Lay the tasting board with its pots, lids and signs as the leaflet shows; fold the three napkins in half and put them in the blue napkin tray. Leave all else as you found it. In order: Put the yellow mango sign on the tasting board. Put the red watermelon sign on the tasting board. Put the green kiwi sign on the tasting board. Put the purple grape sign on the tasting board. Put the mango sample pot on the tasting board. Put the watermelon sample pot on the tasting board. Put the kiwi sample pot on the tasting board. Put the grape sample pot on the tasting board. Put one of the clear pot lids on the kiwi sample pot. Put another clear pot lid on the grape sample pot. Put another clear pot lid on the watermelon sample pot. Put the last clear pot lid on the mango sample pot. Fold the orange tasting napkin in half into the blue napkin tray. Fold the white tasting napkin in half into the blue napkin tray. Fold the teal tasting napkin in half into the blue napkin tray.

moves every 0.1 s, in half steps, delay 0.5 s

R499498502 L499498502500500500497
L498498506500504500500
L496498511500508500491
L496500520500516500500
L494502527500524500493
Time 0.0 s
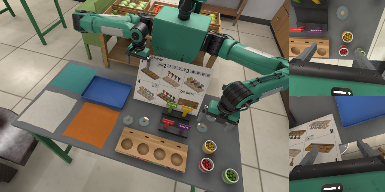C552 R501658426500600501409500541110e420617470 L585656332501600501592500460110e666613375

L489504534500530500500
L489504536500534500492
L488502538500536500500
L490502539500536500492
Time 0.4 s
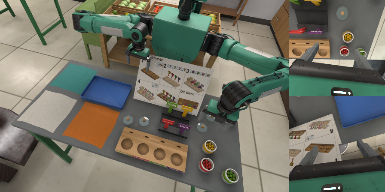C552 R501658426500600501409500541110e420617470 L585656334501600501589500454100e667613375

L490504539500534500500e500498500
L488504538500534500492
L488502538500536500500
L489504536500536500492
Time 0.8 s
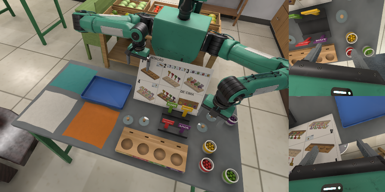C552 R501658426500600501409500541110e420617470 L583657341501600501575500434085e668614375

L491504537500534500500
L490504539500534500493
L490504539500534500500
L488504538500536500493
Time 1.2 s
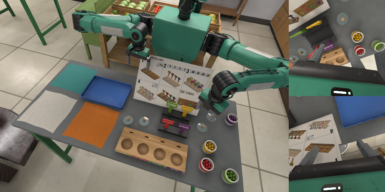C552 R501658426500600501409500541110e420617470 L580658349501600500556500417069e668614375

L489506536500536500500e494496498
L489508536500534500493
L489512536499534502500
L489516536499534502496
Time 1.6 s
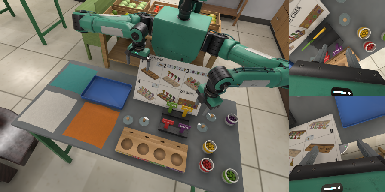C552 R501658426500600501409500541110e420617470 L578659356501600500536500407054e668615375

L491524535500534500500
R501500503 L491534535500536500500
L491546531500532500500
L492552525500528500500
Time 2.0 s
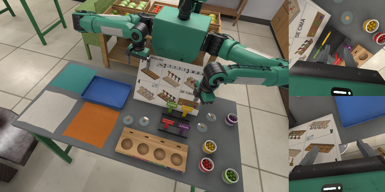C552 R501658426500600501409500541110e420617470 L575662364500600500507500400040e667615375

L495546517500520500500
L498532512500514500500
L500518508
L501506504500502500500
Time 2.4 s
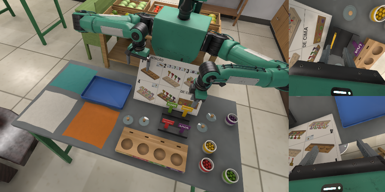C552 R501658426500600501409500541110e420617470 L574667370500600500484500401036e666617374

hold
hold
hold
hold
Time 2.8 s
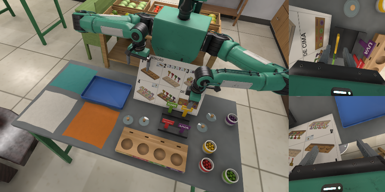C552 R501658426500600501409500541110e420617470 L573676373500600500471500404036e665622372

L499496502
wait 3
L501504503
L501512503500500500494e498500499
L501524503
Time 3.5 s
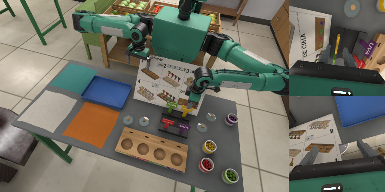C552 R501658426500600501409500541110e420617470 L573677373500600500471500404036e665622372

L501534503500500500495
L501540503
L500538500
L500530500
L499518502
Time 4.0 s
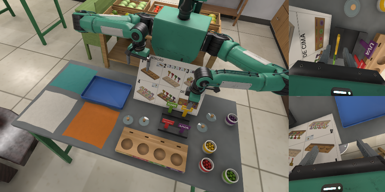C552 R501658426500600501409500541110e420617470 L573678373500600500471500404031e665622372

hold
L501500503
hold
hold
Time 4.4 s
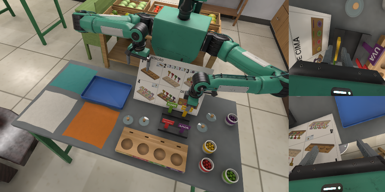C552 R501658426500600501409500541110e420617470 L573686373500600500471500404026e665625372

L499498502500500500494
hold
L499498502499500502494
hold
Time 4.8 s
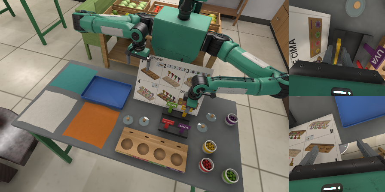C552 R501658426500600501409500541110e420617470 L573689373500600500471500404026e665627372

L501498503500500500495
hold
L501498503500500500497
hold
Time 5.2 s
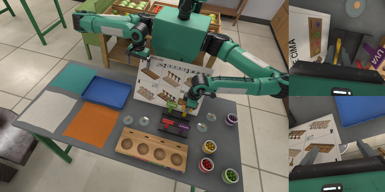C552 R501658426500600501409500541110e420617470 L573689373500600500471500404013e665627372

hold
hold
hold
L501498503501500498504
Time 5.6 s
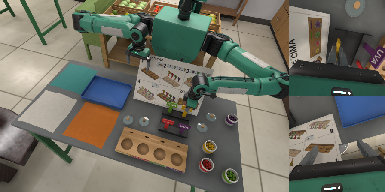C552 R501658426500600501409500541110e420617470 L573689373499600500471500404006e665627372

hold
hold
hold
hold
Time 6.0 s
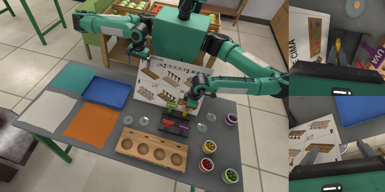C552 R501658426500600501409500541110e420617470 L573688373499600500471500404006e665627372

L501492503
L501484503
L501472503
L501458504
L499434504e495468503
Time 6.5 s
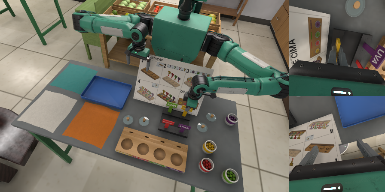C552 R501658426500600501409500541110e420617470 L573688373500600500471500404006e665627372

L497412501e494458505
L496398501e490452505
L490400499
L468416490
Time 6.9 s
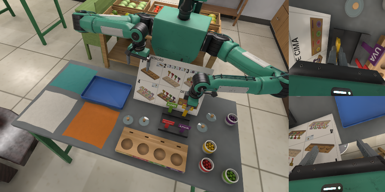C552 R501658426500600501409500541110e420617470 L573684373500600500471500404006e665626372

L441436480
L419462471
L407486469
L405498469e406488479
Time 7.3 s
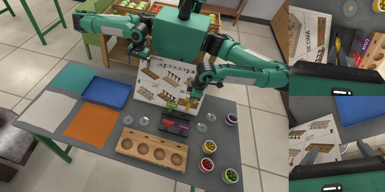C552 R501658426500600501409500541110e420617470 L572666373500600500471500404006e665618373

L406500467
L406498467
L406500467
L404500464
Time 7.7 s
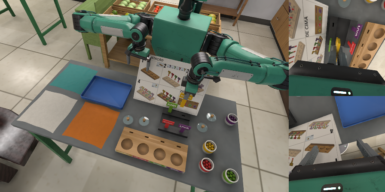C552 R501658426500600501409500541110e420617470 L559655367500600501471501404006e653611370

L404500464e401500501
L404500466e400500507
R501498503 L406498467e398502512
L406500465e394508517
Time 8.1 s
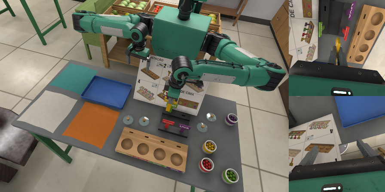C552 R501658426500600501409500541110e420617470 L536655359501600501471501404006e628609366

L408506465e397514522
L418522468e401522524
L431540472e414530521
L454558479e443536514
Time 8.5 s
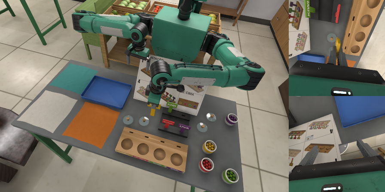C552 R501658426500600501409500541110e420617470 L518655352501600501471501404006e612609366

L476572488
L495576496
L503570499
L504552499
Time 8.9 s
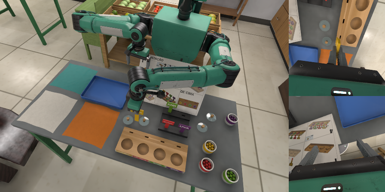C552 R500658426500600501409500541110e420617470 L498659344501600501471501404006e586612372

L501534503
L501514503
hold
hold
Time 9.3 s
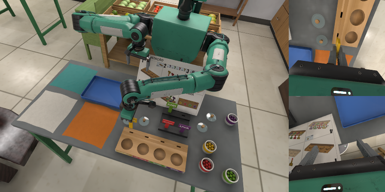C552 R500658426500600501409500541110e420617470 L494672343500600500471500404006e583619372

L504498501
hold
L504498501
L506498500
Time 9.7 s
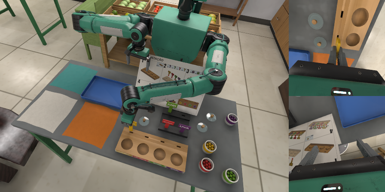C552 R500658426500600500409500541110e420617470 L494679343500600500471500404006e583623371

hold
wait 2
L502504501
L502512501
L504514499
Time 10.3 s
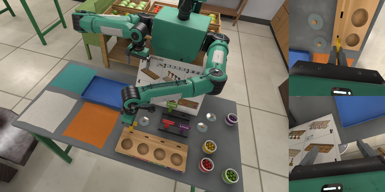C552 R500658426500600501409500541110e420617470 L494679343500600500471500404006e583623370

L504512499
L504508501
hold
hold
hold
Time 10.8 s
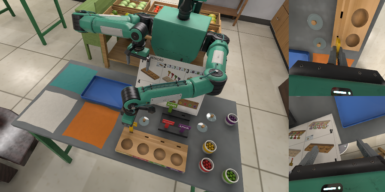C552 R500658426500600501409500541110e420617470 L494680342500600500471500404006e583624370

L502498501
L503500499
L503504499
L502504501
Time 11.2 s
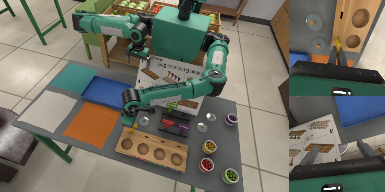C552 R500658426500600501409500541110e420617470 L495682342500600500471500404006e584625370

L501504503e497500503
L501504503
hold
L504500501
hold
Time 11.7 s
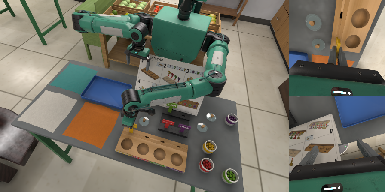C552 R500658426500600501409500541110e420617470 L495683342500600500471500404006e583626370

hold
L504500501
L504502501
L502506501
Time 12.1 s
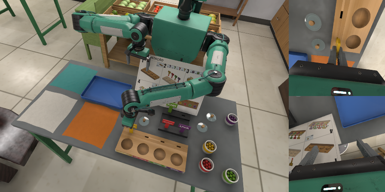C552 R500658426500600501409500541110e420617470 L494684342500600500471500404006e583625370

L502508501
L503510503
L503508503
L504506501
L504504501
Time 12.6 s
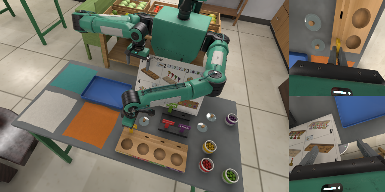C552 R500658426500600501409500541110e420617470 L495685342500600500471500404006e583626370

hold
hold
L502502501502500501521
hold
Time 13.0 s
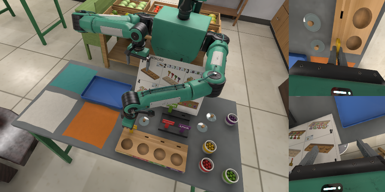C552 R500658426500600501409500541110e420617470 L495687342500600500471500404006e583627370

hold
L503498503
hold
hold
L504498501
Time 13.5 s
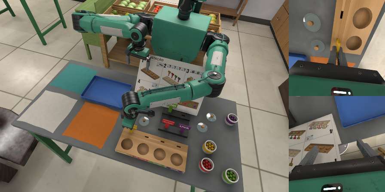C552 R500658426500600500409500541110e420617470 L495687342500600500471500404014e583627370

hold
hold
L503482503
L503464503
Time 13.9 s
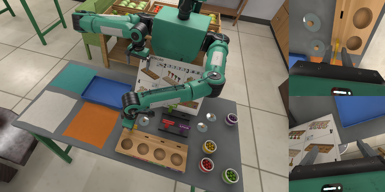C552 R500658426500600501409500541110e420617470 L495687342500600500471500404027e583627370

L504454501
L502458501
L502474501
hold
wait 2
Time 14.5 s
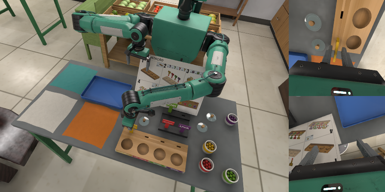C552 R500658426500600501409500541110e420617470 L495683342500600500471500404027e584625370

L503482503e496486505
L511470504e506480502
L541470509
L574484512
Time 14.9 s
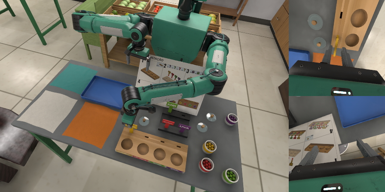C552 R500658426500600501409500541110e420617470 L495678342500600500471500404027e583623370

L592492514
L596496515
L595498517500500500500e595494483
L593498516e591492489
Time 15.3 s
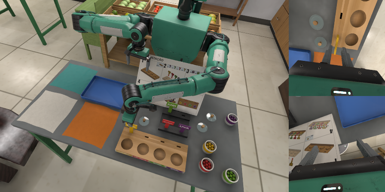C552 R500658426500600500409500541110e420616470 L498674343500600500471500404027e587620369

L595498517e592496493
L595498517
L591506516
L581514515
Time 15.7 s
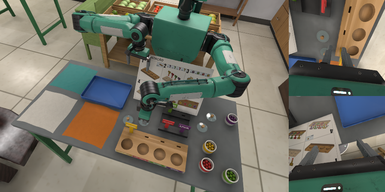C552 R501658426500600501409500541110e420617470 L514673345500600500471500404027e603619365

L555530511
L525544506
L508552502e503522497
L501550503e497518497
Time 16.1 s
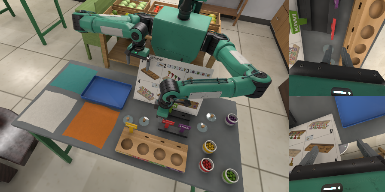C552 R501658426500600501409500541110e420617470 L534674349499600499471499404027e623617363

L501538503
L501524503
hold
hold
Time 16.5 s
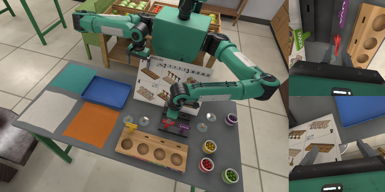C552 R501658426500600501409500541110e420617470 L543682350500600500471500404027e635622363

hold
hold
hold
L499498502
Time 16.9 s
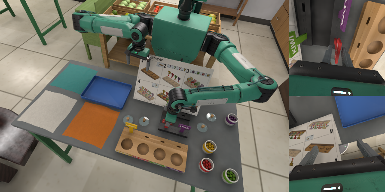C552 R501658426500600501409500541110e420617470 L544688350500600500471500404027e635624363

hold
L499498502
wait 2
L501500504500500500497
L503500505500500500494
L504498508500500500494
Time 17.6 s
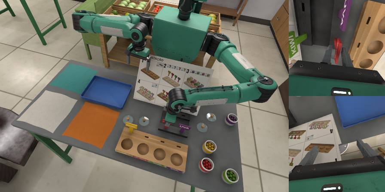C552 R501658426500600501409500541110e420617470 L543688350500600500471500404027e635625363

L506498508500500500495
L506498508
L504498508
hold
hold
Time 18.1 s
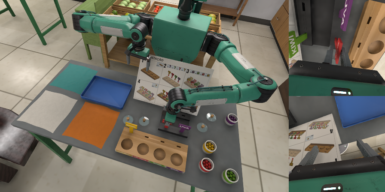C552 R501658426500600501409500541110e420617470 L543689351500600500471500404018e635625363

hold
L502498501500500500494
hold
L501498503500500500497
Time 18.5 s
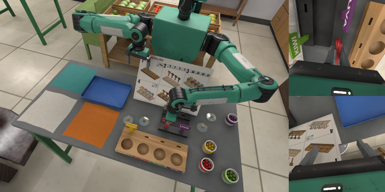C552 R501658426500600501409500541110e420617470 L544688352500600500471500404016e636625363

hold
hold
hold
L499498502500500500497
hold
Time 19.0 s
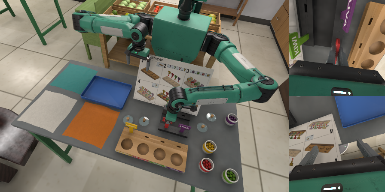C552 R501658426500600501409500541110e420617470 L544688352500600500471500404009e636625363

hold
L502498501499500502504
hold
hold
hold
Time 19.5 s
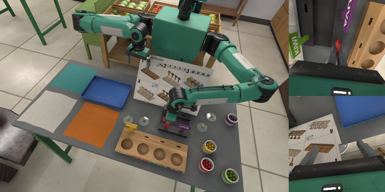C552 R501658426500600501409500541110e420617470 L544688352500600500471500404006e636625363

L501494503
L501488503
L501478503
L499468502
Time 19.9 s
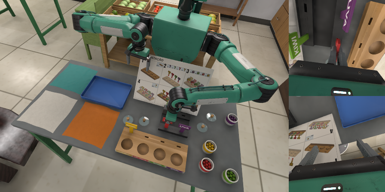C552 R501658426500600501409500541110e420617470 L544688352499600500471500404006e636625363

L498452499
L489442495
L460456479e448476499
L430480464
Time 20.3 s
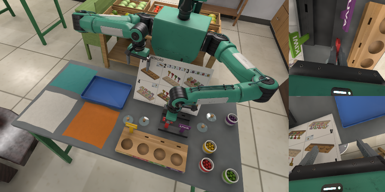C552 R501658426500600501409500541110e420617470 L544686352499600500471500404006e636624363

L412492454
L410500453498500499500
L416504455
L426510460
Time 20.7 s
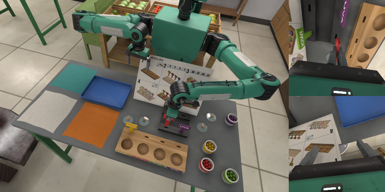C552 R501658426500600501409500541110e420617470 L540677350499600500471500404006e632619364

L455518476e439512506
L483526488
L499524497
L502516501
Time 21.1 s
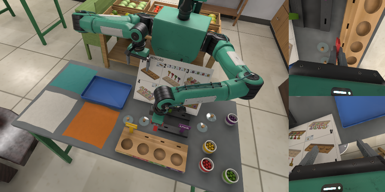C552 R500658426500600501409500541110e420617470 L524676341500600500471501404006e617620363

hold
hold
hold
hold
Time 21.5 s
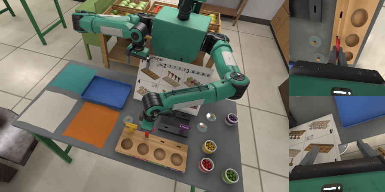C552 R500658426500600501409500541110e420617470 L515681336500600500471500404006e604623364

hold
hold
L504498501
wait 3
L504500501
L504502501
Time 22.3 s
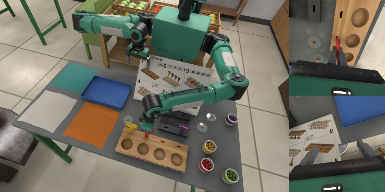C552 R500658426500600501409500541110e420617470 L515682336500600500471500404006e604623364

L504506501
L503506503
L501506503
L502504501
hold
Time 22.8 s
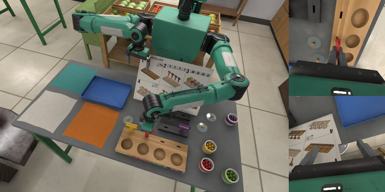C552 R500658426500600501409500541110e420617470 L516682336500600500471500404006e605624364

hold
hold
L501500503
L501502503
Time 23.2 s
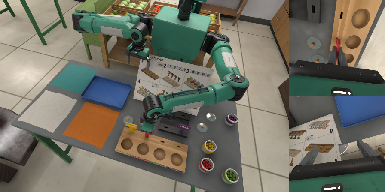C552 R500658426500600501409500541110e420617470 L516684336500600500471500404006e605624364

L501506503
L501508503
L502508501
L502508501
L503506503
L503504503
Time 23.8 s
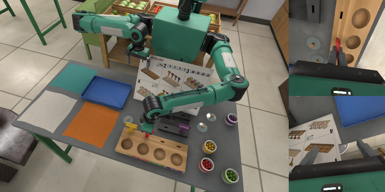C552 R500658426500600501409500541110e420617470 L516685336500600500471500404006e605625364

hold
hold
hold
L502500501500500500521
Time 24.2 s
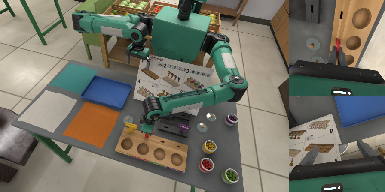C552 R500658426500600501409500541110e420617470 L516687336500600500471500404006e605626364

hold
hold
L501496503
hold
hold
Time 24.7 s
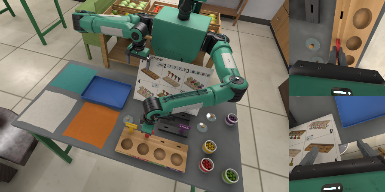C552 R500658426500600501409500541110e420617470 L516687336500600499471499404006e605626364

L502496501
hold
hold
hold
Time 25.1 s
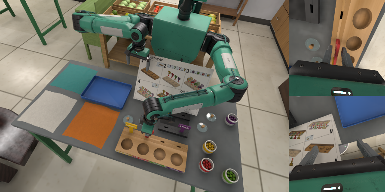C552 R500658426500600501409500541110e420617470 L516687336500600500471500404027e605626364

L503482503
L503466503
L501458503e491476503
L502462501
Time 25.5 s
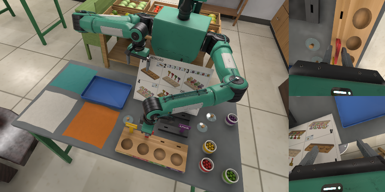C552 R500658426500600501409500541110e420617470 L516687336500600499471499404027e605626364

L502474501
hold
hold
hold
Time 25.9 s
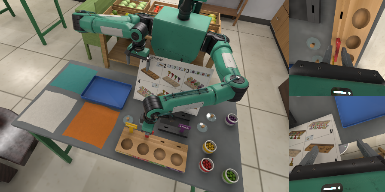C552 R500658426500600501409500541110e420617470 L516683336500600499471499404027e605625364

L505482506
L511468512
L531470535
L552484562
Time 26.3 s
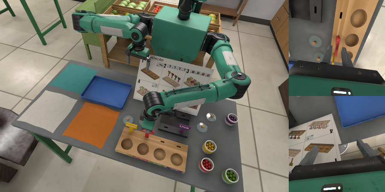C552 R500658426500600501409500541110e420617470 L516678336500600500471499404027e605621364

L566492577e573490495
L569496580e574490498
L568498578e569494500
L568500580e566498502
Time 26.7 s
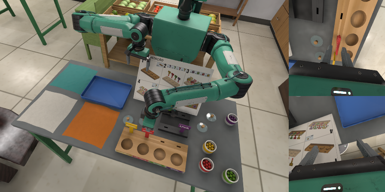C552 R500658426500600501409500541110e420617470 L518674339500600499471499404027e609619364

L566500579e561498504
L566498579e561498506
L566502579e558500508
L562508576e552502508
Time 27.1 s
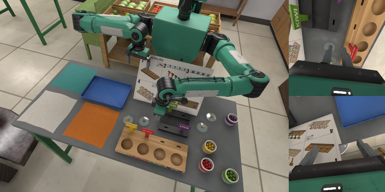C552 R501658426500600500409500541110e420617470 L532673355499600499471499404027e625617364

L544526553e532512504
L524546530e515522498
L510556514
L505554506
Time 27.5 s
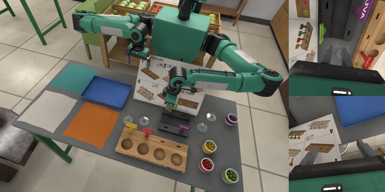C552 R501658426500600501409500541110e420617470 L544673369499600499471499404027e635616365

L501540503
L501526503
L501512503
hold
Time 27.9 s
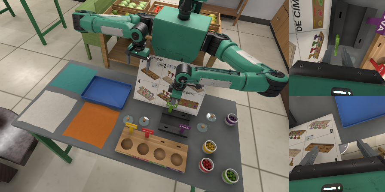C552 R501658426500600501409500541110e420617470 L552682379500600499471499404027e643619365

hold
hold
hold
hold
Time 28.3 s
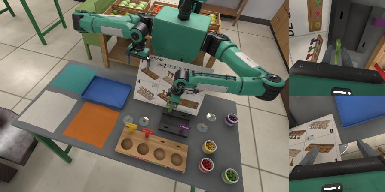C552 R501658426500600501409500541110e420617470 L552689379500600500471500404027e643623365

L499498502
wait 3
L500500500500500500494
hold
L500498500
L500498500500500500494
hold
hold
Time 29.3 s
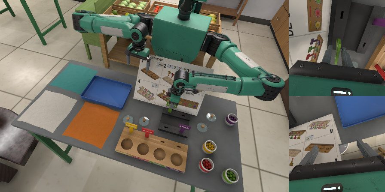C552 R501658426500600501409500541110e420617470 L552689379500600500471500404027e643623365

L501498503
hold
hold
L501498503500500500495
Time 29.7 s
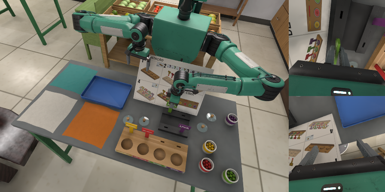C552 R501658426500600501409500541110e420617470 L551689378500600500471500404015e642623365

hold
L502498501500500500497
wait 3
L499494502500500500497
L499488502500500500504
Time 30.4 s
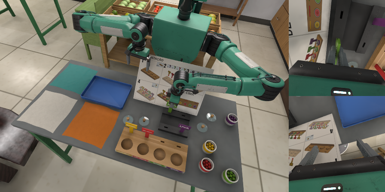C552 R501658426500600501409500541110e420617470 L552689379500600500471500404009e642623365

L501478503
L501470503
L502454501
L498444493e501472504
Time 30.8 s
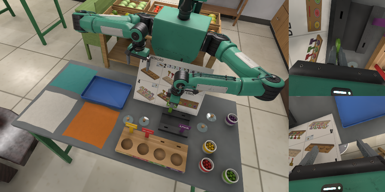C552 R501658426500600501409500541110e420617470 L552689378500600500471500404006e643623365

L485454466e487474502
L471472437
L463488415
L461496408
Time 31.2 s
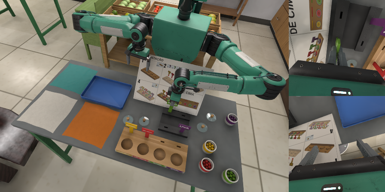C552 R501658426500600501409500541110e420617470 L552684378500600500471500404006e643621365

L464498405
L469498405e460506494
L475500404e459502496
L480500404
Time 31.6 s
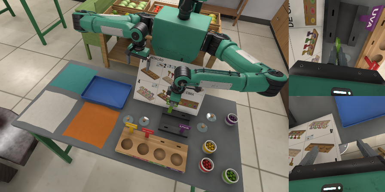C552 R501658426500600500409500541110e420617470 L548675369500600501471501404006e641617365

L484506411
L487514421
L494524450
L500528481
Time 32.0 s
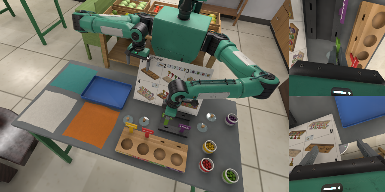C552 R501658426500600501409500541110e420617470 L540675348500600501471501404006e633619364

L501522498
L501514503
hold
hold
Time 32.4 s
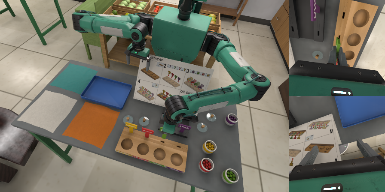C552 R500658426500600501409500541110e420617470 L537679330500600501471501404006e624622363

hold
hold
L501500503
L501502503
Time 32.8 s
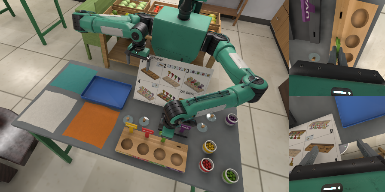C552 R501658426500600501409500541110e420617470 L537682329500600500471500404006e624624362

L501504503
L501504503
L501504503
L501504503
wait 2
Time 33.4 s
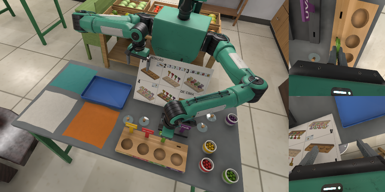C552 R501658426500600501409500541110e420617470 L537683330500600500471500404006e624624362

hold
L501500503
L501502503
L501506503e496498501
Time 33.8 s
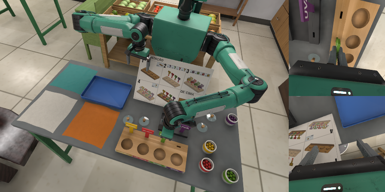C552 R501658426500600501409500541110e420617470 L537684330500600500471500404006e624625362

L501508503
L501508503
L502508501
L502506501
L501504503
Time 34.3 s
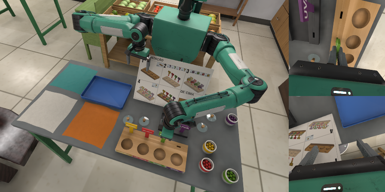C552 R501658426500600501409500541110e420617470 L537684330500600500471500404006e624625362

L501502503
hold
hold
L501500503500500500521
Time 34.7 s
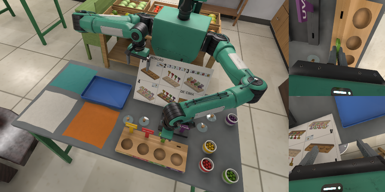C552 R501658426500600501409500541110e420617470 L537687330500600500471500404006e624625362

L501498503
hold
hold
hold
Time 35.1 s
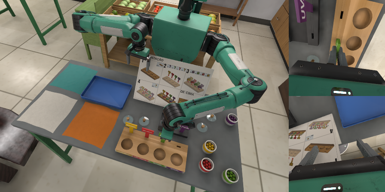C552 R501658426500600501409500541110e420617470 L537687330500600500471500404006e624626362

L502496501
hold
hold
hold
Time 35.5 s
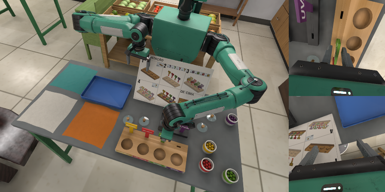C552 R501658426500600501409500541110e420617470 L537687330500600500471500404027e624626362

L501480503
L501464503
L501456503
L501462503
L501476503
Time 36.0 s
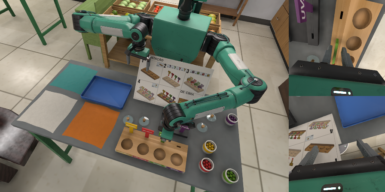C552 R501658426500600501409500541110e420617470 L537687330500600500471500404027e624626362

L499490502
hold
hold
L505482504
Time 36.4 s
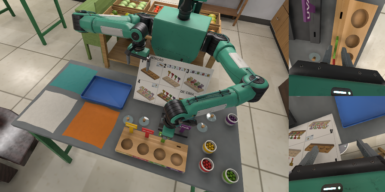C552 R501658426500600501409500541110e420617470 L537680330500600500471500404027e624623362

L512468508500500500505
L539470523e539484504
L567484540500500500509e571488507
L584492547e589496511
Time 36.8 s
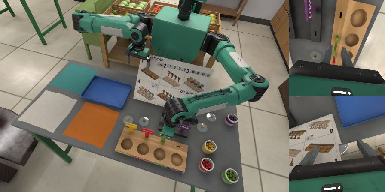C552 R500658426500600501409500541110e420617470 L537679330500600500471500404027e624622363

L586498547500500500505e588502515
L584502547e586502518
L576512545
L553528531
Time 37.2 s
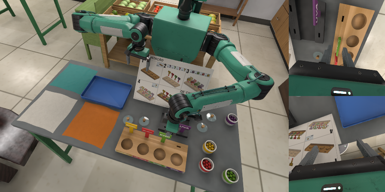C552 R500658426500600501409500541110e420617470 L542674333500600500471500404037e628620363

L530546518
L510554507
L501552503
L499538502
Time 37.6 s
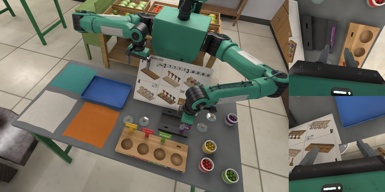C552 R501658426500600501409500541110e420617470 L560674343499600499471499404042e647619366

L501524504
L501512503
hold
hold
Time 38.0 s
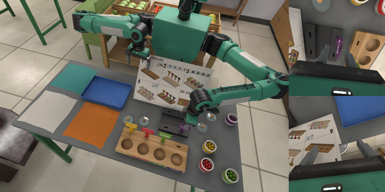C552 R501658426500600501409500541110e420617470 L565684346500600500471500404042e655623368

hold
L501498504500500500494
hold
L501498504500500500496
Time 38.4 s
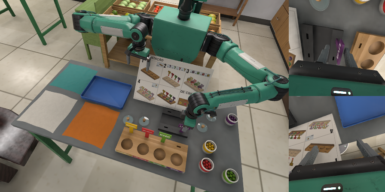C552 R501658426500600501409500541110e420617470 L565689346500600500471500404042e655627368

L499498502
L499498502500500500493
hold
L501498504
hold
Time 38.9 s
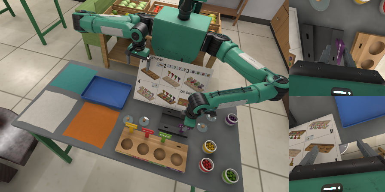C552 R501658426500600501409500541110e420617470 L565689346500600500471500404032e655627368

L501498503500500500494
hold
hold
L499498502
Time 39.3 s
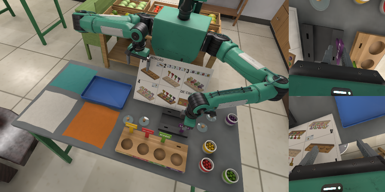C552 R501658426500600501409500541110e420617470 L565689346500600500471500404025e655627368

L499498502500500500495
hold
hold
hold
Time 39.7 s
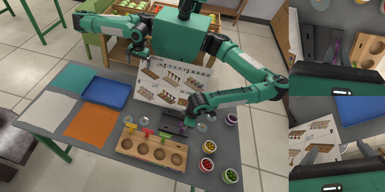C552 R501658426500600501409500541110e420617470 L565689346500600500471500404019e655627368

L501498503498500499495
hold
L501498503500500500497
hold
L499498502
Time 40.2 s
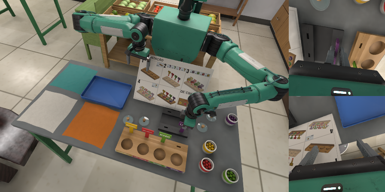C552 R501658426500600501409500541110e420617470 L565689346500600500471500404014e655627368

hold
L499498502500500500497
L501498503500500500504
hold
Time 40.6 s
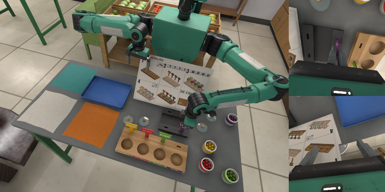C552 R501658426500600501409500541110e420617470 L565689346500600500471500404006e655626368

hold
hold
hold
hold
L499494502
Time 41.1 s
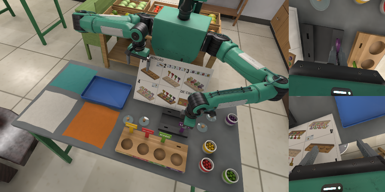C552 R501658426500600501409500541110e420617470 L565689346500600500471500404006e655627368

L499488502
L501480503e496486501
L501472503
L499460502
L499452497
L493456475
L484466449
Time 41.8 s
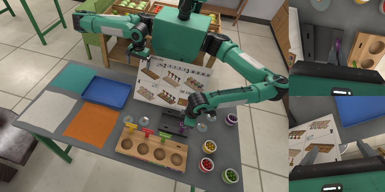C552 R501658426500600501409500541110e420617470 L565688346500600500471500404006e655626368

L476482430
L474494421e450496487
L477506426
L481512440
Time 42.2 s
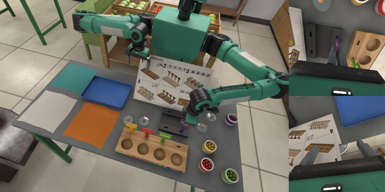C552 R501658426500600501409500541110e420617470 L565679345500600500471500404006e654622368

L490522465
L497524489
L500520500
L501512503
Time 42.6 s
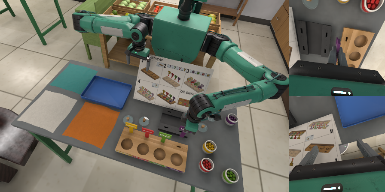C552 R501658426500600501409500541110e420617470 L560676330500600501471501404006e644621365

hold
hold
L499498502
hold
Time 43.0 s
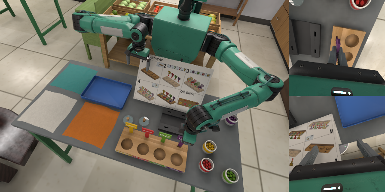C552 R501658426500600501409500541110e420617470 L558680323500600501471501404006e641623364

hold
L501500504
L501502504
L501504503
L499504502
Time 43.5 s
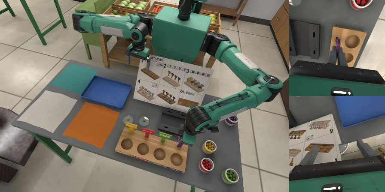C552 R501658426500600501409500541110e420617470 L558682323500600500471500404006e642624364

L499506502
hold
L501502503
hold
hold
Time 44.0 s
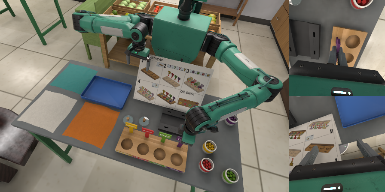C552 R501658426500600501409500541110e420617470 L558683324500600500471500404006e642625364

hold
L501500503
L501502503
L501506503
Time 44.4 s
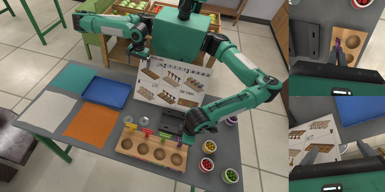C552 R501658426500600501409500541110e420617470 L558684323500600500471500404006e641625364

L499508502
L499508502
L499508502
L501506503
L501504503
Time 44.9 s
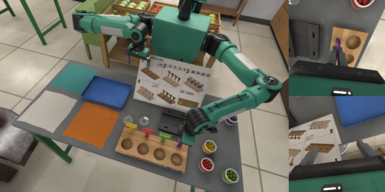C552 R501658426500600501409500541110e420617470 L558685324500600500471500404006e642626364

hold
hold
L501502503500500500521
L501500503
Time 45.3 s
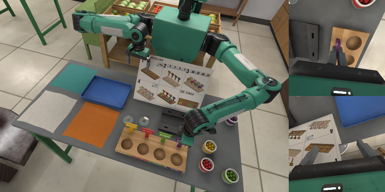C552 R501658426500600501409500541110e420617470 L558687324500600500471500404006e641627364

hold
hold
L499496502
hold
L499496502
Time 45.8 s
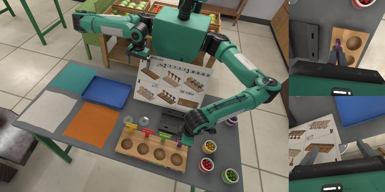C552 R501658426500600501409500541110e420617470 L558688324500600500471500404020e642627364

L501496503
hold
hold
hold
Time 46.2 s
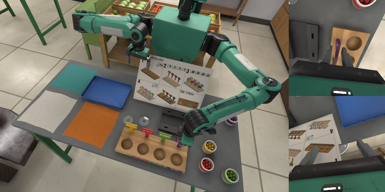C552 R501658426500600501409500541110e420617470 L558687324500600500471500404027e642627364

L499482502e496488501
L501464503
L501456503
L501460503
L499474502
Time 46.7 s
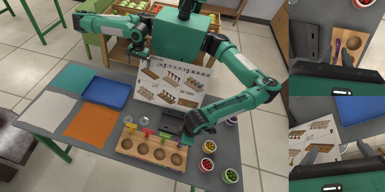C552 R501658426500600501409500541110e420617470 L558687324500600500471500404027e642627364

hold
hold
L502480501
L506466502500504500506
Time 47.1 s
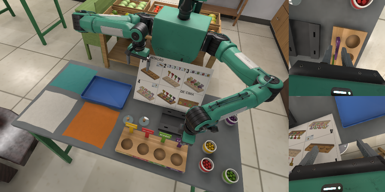C552 R501658426500600501409500541110e420617470 L558681324500600500471500404027e642623364

L518466503499516502500
L530480503500528500505
L537490501500534500500e525500506
L537498501500534500506e525502506
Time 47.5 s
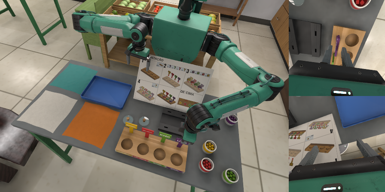C552 R501658426500600501409500541110e420617470 L558678324500600500471500404027e641622364

L539502502498534499500e527504506
L539502502498534499506e527506506
L537502503500534500500e529504509
L537502503500536500506
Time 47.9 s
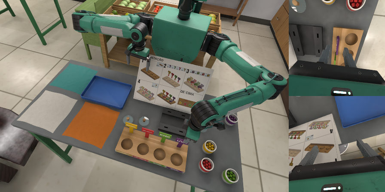C552 R501658426500600501409500541110e420617470 L561673324500600500461500408038e645621365

L537502501500536500500
L539502502500536500505
L539502502500534500500
L537500503498534499506
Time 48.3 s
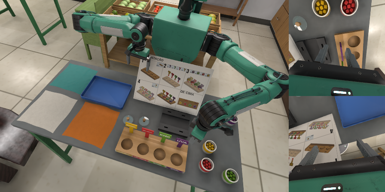C552 R501658426500600501409500541110e420617470 L570673324500600500436500423050e653622368

L537500503498534499500
L537502501501534498506
L537502501501534498500
L537502503500536500505e526502512
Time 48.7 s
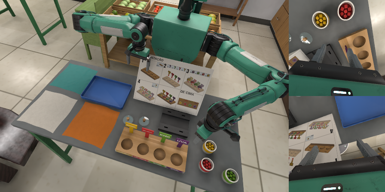C552 R501658426500600501409500541110e420617470 L577674324499600500420500440061e658623369

L537502503500536500500
L537504503500534500505
L533510502498534499500
L531516501498534499503
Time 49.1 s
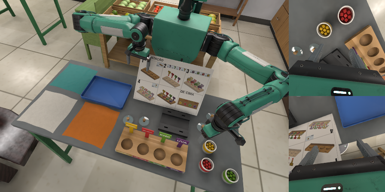C552 R501658426500600501409500541110e420617470 L586675324500600500406500465073e666625372

L527526502500534500500
L522536503500534500500
L512550502500532500500
L504560501500528500500e499518497
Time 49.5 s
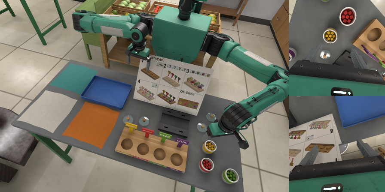C552 R501658426500600501409500541110e420617470 L593676324500600500401500487083e671626375

L499562502500520500500e497516497
L499558504498512499500e497518497
L499556504498506499500e495518496
L499552502
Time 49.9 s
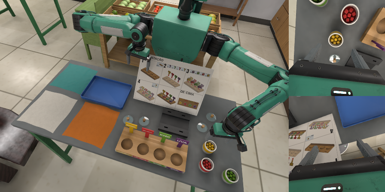C552 R501658426500600501409500541110e420617470 L599683324499600500401500515086e676630377

L499540502
L499524502
L499512502
hold
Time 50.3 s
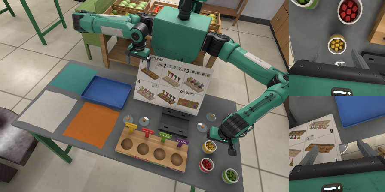C552 R501658426500600501409500541110e420617470 L599696324500600500404500528086e675633377

hold
hold
hold
L501496503500500500494
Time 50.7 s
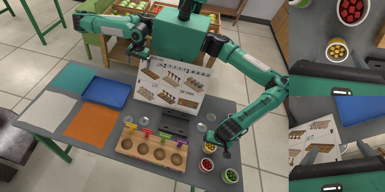C552 R501658426500600501409500541110e420617470 L599704324500600500404500529086e675635377

hold
L499498502500500500494
hold
L499498502500500500494
hold
L499496504500500500494
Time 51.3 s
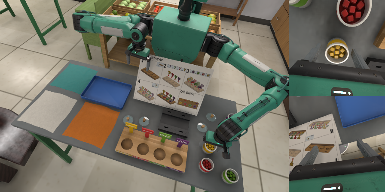C552 R501658426500600501409500541110e420617470 L600704324500600500404500529080e675636377

hold
L499498502500500500494
hold
L501498503500500500494
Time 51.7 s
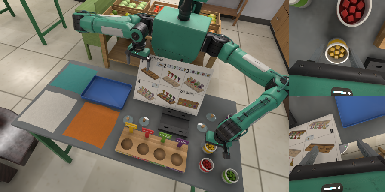C552 R501658426500600501409500541110e420617470 L599704324500600500404500529068e675636376

hold
L501498503500500500494
hold
hold
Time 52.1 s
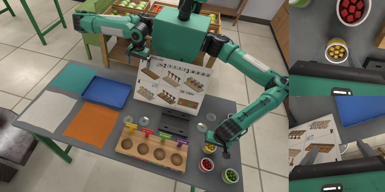C552 R501658426500600501409500541110e420617470 L599704324500600500404500529060e675636376

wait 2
L499494502
L499488502
L497472501
L497454501
L494432500
L490414499
L487406496e485466493
L480408496e474462488
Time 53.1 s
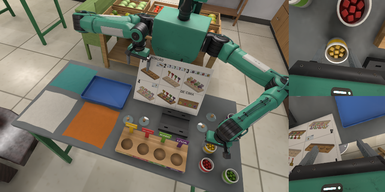C552 R501658426500600501409500541110e420617470 L600704324500600500404500529060e675636377

L459420498
L435436501
L412458500
L401480503
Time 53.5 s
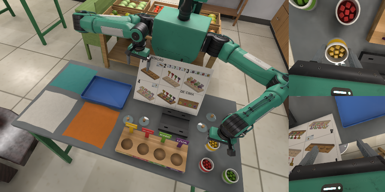C552 R501658426500600501409500541110e420617470 L598688323500600500404500529060e674630376

L396492505e413484469
L398496506
L396496505
L396498504
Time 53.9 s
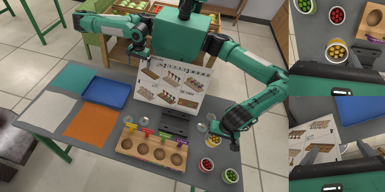C552 R501658426500600501409500541110e420617470 L590674322500600500404499529060e668625373

L396498504
L396498504e400494490
L396496504
L396494504
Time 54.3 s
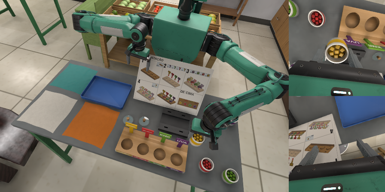C552 R501658426500600501409500541110e420617470 L569672322500600500404500529060e650622367

L398498506
L400498505
L401498503e385500519
L398500504
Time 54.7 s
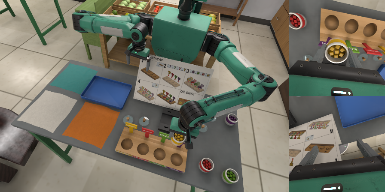C552 R501658426500600501409500541110e420617470 L544672322500600500404500529060e624621363

L400502505
L408510505
L420524507
L434538509
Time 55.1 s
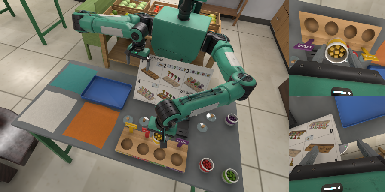C552 R500658426500600501409500541110e420617470 L522672322500600500404500529060e602622365

L455550511
L469562513
L477566512
L481564513
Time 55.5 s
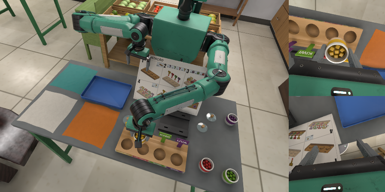C552 R500658426500600501409500541110e420617470 L501673323500600500404500529060e578625373

L488558513e478530510
R495500503 L499492504e496502505
L504470499e497490503
hold
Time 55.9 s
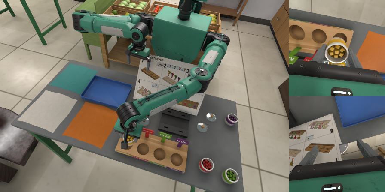C552 R501658426500600501409500540110e420617470 L492684324500600499404500528060e568631378

L506470500
hold
L501508503500500500500
hold
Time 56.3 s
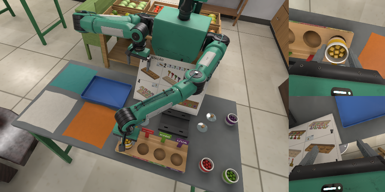C552 R501659426500600500409500541110e420618470 L490691325500600499404500528060e567634378

hold
L504494499
L509484497
L511476499
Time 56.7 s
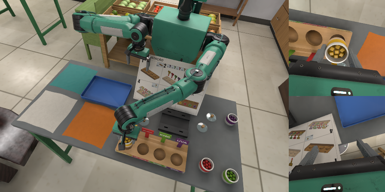C552 R500658426500600500409500541110e420617471 L490687324499600499404500529060e567633378

L515476500
R505496497 L513488498
hold
hold
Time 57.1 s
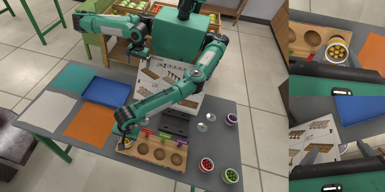C552 R500658426500600500409500541110e420617470 L490689325500600498404500529060e566633378

R506496495
R505488497e497492503 L505506497e492498504
R505480497e497482503 Le494494506
R503476497e496476505 Le494490505
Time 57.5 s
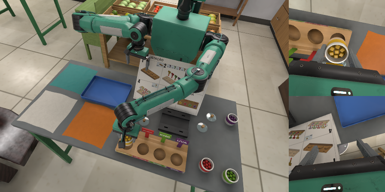C552 R500658427500600500409500541110e420617470 L491684325500600498404500529060e568631377

R502472501e496476505 Le495490503
R503464505e497468503 Le494486505
R503460505e499464502 Le492482504
R503460505e500464500 Le492484506
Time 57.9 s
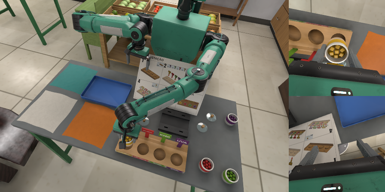C552 R500657427500600500409500541110e420616470 L491684324500600499404500529060e568631377

R503458503e501464498 Le490488505
R502456501e501462498 Le489486507
R503460499e501462498 Le487486509
R504462501e501464498 Le487486509
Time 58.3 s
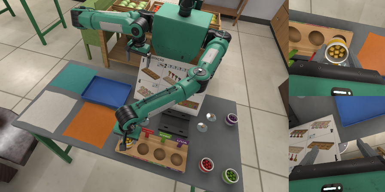C552 R500651426500600501409500541110e420610470 L491685323500600499404500529060e569627377

R504462501e501466498 Le487488509
R504466501e499470497 Le487490509
R504472501e499472497 Le486490510
R504478501e499480497 Le486492510
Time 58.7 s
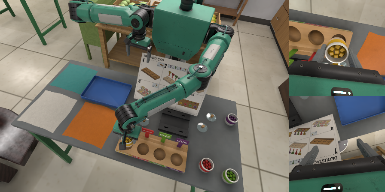C552 R500640426500600501409500541110e420599471 L491685324500600499404500529060e568622377

R503484503e499488497 L505496504e489498509
Re500496500 Le491502510
R502496501
L504498501
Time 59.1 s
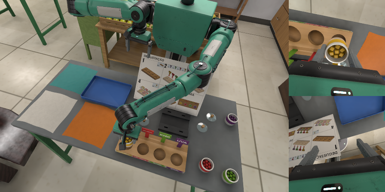C552 R500634426500600500409500541110e420593471 L491685324500600499404500529060e568620378

hold
hold
hold
L507496504
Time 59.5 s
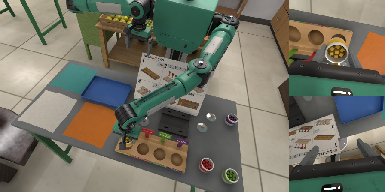C552 R500630426500600500409500541110e420589470 L491685324500600499404500529060e567618378

L511496505 B501498500
L515496505 B503496500
L517498505 B505494500
L521498507 B506492500
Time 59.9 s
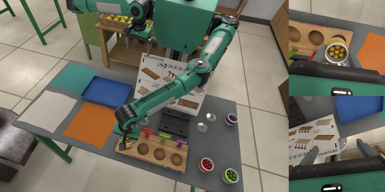C552 R500630426500600501409500541110e420590470 L491685324500600499404500529060e567618378

L525498506 B507490500
L529496509 B508489500
L531496509 B509489500
L535496509 B509488500
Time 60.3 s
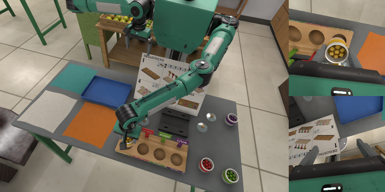C552 R499630426500600500409500541110e418590470 L492684324500600499404500529060e569617375

L533498508 B509487500
L533498508 B509487500
L529496509e528492490 B509488500
L529496509 B508489499
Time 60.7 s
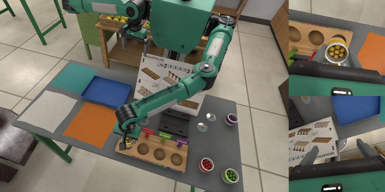C552 R495630425500600501409500541110e414590469 L491685324500600499404500529060e572617371

L527496506 B507490499
L524498505 B506492500
L517496505 B505494500
L513496504 B504496500
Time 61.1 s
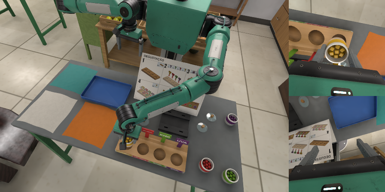C552 R488630423500600501409500541110e408590468 L492685324500600499404500529060e574616366

L510498503
hold
hold
hold
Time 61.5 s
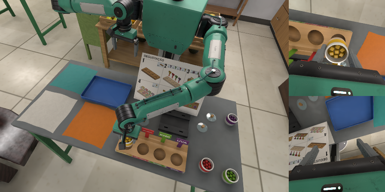C552 R483631422500600501409500541110e403589467 L491685324500600499404500529060e575614362

hold
hold
L501504503
L501510504
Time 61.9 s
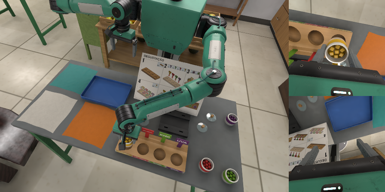C552 R482630422500600501409500541110e401589467 L491685324500600499404500529060e576614361

L500522506
L498530508
L498536508502500501500
L498534508
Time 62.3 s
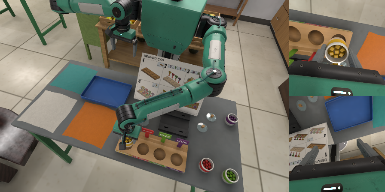C552 R482630422500600501409500541110e401589467 L491685324500600499404500529060e576614361

L499528504
L501518503
L503512503
L503506503
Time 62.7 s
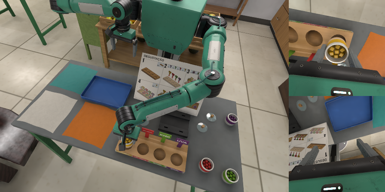C552 R482630422500600501409500541110e401589467 L491689325500600499404500529060e575617362

hold
hold
L502496501
hold
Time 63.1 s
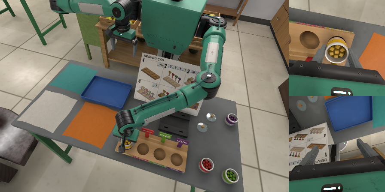C552 R482630422500600501409500541110e401589467 L490696326500600500404500529060e573621363

hold
L501500503
L501502503
L501504503
L502506501
L501506503
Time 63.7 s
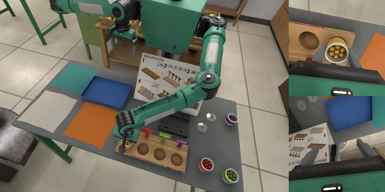C552 R482630422500600501409500541110e401589467 L490697326500600500404500529060e573622363

L503504503
hold
hold
hold
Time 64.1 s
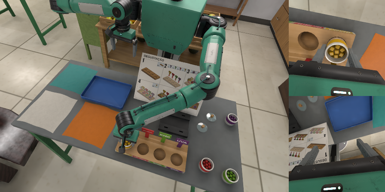C552 R482630422500600501409500541110e401589467 L490698326500600500404500529060e573622363

hold
hold
hold
hold
L504500501
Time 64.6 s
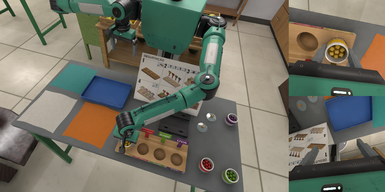C552 R482630422500600501409500541110e401589467 L490699326500600500404500529060e573623363

L504504501
L504508501
L501508503
L501506503
L501508503
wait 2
L501504503
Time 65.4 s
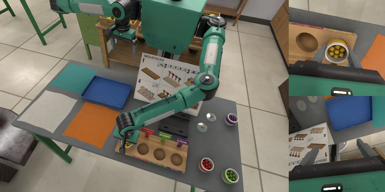C552 R482630422500600501409500541110e401589467 L490701326500600500404500529060e573624363

L501502503500500500517
L501500503e493496502
hold
hold
hold
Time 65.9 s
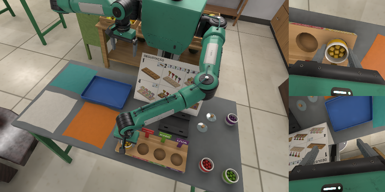C552 R482630422500600500409500541110e401590466 L490701326500600500404500529060e573624363

L504496501
hold
hold
hold
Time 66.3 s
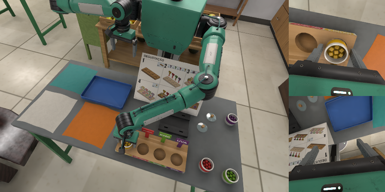C552 R482631422500600501409500541110e401590467 L490701326500600500404500529077e572623363

L503478503
L503460503
L502452501
L502456501
L502470501
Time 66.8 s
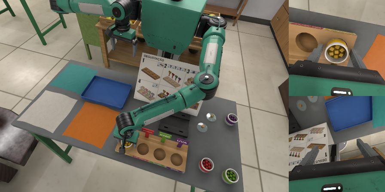C552 R482630422500600501409500541110e401589467 L490701326500600500404500529077e573623363

hold
hold
hold
L503482503
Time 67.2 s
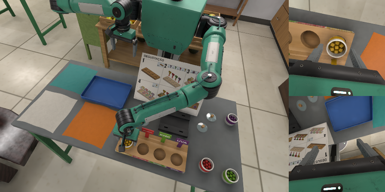C552 R482630422500600501409500541110e401589467 L490693326500600499404500529077e574620362

L506462502
L523444494e517470493
L546442487e540464487
L570458478
L589480471
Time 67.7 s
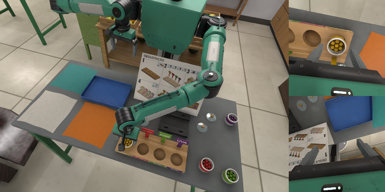C552 R482630422500600501409500541110e401589467 L490691326500600500404500529077e574618362

L594492466
L596496467e576496490
L595496469e573494495
L595494471e572498497
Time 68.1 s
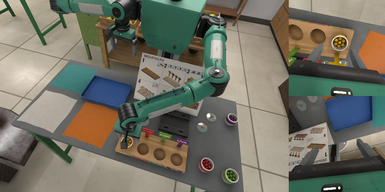C552 R482631422500600500409500541110e402590467 L494682324500600499404500529077e579612360

L593498470e566504502
L594496468e564502503
L594496468e563496507
L595494469
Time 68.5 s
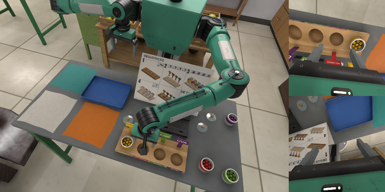C552 R482630422500600501409500541110e402590467 L513679318500600500404500529077e596611357

L595494471
L592496472
L594498475
L594502479500500500503e558502516
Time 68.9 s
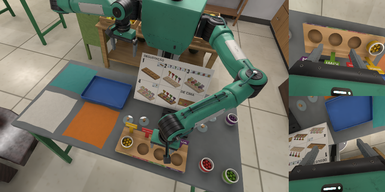C552 R482630422500600501409500541110e401589467 L535679310500600500404500529077e616609358

L596506486e558502516
L599510493500500500503e559504518
L597516499e558506522
L589520502
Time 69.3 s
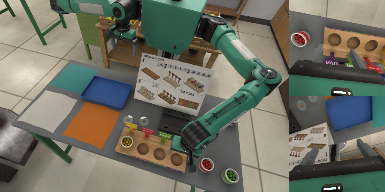C552 R482630422500600501409500541110e401589467 L555678304500600500404500529077e630610361

L572536503
L549550505
L524558503
L508560502
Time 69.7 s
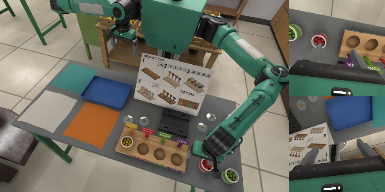C552 R482631422500600501409500541110e401589467 L574680301500600500404500529083e641610364

L499558502
L499554502e483520493
L499542504e483514493
L497528501
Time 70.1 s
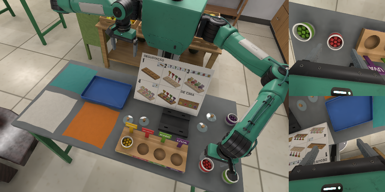C552 R482630422500600501409500541110e401589467 L589687301499600500404499529083e650613369

L499512502
hold
hold
hold
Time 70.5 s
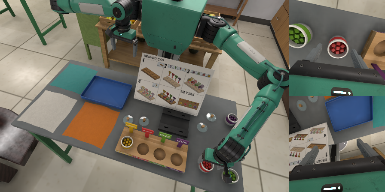C552 R482631422500600501409500541110e401590467 L590702301500600501404500529083e648619368

hold
hold
L497496503
hold
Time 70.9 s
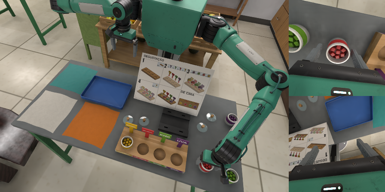C552 R482630422500600501409500541110e401589466 L590704301500600500404500529083e648619368

hold
L499498502
hold
L499498502500500500494
hold
L499498502498500499494
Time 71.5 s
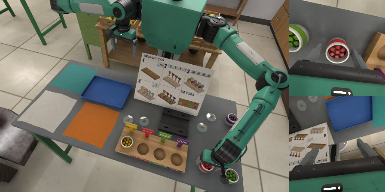C552 R482630422500600501409500541110e401589467 L590704301500600500404500529083e648619368

hold
L499496504500500500494
hold
L499496502500500500494
hold
L501498503500500500494
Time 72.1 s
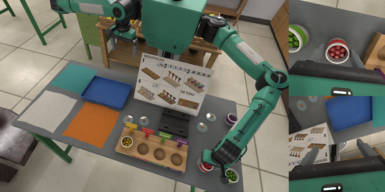C552 R482630422500600501409500541110e401589467 L590704301500600500404500529071e648619368

hold
L499498502500500500494
hold
hold
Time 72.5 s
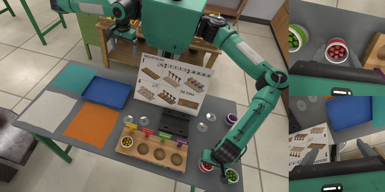C552 R482630422500600501409500541110e401589467 L590704301500600500404500529060e648619368

L499494502
L499486502
L499472502
L497460501
L489442501
L477430499
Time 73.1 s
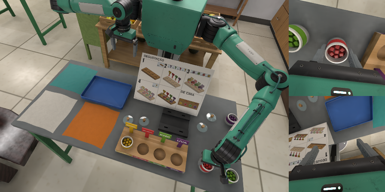C552 R482630422500600501409500541110e401589466 L590704301500600500404500529060e648619368

L451440497e467478484
L425462500e445484475
L406480505e430496470
L398490510e427500473
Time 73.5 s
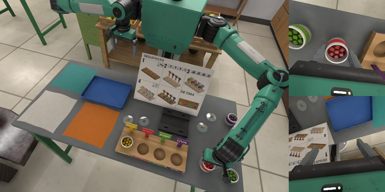C552 R482630422500600501409500541110e401589466 L589698301500600500404500529060e649618368

L398498519e426506475
L402498526e433502481
L404498533
L403496535
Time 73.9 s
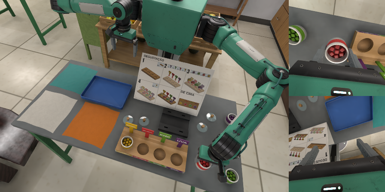C552 R482630422500600501409500541110e402590467 L575688300500600500404500529060e640613364

L405500537
L405496537e424502487
L405498537e421502490
L405498537e418504494
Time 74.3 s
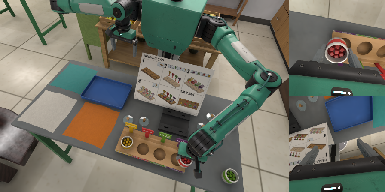C552 R482630422500600501409500541110e401589466 L554688304500600500404500529060e626613360

L405496537
L411502537
L428512530
L447522521
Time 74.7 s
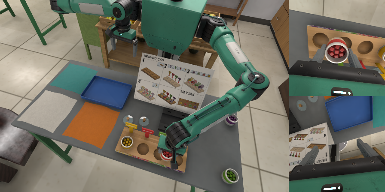C552 R482631422500600501409500541110e402590467 L533688311500600500404500529060e612614358

L474530511
L492528506
L501520503e489506501
L501512503e489504501
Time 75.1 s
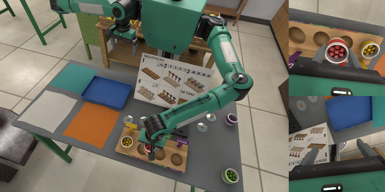C552 R482631422500600501409500541110e401589466 L515689318500600500404500529060e597616358

L502502501
hold
hold
hold
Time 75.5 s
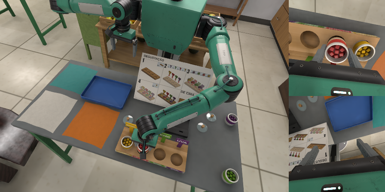C552 R482630422500600501409500541110e401589467 L511695319500600500404500529060e593619358

hold
hold
L503498503
L504498501
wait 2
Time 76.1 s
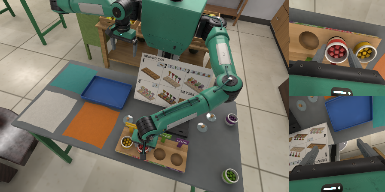C552 R482630422500600501409500541110e402590467 L511696319500600500404500529060e593619358

hold
L501498504
L501500504
L501504504
L501506503
L501506503
L502504501
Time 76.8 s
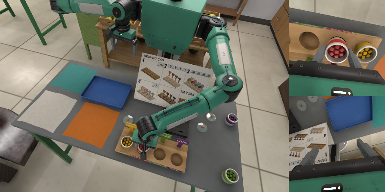C552 R482630422500600501409500541110e402590467 L511697319500600500404500529060e593619358

L501504503
L501504503
hold
hold
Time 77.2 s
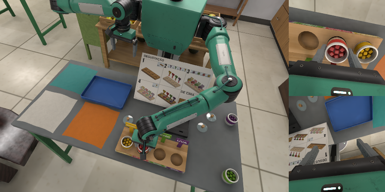C552 R482630422500600501409500541110e402590467 L511698320500600500404500529060e593620358

hold
L502498501
L502502501
L501506503
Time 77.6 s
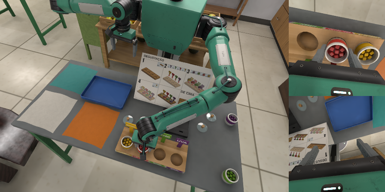C552 R482630422500600501409500541110e402590467 L511699320500600500404500529060e593621358

L501506503
L501504503
L501502503
hold
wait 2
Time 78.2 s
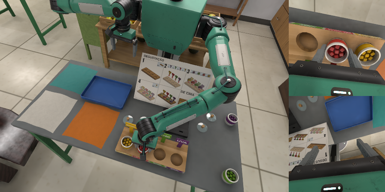C552 R482630422500600501409500541110e402590467 L511700320500600500404500529060e593621358

L501500503500500500513
hold
hold
hold
hold
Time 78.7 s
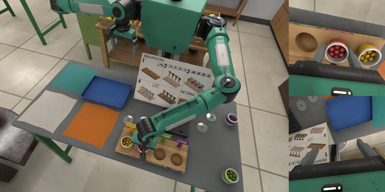C552 R482630422500600501409500541110e402590467 L511701320500600500404500529060e592622358

L502496501
L502496501
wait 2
L501478503
L501460503
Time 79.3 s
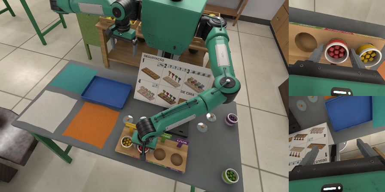C552 R482630422500600501409500541110e402590467 L511701320500600500404500529073e592622358

L501450503
L503456503
L502472501
L502488501
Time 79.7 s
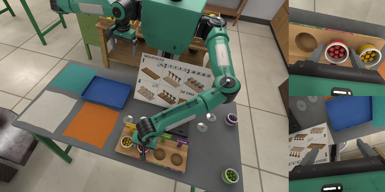C552 R482630422500600501409500541110e402590467 L511700320500600500404500529073e593621358

L501498503
hold
L501496503
L504482501e496490501
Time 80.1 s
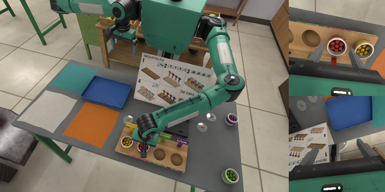C552 R482630422500600501409500541110e402590467 L511691320500600500404500529073e594618358

L513468498e505480497
L544472486e532484497
L577486476e559494497
L594490466e566496497
L600500466e567504500
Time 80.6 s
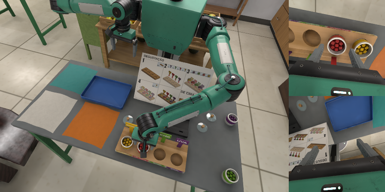C552 R482630422500600501409500541110e402590467 L511691320500600500404500529073e594617358

L597498465e566500504
L594498466e563498507
L595498469
L595498469
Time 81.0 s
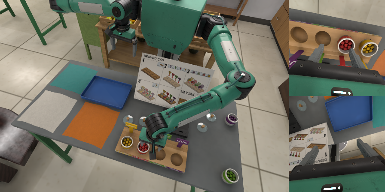C552 R482630422500600500409500541110e401589467 L522686316500600499404500529073e602613357

L596498467500498500500
L595498469e551502512
L597500471500496500500e548496513
L596498473500494500504
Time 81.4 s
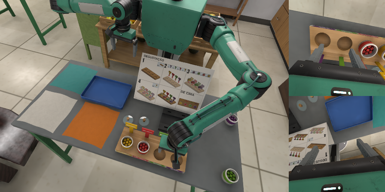C552 R482630422500600501409500541110e401589467 L542686308500600500404500529073e617613358

L598498476500494500500
L599500478501492498506
L597498478499490497500
L596498480498490499503e539498516
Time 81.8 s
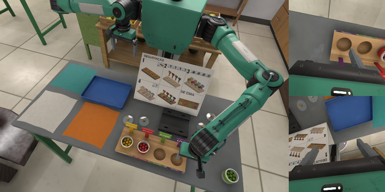C552 R482631422500600501409500541110e401590467 L565686301499600500404499527073e634613362

L598500480500490500500e533498514
L598500480500490500500e529500513
L594504481500490500500
L587512483500490500500
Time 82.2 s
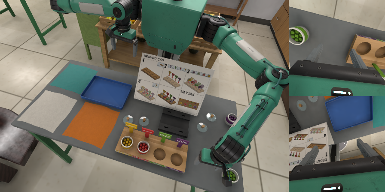C552 R482630422500600501409500541110e401589467 L586686295500600500402500521079e644613366

L564532488
L537552495499496497503
L511558499
L500556500
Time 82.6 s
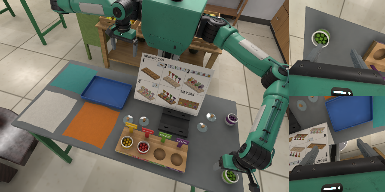C552 R482630422500600501409500541110e402590467 L607687291499600500401499514082e653613370

L499544504500500500500
L501528504e485510493
L499512504
hold
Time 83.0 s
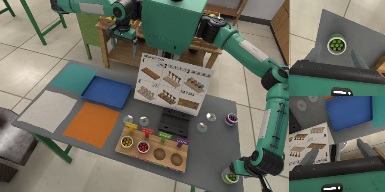C552 R482630422500600501409500541110e402590467 L616696289500600500401500511085e654616371

hold
hold
hold
hold
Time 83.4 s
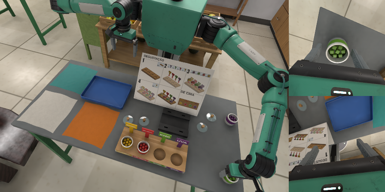C552 R482630422500600501409500541110e401589466 L616704289500600500401500511085e652620370

hold
L497496503
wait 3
L499496504500500500494
hold
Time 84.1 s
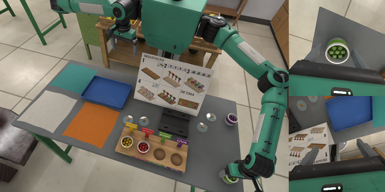C552 R482630422500600501409500541110e401589467 L616705289500600500401500511085e652620370

L499496502500500500494
L499496502500500500494
L499498502500500500494
L499498504498500499494
L499496504498500499494
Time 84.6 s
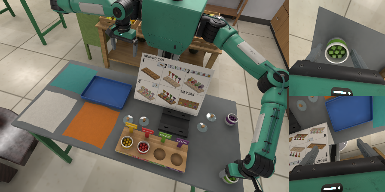C552 R482630422500600501409500541110e401589467 L616704289500600500401500511079e652620370

L499496502500500500494
L499496502500500500494
L499498504500500500494
hold
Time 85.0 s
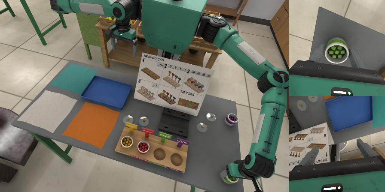C552 R482630422500600501409500541110e401589467 L616704289500600500401500511067e652620370

hold
L499498504500500500494
hold
hold
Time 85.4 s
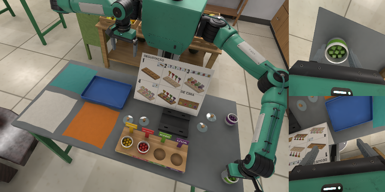C552 R482630422500600501409500541110e401589467 L616704289500600500401500511059e652620370

L499494504
L499486504
L499474502
L497460501
L491442501
L480430502
L457440510500504500500
L434458517500508500500e479482487
L416478522500510500500e468488482
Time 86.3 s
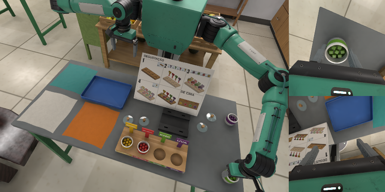C552 R482630422500600501409500541110e401589467 L616702289500600500401500511059e653619370

L406488525500510500500e462494480
L403496529500510500500e460500481
L406496527500510500500e456504480
L406498527500510500500e450504478
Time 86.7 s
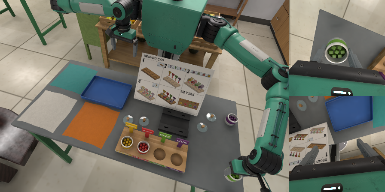C552 R482630422500600501409500541110e401589467 L609690290500600500401500513059e652614370

L406496527500510500500e448500480
L403496529499508502500e444498478
L405498531499508502500
L408498534
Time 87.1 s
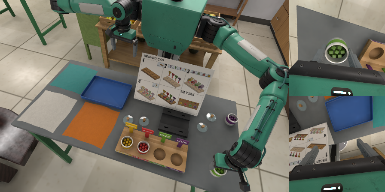C552 R482630422500600501409500541110e401589467 L593688294500600500402500519059e647613367

L407496536500504500500
L409498537
L409498537e435500486
L409498537e433500488
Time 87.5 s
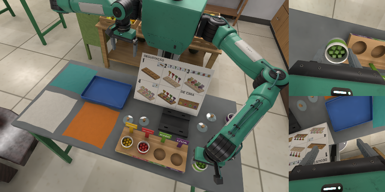C552 R482630422500600501409500541110e401589466 L572688299500600500403500526059e637613363

L413500536e434506490
L432512529e442514492
L452524521e453514496
L478530510
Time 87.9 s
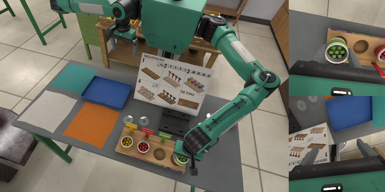C552 R482630422500600501409500541110e401589466 L553688306500600500404500529059e626614360

L494528506
L503520503
L501510503
L500502500
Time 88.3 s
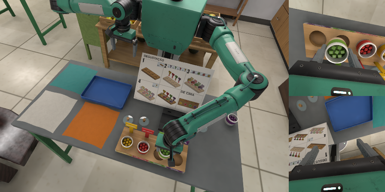C552 R482630422500600501409500541110e402589467 L534690313500600500404500529059e612615358

hold
L501498503
hold
hold
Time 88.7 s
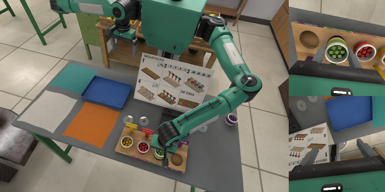C552 R482630422500600501409500541110e401589467 L532696314500600500404500529059e611618358

hold
hold
L502498501
hold
hold
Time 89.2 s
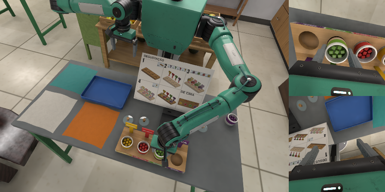C552 R482630422500600501409500541110e401589467 L532696313500600500404500529059e611618358

hold
L501500503
L501502503
L501504503
L501504503
L501504504
L501504504
L501504503
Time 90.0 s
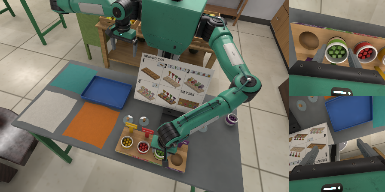C552 R482630422500600501409500541110e401589467 L532697313500600500404500529059e611618358

L502504501
hold
hold
hold
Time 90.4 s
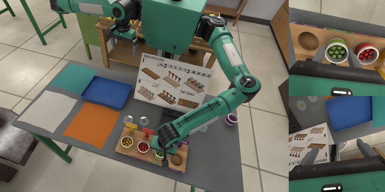C552 R482630422500600501409500541110e401589467 L532698313500600500404500529059e611619358

L501498503
L501502503
L501506503
L499506502
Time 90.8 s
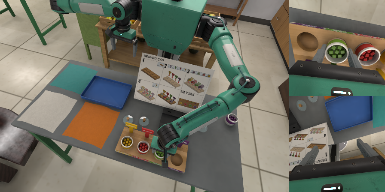C552 R482630422500600501409500541110e401589467 L532699313500600500404500529059e611620358

L499504502
L501502503
L501502503
hold
hold
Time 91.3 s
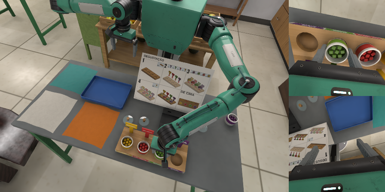C552 R482630422500600501409500541110e401589467 L532700313500600500404500529059e610620358

hold
L501502503500500500513
hold
L501500503
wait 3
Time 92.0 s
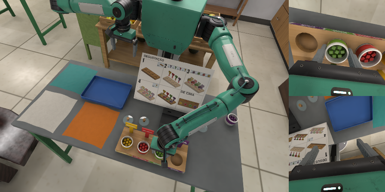C552 R482630422500600501409500541110e401589467 L532701313500600500404500529059e610621358

hold
hold
L501486503
L501474503
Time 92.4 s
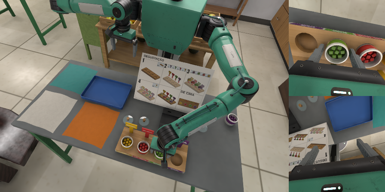C552 R482630422500600501409500541110e401589467 L532701313500600500404500529072e610621358

L499464502
L499462502
L501464503e500480500
L501470503
L502482501
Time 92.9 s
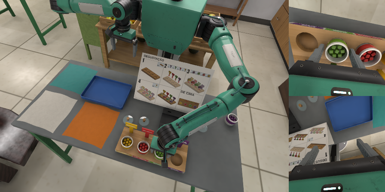C552 R482630422500600501409500541110e401589467 L532700313500600500404500529072e610620358

L501494503
hold
hold
L502480501
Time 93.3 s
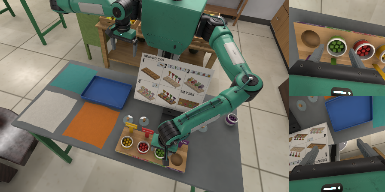C552 R482630422500600501409500541110e401589467 L532692313500600500404500529072e611617358

L504460501
L508432502
L515414505
Re501502498 L540422512e541462504
L566444523e566472510
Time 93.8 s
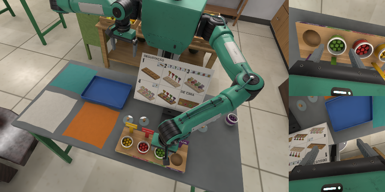C552 R482630422500600501409500541110e401589466 L532691313500600500404500529072e612615358

L587474531e586484518
L596492534
L598502536
L596500536
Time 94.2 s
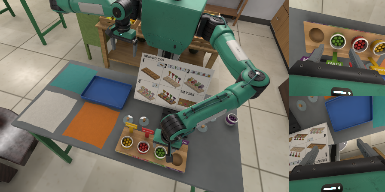C552 R482630422500600501409500541110e401589466 L534679313500600500404500529072e615610358

L595504538
L596506540500500500503e584502541
L595508544e584498547
L593508545
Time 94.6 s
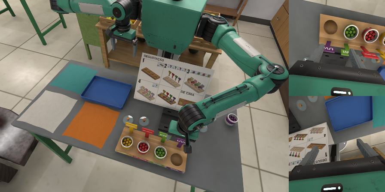C552 R482631422500600501409500541110e401590467 L550672319500600500404500529072e633606362

L590510547
L590510549501500498503
L589512551
L587512550
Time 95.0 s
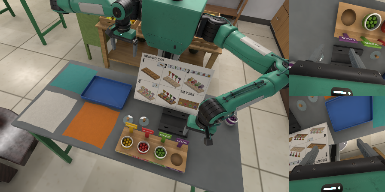C552 R482630422500600501409500541110e401589467 L570673327500600500404500529073e652606370

L589512551
L590512549502500501503
L587512550
L587512550501500498500
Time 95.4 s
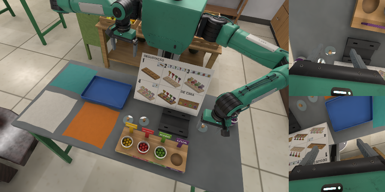C552 R482630422500600501409500541110e401589466 L592675338500600499404500529078e674608386

L587512550
L589512551500500500504
L589512551
Re501500498 L585512549e532504592
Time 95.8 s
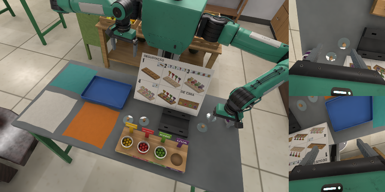C552 R482630422500600501409500541110e401589466 L611678348499600500404499529081e688610404

L575524542e523506576
L561540533
L537556522501500498500
L515562511
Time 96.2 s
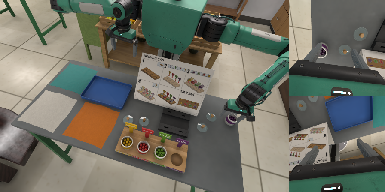C552 R482630422500600501409500541110e401589466 L630682359499600500404499529085e698610424

L503562505
L499558502
L499544502
L499528502
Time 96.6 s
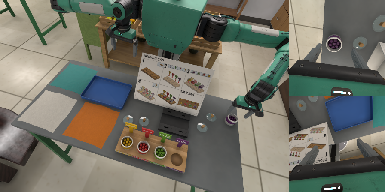C552 R482630422500600501409500541110e401589466 L644687366499600500404499529085e702611436

L499512504
L499502504
hold
hold
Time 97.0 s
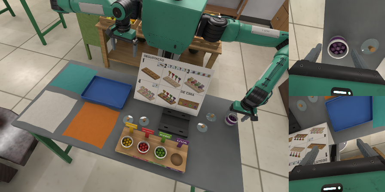C552 R482630422500600501409500541110e401589466 L646700367500600500404500529085e701610433

hold
hold
L496496501
hold
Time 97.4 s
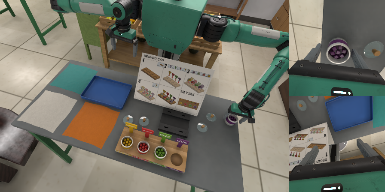C552 R482630422500600501409500541110e401589466 L646705368500600500404500529085e700610431

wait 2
L499498504500500500493
L498498506
L498498506500500500494
hold
L499498504
hold
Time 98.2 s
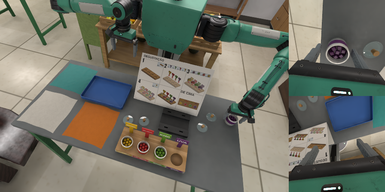C552 R482630422500600501409500541110e401589466 L645704367500600500404500529085e700610431

hold
hold
L499498502498500499494
hold
L499498502500500500494
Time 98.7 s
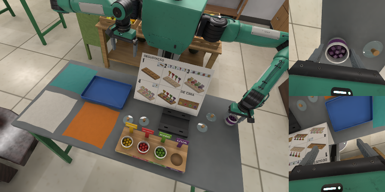C552 R482630422500600501409500541110e401589466 L645704368500600500404500529072e700610431

hold
L499498502500500500494
hold
L499498502500500500494
hold
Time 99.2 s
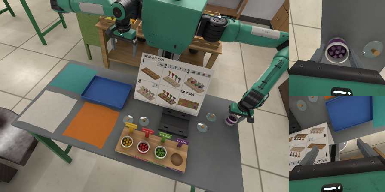C552 R482630422500600501409500541110e401589466 L645705368500600500404500529066e700610431

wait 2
L499492502
L499486502
L497472501e501504509
L496458501e502508515
L491438495
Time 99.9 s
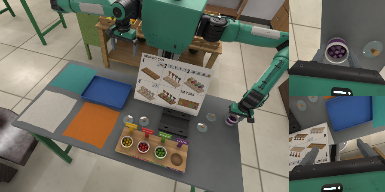C552 R482630422500600501409500541110e401589466 L645704368500600500404500529059e700610431

L482428484
L465442464
L446462444
L431480431
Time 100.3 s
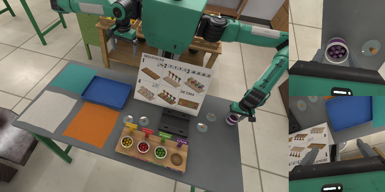C552 R482630422500600501409500541110e401589466 L645700368500600500404500529059e701611434

L429490426
L429496426
L429496426
L428496428e442498404
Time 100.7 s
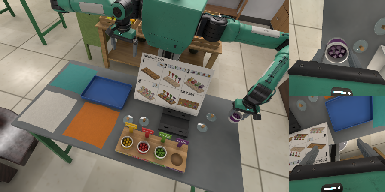C552 R482630422500600500409500541110e401589466 L640689362500600500404500529059e700611431

L428496428e436494409
L427494425e431492412
L429496426
L429496426
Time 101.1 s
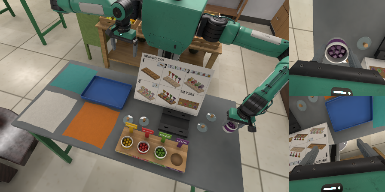C552 R482630422500600501409500541110e401589466 L625687345500600501404500529059e692611410

L429496426
L429494426
L428496429e413500437
L423498437e409498443
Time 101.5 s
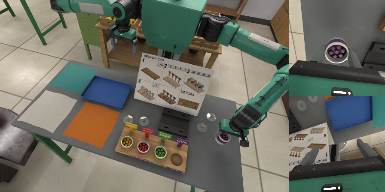C552 R482630422500600501409500541110e401589466 L610687329500600501404500529059e679610391

L420496446
L417498464
L414500482
L415500503
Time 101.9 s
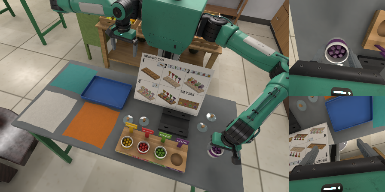C552 R482630422500600501409500541110e401589466 L595687312500600501404500529059e663610377

L419500517
L421500526e448500484
L427502528e447502483
L438512525e454508488
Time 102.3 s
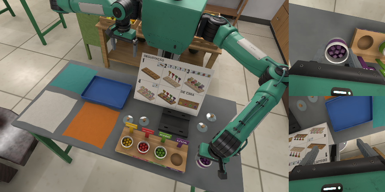C552 R482630422500600501409500541110e401589466 L578688302500600500404500529059e645611366

L457524518e461516490
L478530510e473518494
L494530505e484516497
L499520502
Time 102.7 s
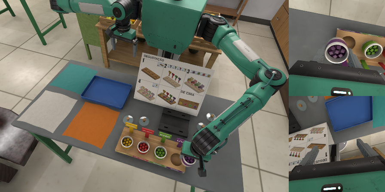C552 R482630422500600501409500541110e401589466 L561688305500600500404500529059e633612362

L501512503
hold
hold
hold
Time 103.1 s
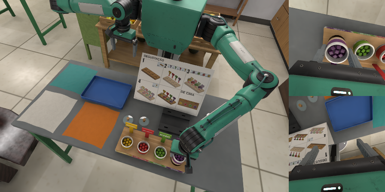C552 R482630422500600501409500541110e401589466 L553694307501600500404501529059e626614360

L499498502
hold
L501498504
L501500504
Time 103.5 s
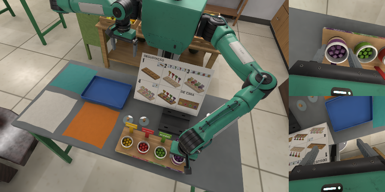C552 R482630422500600501409500541110e401589466 L553697307500600500404500529059e626615360

L501502503
L501504503
L501504503
L501506503
L499504502
L499502502
hold
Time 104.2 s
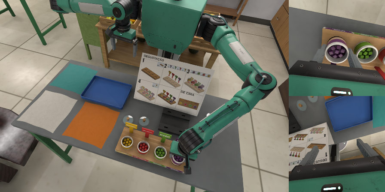C552 R482630422500600501409500541110e401589466 L553697307500600500404500529059e625616360

hold
hold
hold
hold
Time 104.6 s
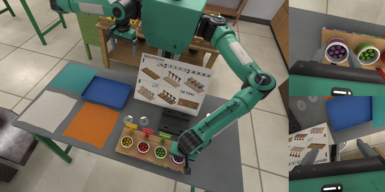C552 R482630422500600501409500541110e401589466 L553699307500600500404500529059e625617360

L503498503
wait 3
L499498502
L499502502
L499506502
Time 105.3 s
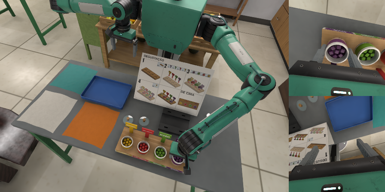C552 R482630422500600501409500541110e401589466 L554699307500600500404500529059e626617360

L501508503
L501506503
L501504504
hold
hold
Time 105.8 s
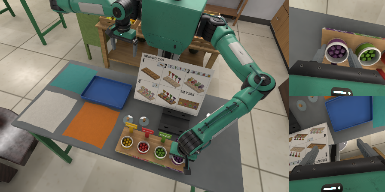C552 R482630422500600501409500541110e401589466 L553700307500600500404500529059e625617360

hold
L499500502502500501513
hold
hold
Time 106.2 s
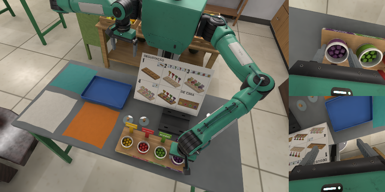C552 R482630422500600501409500541110e401589466 L553701307500600500404500529059e625618360

hold
hold
L501496503
L501496503
hold
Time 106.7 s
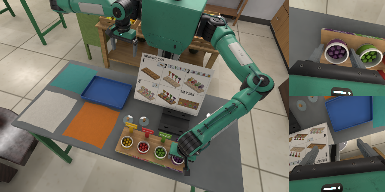C552 R482630422500600501409500541110e401589466 L553702307500600501404500529072e625618360

hold
L501486503
L501474503
L499464502
L499462504
L499462502
L501470503e498482499
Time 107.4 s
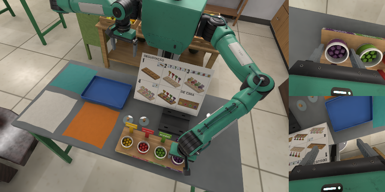C552 R482630422500600501409500541110e401589466 L553700307500600500404500529072e625618360

L501482503e496490499
Le494500498
hold
hold
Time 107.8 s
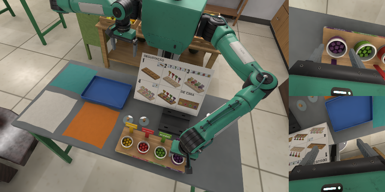C552 R482630422500600501409500541110e401589466 L553694308500600500404500529072e626615360

L501480503
L504458501
L508430502
L516414509e519458506
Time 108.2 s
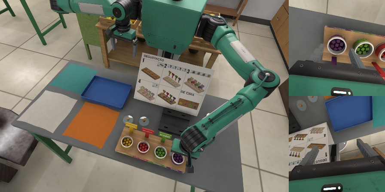C552 R482631422500600501409500541110e401589467 L553691308500600500404500529072e627613360

L536428532
L557456553
L571482568500500500500
L574496573500500500497
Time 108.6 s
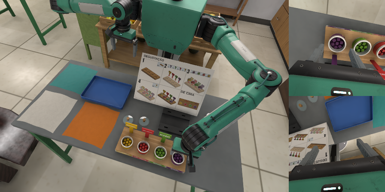C552 R482630422500600501409500541110e401589466 L554686307500600500404500529072e628611360

L573508575
L571516576500500500494e577504543
L568524578e574504546
L566530577500500500494
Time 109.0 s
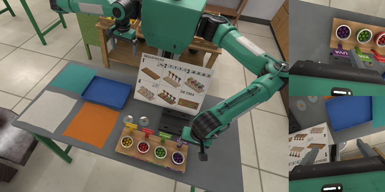C552 R482631422500600501409500541110e401589466 L562673315500600500404500529072e638605363

L563536574
L563540574503500499494
L560542571
L555544567500500500494
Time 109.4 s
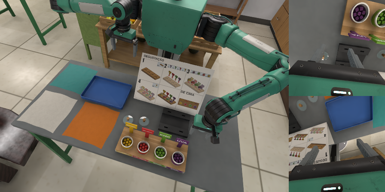C552 R482630422500600501409500541110e401589467 L577675330500600499404500529065e657605372

L542548553
L527554535500500500495
L511554518
L503552505e491506489
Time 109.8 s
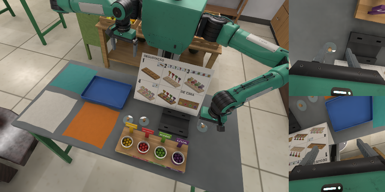C552 R482630422500600501409500541110e401589466 L592685348500600500404500529053e674609386

L499548502
L499546502
L499536504
L499522502
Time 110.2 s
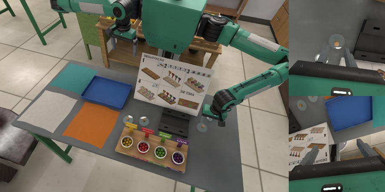C552 R482630422500600501409500541110e401589466 L599694355500600499404500529042e680611392

L499510502
hold
hold
hold
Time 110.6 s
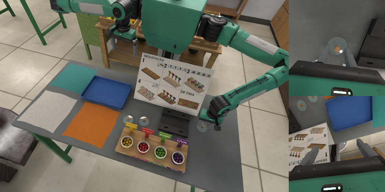C552 R482630422500600501409500541110e401589466 L599706355500600500404500529042e677614389

hold
hold
L497498501
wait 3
L499496502500500500495
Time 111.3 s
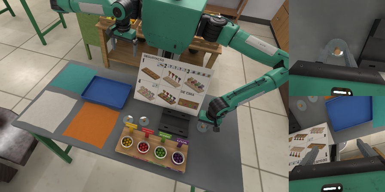C552 R482630422500600501409500541110e401589466 L599707355500600500404500529042e677614389

hold
L499498502500498500495
hold
L499498504500500500495
hold
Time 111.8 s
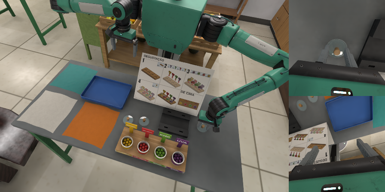C552 R482630422500600501409500541110e401589466 L599707355500600500404500529040e677614389

L499498502500500500495
hold
L499498502500500500495
hold
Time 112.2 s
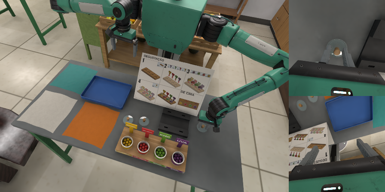C552 R482630422500600501409500541110e401589466 L599707355500600500404500528027e677614389

L499498502500500500495
hold
L499498502500500500495
hold
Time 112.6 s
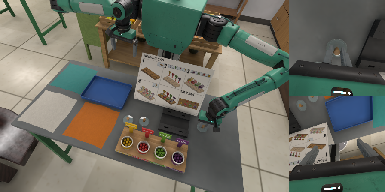C552 R482630422500600501409500541110e401589466 L599707355500600500404500528018e677614389

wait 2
L499492502
L499486502
L499470502
L497452501
L494430500
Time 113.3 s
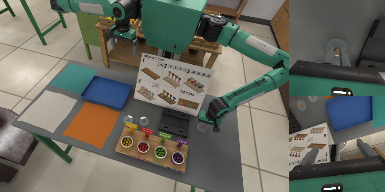C552 R482630422500600501409500541110e401589466 L599707355500600500404500528017e677614389

L492416498
L491410495
Re500500500 L485412493e495476494
L475414486
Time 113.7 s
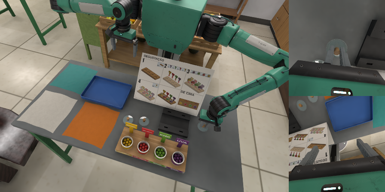C552 R482630422500600501409500541110e401589466 L598702355499600500404499528017e678613390

L461422477
L441442467
L427464459
L418480454
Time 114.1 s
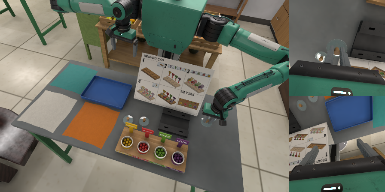C552 R482630422500600501409500541110e401589466 L597686354499600500404499528017e679611392

L415492451e413486435
L414496453
L413494450
L414496453
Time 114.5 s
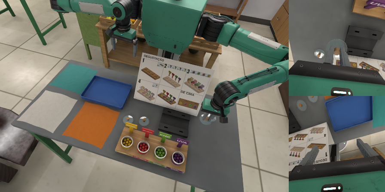C552 R482630422500600501409500541110e401589467 L585671346500600501404500528017e670605382

L415496451
L415496451e409494463
L415498451
L417498451
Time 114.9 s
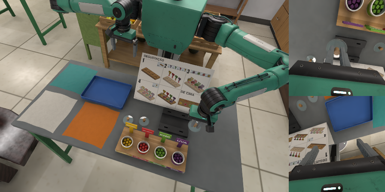C552 R482630422500600501409500541110e401589466 L569670337500600501404500528017e657603373

L420502454
L431516460
L447532469
L468542482
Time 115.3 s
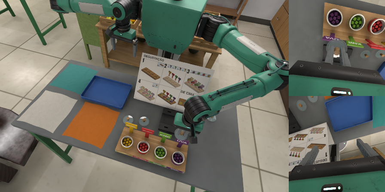C552 R482630422500600501409500541110e401589467 L549670324500600501404500528017e633603362

L486546491e470524495
L497546497e482518497
L500544500
L501542503
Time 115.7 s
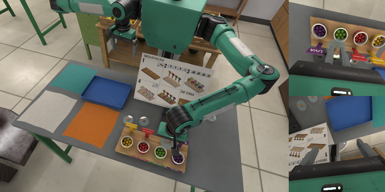C552 R482630422500600501409500541110e401589467 L535672316500600501404500528017e619605358

L501536503
L501528503
L502518501
hold
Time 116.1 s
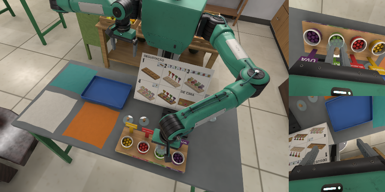C552 R482631422500600501409500541110e401588467 L532683314500600500404500528017e612609358

L501500503
hold
hold
hold
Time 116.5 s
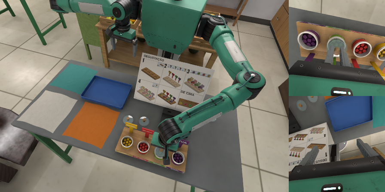C552 R482630422500600501409500541110e401589467 L532690313500600500404500528017e611613358

hold
L503498503
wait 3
L499500502
L499504502
L501508503
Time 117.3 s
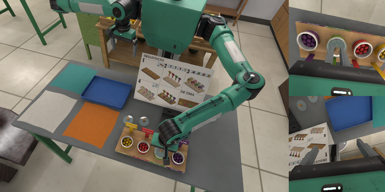C552 R482630422500600501409500541110e401589467 L532691314500600500404500528017e611614358

L502510501
L502510501
L501510503
L501508503
L501510503
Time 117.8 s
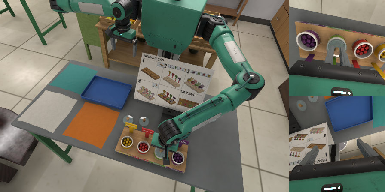C552 R482630422500600501409500541110e401589467 L532692314500600500404500528017e611614358

L501512503
hold
hold
L501506503
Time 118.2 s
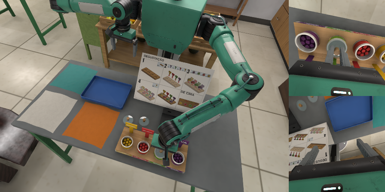C552 R482630422500600500409500541110e401589467 L532693313500600500404500528017e611615358

L501502503500500500519
L501500503
hold
hold
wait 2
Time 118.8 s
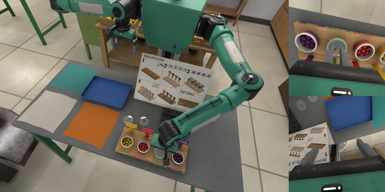C552 R482630422500600500409500541110e401589467 L532693313500600500404500528017e611615358

L501496503
hold
hold
hold
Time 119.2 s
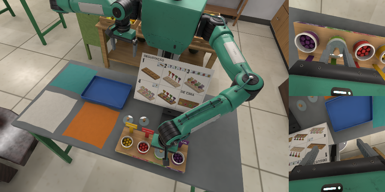C552 R482630422500600501409500541110e401589467 L532693313500600500404500528036e611615358

L501484503
L501470503
L499464502e492480498
L501466503
L501478503
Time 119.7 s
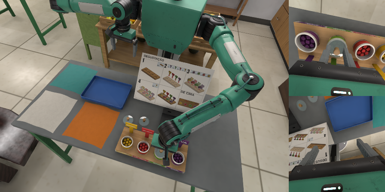C552 R482630422500600501409500541110e401589467 L532693314500600500404500528036e611615358

hold
hold
L500480500
L504460501
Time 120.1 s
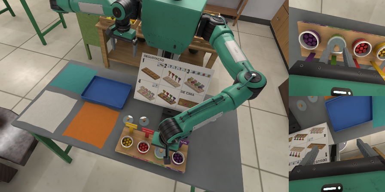C552 R482630422500600501409500541110e401589467 L532687314500600500404500528036e612611358

L513436504
L529426513
L556444523
L580474533e576482513
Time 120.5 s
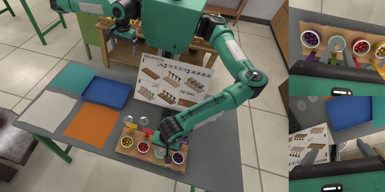C552 R482630422500600501409500541110e401589467 L532686314500600500404500528036e612611358

L593494537
L593500539
L592506541
L590502540
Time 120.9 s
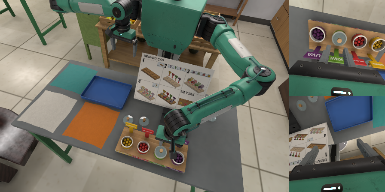C552 R482630422500600501409500541110e401589467 L538672316500600499404500528036e621605359

L592502541
L594502542
L592502541e578500547
L590504540e574500550
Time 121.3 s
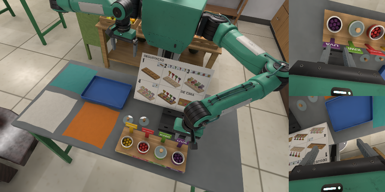C552 R482630422500600501409500541110e401588467 L555672323499600499404500528036e636604363

L588506546
L583510551501500498503
L578516558
L570520566
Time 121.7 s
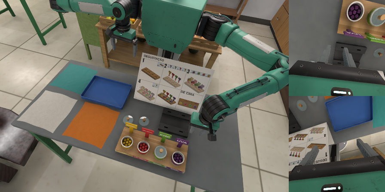C552 R482630422500600501409500541110e401588467 L575673331499600499404499528036e655605371

L562526571
L556530576
L554532577
L551532579500500500503
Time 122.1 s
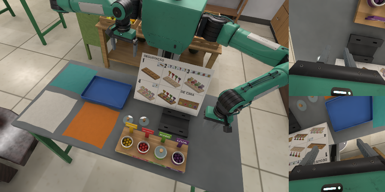C552 R482630422500600501409500541110e401589467 L593675341500600499404500528039e672606384

L550536576
L545538571
L532546552
L519552533
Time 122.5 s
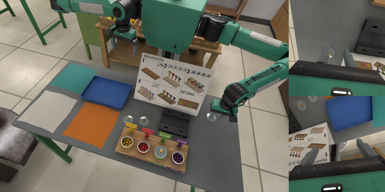C552 R482630422500600501409500541110e401589467 L606681356500600500404500528039e685609398

L508552515
L503548505
L499546502
L499544504
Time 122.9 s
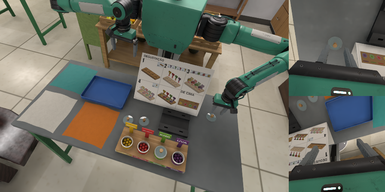C552 R482630422500600501409500541110e401589467 L616689371500600499404500528042e694611414

L499534504
L499520504
L497508501
hold
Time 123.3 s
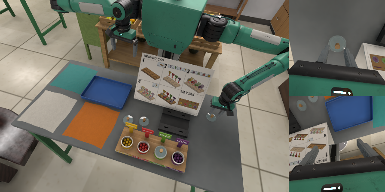C552 R482630422500600501409500541110e401589466 L618700374500600500404500528042e694611415

L499498502
hold
hold
hold
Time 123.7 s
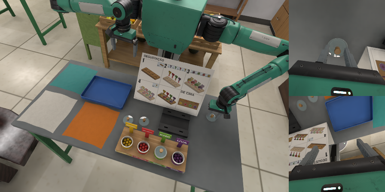C552 R482630422500600501409500541110e401589466 L618707374500600500404500528042e693612412

L497498501
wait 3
L499498504500500500495
hold
L499498502500500500495
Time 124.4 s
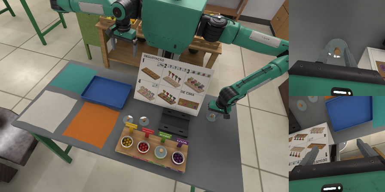C552 R482630422500600501409500541110e401589466 L617707374500600500404500528042e693612411

hold
L499498502500500500495
hold
L499498502500500500495
hold
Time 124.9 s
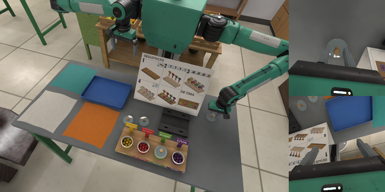C552 R482630422500600501409500541110e401589466 L617707374500600500404500528032e692612411

L499498502500500500495
hold
L499498502500500500495
hold
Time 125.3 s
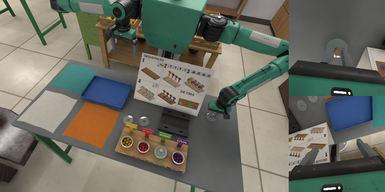C552 R482630422500600501409500541110e401589466 L617707374500600500404500528022e692612411

L499498502498500499495
hold
L499498504
hold
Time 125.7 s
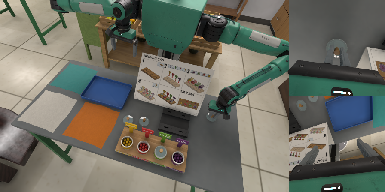C552 R482630422500600501409500541110e401589466 L617707374500600500404500528018e692612411

hold
hold
L499492502
L499486502
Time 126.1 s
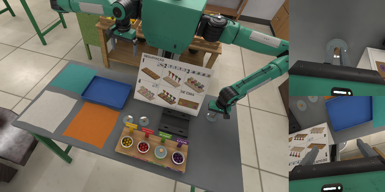C552 R482630422500600501409500541110e401589466 L617707374500600500404500528017e692612411

L498470499
L497452497
L495430490
L492416485
L491414482
L488414479
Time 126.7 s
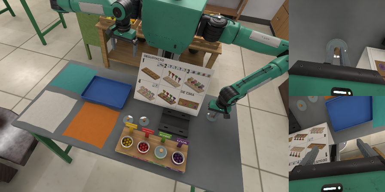C552 R482630422500600501409500541110e401589466 L617706374500600500404500528017e693612411

L477418472
L466426462
Re500502500 L451446449e459490429
L437464439
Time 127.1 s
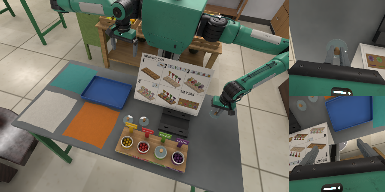C552 R482630422500600501409500541110e401589466 L616693371500600499404500528017e694611414

L431478433
L426490435500500500500
L426494435
L426494435e425482424
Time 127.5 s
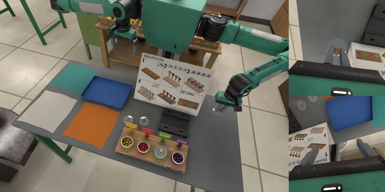C552 R482630422500600501409500541110e401589466 L611675363499600500404500528017e690609406

L428494434
L426492433
L426496433
L426496433
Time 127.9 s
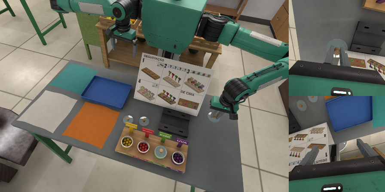C552 R482630422500600501409500541110e401589466 L598671351500600500404500528017e680607393

L428494434
L428494436e414496454
L428496436e407498456
L432500437e411498464
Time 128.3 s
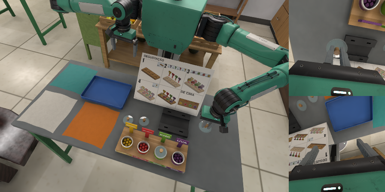C552 R482630422500600501409500541110e401589466 L583671336500600500404500528017e665604378

L443516447
L456532459
L474544475
L488548490500500500500
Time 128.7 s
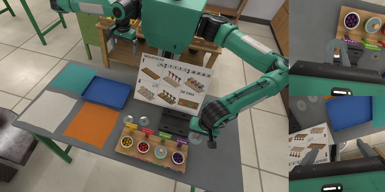C552 R482630422500600501409500541110e401589467 L568670321500600500404500528017e647604367

L499546497
L501544503
L501540503
L501538503
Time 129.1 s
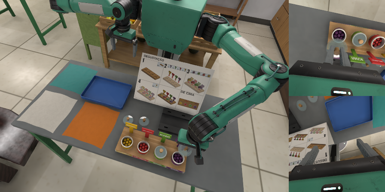C552 R482630422500600501409500541110e401589467 L555674309500600500404500528017e631605361

L501528503
L501518503e494506500
Le490502497
hold
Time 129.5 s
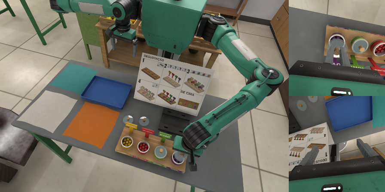C552 R482630422500600501409500541110e401589467 L553684307500600500404500528017e628610360

hold
L499496502
hold
hold
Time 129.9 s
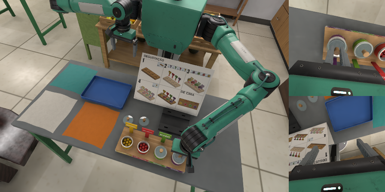C552 R482630422500600501409500541110e401589467 L554691307500600500404500528017e627613360

L501498503
hold
hold
L501500503
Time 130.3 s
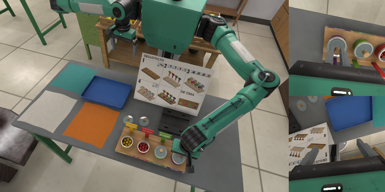C552 R482630422500600501409500541110e401589467 L553691307500600500404500528017e627613360

L501504503
L501508503
L501508503
L501508503
L501510503
L499508502
L499508502
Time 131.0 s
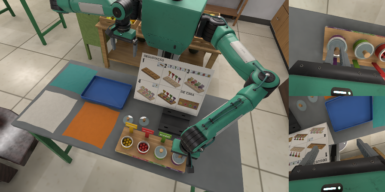C552 R482630422500600501409500541110e401589467 L554691307500600500404500528017e627614360

hold
hold
L501506503
L501502503500500500520
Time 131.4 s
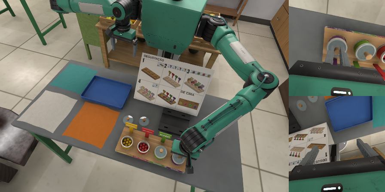C552 R482630422500600501409500541110e401589467 L554693307500600500404500528017e627615360

hold
hold
hold
hold
hold
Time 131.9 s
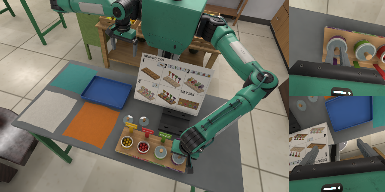C552 R482630422500600501409500541110e401589467 L554693307500600500404500528017e627615360

L501498504
hold
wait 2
L499484502
L499470502
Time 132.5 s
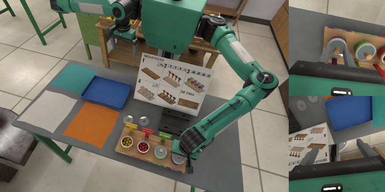C552 R482630422500600501409500541110e401589467 L554694307500600500404500528037e627615360

L499462502e498480499
L501464503
L501478503
hold
hold
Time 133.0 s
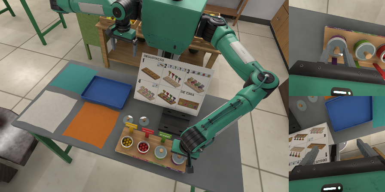C552 R482630422500600501409500541110e401589467 L554691307500600500404500529037e627614360

L499480502
L499458504
L494432513499496502500
L486424525500490500500
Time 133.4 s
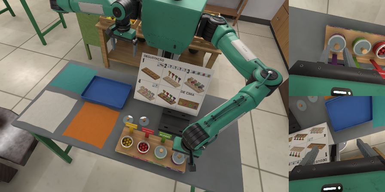C552 R482630422500600501409500541110e401589467 L554686308500600500404500528037e628611360

L471444546500478500500e494470500
L457474566500468500500
L450494574500466500500
L448498574502466501503
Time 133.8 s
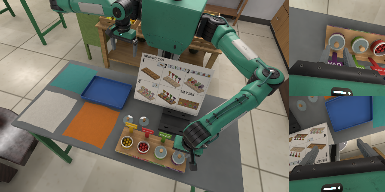C552 R482630422500600501409500541110e401589467 L554681308500600500404500528037e628609360

L450502574502464501500
L452500575502464501500
L452500575500464500500e467494492
L450500574500464500500e463494493
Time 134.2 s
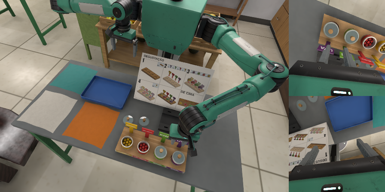C552 R482630422500600501409500541110e401590467 L547671318500600499401500511037e629604361

L450502574502466501500e458494493
L452506575502466501503
L451508571500468500500
L451522571500472500500
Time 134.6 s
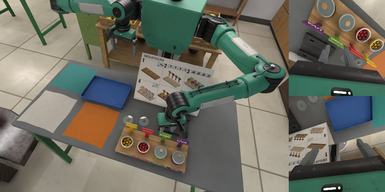C552 R482630422500600501409500541110e402589467 L536672333500600500401500485040e625604360

L456540562502480501500
L462554549502488501500
L470560537e459530498
L477560528e466526500
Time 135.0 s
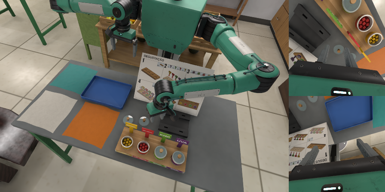C552 R482630422500600501409500541110e401589467 L525673348500600500408500460043e617602358

L486560519
L493556510
L499552504
L501548503
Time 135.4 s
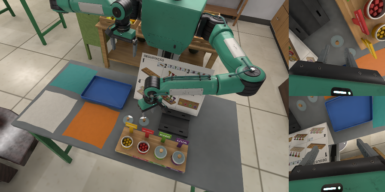C552 R482630422500600501409500541110e401589467 L516682360500600500414500449043e607607357

L501546503
L501544503
L502536501
L502524501
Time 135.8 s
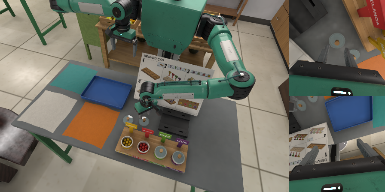C552 R482630422500600501409500541110e401589467 L513696363500600500414500449043e601614357

L502510501
hold
hold
hold
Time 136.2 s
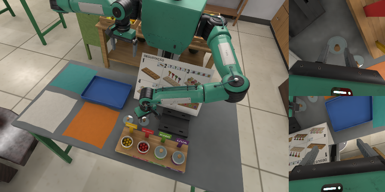C552 R482630422500600501409500541110e401589467 L513705363500600500414500449043e600619358

hold
L502498501
hold
L502498501
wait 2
L502498501500500500495
hold
L502498501500500500495
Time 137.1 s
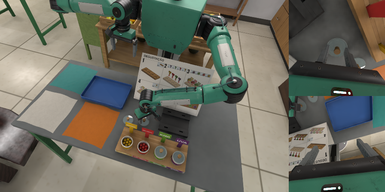C552 R482630422500600501409500541110e401589467 L513707363500600500414500449043e600621358

hold
L501498503500500500495
hold
L501498503500500500495
hold
L502498501499500502495
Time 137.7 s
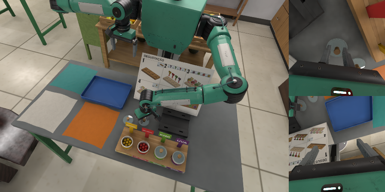C552 R482630422500600501409500541110e401589467 L513707363500600500414500449033e600621358

hold
L501498503500500500495
hold
hold
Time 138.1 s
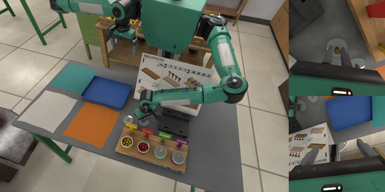C552 R482630422500600501409500541110e401589467 L513707363500600500414500449023e600621358

L502498501
L502498501500500500495
hold
hold
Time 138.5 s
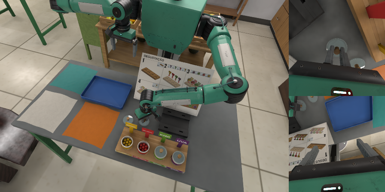C552 R482630422500600501409500541110e401589467 L513707363500600500414500449017e600621358

L501494503
L501486503e496488499
L502466501
L502446501
L502426501
L502412501
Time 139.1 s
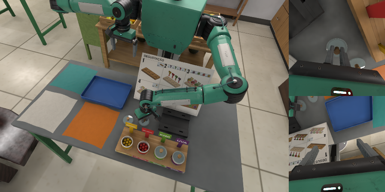C552 R482630422500600501409500541110e401589467 L513707363500600500414500449017e600621358

L502404501e507450498
L503406497e508446500
L500408485
L501418469
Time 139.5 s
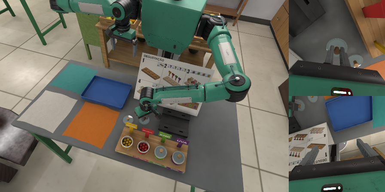C552 R482630422500600501409500541110e401589467 L513701363500600500414500449017e601617357

L498440439
L497470413
L496490398e484502499
L496496396e477504499
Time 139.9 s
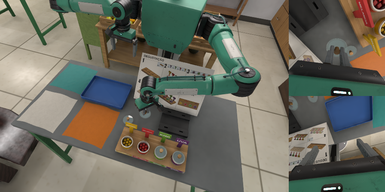C552 R482630422500600500409500541110e401589467 L513682362500600500414500449017e603606357

L498500397e473508500
L499504401e468514501
L498518418
L497536443
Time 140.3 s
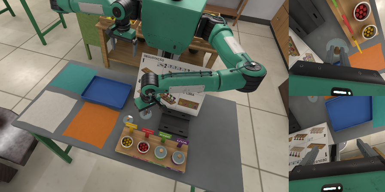C552 R482630422500600500409500541110e401589467 L512669350500600501414500449017e604602358

L499548470
L501548490
L502548501
L501544503
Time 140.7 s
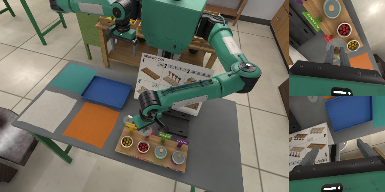C552 R482630422500600501409500541110e401589467 L512670326500600501414501449017e598604358

L501544503e489520503
Re501504498 L502540501
L501530503
L501520503498500499500e489510501
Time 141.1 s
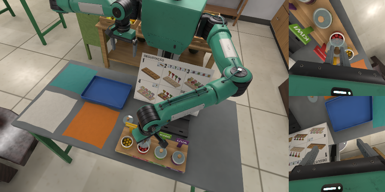C552 R482630422500600501409500541110e401589467 L511678320500600501414500449017e595609358

L500502500e489496501
hold
hold
hold
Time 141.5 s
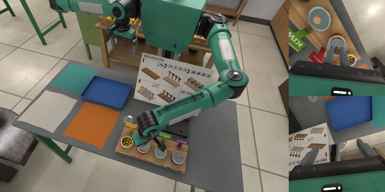C552 R482631422500600501409500541110e401589467 L511689320500600501414500449017e594615358

L501500503
L501502503
L501504504
L501508504
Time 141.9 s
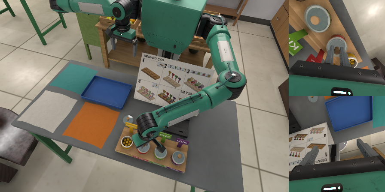C552 R482630422500600501409500541110e401589467 L511691320500600500414500449017e594614358

L501510504
L501512503
L501510503
L501510503
hold
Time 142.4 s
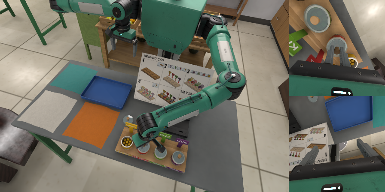C552 R482630422500600501409500541110e401589467 L511691320500600500414500449017e594615358

hold
L501506503
L501502503502500501520
hold
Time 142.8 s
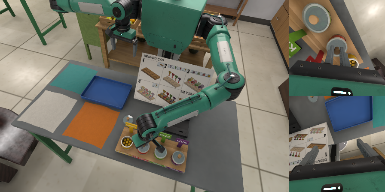C552 R482630422500600500409500541110e401589467 L511693320500600499414500449017e593616358

L502500501
hold
hold
L503496503
hold
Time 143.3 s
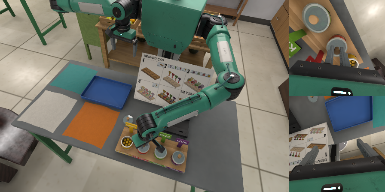C552 R482631422500600501409500541110e401589467 L511693320500600500414500449020e593616358

hold
hold
L501480503
L501460503
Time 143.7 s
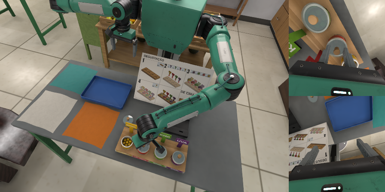C552 R482630422500600501409500541110e401589467 L511693320500600500414500449037e593616358

L501452503
L501458503
L501472503
hold
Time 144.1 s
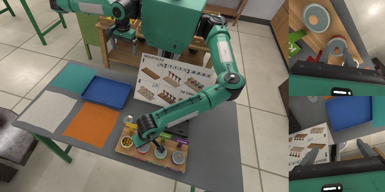C552 R482630422500600501409500541110e401589467 L511692320500600500414500449037e594615358

hold
L502498501
R502500501500500500496 L502496501
R502506492 L501488503
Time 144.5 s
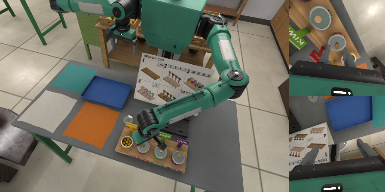C552 R482630422500600501409500541110e401589467 L511684320500600500414500449037e595612358

R505516478500498500491 L501478503e494484498
R507534456 L502464501
R509548436500498500489 L502450501
R510554426499496502500 L506442502500498500500
R512558422497496501489 L511438504500494500500
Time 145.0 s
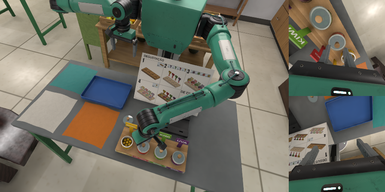C552 R482631422500600501409500541106e401589467 L511684320500600500414500449037e595612358

R512558420498496499500 L523442507500490500500
R510558421498496499489e529528453 L533450508500484500503
R510558419 L541464511500480500500
R510558421497496501490 L543474509500480500500
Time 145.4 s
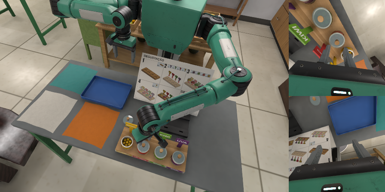C552 R483637413501600501408500540086e404593460 L511677320500600500414500449037e595607358

R510562421 L545482510500480500500
R509560423497496501493 L543484509500478500503e535486502
R507564429 L543484511501478498500
R506566439498498499497 L543484511501478498500
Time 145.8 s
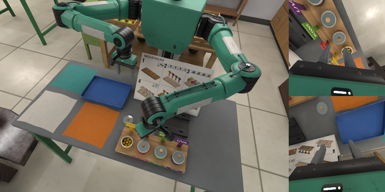C552 R485651394500600501407500537064e411601448 L516664321500600500419500441040e603601358

R504570453498498499500 L543486511500478500500
R504574466 L541486511500478500503
R504576474 L543486511502480501500
R501576482 L543486511502480501500
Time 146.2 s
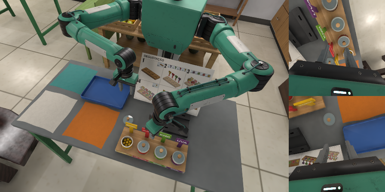C552 R487665377500600501406500534047e419608438 L525661323500600499430499429043e612598358

R501570490 L543486511500478500500
R502562494 L541484511500478500503
R500556500 L541484511500478500500
R499552502 L541486511501480498500e531490509
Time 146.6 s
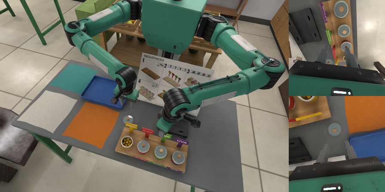C552 R489678368500600501406500533044e423614434 L533658324500600499440499420046e619597359

R499546502 L541486511501480498500
R499542502 L537486509500480500500
R499532502 L529490507500486500500
R499520502 L517492505500492500500
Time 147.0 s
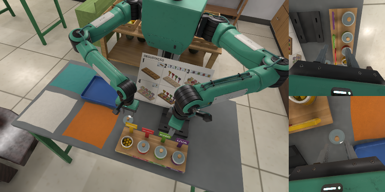C552 R489694365500600500406500533044e426623433 L542656326499600500454499411049e629596361

L507494504500496500500
hold
R499498504
hold
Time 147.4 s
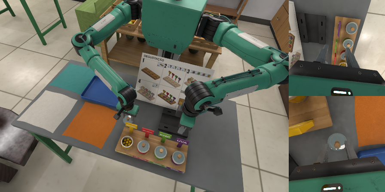C552 R489705365500600500406500533044e428629433 L551653328500600500469500405049e638594364

hold
R499498502
L497498503
R499496504 L496498505
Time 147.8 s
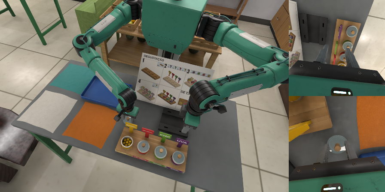C552 R489707365500600500406500533044e428629433 L553652328500600500471500404049e639594365

hold
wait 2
R499498504500500500492
R499498504500500500484
R501498504
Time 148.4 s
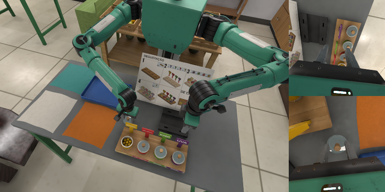C552 R489707365500600500406500533044e428629433 L553652328500600500471500404049e639594365

R501500504
hold
R499498504
hold
hold
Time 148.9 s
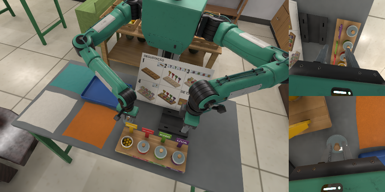C552 R489707365500600500406500533028e428629433 L553652328500600500471500404049e639594365

R499498502500500500495
hold
R499498502500500500495
hold
R499498502500500500495
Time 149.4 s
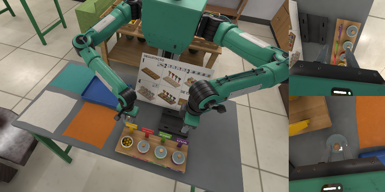C552 R489707365500600500406500533028e428629433 L553652328500600500471500404049e639594365

hold
R499498504500500500495
hold
R499498504498500499495
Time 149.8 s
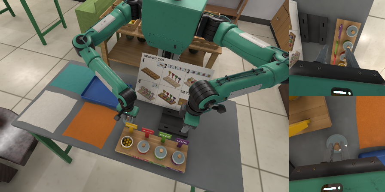C552 R489707365500600500406500533019e428629433 L553652328500600500471500404049e639594365

hold
R499498502500500500500
hold
hold
R501494503
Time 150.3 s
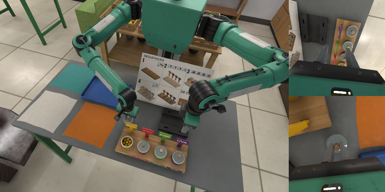C552 R489707365500600500406500533016e428629433 L553652328500600500471500404049e639594365

R501486503
R499468504
R497450503
R499428502
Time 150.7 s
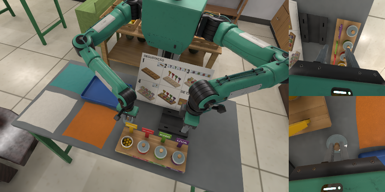C552 R489707365500600500406500533016e428629433 L553652328500600500471500404049e639594365

R501414503
R501408503
R499408502
R498408493
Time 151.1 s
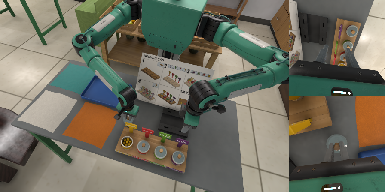C552 R489704365500600500406500533016e427628433 L553652328500600500471500404049e639594365

R500416481
R503440451
R501466421
R502486406
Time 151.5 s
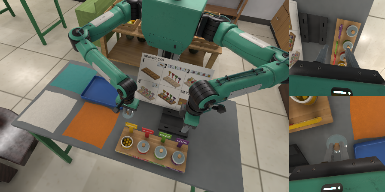C552 R489685365500600500406500533016e425617433 L553652328500600500471500404049e639594365

R502494400
R504498401
R502502406
R500518427
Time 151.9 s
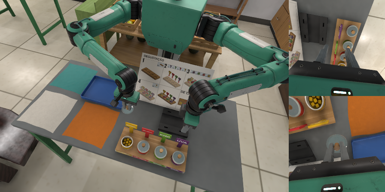C552 R489671360500600500406500533016e428611430 L553652329500600500471500404049e639594365

R499538448
R499548475
R498548493 L497498503
R497544501
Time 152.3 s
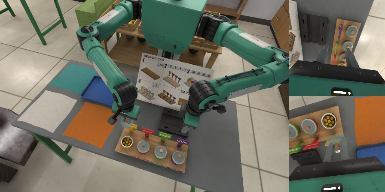C552 R490669339500600501406500533016e443611420 L553653328500600500471500404049e639594365

R497544503
R499542504
R501540504
R501530504
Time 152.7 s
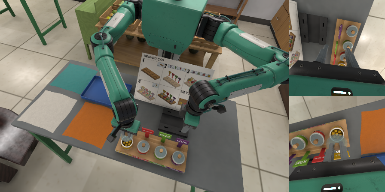C552 R491676326500600501406500533016e457614414 L553653328500600500471500404049e639594365

R499516504
R499506504
hold
R499498504
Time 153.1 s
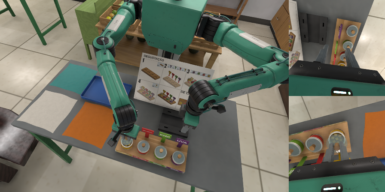C552 R490685326500600500406500533016e459619414 L553652328500600500471500404049e639594365

hold
hold
hold
R498498506
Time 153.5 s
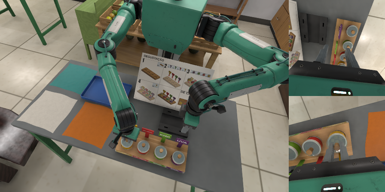C552 R491690326500600500406500533016e460622414 L553653328500600500471500404049e639594365

hold
R498496506
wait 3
R499500504
R499504504
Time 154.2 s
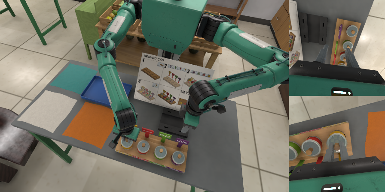C552 R490690326500600500406500533016e459622414 L553653328500600500471500404049e639594365

R499508504
R501510504
R501510504
R499508504
R499508504
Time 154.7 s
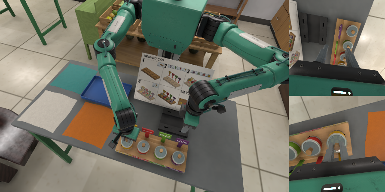C552 R490690326500600500406500533016e459622414 L553653328500600500471500404049e639594365

R499510504
hold
hold
R499504504
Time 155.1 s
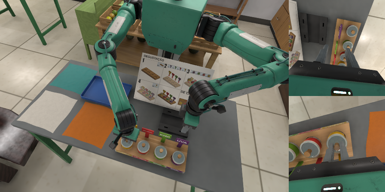C552 R491693326500600500406500533016e460623414 L553652328500600500471500404049e639594365

R499498504500500500520
hold
R499496504
hold
hold
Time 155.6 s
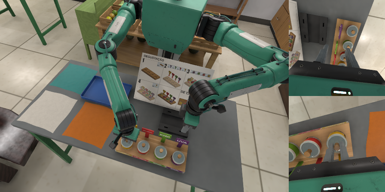C552 R491693326500600500406500533016e460623414 L553653329500600500471500404049e638594365

R499496504
hold
R499496502
hold
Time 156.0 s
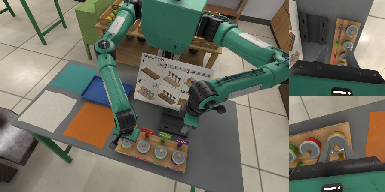C552 R490693326500600500406500533036e459623414 L553653328500600500471500404049e639594365

hold
hold
R498480506
R499462504
R499454504
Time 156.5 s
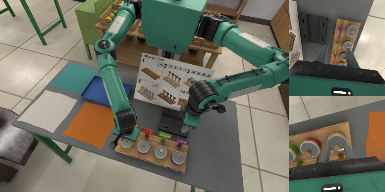C552 R490692326500600500406500533036e460623414 L553653328500600500471500404049e639594365

R500460506
R499472504
hold
hold
hold
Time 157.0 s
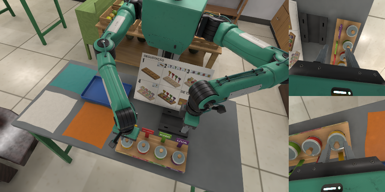C552 R490689326500600500406500533036e459621414 L553653328500600500471500404049e639594365

R499484504
R499466504
R500440506500506500500
R499424510500512500500
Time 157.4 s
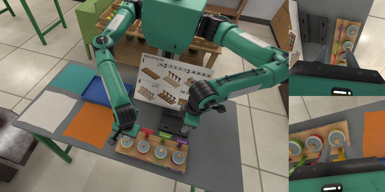C552 R490683326500600500406500533036e458618414 L553653328500600500471500404049e639594365

R497432516500522500500
R497452518500530500503
R496468520501534498500
R496474520501536498500
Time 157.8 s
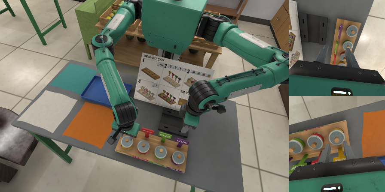C552 R490679326500600500406500534036e457617414 L553653328500600500471500404049e639594365

R498480520500536500500
R496482520500536500500
R496484520500534500500
R496484520500534500503
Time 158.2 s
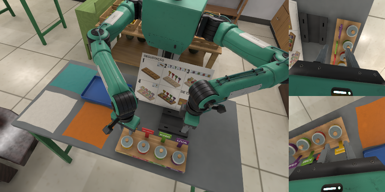C552 R490666329500600500415500553039e452609416 L553652328500600500471500404049e639594365

R496486520500536500500
R496486520500536500500
R496486520500536500500
R496486520500534500500
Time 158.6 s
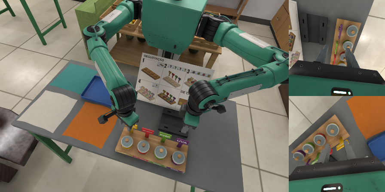C552 R489663332500600500429500571039e449607417 L553653328500600500471500404049e639594365

R498486520500534500500
R498486520500534500504
R496486520498536499500
R496486520498536499500
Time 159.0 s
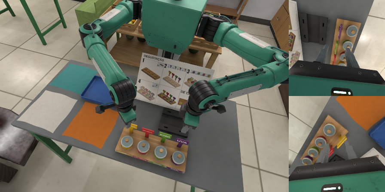C552 R489660336500600500453500588042e445605420 L553653328500600500471500404049e639594365

R496486520500536500500
R496486520501534498500
R498486520501534498500
R496486520500536500503
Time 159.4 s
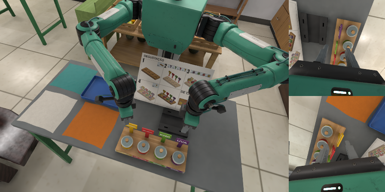C552 R488658339500600500474500597046e442604421 L553653328500600500471500404049e639594365

R496486520500534500500
R497486518500530500500
R498490514500524500500
R499494510500516500500
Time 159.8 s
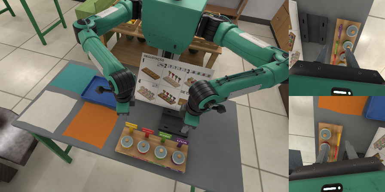C552 R488655343500600500500500600046e438603423 L553653328500600500471500404049e639594365

hold
R499496504500502500500
hold
hold
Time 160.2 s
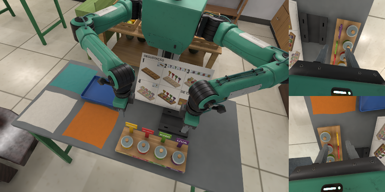C552 R487652346500600500524500597049e436602425 L553653328500600500471500404049e639594365

hold
B501494500
B502484500
B504472500
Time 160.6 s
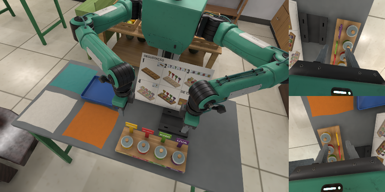C552 R487652347500600500529500596049e435601425 L553653328500600500471500404049e639594365

B506462500
B507453500
B508445500
B508439500
B509434501
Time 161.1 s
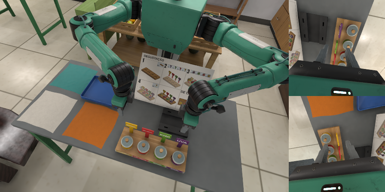C552 R486652347499600500529500596049e432601426 L551653329499600500471500404049e636594365

B509433501
B510434500
B509435499
B508440500
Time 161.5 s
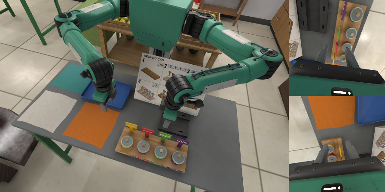C552 R465652353500600500529500596049e413601432 L531652335500600500471500404049e617594370

B508446500
B507454500
B505463500
B503475500
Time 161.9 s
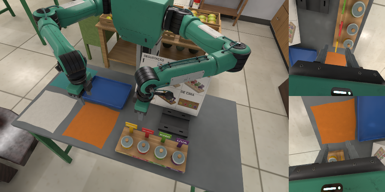C552 R439652361500600500529500596049e387601439 L504652343500600500471500404049e590594379

R506498502 B502486500
hold
hold
hold
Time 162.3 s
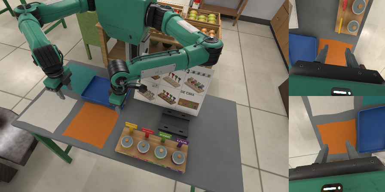C552 R416652367500600500529500596049e364601446 L481652349500600500471500404049e568594385

hold
hold
R499512504 L492510504
R504530501 L489528503
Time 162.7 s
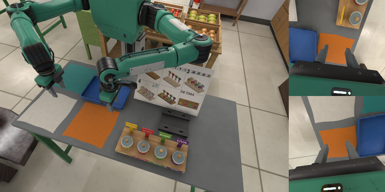C552 R409652370500600500529500596049e357601448 L475652351500600500471500404049e561594387

R509558499 L480556504
R509580497500502500500 L470578503500502500500
R511596497 L465592504e459538483
R512600495498502499500 L463596505500502500500e459536485
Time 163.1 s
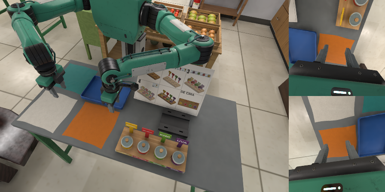C552 R409652369500600500529500596049e357602448 L475653351500600500471500404049e561595387

R511596497 L467594505
R511592499 L469592505500502500500
R508582500500502500500 L478584504
R504576499 L484576504
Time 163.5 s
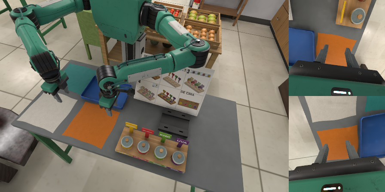C552 R411663369500600500529500596049e359607447 L472664351500600500471500404049e557599385

R502566501 L492566504e478532497
R501560503 L497560503e480526496
R499554504 L499556504
R499552504 L499552504
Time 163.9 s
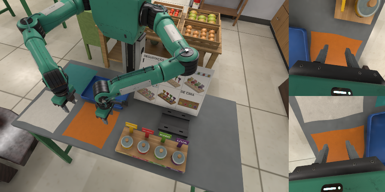C552 R414687367500600500530500595049e363621445 L464687351500600501469501405049e548610382

R497532501 L497534501
R501524504 L499522502
L501510503
R499502504
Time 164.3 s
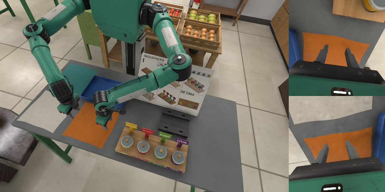C552 R415701367500600500531500595049e365629445 L463701352500600500469500405049e545617382

hold
hold
R499500502 L497498503
R499502502 L497502501
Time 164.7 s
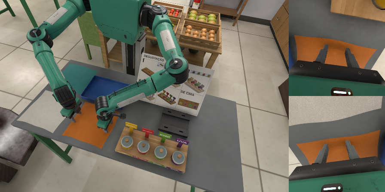C552 R415708367500600500531500595049e366631445 L462708351500600500469500405049e544619382

R499502502 L499504502
R499504504 L499504502
R499504504 L499502502
R499504504 L499502502
hold
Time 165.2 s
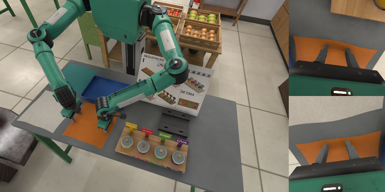C552 R415709367500600500531500595049e366631445 L462709352500600500469500405049e544620382

hold
R499502502500500500494 L499500502500500500495
hold
hold
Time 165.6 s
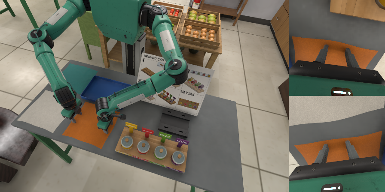C552 R415710367500600500531500595049e366632445 L462710351500600500469500405049e543621382

hold
R499502504500500500494 L499500502498500499494
hold
L499500502500500500500
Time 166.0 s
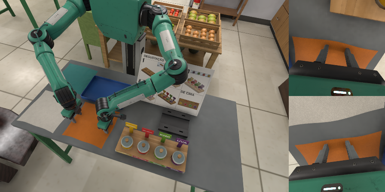C552 R415710367500600500531500595044e367632445 L462710351500600500469500405044e543621382

hold
R499502502500500500494 L499500502500500500494
hold
hold
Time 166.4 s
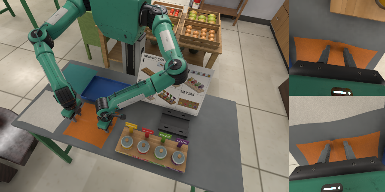C552 R415710367500600500531500595038e367632445 L462710351500600500469500405038e543621382

hold
R499502504498500499493 L499500502500500500494
hold
hold
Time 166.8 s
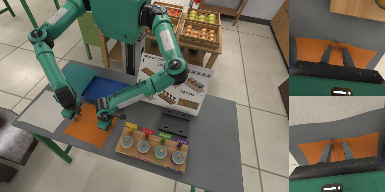C552 R415710367500600500531500595032e367632445 L462710351500600500469500405032e543621382

hold
R499502502500500500494 L499500502500500500493
hold
hold
hold
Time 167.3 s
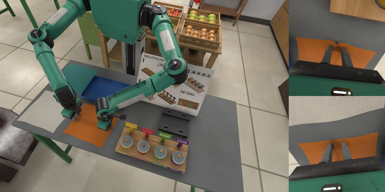C552 R415710367500600499531500595025e366632445 L462710351500600500469500405027e543621382

R499502502500500500494 L499500502498500499494
hold
hold
hold
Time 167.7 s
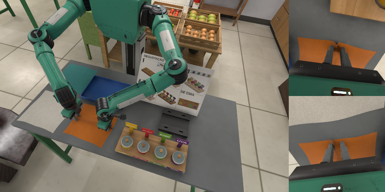C552 R415710367500600500531500595020e367632445 L462710351500600500469500405020e543621382

R499502504500500500495 L499500502500500500495
hold
R499502504
hold
R499502504500500500497 L499500502500500500497
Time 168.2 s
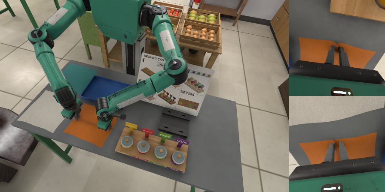C552 R415710367500600500531500595014e367632445 L462710351500600500469500405014e543621382

hold
L499500502500500500504
hold
R499502504500500500497 L499500502500500500497
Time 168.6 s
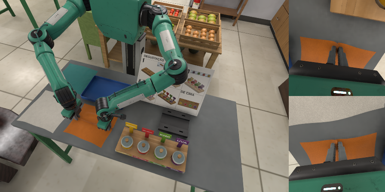C552 R415710367500600500531500595009e367632445 L462710351500600500469500405008e543621382

hold
hold
hold
hold
hold
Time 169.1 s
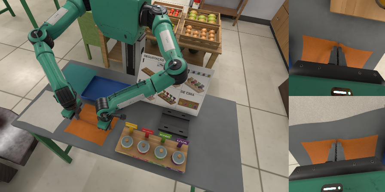C552 R415710367500600500531500595002e367632445 L462710351500600500469500405003e543621382

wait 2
R499498504 L499498502
R499492504 L499492502
R499484504 L499484502
R499476504 L501474503
R499468504 L501466504
R499460504 L501462504
R499454504 L499456504e498476499
R499452504 L499452504
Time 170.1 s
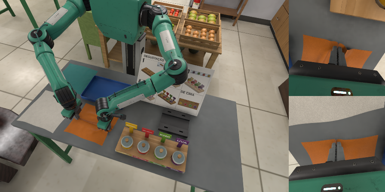C552 R415709367500600500531500595002e366631445 L462710351500600500469500405002e543620382

R499450504 L499448504
R500452506 L500452506
R499448504 L501448504
R498448506 L501448504
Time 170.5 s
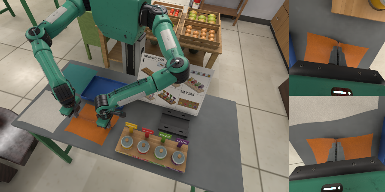C552 R415703367500600500531500595002e365629445 L462704352500600500469500405002e545618382

R500448506 L499448504
R498450506 L499450504
R499450504e499488497 L501450504e498474499
R501450504e501482496 L500448506
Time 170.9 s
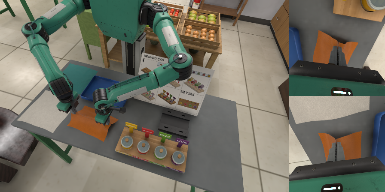C552 R415693367500600500531500595002e363622445 L462694352500600500469500405002e546612382

R498450506 L498450506
R499450504 L499452504
R499466504 L501466504
R499480504 L501478504
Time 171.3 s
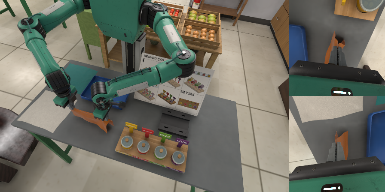C552 R414683368500600500531500595002e362617445 L462683352500600500469500405002e548608382

R499490504 L499488502
hold
hold
hold
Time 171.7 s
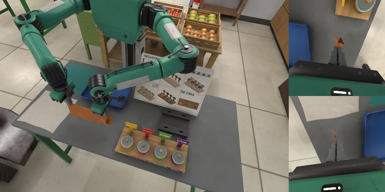C552 R415673368500600500531500595002e361612445 L462673353500600500469500405002e549603383

L499498504498500499500
hold
hold
hold
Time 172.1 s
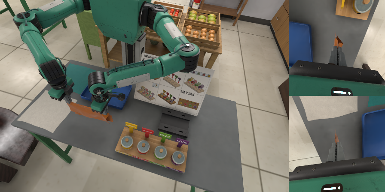C552 R415670368500600500531500595002e361611445 L462670353500600501470501405002e549602383

hold
hold
hold
hold
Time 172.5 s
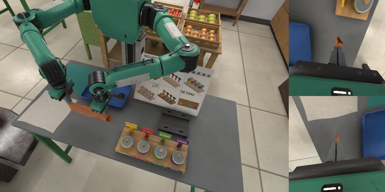C552 R415670368500600500531500595002e361611445 L462671353500600500470500405002e549602383

hold
hold
hold
hold
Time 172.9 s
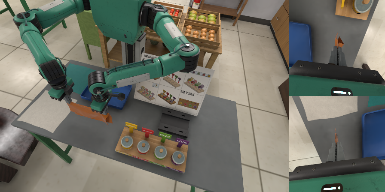C552 R415670368500600500531500595002e361611445 L462671353500600500470500405002e549602383

hold
hold
hold
hold
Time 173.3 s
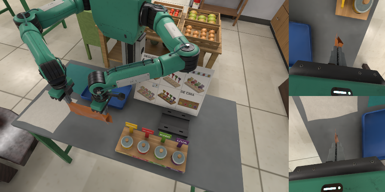C552 R415670368500600500531500595002e361611445 L462671353500600500470500405002e549602383

R501498511 L501498509
R502498520 L504498520
R506496535 L508498536
R510496549500498500500 L512496550
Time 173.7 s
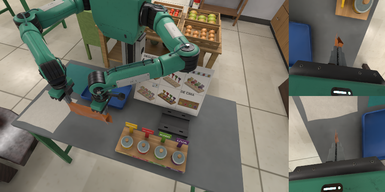C552 R415670368500600500531500595002e361611445 L462671353500600500470500405002e549602383

R515498561 L514496563
R515498567 L516498570e521494507
R515498572 L517498572
R515498572 L517498572
R515500572501498498500 L517500572503498499500
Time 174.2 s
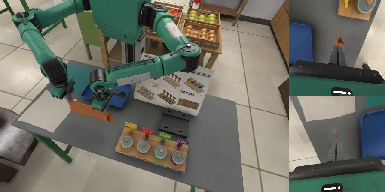C552 R415670372500600500531500595002e358611447 L463671356500600500469500405002e551602383

R515500572 L517500574
R516500570 L517498572
R515498572 L517498572e515496505
R517498572 L517498574500498500500e513494504
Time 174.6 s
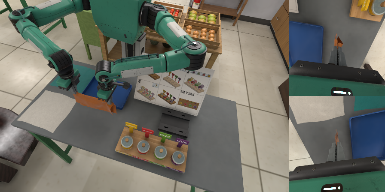C552 R419670385500600500530501595002e352610451 L466670370500600499470499405002e557600385

R517498572 L517498574e505496504
R515500572502498501500 L517500572
R515498572 L517498572
R516498570 L517498572
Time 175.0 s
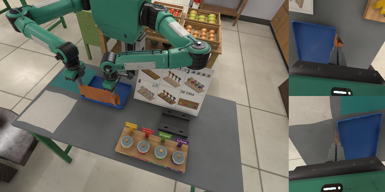C552 R422670400501600499529500596002e346611456 L470670385500600500470500404002e561601387

R518500570500500500500 L517500572
R516500570 L517500572
R516500570500498500500 L517500572501498498500e489496495
R514508563 L515506565e485498493
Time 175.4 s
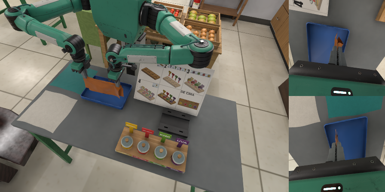C552 R426670415500600500529500596002e343611459 L474671400500600500471500404002e564600388

R511516554 L511516554e486508491
R508524536 L508524536502500501500e489518496
R505528518 L505528518
R503530509 L503528509
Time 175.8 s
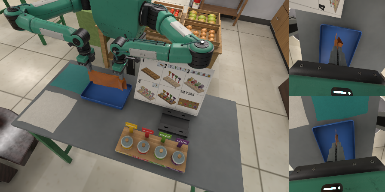C552 R429670430500600500528500596002e341611461 L477670415500600500471500404002e564601388

R501522504 L500522506
R501516504 L501516504
R499508504 L501510504
R499504504
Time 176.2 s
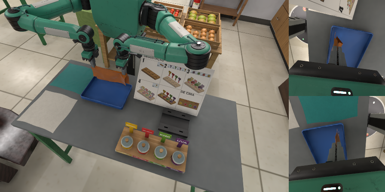C552 R431673440500600500528500596002e341613461 L480674426500600500472500404002e561602387

hold
hold
hold
L499498502
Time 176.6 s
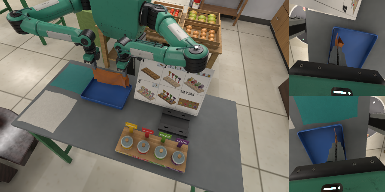C552 R432679441500600500528500596002e341617461 L480679427500600500472500404002e561605386

hold
R500498500
hold
hold
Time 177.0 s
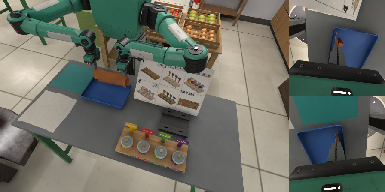C552 R432679442501600500528500596002e341617461 L480679427500600500472500404002e561606386

hold
hold
hold
hold
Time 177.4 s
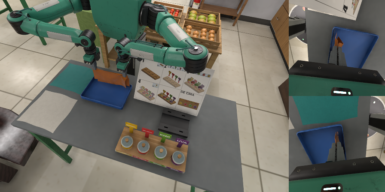C552 R432679441500600500528500596002e341617461 L480679427500600500472500404002e561606386

hold
R501500503
R500502500 L500500500
R499504497 L499502497
R496506492 L496506492
R495510488e500496500 L495510488
R494512486e500496500 L494512486
R495512484e499506502 L495512484
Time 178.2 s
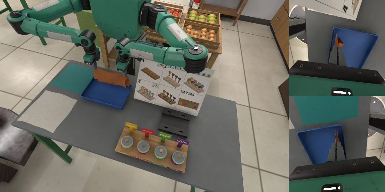C552 R432679441500600500528500596002e341617461 L480679427500600500472500404002e561606386

R494512486 L495512484
R495512484500500500500 L495514484500500500500
R493514483504500499500 L495516484503500499500
R493516481507500498500 L493516481507500498500
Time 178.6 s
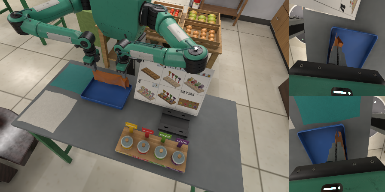C552 R431681439500600500528500596002e341617461 L480681425500600500472501404002e561607386

R493518481509500497500 L493516481509500497500
R493518481509500497500 L493516481509500497500
R493518481509500497500 L493518481511500497500
R493518481511500497500 L493518481511500497500
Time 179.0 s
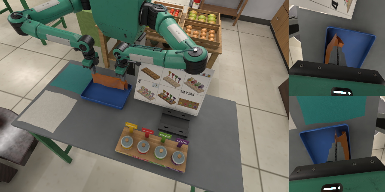C552 R430684435501600501528499596002e341619461 L478685421500600501472501404002e561608386

R493518481511500497500 L493518481511500497500
R493518481511500497500 L493518481509500497500
R493518481509500497500 L493518481509500497500
R493518481509500497500 L493518481511500497500
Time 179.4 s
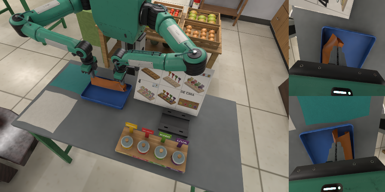C552 R429688431502600507528493596002e341621461 L477688417502600507472507404002e561610386

R493518481511500497500 L493518481511500497500
R495518484512500495500 L493518481511500497500
R495518484512500495500 L495518484510500495500
R495520484509500497500 L495518484510500495500
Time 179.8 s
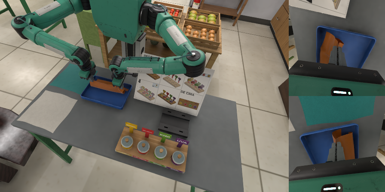C552 R428692426504599515527484595002e343624460 L476692412505599515473516405002e560612386

R495518484509500497500 L495518484509500497500
R492518485509500497500 L495518484511500497500e483506495
R494518486511500497500 L495518484511500497500e483508495
R494518486511500497500 L493518483511500497500
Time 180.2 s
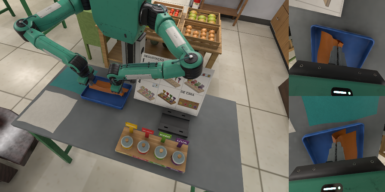C552 R426696422507597523527476593002e345627459 L475696408507597523473524407002e558615385

R495518484509500497500 L494518486509500497500
R494516486509500497500 L496516486509500497500
R497512491507500498500 L497510491507500498500
R497508495504500499500 L497506495
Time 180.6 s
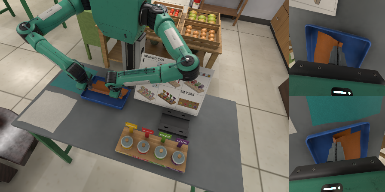C552 R425701418510595531526468591002e347630458 L474701404510595531474533409002e555617385

L498502499
hold
R499498502 L499498502501500498500
hold
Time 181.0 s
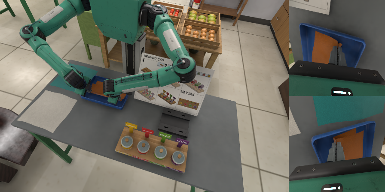C552 R424705414512591539525459588002e352634455 L472705400512591539475541412002e552621384

hold
hold
hold
hold
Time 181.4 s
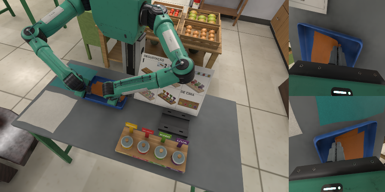C552 R424706413512591540525458587002e352635455 L472706399512591540474542413002e551621384

L501498503
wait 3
R499498502500500500510 L499498502500500500510
R499496502500500500508 L499498502500500500508
hold
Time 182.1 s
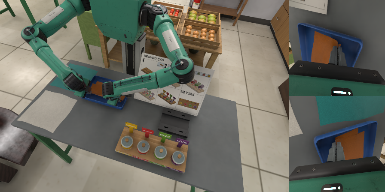C552 R424706413512591540525458587002e352635455 L472706399512591540475542413002e551621384

hold
R499498502500500500507 L499498502500500500507
L499496502
R499496502500500500507 L500494500500500500511
R498496499
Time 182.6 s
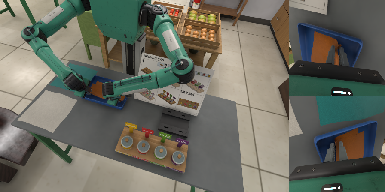C552 R424706413512591540525458587010e352634455 L472706399512591540475542413010e551621384

R498496499 L498496499
hold
L499498502
hold
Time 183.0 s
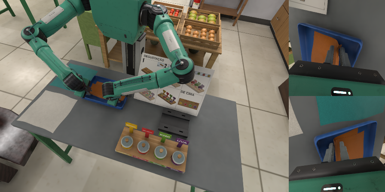C552 R424706413512591540525458587017e352634455 L472706399512591541475542413017e551621384

hold
R499494502 L500494500
R499488497 L499488497
R497482495 L497482495
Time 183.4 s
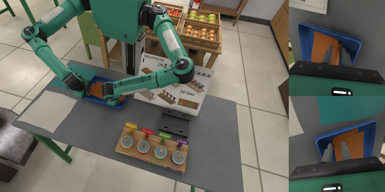C552 R424705412512591540525458587024e352634455 L472705399512591541475542413025e551621384

R498480493 L495480494
R496480492 L496480492
R496478492 L496478492
R497472491 L497472491
R497464489 L495464490
R495458488 L495458488e499476497
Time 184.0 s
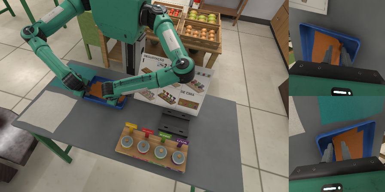C552 R423703411512591540525458587024e352633454 L472703398512591541475542413025e551619384

R495456490 L495456488
R495462490 L497460491
R496470492 L496470492
R499482497 L497482497
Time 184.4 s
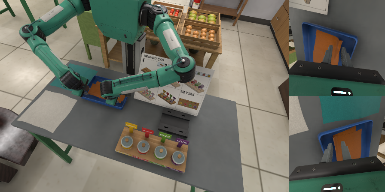C552 R423699409512591540525458587024e352631454 L471699396512591541475542413025e551618384

hold
hold
hold
R492490500494500500503e496486501 L494490500493500502503
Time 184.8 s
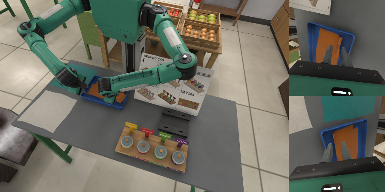C552 R422690407512591540525458587024e352627453 L470690393512591540475542413025e552613383

R485480495487500502508 L487480496486500504507
R475466492479500506500 L477466493479500506500
R469460491474500509505 L469458491475500507505
R466454487472500508500 L466454487472500508500
R466456489472500508505 L464454487472500510505
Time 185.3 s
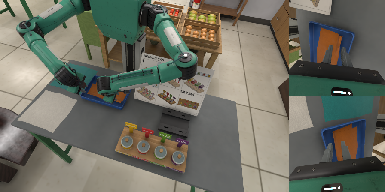C552 R422688406512591540525458587024e352626452 L470688392512591541475542413025e551613383

R466456487472500508500 L466454487472500510500
R466456487472500508500 L468454488472500508503e482464499
R471462491477500507500 L474462490477500506500
R481472494484502505500 L481472494484500505500
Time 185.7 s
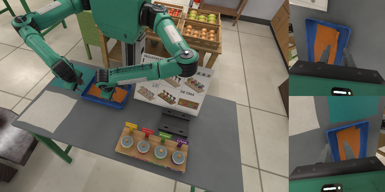C552 R417683404508596528526471592037e347619455 L466683390509596528473529408037e551608383

R490484497491502503500 L490486497491500503500
R498494499497500501503 L498494499
hold
hold
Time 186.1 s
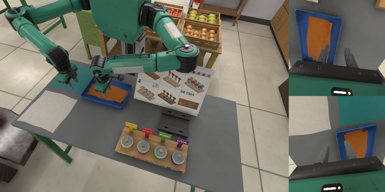C552 R409673400502600505527494596042e340611462 L458672386502600506472506404045e548599383

hold
hold
R509504511
R518514522498502499500 L503498499
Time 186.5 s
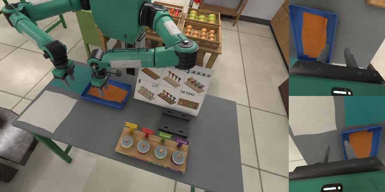C552 R407670400500600500528500596045e339609463 L456670386500600500472500404045e547598383

R532526539 L507498498
R542536553500504500500 L509498497
R551542564500506500500 L509496497
R555546565500506500500 L508496494
R556546563500504500500 L508496494
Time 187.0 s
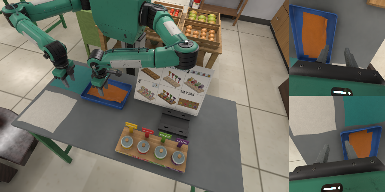C552 R408670400500600500528500596045e339610463 L456670386500600500472500404045e547598383

R551548558500504500500 L508498494
R540554546 L510498495
R532556533500502500500 L509496497
R521554519e515532492 L508496496
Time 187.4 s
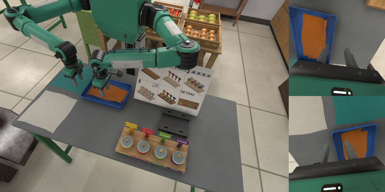C552 R416678410500600500531500595045e339614463 L458670384500600500472500404045e549598383

R514552509e513526493 L508496496
R510552503 L508498494
R508548502 L510498495
R503534503 L510496495
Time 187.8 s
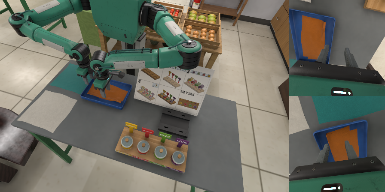C552 R427690423500600499534501594045e343623460 L460669383500600500472500404045e551599384

R501522503 L509496497
R499516502 L508496496
R499514502 L508496496
R499510502 L505498497
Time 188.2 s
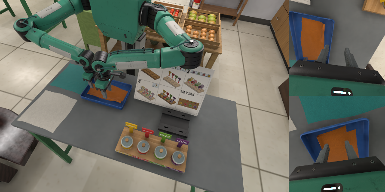C552 R430700424500600500534500594045e345627459 L461669381500600500472500404045e553599384

R499506502 L503498499
hold
R499498502500500500497
R499498502500500500509
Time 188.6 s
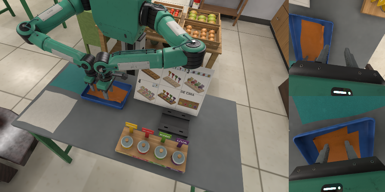C552 R431706424500600499534500594045e346631459 L463669380500600500472500404045e555599385

hold
hold
hold
hold
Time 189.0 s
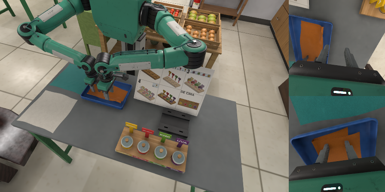C552 R431708424500600500534500594044e347632459 L464669379500600500472500404045e555599385

hold
R499500502
R499504502
hold
R501506503
hold
R499506504
hold
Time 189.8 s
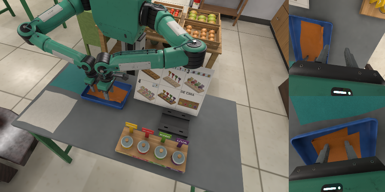C552 R431708424500600500534500594044e347632459 L464669379500600500472500404045e555599385

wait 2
R499504502
R498502499
R496502499500498500500
R495502496500496500500
R494502494498496499500
R494502494498496499500
R494502494500496500500
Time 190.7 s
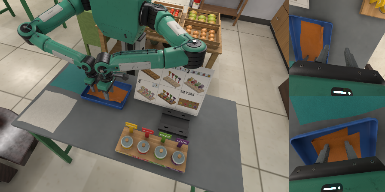C552 R431708424500600500534500594044e347632459 L464669379500600500472500404045e555599385

R495502494499496502500
R495502496
R496502499500498500500
hold
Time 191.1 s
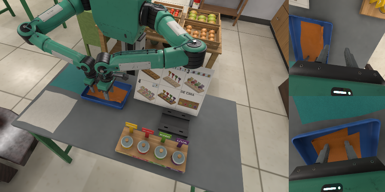C552 R430708423501600500531500595044e346632459 L464668379500600500472500404045e555599385

hold
hold
R500502506498502499500
R501502509
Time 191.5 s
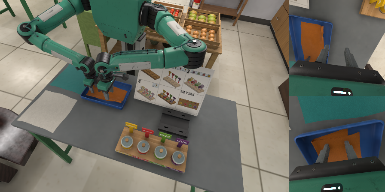C552 R429708421500600500529500596044e346631459 L464669379500600500472500404045e555599385

R500502513500504500500
R500502515500506500500
R502502515500506500500
R502502513500506500500
R503502511500506500500
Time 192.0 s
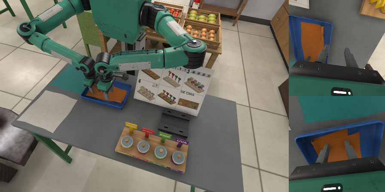C552 R429708422500600500530500595044e346631459 L464669379500600500472500404045e555599385

R501502511
R500502508500502500500
hold
hold
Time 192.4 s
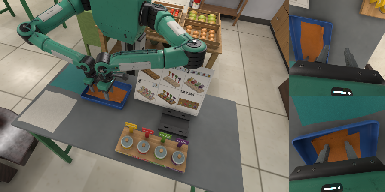C552 R430708424500600500533500594044e346632460 L464669379500600500472500404045e555599385

R499496504 L502500507
R499490504 L507504513
R499480502 L512510523
R499472502 L518514531
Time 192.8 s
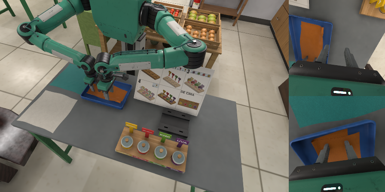C552 R430708425501600500536500593044e346632460 L464669379500600500472500404045e555599385

R501468504499490502500 L518518535
R501470509500478500497 L518522535500500500496e511504504
R503476509500470500500 L517524534
R501484509500466500500 L517522534500498500497
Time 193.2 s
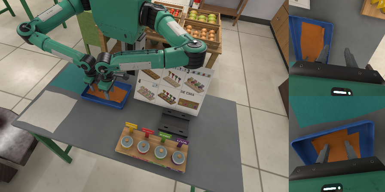C552 R430707425501600500536500593044e345632460 L465669380500600500472500404045e556599385

R503490511500464500500 L517522534
R501492511500464500500 L515524534
R501494511500464500500 L514524536
R501494511500464500496e499484497 L514524536500498500495
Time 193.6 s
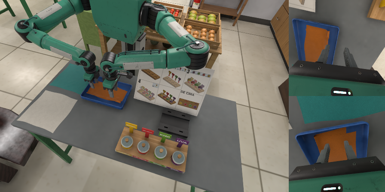C552 R430701426500600500526500597041e345628460 L469674387500600500472500404041e559600386

R503496511500464500500 L515524534
R503496511500464500500 L515524534
R501496511500464500500 L515524534
R501496511500464500497 L516526536501498498496
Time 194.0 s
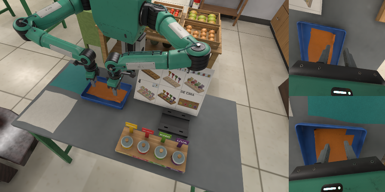C552 R431699428500600500500500600041e345625459 L472679394500600500473500404039e562603387

R501496511500464500500 L515524534
R503496511500464500500 L513524531500498500500
R503494511500464500500 L512524529
R503494511500464500497 L511524526e500512500
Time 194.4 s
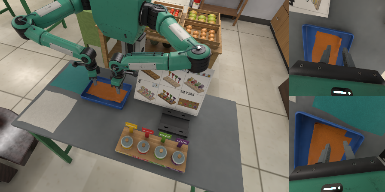C552 R431698430500600500473500596037e345623459 L476685401500600500474500404034e564606387

R501496511500464500500 L510522522e498508499
R501498511500466500500 L507520517500500500497
R501498511500466500500 L506520514500500500497
R502498513500464500497 L505520512
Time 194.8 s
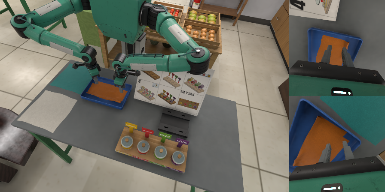C552 R431698432500600500448500586034e345621458 L479690408500600500475500403030e565609388

R502500513500464500500e503488497 L503518511
R503502511500464500500 L503516509
R503506511500464500500 L503516509
R504514516500466500500 L503516509
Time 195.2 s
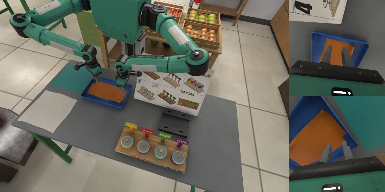C552 R432697434500600500426500567031e345619458 L481696412500600500475500403027e565612388

R504520516500472500500 L503516509
R504524514500480500500 L503514509
R503520509500486500500 L502510507
R502512507500492500500 L501506504
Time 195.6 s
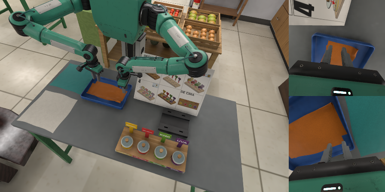C552 R432698436500600500412500547028e345617457 L481699413500600500475500403027e565614388

hold
hold
hold
R501504503 L499502502
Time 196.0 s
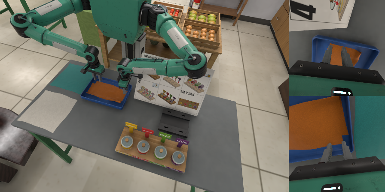C552 R433703438500600500404500529028e346619457 L482703415500600500475500403027e565617388

R501508503 L499506502500502500500
R501512503 L499512502500504500500
R502512501 L502514501500504500500
R502512501 L502512501
R501512503 L500510500500502500500
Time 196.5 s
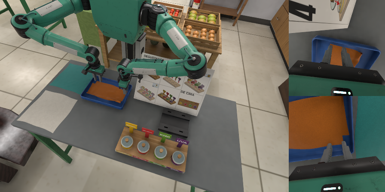C552 R433703438500600500404500528028e346620456 L482704415500600500475500403027e565617388

R501510503 L499510502
R499508502 L499508502
R499506502 L499506504
R499506502 L499506504
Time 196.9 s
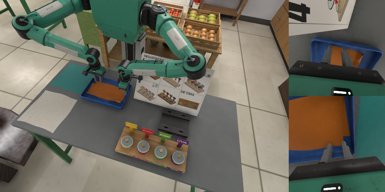C552 R434706438500600500404500528028e347622456 L483706415500600500473500404027e565619388

R499506502500500500497 L499506502
R499508502
L499506502
hold
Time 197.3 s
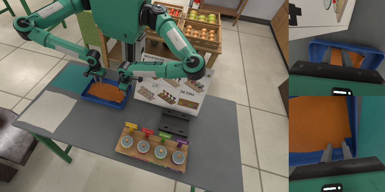C552 R434708438500600500404500528028e348623456 L483709414500600500472500404027e564620388

hold
hold
R499508502500500500503
hold
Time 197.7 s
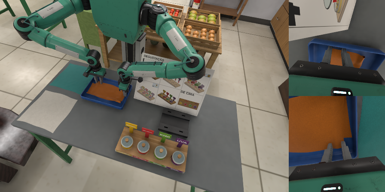C552 R434708438500600500404500528025e348623456 L483709415500600500472500404027e564620388

R499508504500500500497
hold
R499508502500500500497 L500506500498500499497
hold
R501508503500500500497 L501506498500500500496
R504508501 L499506497
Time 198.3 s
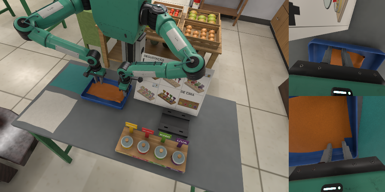C552 R434708438500600500404500528028e348623456 L483709415500600500472500404027e564620388

R504508501500500500495 L499506496500500500495
L499506496
R502508501500500500496 L501506496498500499496
R504508501 L501506496
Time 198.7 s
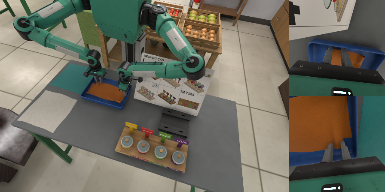C552 R435708438500600500404501528022e348623456 L482709415500600500472500404024e564620388

R504508501500500500497 L501506496498500499497
R504508501 L499506496
R504508501500500500497 L501506496501500498497
R504508501 L501506496
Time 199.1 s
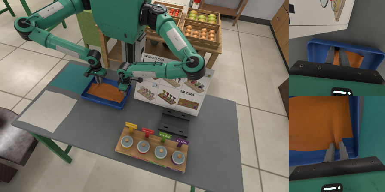C552 R435708438501600500404501528011e348623455 L482709414500600500472500404011e564620388

R502508501502500501497 L501506496
L501506496498500499500
L501506496498500499497
L503506499
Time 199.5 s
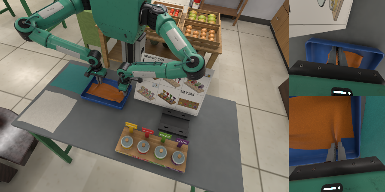C552 R436708438501600499404501527002e349624455 L482709413499600500472500404002e564620388

hold
hold
R499504502 L503502499
R499500502 L503498499
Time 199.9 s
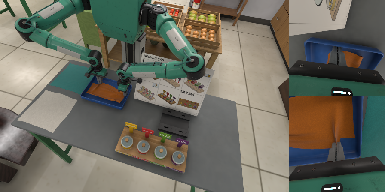C552 R437708438500600500404500527002e350624454 L482709413500600501472500404002e564620388

R497494501 L501492498
R497486501 L500486500
R499482502 L499482502
R499482504 L501482503e501484498
R497482501 L500484500
R497484501 L500484500
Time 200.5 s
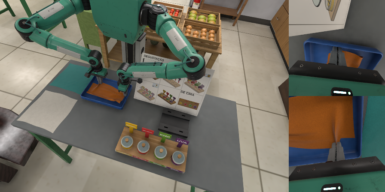C552 R437708437501600500404501527002e350623454 L482709412500600500472500404002e564619388

R497486501 L500486500
R497488501 L500488500
R499492502
hold
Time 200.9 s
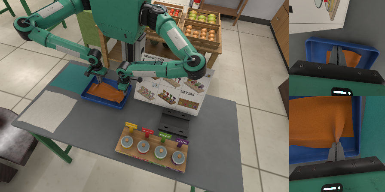C552 R437705437501600500404501527002e349621454 L482705412500600500472500404002e565617388

hold
hold
R496496499 L500496500
R495492496 L498492499
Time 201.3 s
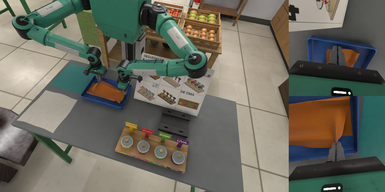C552 R436702437501600500404501527002e349620454 L482703412500600500472500404002e565616388

R491486489 L495486494
R489480482 L494480492
R488476477 L492478491
R486474477 L492478491
R486476477 L491478489
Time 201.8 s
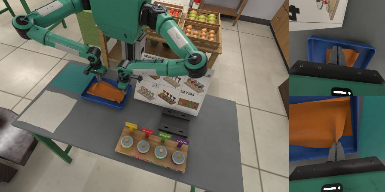C552 R436702436501600500404500527002e349619455 L482702411500600500472500404002e565615388

R486476479 L491478487
R486476477 L492482485500498500500
R487476475498498499500 L492482485
R487480475499496502500 L491484482498498499500
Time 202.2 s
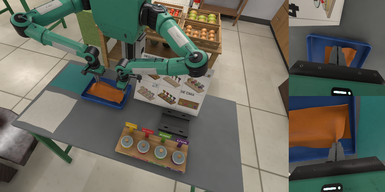C552 R435698433500600500404500527002e348617455 L480699409500600500472500404002e565614388

R487480475499494502500 L491484482498496499500
R485480472500494500500 L491486482
R485482472500492500500e498484499 L489488480500496500500
R485484472500492500500 L489488480
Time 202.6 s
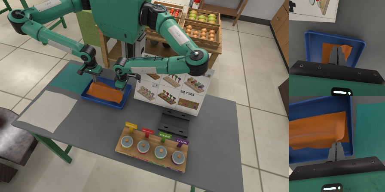C552 R432693427501600500404500527002e346613456 L479695406500600500473500404002e565611388

R485482472500492500500 L491488481500496500500
R485482472500492500500 L491488482
R485484472498492499500 L491490482500496500500e490492497
R487490473498494499500 L491494481e487488496
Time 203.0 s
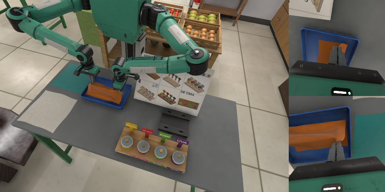C552 R429689421500600500403500524002e346610456 L477692402500600500475500403002e564610387

R487494473499496502500 L493496481e490498497
R489500476 L495500484e492504498
R492504479 L496502484e492504498
R493508481 L496504486e490504497
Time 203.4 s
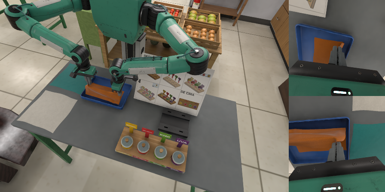C552 R426686415500600500402500518002e346608456 L475690398500600500477500403002e563609387

R491506482 L495504488e490504497
R493504487 L497504491e490500497
R496502492 Le494500498
L500498500
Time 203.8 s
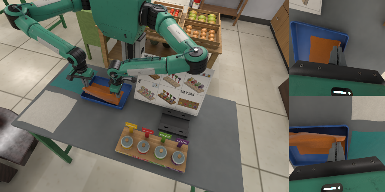C552 R424685408500600500401500514002e346607456 L473689393500600500478500402002e562608386

R497500501
hold
hold
hold
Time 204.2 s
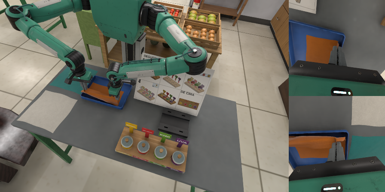C552 R423686404500600500401500514002e348608455 L472691390500600500478500402002e561608386

R500498506 L501498504
R501496511 L502496507
R503492518 L501490511
R503490524 L502488515
R504490528 L502490521
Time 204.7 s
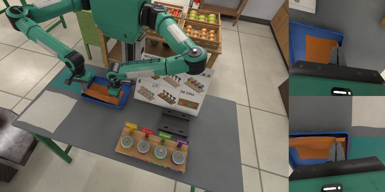C552 R423687404500600500401500514002e347608455 L472691390499600500478500402002e561608386

R506492529 L503494524
R508496530500502500500 L504500526
R508500534 L506504527
R510504536500504500500 L506506527501502498500
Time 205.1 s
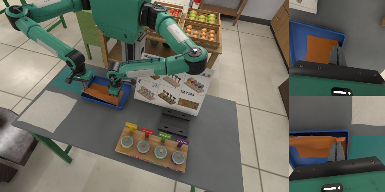C552 R423686407500600500401500515002e347608455 L472689391500600500478500402002e561607386

R510508536500506500500 L506508527
R508510534500506500500 L507510525
R508512534501506498500 L507512525
R508514534 L505514525
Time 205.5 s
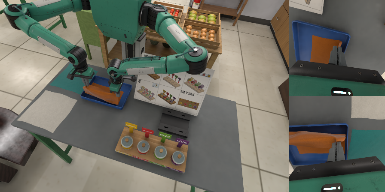C552 R425685412500600499401500515002e346607456 L473689396500600500478500402002e561608386

R507516531500502500500 L506514523
R508520530e503504497 L506516521
R508522530e503508497 L506518521e498510499
R506522527 L505518518e494508498
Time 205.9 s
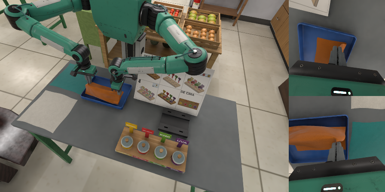C552 R427687419500600499402500519002e345608457 L475691401500600500477500403002e561609386

R505524525 L503516518e492506498
R506528523 L503520518
R504526520 L504520516
R505526518 L504520514
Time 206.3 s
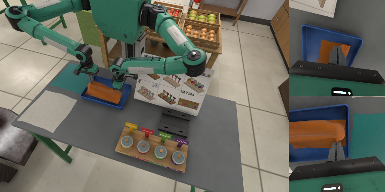C552 R428691425500600500402500521002e344610458 L476695405500600500477501403002e562611386

R504526516 L503520511
R502526513 L503518509
R501526511 L501518509
R501524509 L502516507
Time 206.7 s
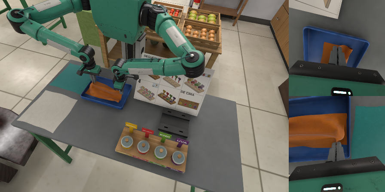C552 R430697430500600500402500521002e345613457 L477699408501600500477500403002e561613386

R500520506 L501512504
R500514506 L501508504
R501508504 L501506504
hold
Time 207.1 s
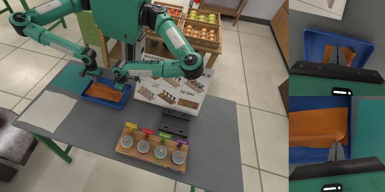C552 R431703432500600500402500521002e345618457 L477704411500600500477501403002e560617386

R499500502
hold
hold
R499500504 L499500502
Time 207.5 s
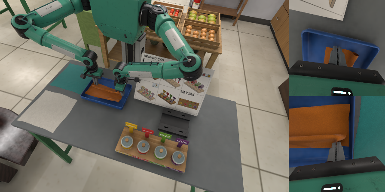C552 R431706433501600500402501521002e346620457 L477706411500600500477500403002e560618386

R501504504 L499502504
R500506506 L499506504
R500506506 L499506502
R501504504 L499506502
R503504505 L499504502
hold
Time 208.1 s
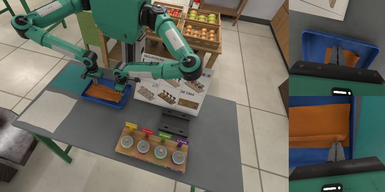C552 R431707433500600500402501521002e346621457 L477707411500600500477501403002e560618386

hold
L499500502
hold
R499502504500500500510 L499500502500500500510
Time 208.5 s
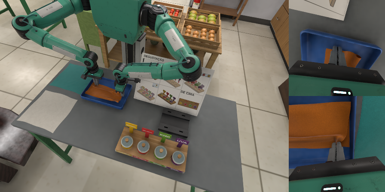C552 R431708434500600500402500521002e346622457 L477708411500600501477501403002e559619386

R497502503500500500507 L501500504500500500507
R495502503500500500503 L502500507498500499511
R492502504 L501500509
R492502504500500500507 L501500511500500500508
R492502504 L501500511
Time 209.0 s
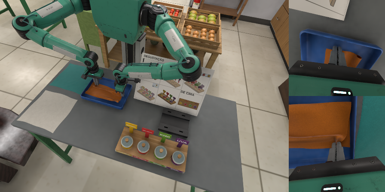C552 R431708434500600500402500521002e346622457 L477709411500600500477500403002e559619386

R492502504500500500505 L501500509500500500505
R492502504 L501500509
R492502504500500500505 L501500509500500500505
R492502504 L501500509
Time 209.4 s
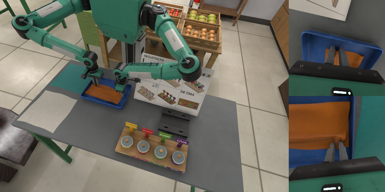C552 R430708434500600500402500521018e346622457 L478709412500600500477500403019e559620386

R492502504 L501500509
hold
hold
hold
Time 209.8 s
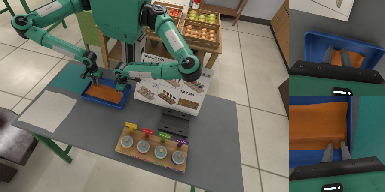C552 R429708435500600500402501521027e344622458 L478709414500600500477500403029e559620386

R497498501 L499498502
R497494501 L499496502
R499486502 L499492502
R501476503 L499486502
R499470502 L499484502
R498464499 L499484502
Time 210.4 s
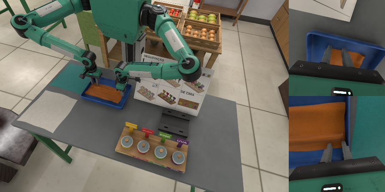C552 R428708435500600500402501521028e344621459 L478709415500600500477500403029e559620386

R494458492 L499484502
R492452485500502500500 L499484502
R484448478500510500500 L500482500
R477450474500518500503e488464511 L498480499e501484498
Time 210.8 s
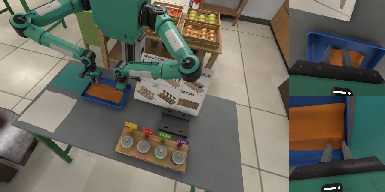C552 R428706435500600500402501521028e343620459 L478707415500600500477500403029e559620386

R473458473500526500500 L497478497e499480497
R472468477500532500503 L495476494
R471476478500534500500 L496474492
R471478478500536500500 L496472492
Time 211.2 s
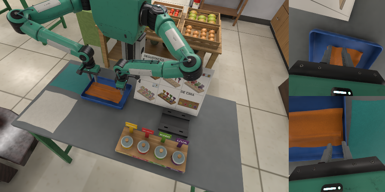C552 R427696432500600500402500522028e341613461 L478704415500600500477500403029e560618386

R470482480500536500500 L495470490
R472482481500534500504 L493470489
R472480481500534500500 L490470486500502500500
R471480478500534500500 L486468483500502500503
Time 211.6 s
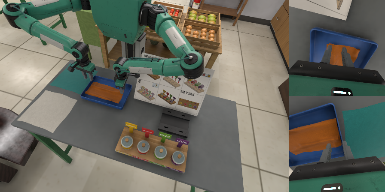C552 R422689427500600500408500538032e339609463 L477700413500600500477500403029e560615386

R471482478500534500500 L484466478
R472482481498534499503 L482466476500502500503
R472480481498534499500 L481466473
R472480481500534500500 L479466473500502500503
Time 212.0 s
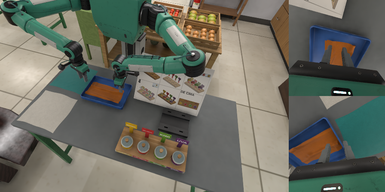C552 R416685422500600500420500560036e336607466 L476694411500600500477500403029e561611386

R473480479500534500500 L478466470500502500500
R473482479500534500503 L478468470498504499503e483478495
R472482481500534500500 L478468470
R472480481500534500500e499484504 L478466470500502500503
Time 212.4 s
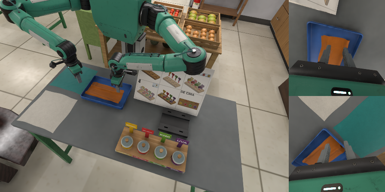C552 R409681417501600500441501581039e333605469 L473687405500600500476500403035e559607386

R472480481499532502500e499488502 L477468472500502500500
R476482482499530502500e499490502 L479470473500502500500
R483488488500524500500e500498500 L485476481500502500500
R488492492498514499503 L491484489
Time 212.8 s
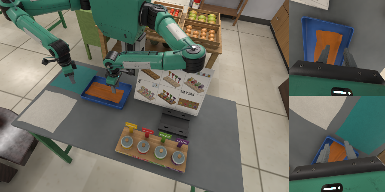C552 R404677412501600500460500592042e333604471 L469681399500600500474500403041e557604385

R495494496498506499500
R499498502500502500500 L500498500
hold
hold
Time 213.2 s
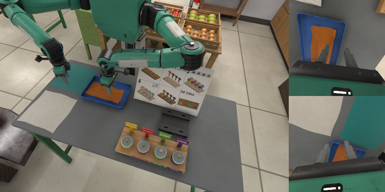C552 R398674408500600500483500599042e332601472 L464674393500600500473500404044e554600384

hold
hold
R490502499500502500500 L487502500
R476506495500506500497 L470506495
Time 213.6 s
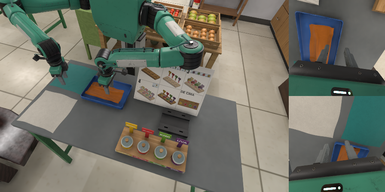C552 R397673407500600500490500599045e332601472 L463672391500600500472500404044e553599384

R454514486500510500500 L443512489
R437520480500514500500 L421518484500502500500
R425524477500518500500 L407520482
R424524476498518499500 L403522481497502501497e400514490
R424524476498518499500 L403522481e397514495
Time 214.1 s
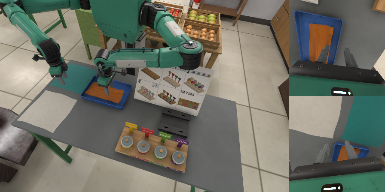C552 R395673406500600500492500600042e331602473 L460673390500600500472500404044e550600383

R423524478499518502497 L405522481e399520500
R424522476499518502500e497508503 L403522481e402522505
R424524476500518500500 L406522479
R426524475500518500500 L404522479
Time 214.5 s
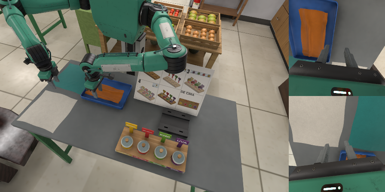C552 R382678401500600500502500600042e329604476 L444677386501600501471501404044e537602381

R427526478499516502500 L406524479500502500497
R436530478499514502500 L406526479500502500497
R445536483499514502500 L412528481
R460544488498510499500 L428538484e416530535
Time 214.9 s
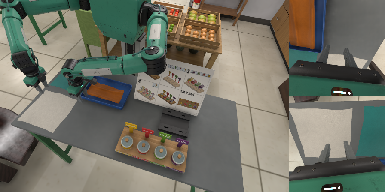C552 R366683396500600500515500599039e327607479 L424682382501600500471500404041e516606380

R474546490497506501500 L448548486
R489546495499502502500 L468552490
R497544497 L485556495
R498542499 L497554497499500502500
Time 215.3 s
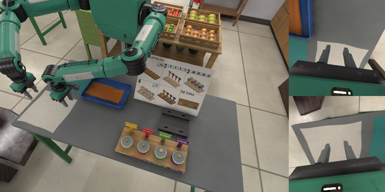C552 R351690390501600501526499596039e327610479 L403688377501600500470501405038e496612385

R497540501 L498550499
R499530502 L501536498
R500518500 L500522500
hold
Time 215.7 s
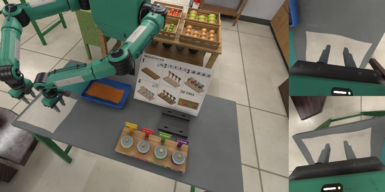C552 R345700388500600500530500595039e328616477 L392698374501600500470501405038e481619391

hold
hold
L504498501
hold
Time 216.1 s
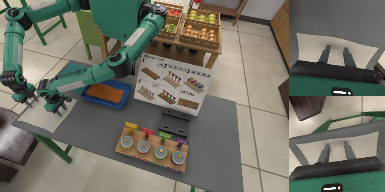C552 R344708388500600500530500595039e330620476 L392708373501600500470500405038e479626393

R506496502 L506498500
R506496500
hold
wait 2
R501500503 L502500501
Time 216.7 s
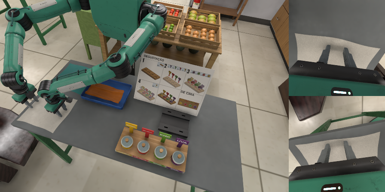C552 R344709388500600500530500595039e330621476 L392709373501600500470500405038e478626394

R503502503 L503502499
R503504503 L503504499
R502504501 L501504498
R502504501 L502504501
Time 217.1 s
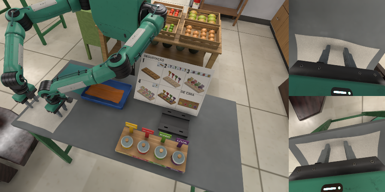C552 R345709388500600500530500595039e330621475 L392709373500600500470500405038e479626394

R502504501 L504506501
R504506501500500500497 L504506501
R504508501500500500496 L504508501
hold
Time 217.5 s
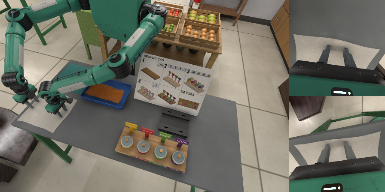C552 R345710388500600500530500595039e330622475 L392710373501600500470500405038e478627394

R502508501500500500503
hold
hold
hold
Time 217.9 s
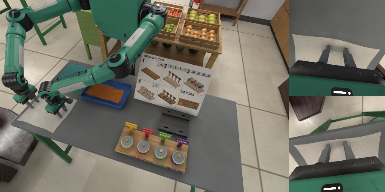C552 R345710388500600500530500595036e330622475 L392710373500600500470500405038e478628394

hold
R502508501500502500495 L504508501500500500495
hold
L504508501
hold
R501508503500500500494 L504508501500500500495
hold
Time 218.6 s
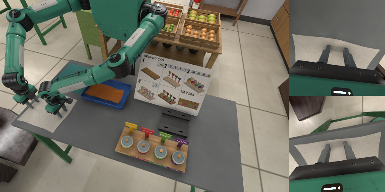C552 R345710388500600500530500595038e330622475 L392710373500600500470500405038e478628394

hold
hold
R502508501500500500494 L504508501500500500494
hold
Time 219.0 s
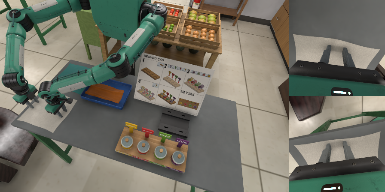C552 R345710388500600500530500595034e331622475 L392710373501600500470500405033e478628395

hold
hold
R501508503498500499494 L504508499500500500494
hold
hold
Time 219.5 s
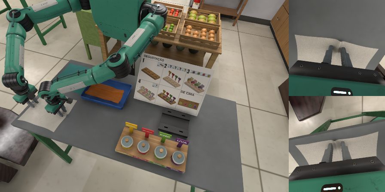C552 R345710388500600500530500595024e331622475 L392710373501600500470500405024e478628395

hold
R502508501500500500495 L504508499499500502495
hold
R500508500500500500500 L503508499500500500500
hold
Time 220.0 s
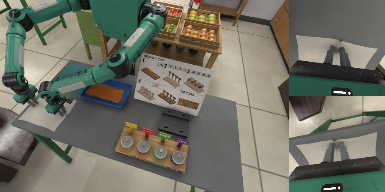C552 R345710388500600499530501595018e330622475 L392710373501600500470500405018e478628395

R500508500500500500495 L503508499500500500495
hold
hold
hold
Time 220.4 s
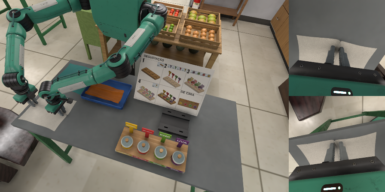C552 R345710388500600500530500595014e330622475 L392710373500600500470500405014e478628394

R502508501500500500497 L504508499500500500497
hold
R502508501500500500504 L504508501500500500504
hold
R501508503500500500497 L504508501500500500497
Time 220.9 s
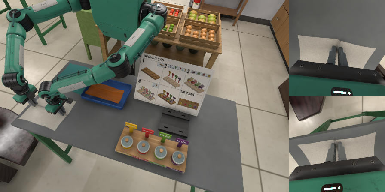C552 R345710388500600500530500595008e330622475 L392710373500600500470500405008e478628395

hold
hold
hold
hold
hold
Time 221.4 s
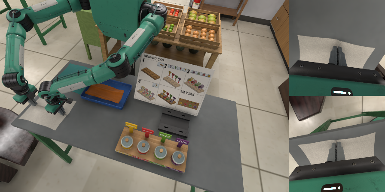C552 R345710388500600500530500595003e330622475 L392710373500600500470500405003e478628394

R502502501 L504502501
R502496501 L504496501
R502484501 L504486501e501488498
R501472503 L504474501
R503464503 L504464501
R503460503 L505460504
R501456503 L503456503
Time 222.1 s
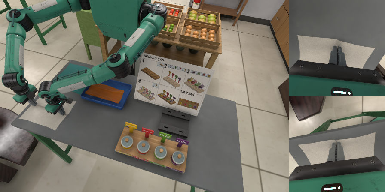C552 R345710388500600500530500595002e330622475 L392710373501600500470500405002e478628394

R501450503 L504450501
R503448503e498474499 L504448501
R503446503e498474499 L504448501
R503448503e500476500 L505448504e499470497
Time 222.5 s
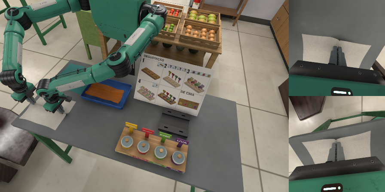C552 R345704388500600500530500595002e329619476 L392704373501600500470500405002e479623393

R503448503 L505448504
R503446503 L503446503
R503452503 L505452506
R501458503 L504458501
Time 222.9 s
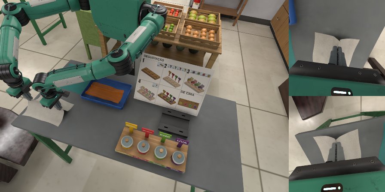C552 R345695388500600500530500595002e328615478 L392695373500600500470500405002e480619391

R504468501 L504470501
R504484501 L504484501
R502492501
L502498501
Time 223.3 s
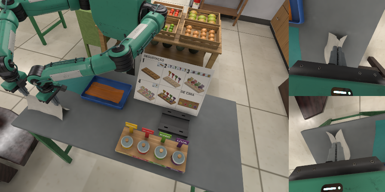C552 R345684389500600500530500595002e327609479 L392684373500600500470500405002e482612390

hold
hold
hold
hold
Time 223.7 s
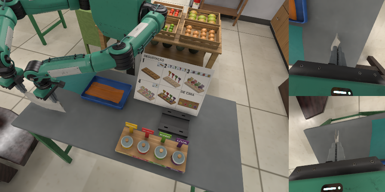C552 R345679389500600500530500595002e326606480 L392679373501600500470500405002e483609390

R503492503 L506492502
R505484504 L508484502
R509470505 L509470505
R514458509 L514460509
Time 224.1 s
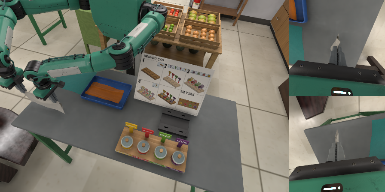C552 R345679389500600500530500595002e326606480 L392679373501600500470500405002e482609390

R526458517 L529458515e524472491
R541468523 L543466524
R554480529 L555480532
R561492533 L562492536
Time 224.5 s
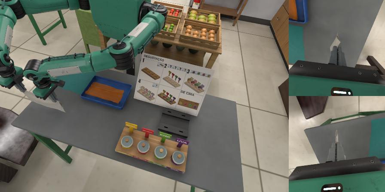C552 R345677389500600500530500595002e326606480 L392677374500600500470500405002e483609390

R564498537e499492504 L564498537
R564500537500498500500 L566500537
R564498537 L565500539500498500500e552494487
R564498537 L563498538e554488489
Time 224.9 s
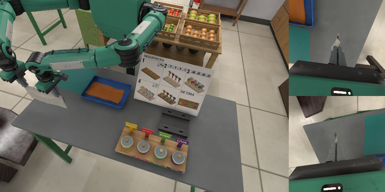C552 R352669393500600500530500595002e325602482 L398670377500600499470499405002e489603387

R563498538 L566498537
R564500537 L566498537
R564498537 L564498537503498499500
R564498537 L564498537
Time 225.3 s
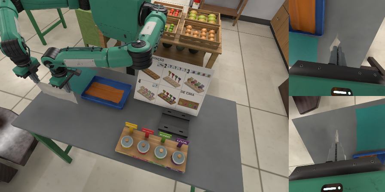C552 R366669401500600500529500596002e324600484 L413670386500600499470499405002e505601383

R564498537500498500500 L563500538
R564498537 L565500539e551494499
R564498537 L566498537
R562498536 L564498537
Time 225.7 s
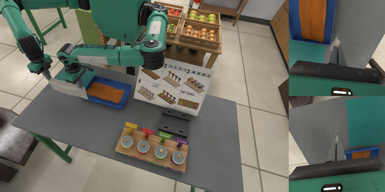C552 R378669408500600500529500596002e324600484 L425669393500600499471499404002e514599381

R564500537e513494477 L563500538
R564500537501498498500 L563500538500498500500
R562498538 L563498538
R563498538 L563498538
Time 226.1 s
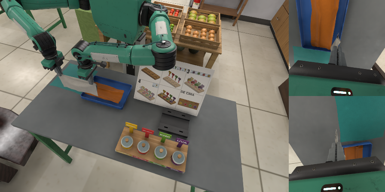C552 R391669415500600499528501596002e326599482 L438669401500600500471500404002e525599380

R562498536 L562498538
R564500537 L563500538e547496510
R562500536500498500500 L564500537501498498500
R562500538 L563500538
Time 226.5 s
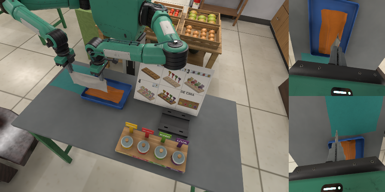C552 R406669424500600500528500596002e329598476 L453669410499600500472500404002e540598381

R560502537e533498462 L560502537
R554508536e530498465 L554508536
R537518528 L539518529
R521526519 L521526519
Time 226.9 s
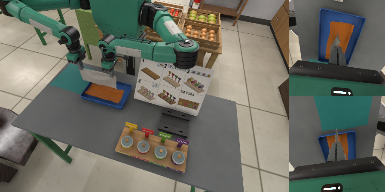C552 R419669432500600500527500596002e334598469 L466669418500600500473500404002e550597384

R507528513 L509528513
R501526509 L501526509
R500520508 L500520508
R502512507 L500512506
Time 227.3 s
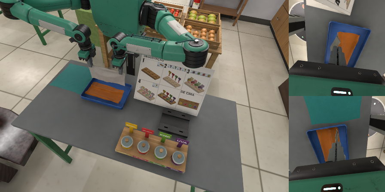C552 R430671438500600500527500596002e341598462 L477672425500600500473500404002e559599386

R501504504
L501500503
hold
hold
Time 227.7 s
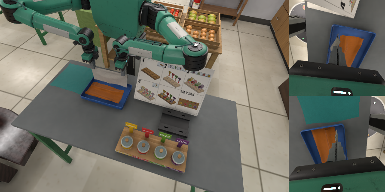C552 R431677440501600500527500596002e342601461 L478677426500600500473501404002e559602386

hold
hold
R497500501 L497498503
R497500503
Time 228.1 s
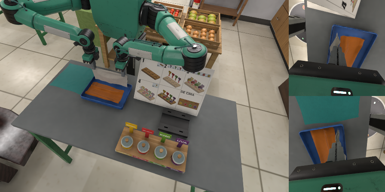C552 R431678440501600500527500596002e342602460 L478678427500600500473500404002e558604385

L497498503
hold
hold
hold
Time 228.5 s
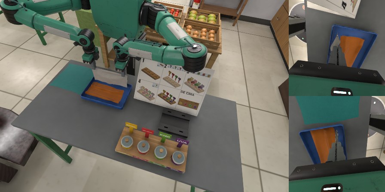C552 R431678440501600500527500596002e342602460 L478678427500600500473500404002e558604385

hold
hold
hold
hold
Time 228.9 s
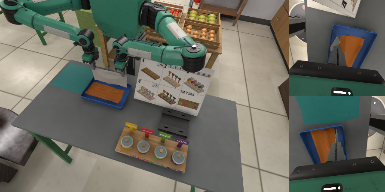C552 R430678441501600500527500596002e341603461 L478678427500600500473500404002e558604385

hold
hold
hold
hold
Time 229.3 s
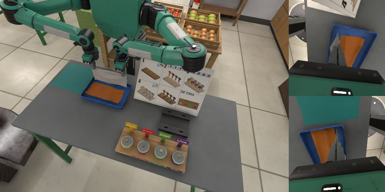C552 R430678441501600500527500596002e341603461 L478678427500600500473500404002e558604385

hold
R498502499 L500500500
R499504497 L499504497
R498508493 L498508493
R497512491 L497512491
R495514488 L495514488
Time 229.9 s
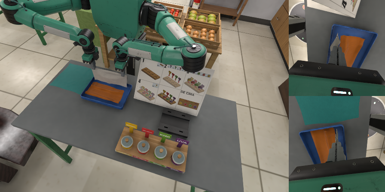C552 R431678440501600500527500596002e341603461 L478678427500600500473500404002e558604385

R493514487 L496514486
R494516486502500501500 L494516486
R494518486504500499500 L494516486503500499500
R495518484507500498500 L495518484507500498500
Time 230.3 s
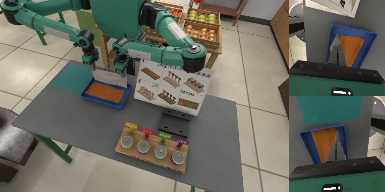C552 R430679439501600500527500596002e341603460 L478679425500600500473500404002e558604385

R493518483507500498500 L493518481509500499500
R493518481509500497500 L493518481509500497500
R493518481509500497500 L495518484509500497500
R495518482509500497500 L495518484509500497500
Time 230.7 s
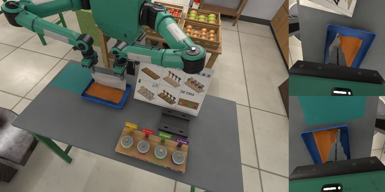C552 R429683435501600502527498596002e342606460 L476683422501600501473501404002e558607385

R495518484509500497500 L493518481509500497500
R493518483511500497500 L493518481509500497500e490506497
R493518481511500497500 L493518481511498497500e492506498
R493520481509500497500 L493518481511498497500
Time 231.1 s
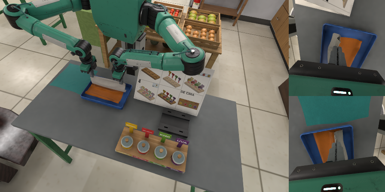C552 R428688431503600508527491596002e342610460 L475688417503600508473509404002e558609385

R493518483509500497500 L495518484509500497500
R493518483509500497500 L495518484509500497500
R495518484511500497500 L495518484509500497500
R495518484511500497500 L493518483511500497500
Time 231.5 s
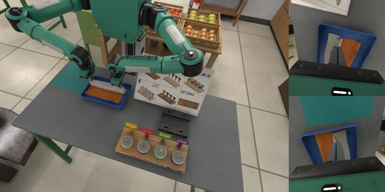C552 R427691427505599515527484595002e343612459 L474691413505599515473516405002e558610385

R495516484509500497500 L493516483511500497500
R495516484509500497500 L495516484509500497500
R495518484509498497500 L495516484509500497500
R495518484509500497500 L495516484509500497500
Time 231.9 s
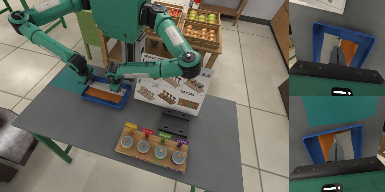C552 R425696423507597523526476594002e344616458 L473696409507597523474524406002e556613385

R493516483511500497500 L495516484509500497500
R492516485511500497500 L495516484509500497500
R494514486509500497500 L494514486509500499500
R497510491 L495510488507500498500
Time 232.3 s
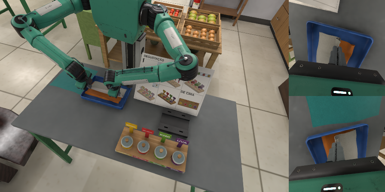C552 R424700419509595530525468591002e347620456 L472700405509595531475532409002e554616384

R497506495503500499500 L498506493504500499500
hold
R499500502502500501500 L499500502
hold
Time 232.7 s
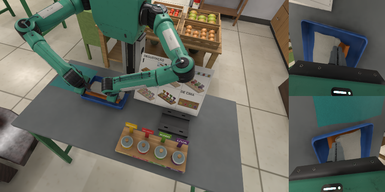C552 R423704414512591539524460588002e351625454 L470704401511592538476540412002e550619383

hold
hold
R499498502500500500510 L499498502501500498510
R499498502500500500508 L499496502501500498508
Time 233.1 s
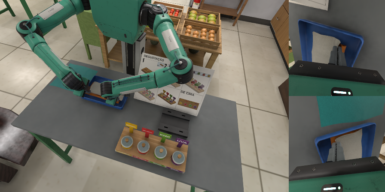C552 R423705413512591540524458588002e352626453 L470705400512591540476542412002e550620383

hold
hold
R499496502500500500507 L501498504500500500508
hold
R499496502500500500507 L499496502500500500509
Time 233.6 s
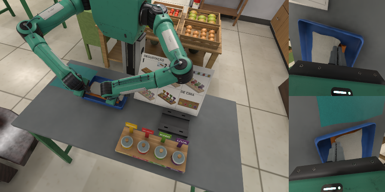C552 R423705413512591540524458587008e352626453 L470705400512591540476542413005e549620383

R500496500 L498496499
R498496499 L498496499
L500496500
hold
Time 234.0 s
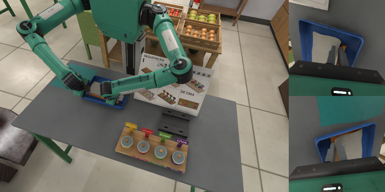C552 R423705413512591541524458587017e352626453 L470705400512591541476542413016e549620383

hold
hold
R500492500 L498494499
R499488497 L499488497
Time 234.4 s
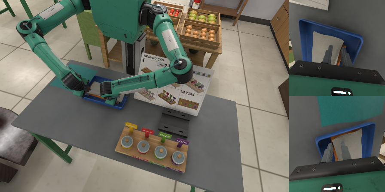C552 R423704413512591541524458587024e352625453 L470704399512590541476543413025e549620383

R497484495 L497482495e497486497
R498482493e504490495 L498482493
R496478492e504486495 L496480492
R497476491e503488497 L496478492
R497472491e501486498 L496472492
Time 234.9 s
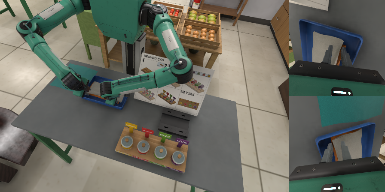C552 R422704413512591541524458587024e352625453 L470704399512590541476543413025e549620383

R497466491 L495464490
R495458490 L495458488
R495456488 L495456488
R495462490 L497462491
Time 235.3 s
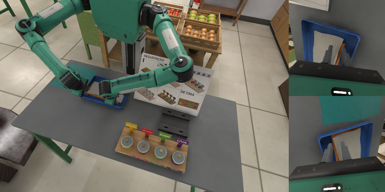C552 R422700411512591541524458587024e352623452 L469700397512590541476543413025e549617383

R496470492 L498470493
R497482497 L499482497
R499492502 L498492499
hold
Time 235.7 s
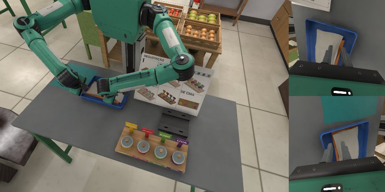C552 R421693408512591541524458587024e352619452 L468694395512591541476543413025e549614383

hold
R496496505494500500500 L496496505495500503500
R491494508489500503505 L493492508488500505505
R484486512479500506500 L486486512479502506500
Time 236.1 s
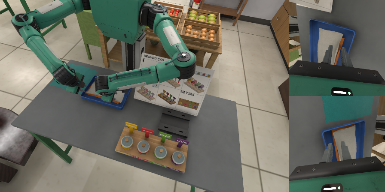C552 R420687406512591541524458587024e352616451 L468687393512591541476543413025e549612383

R480482517472500508504 L478480516472502508504
R473478519468502509500 L475478520470502510500
R470478522468502509504 L472478523467500511504e486468498
R461476532467502511500 L461478532467500511500e468468494
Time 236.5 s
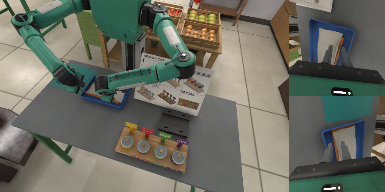C552 R420687406511592538524460588024e350615453 L467687393511592539476540412025e550611383

R449478543470502510500 L449478543470502510500
R436486558479502506500 L437486556479502506500
R429494568489502503500 L427492565489502503500
R428500572e444492587 L426498571
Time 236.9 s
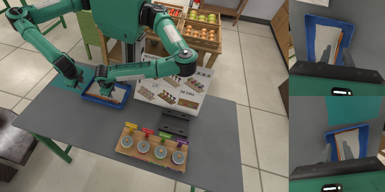C552 R416684409507597522526477594033e344610458 L464684395507597522473523407034e550608383

R428502572 L426500571500502500500
R429500572502502501500 L428502572e396504504
R429502572 L430502570e396502510
R427502574 L429502572500502500500
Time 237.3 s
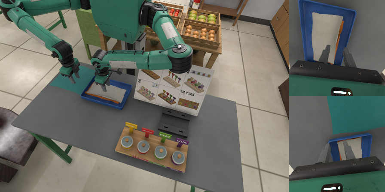C552 R406680417501600501528499596037e332604471 L454680403500600502472502404038e540602381

R429502574 L428502572
R433508569500502500500 L431508567
R439518563 L437518562501502503500
R454534548502502501500 L454534547
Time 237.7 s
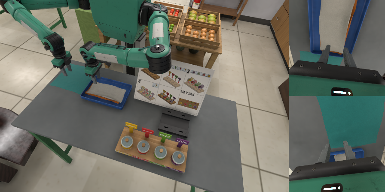C552 R388680434500600500530500595037e318603497 L435681419501600500470500404038e513603381

R468548534 L471548533
R483554520 L486556519e471530512
R493556510e501516498 L495556511
R498554506 L496554505
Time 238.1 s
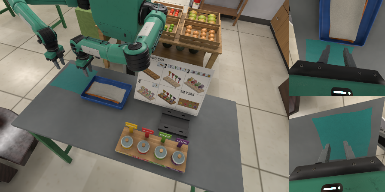C552 R374682447501600499530501595037e313604515 L422682432501600500470500405038e497605384

R500552506 L499554504
R500552506 L500552506
R498548506 L500548506
R499536504 L499534504
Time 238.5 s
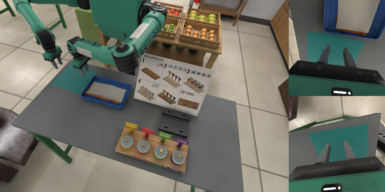C552 R366693455501600500531500595037e312610526 L414693440501600500469500405038e486613389

R501522503 L501522503
R502508501 L502508501
hold
hold
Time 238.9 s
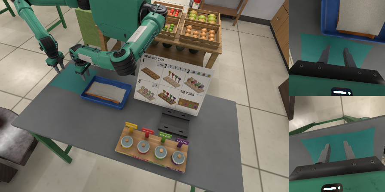C552 R366703456501600500531500595037e312613524 L413703441501600500469500405038e484619390

hold
hold
R504498501
R506498500 L504498499
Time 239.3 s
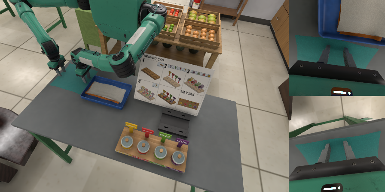C552 R365709456501600500531500595037e312615523 L413709441500600500469500405038e483622390

hold
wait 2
L502502501
R501502503
R503504503 L503504499
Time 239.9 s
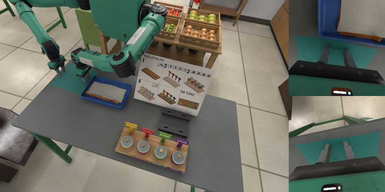C552 R366709456501600500531500595037e312615523 L413709441500600500469500405038e484622390

R503504503 L503506499
R503504503 L502506501
R502506501 L502506501
R502508501 L502506501
R502510501
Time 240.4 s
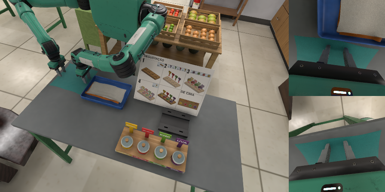C552 R366709456501600500531500595037e312615523 L413709441500600500469500405038e484623390

L502508501
hold
hold
R501510503500500500496 L501508503500500500495
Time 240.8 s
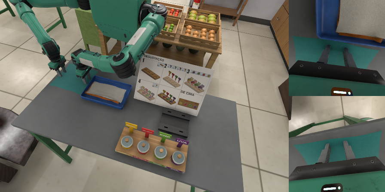C552 R366710456501600500531500595037e313616523 L413710440500600500469500405038e484623390

hold
L502508501
hold
R502510501500500500493 L502508501500500500494
hold
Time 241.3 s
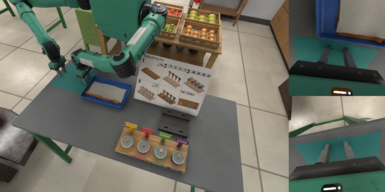C552 R366710456500600500531500595036e313616522 L413710440500600500469500405037e483623391

hold
hold
R502510501498500499494 L502508501501500503495
hold
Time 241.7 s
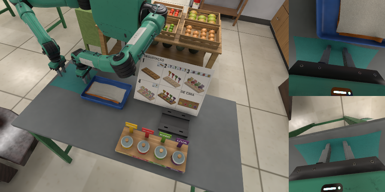C552 R366710456500600500531500595029e313616522 L413710441501600500469500405029e483623391

hold
L503508499500500500500
R502510501500500500494 L503508499500500500494
hold
hold
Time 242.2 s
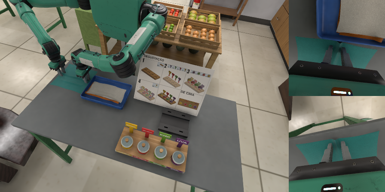C552 R366710456500600500531500595023e313616522 L413710441500600500469500405024e484624391

hold
R502510501498500499494 L502508501500500500494
hold
hold
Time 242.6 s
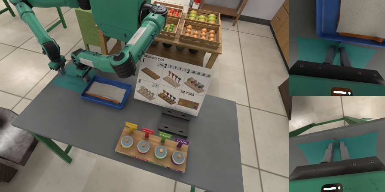C552 R366710457500600500531500595019e313616522 L413710441500600500469500405019e483624391

R500510500500500500500
R500510500500500500496 L503508499500500500495
hold
R500510500500500500497
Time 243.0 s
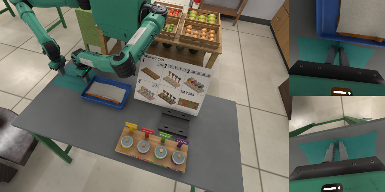C552 R366710457500600500531500595013e313616523 L413710441501600500469500405014e483624391

hold
R502510501500500500497 L503508499500500500497
hold
R502510501498500499505 L502508501500500500504
hold
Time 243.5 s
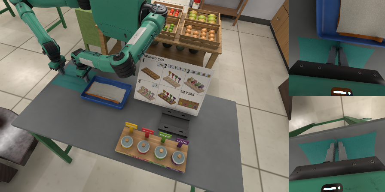C552 R366710457500600500531500595010e313616522 L413710441501600500469500405009e483624391

hold
R502498501500500500497 L502500501
hold
R502500501500500500505
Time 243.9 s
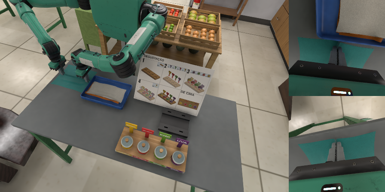C552 R366710456500600500531500595002e313616522 L413710441501600500469500405003e483623391

L502500501
R502500501500500500497
L502500501500500500497
hold
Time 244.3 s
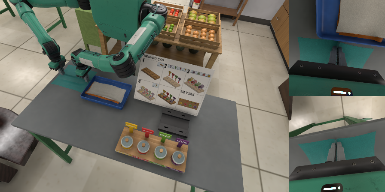C552 R366710456500600500531500595002e313616523 L413710441501600500469500405003e483623391

hold
hold
hold
hold
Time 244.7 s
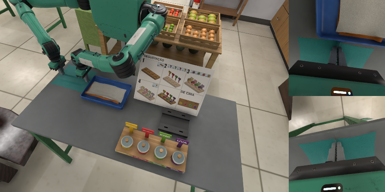C552 R366710456500600500531500595002e313616523 L413710441501600500469500405003e483623391

hold
R502494501 L502494501
R501486503 L502488501
R501478503 L501478503
R501472503 L501472503
R501468503 L501468503
R501464503 L500464500
R502456501 L502458501
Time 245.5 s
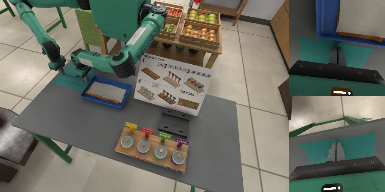C552 R366709456500600500531500595002e312615523 L413710440501600500469500405002e483623391

R502450501 L501452503
R502448501 L501448503
R501448503 L501448503e498466499
R501450503 L501450503
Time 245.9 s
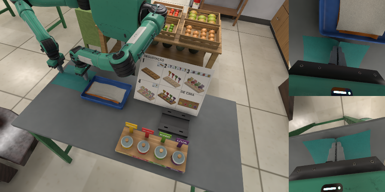C552 R365703457500600500531500595002e312613526 L412704441501600500469500405002e484619390

R502448501 L501448503
R504448501 L504450501
R502450501 L502450501
R502458501 L502458501
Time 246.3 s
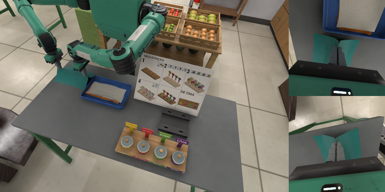C552 R365694457500600500531500595002e312611528 L412695441501600500469500405002e484615389

R501470503 L502470501
R503484503 L504484501
R504494501
hold
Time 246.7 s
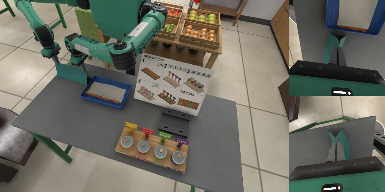C552 R365682457500600500531500595002e312606531 L412683441501600500469500405002e485607389

hold
hold
hold
hold
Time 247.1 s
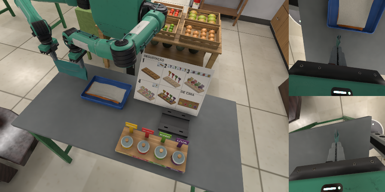C552 R365677457500600500531500595002e312605532 L412678441501600500469500405002e485605389

R504492501 L504492501
R506482500 L506482500
R511470499 L511470499
R517460499e501480490 L517462499
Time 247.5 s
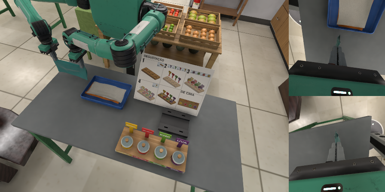C552 R365677457500600500531500595002e312605532 L412678441501600500469500405002e485605389

R531462495 L533462495e525472493
R547470489 L549472492
R561484485500498500500 L560484487
R568494483 L567494485500498500500
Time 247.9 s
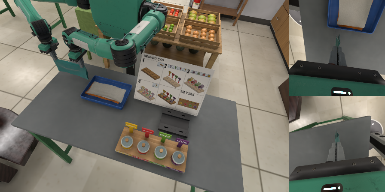C552 R365676457500600500531500595002e312605532 L412676441501600500469500405002e486604388

R568500483 L568500483
R568500483e513488423 L567500485
R568500483e519484420 L569500488
R570498484500498500500 L569498486
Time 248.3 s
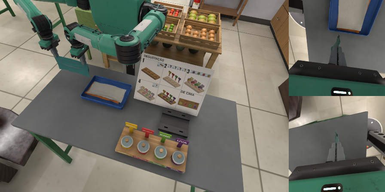C552 R371669456500600500531500595002e312602527 L418669440501600500469500405002e492599387

R570498484 L570500484500498500500
R568498483 L570500484
R568500483498498499500 L569500486
R568498483 L569500486499498497500e574492498
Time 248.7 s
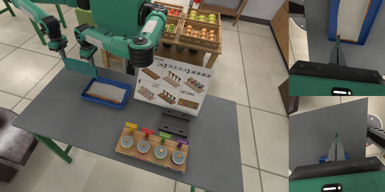C552 R386669451500600500530500595002e316598507 L433669436500600500469500405002e508598382

R568498483 L567500485
R568500483 L567498485
R568500483500498500500e543498429 L567500485
R567498485e548492433 L567500485500498500500
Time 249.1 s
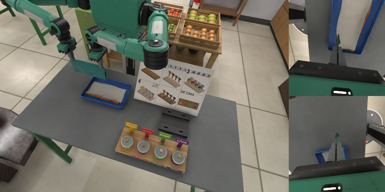C552 R401669448500600500529500596002e321598490 L448669433500600500470500405002e524599380

R565500485 L567500487
R561504485 L562504488
R547514489 L547514491
R529526494 L531524495
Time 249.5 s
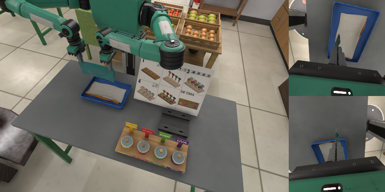C552 R413669445500600500529501596002e328597478 L460669430501600499471500404002e536598381

R513530498501498498500 L513528498
R504528499 L504528501
R501520503 L502520501
R501512503 L502512501
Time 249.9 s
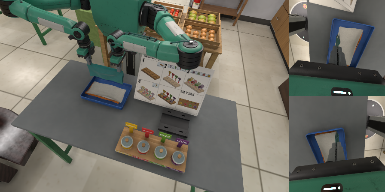C552 R428670441499600500528500596002e340597462 L475670427501600500472500404002e557600385

R501504503 L501504503
hold
hold
hold
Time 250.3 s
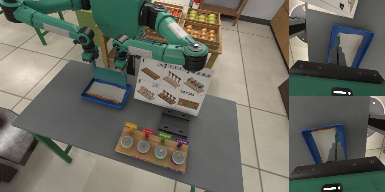C552 R431675440500600500527500596002e342601460 L478676426501600500472500404002e559603386

hold
hold
R498500506 L497498503
R496500505
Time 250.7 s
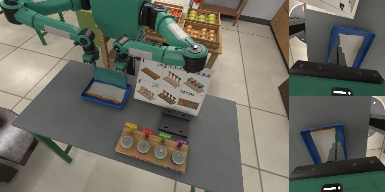C552 R431677440500600500527500596002e342602460 L479677426501600500472500404002e559605386

hold
hold
hold
hold
hold
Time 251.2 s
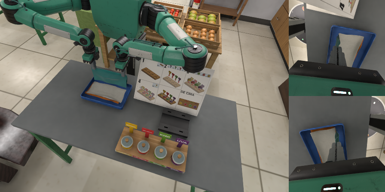C552 R431677440500600500527500596002e342602460 L478677426501600500472500404002e559604385

hold
hold
hold
hold
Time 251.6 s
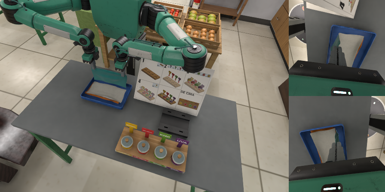C552 R431677440500600500527500596002e342602460 L478677426501600500472500404002e559605385

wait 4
R500500500 L498500499
R499502497 L497504497
R496506492 L496506492e498496499
R495508488 L495508488
R495510484 L496510486
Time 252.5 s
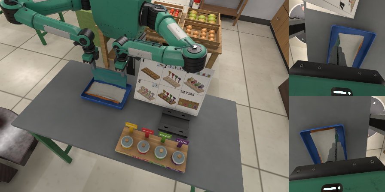C552 R431677440500600500527500596002e342602460 L478677426501600500472500404002e559605385

R495512484 L496512484
R495512484500500500500 L495512484502500501500
R493514483504500499500 L493514483504500499500
R493518483507500498500 L493516483507498498500
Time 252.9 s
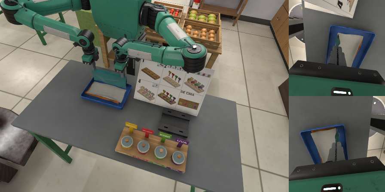C552 R430678439500600500527500596002e342602460 L478678424501600500472500404002e558604385

R493520483509500497500 L493518483509500497500
R493518483509500497500 L495518482509500497500
R493518481509500497500 L495518482509500497500
R495518484511500497500 L495518484511500497500
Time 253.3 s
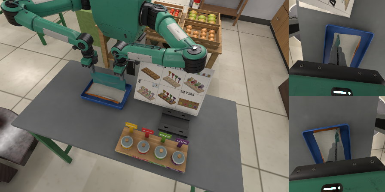C552 R429681435500600501527499596002e342604460 L477681420501600501472501404002e559605386

R495518484511500497500 L493518483511500497500
R493520483509500497500 L493518481509500497500
R493520483509500497500 L495520484509500497500
R493518483509500497500 L494520486509500497500
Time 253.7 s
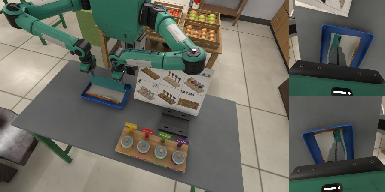C552 R428685430502600508527492596002e342608460 L476685416503600508472508404002e559608386

R495518484509500497500 L493518483509500497500
R495518484511500497500 L493516483509500497500
R495518484511500497500 L495518484511500497500
R495518484509500497500 L495518484511500497500
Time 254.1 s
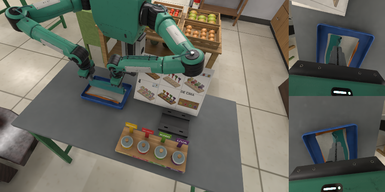C552 R427690426505599516527484595002e343611459 L474690412506599516473517405002e558610385

R495518484509500497500 L495516484509500497500
R495516484509500497500 L495516484509500497500
R494516486509500497500 L494516486509500499500
R494518486509500497500 L494518486509500499500e480510496
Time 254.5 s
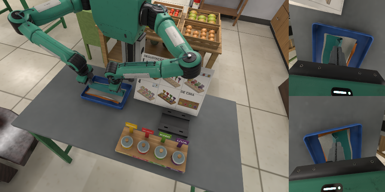C552 R426694422507597524526475593002e345615457 L473694408508597523473525407002e557613385

R495518484509500497500 L494518486509500497500
R495516484509500497500 L495516484509500497500
R493516487509500499500 L494514486509500497500
R495512490507500498500 L495510490507500498500
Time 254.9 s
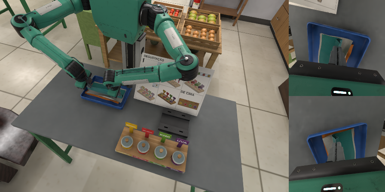C552 R424698418509594532525467591002e348620455 L472699404510594532474533409002e554617384

R497506495 L497506495
L500502500
R499498502
hold
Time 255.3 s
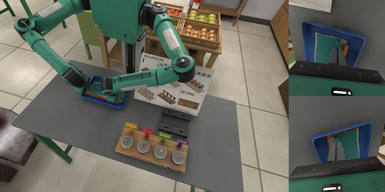C552 R423702414511592539525460588002e351624453 L471702400512591539474540412002e550619383

hold
hold
R500500500502500501500 L499500497
R499500497 L497500495
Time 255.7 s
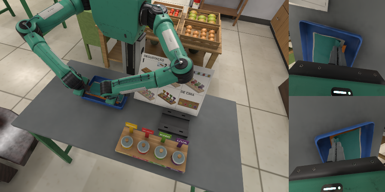C552 R423703413512591540524458588002e352625453 L470703399512591540475542413002e550620383

R497500495 L497500495
R497500497 L497498497
R498500499 L498498499
hold
R499498502
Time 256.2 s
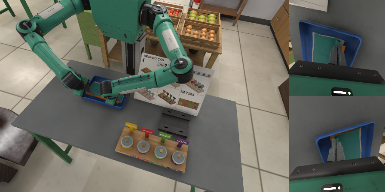C552 R423703412512591541524458587002e352625453 L470704398512591540475542413002e549620383

hold
R499498502500500500510 L499498502501500498510
R499498502500500500508 L499498502501500498508
R499496502 L499496502
hold
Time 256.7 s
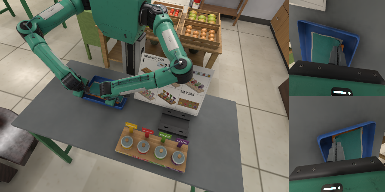C552 R423704411512591541524458587002e353625452 L470704397512591540474542413002e549620383

R499498502498500499508 L499498502499500502508
R499498502 L499498502
R499496502500500500506 L499496502500500500515
R497494501 L500494500
R498496499
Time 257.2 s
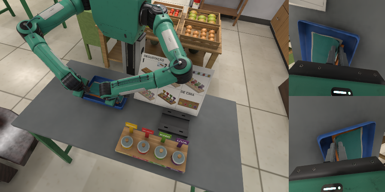C552 R423703411512591541524458587010e353625452 L470704397513591540475542413010e549620383

hold
L499498502
hold
hold
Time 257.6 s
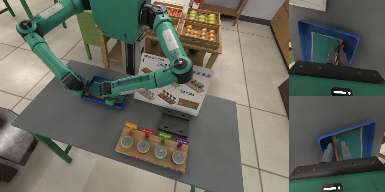C552 R423703411512591540524458587024e352625452 L470703397513591540475542413022e549620383

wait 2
R500492500 L498494499
R499488497 L497488497
R497482495e504488495 L497482495
R496482492e504486495 L497480495
R496480492 L498480493
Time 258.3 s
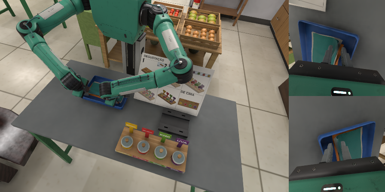C552 R422703411512591540524458587024e353625452 L470703397513591540475542413025e549620383

R498478493 L496478492
R496472492 L497472491
R495464490 L497464491e492480498
R495458488 L497458489
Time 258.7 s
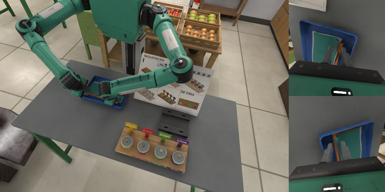C552 R422700410512591540524458587024e353623452 L469701396513591540475542413025e549619383

R497456489 L495456488
R496464492 L497462491
R496468492 L496470492
R497480495 L497482497
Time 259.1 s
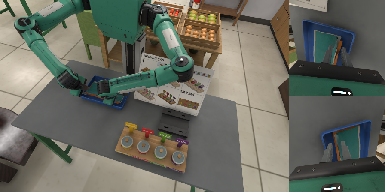C552 R421696407512591540524458587024e353620451 L469696393513591540475542413025e549617383

hold
hold
hold
R493484502500500500510 L501482498500500500510
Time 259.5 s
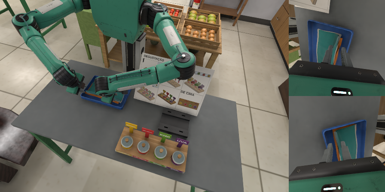C552 R421687405512591540524458587024e353616451 L468688391513591540475542413025e549613383

R485466500500500500533 L500464494500500500534
R471442497496500501500 L498440485496500501500
R459428498493500502521 L501424477491500501522
R448428499484502504500 L505424470484500505500e515456505
R441438501475502507514 L511436466474500509513
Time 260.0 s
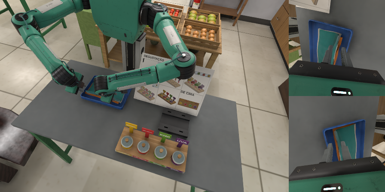C552 R420686404512591540524458587024e353614451 L468686390513591540475542413025e549612383

R440448504470500510500 L511450466470500510500
R442456505469500511514 L513456466470500510514
R444460504469500511500 L513462466470500510500
R446462504470500510506 L513462466470500510505
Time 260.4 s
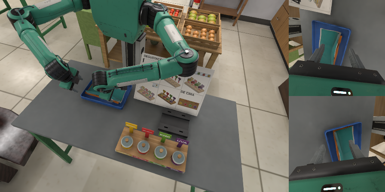C552 R415675403511592538525460588076e349608453 L468675387512592537474539412078e551607383

R457468503477502507500 L510470476477500507500
R472478504484502505500 L505478485484500505500
R487488502 L502490492
hold
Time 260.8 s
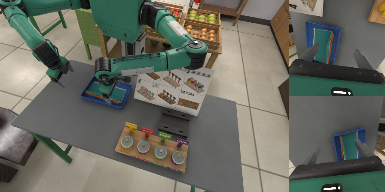C552 R403664403505598519527481594104e339599464 L470664379506598518472519406105e558599385

hold
R499500502 L501498503
hold
hold
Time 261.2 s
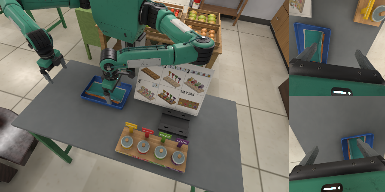C552 R393657403500600500529500596110e331595474 L472658373500600500472500404110e564596388

hold
L501498504
hold
hold
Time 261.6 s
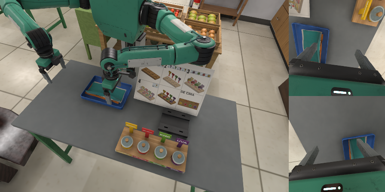C552 R393658403500600500528500596110e331595474 L472658372500600500472500404110e564596388

hold
R507500504498494499500
R515504505498488499500
R529512507500480500500e511500485
R542516507500472500500
R548518507500468500500
R550520509500466500500
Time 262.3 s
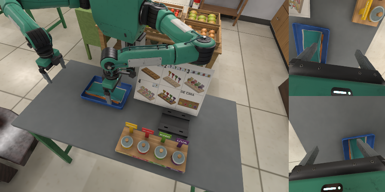C552 R393658403500600500528500596110e331595474 L473657373500600500472500404110e564596388

R550520509500464500500
R550520509500464500500
R550520509500464500500
R551520510500466500500
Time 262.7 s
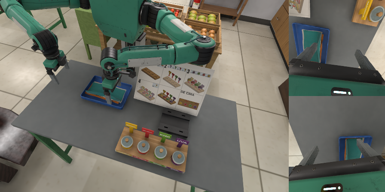C552 R400660404500600500512500599110e333595471 L473657373500600500472500404110e564596388

R551520510500466500500
R550520509500464500500
R549520511500464500500
R549520511500464500500
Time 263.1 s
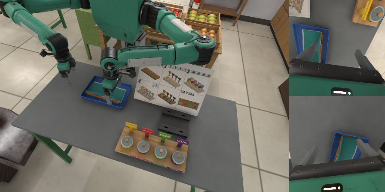C552 R410665406500600500486500599110e338597465 L473657373500600500472500404110e564596388

R550520509500466500500
R550520509500466500500
R550520509500464500500
R550520509500464500500
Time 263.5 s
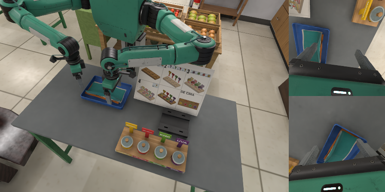C552 R421670407500600500460500592110e343600459 L473658373500600500472500404110e564596388

R550520509498466499500
R548522508498466499500e532510477
R543528509500466500500
R537536509500464500500
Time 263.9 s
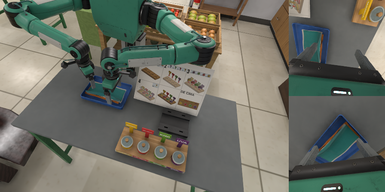C552 R432674409499600500438500578110e350603453 L473658373500600500472500404110e564596388

R527548508500466500500
R519554506500468500500
R509558505500470500500
R501558504500474500500
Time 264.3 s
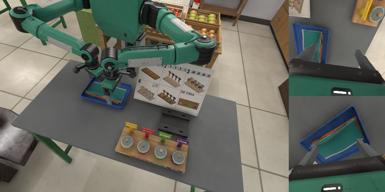C552 R444680410499600500418500557110e359606446 L473657373500600500472500404110e564595388

R499554502500484500500
R498546499500492500500
R495538494
R496532492
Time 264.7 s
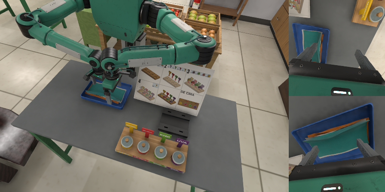C552 R448690411499600500408499538110e363611444 L473658373500600500472500404110e564595388

R494518486498500499500
R493508483
R493502483
R494502486
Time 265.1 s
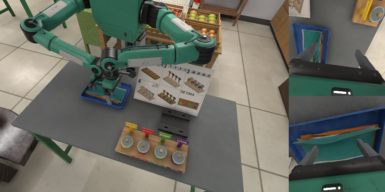C552 R448702411499600500404499528110e365619444 L473658373500600500472500404110e564595388

R495502484
R493504483
R494504486
R495506488
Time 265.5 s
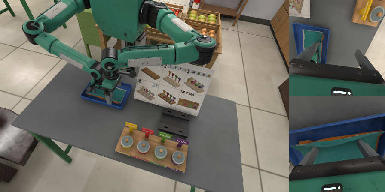C552 R447705407499600500404500528110e366620444 L473658373500600500472500404110e564595388

R496506492
R495506494
R497504497
R499502497
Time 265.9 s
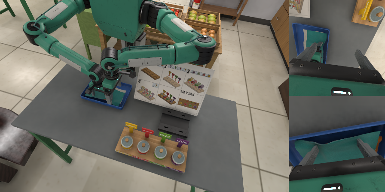C552 R446706403500600500404500528110e367621443 L473658373500600500472500404110e564595388

hold
hold
hold
R499496504
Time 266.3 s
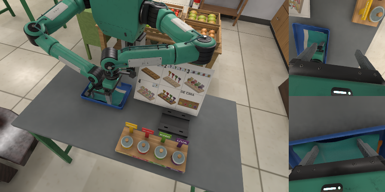C552 R445708401500600500404500528110e367622443 L473658373500600500472500404110e564595388

R499490504
R499480502
R499472502
R497464501
R497458501
R494444500
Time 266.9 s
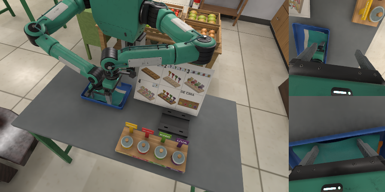C552 R445708401500600500404500528110e367622443 L473658373500600500472500404110e564595388

R487430500
R481422500
R475424501
R460428502
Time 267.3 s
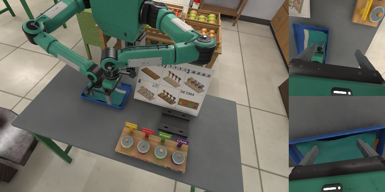C552 R445703401499600499404500528110e366619443 L473658373500600500472500404110e564595388

R441434507
R426444510
R416452514
R412456515
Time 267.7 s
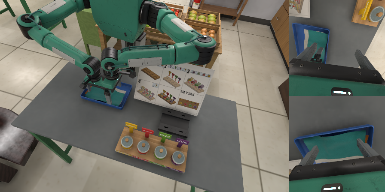C552 R443689400499600499404500528110e363611444 L473658373500600500472500404110e564595388

R410456514
R412458515
R414456515e449478556
R414456513e456476553
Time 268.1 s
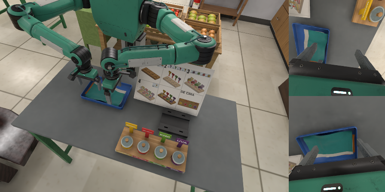C552 R431675401499600499404500528110e353603450 L473658373500600500472500404110e564595388

R419460513
R440470511
R462480507
R484490505
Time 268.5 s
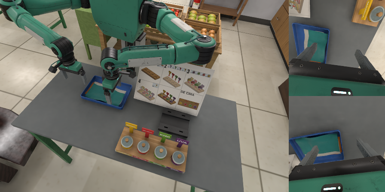C552 R410665404500600499404500528110e338597465 L473658373500600500472500404110e564595388

R495496503
hold
hold
hold
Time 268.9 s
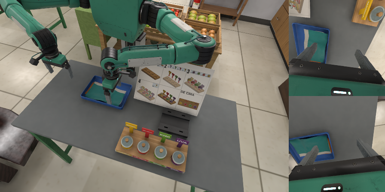C552 R396659405500600499404500528110e332595473 L472657373500600500472500404110e564595388

hold
hold
hold
R501498503501500498500
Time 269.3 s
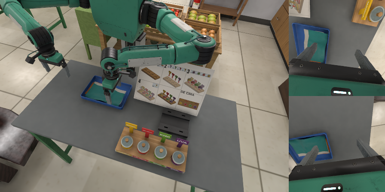C552 R394657405499600500404499528110e331594474 L472657373500600500472500404110e564595388

hold
hold
hold
hold
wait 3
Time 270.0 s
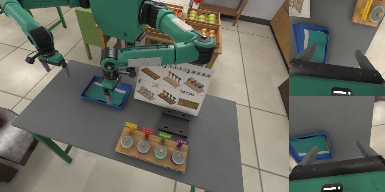C552 R394657405500600500404500528110e331594474 L472657373500600500472500404110e564595388

hold
hold
hold
hold
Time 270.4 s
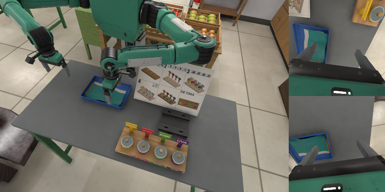C552 R394657405500600500404500528110e331594474 L473657373500600500472500404110e564595388

done
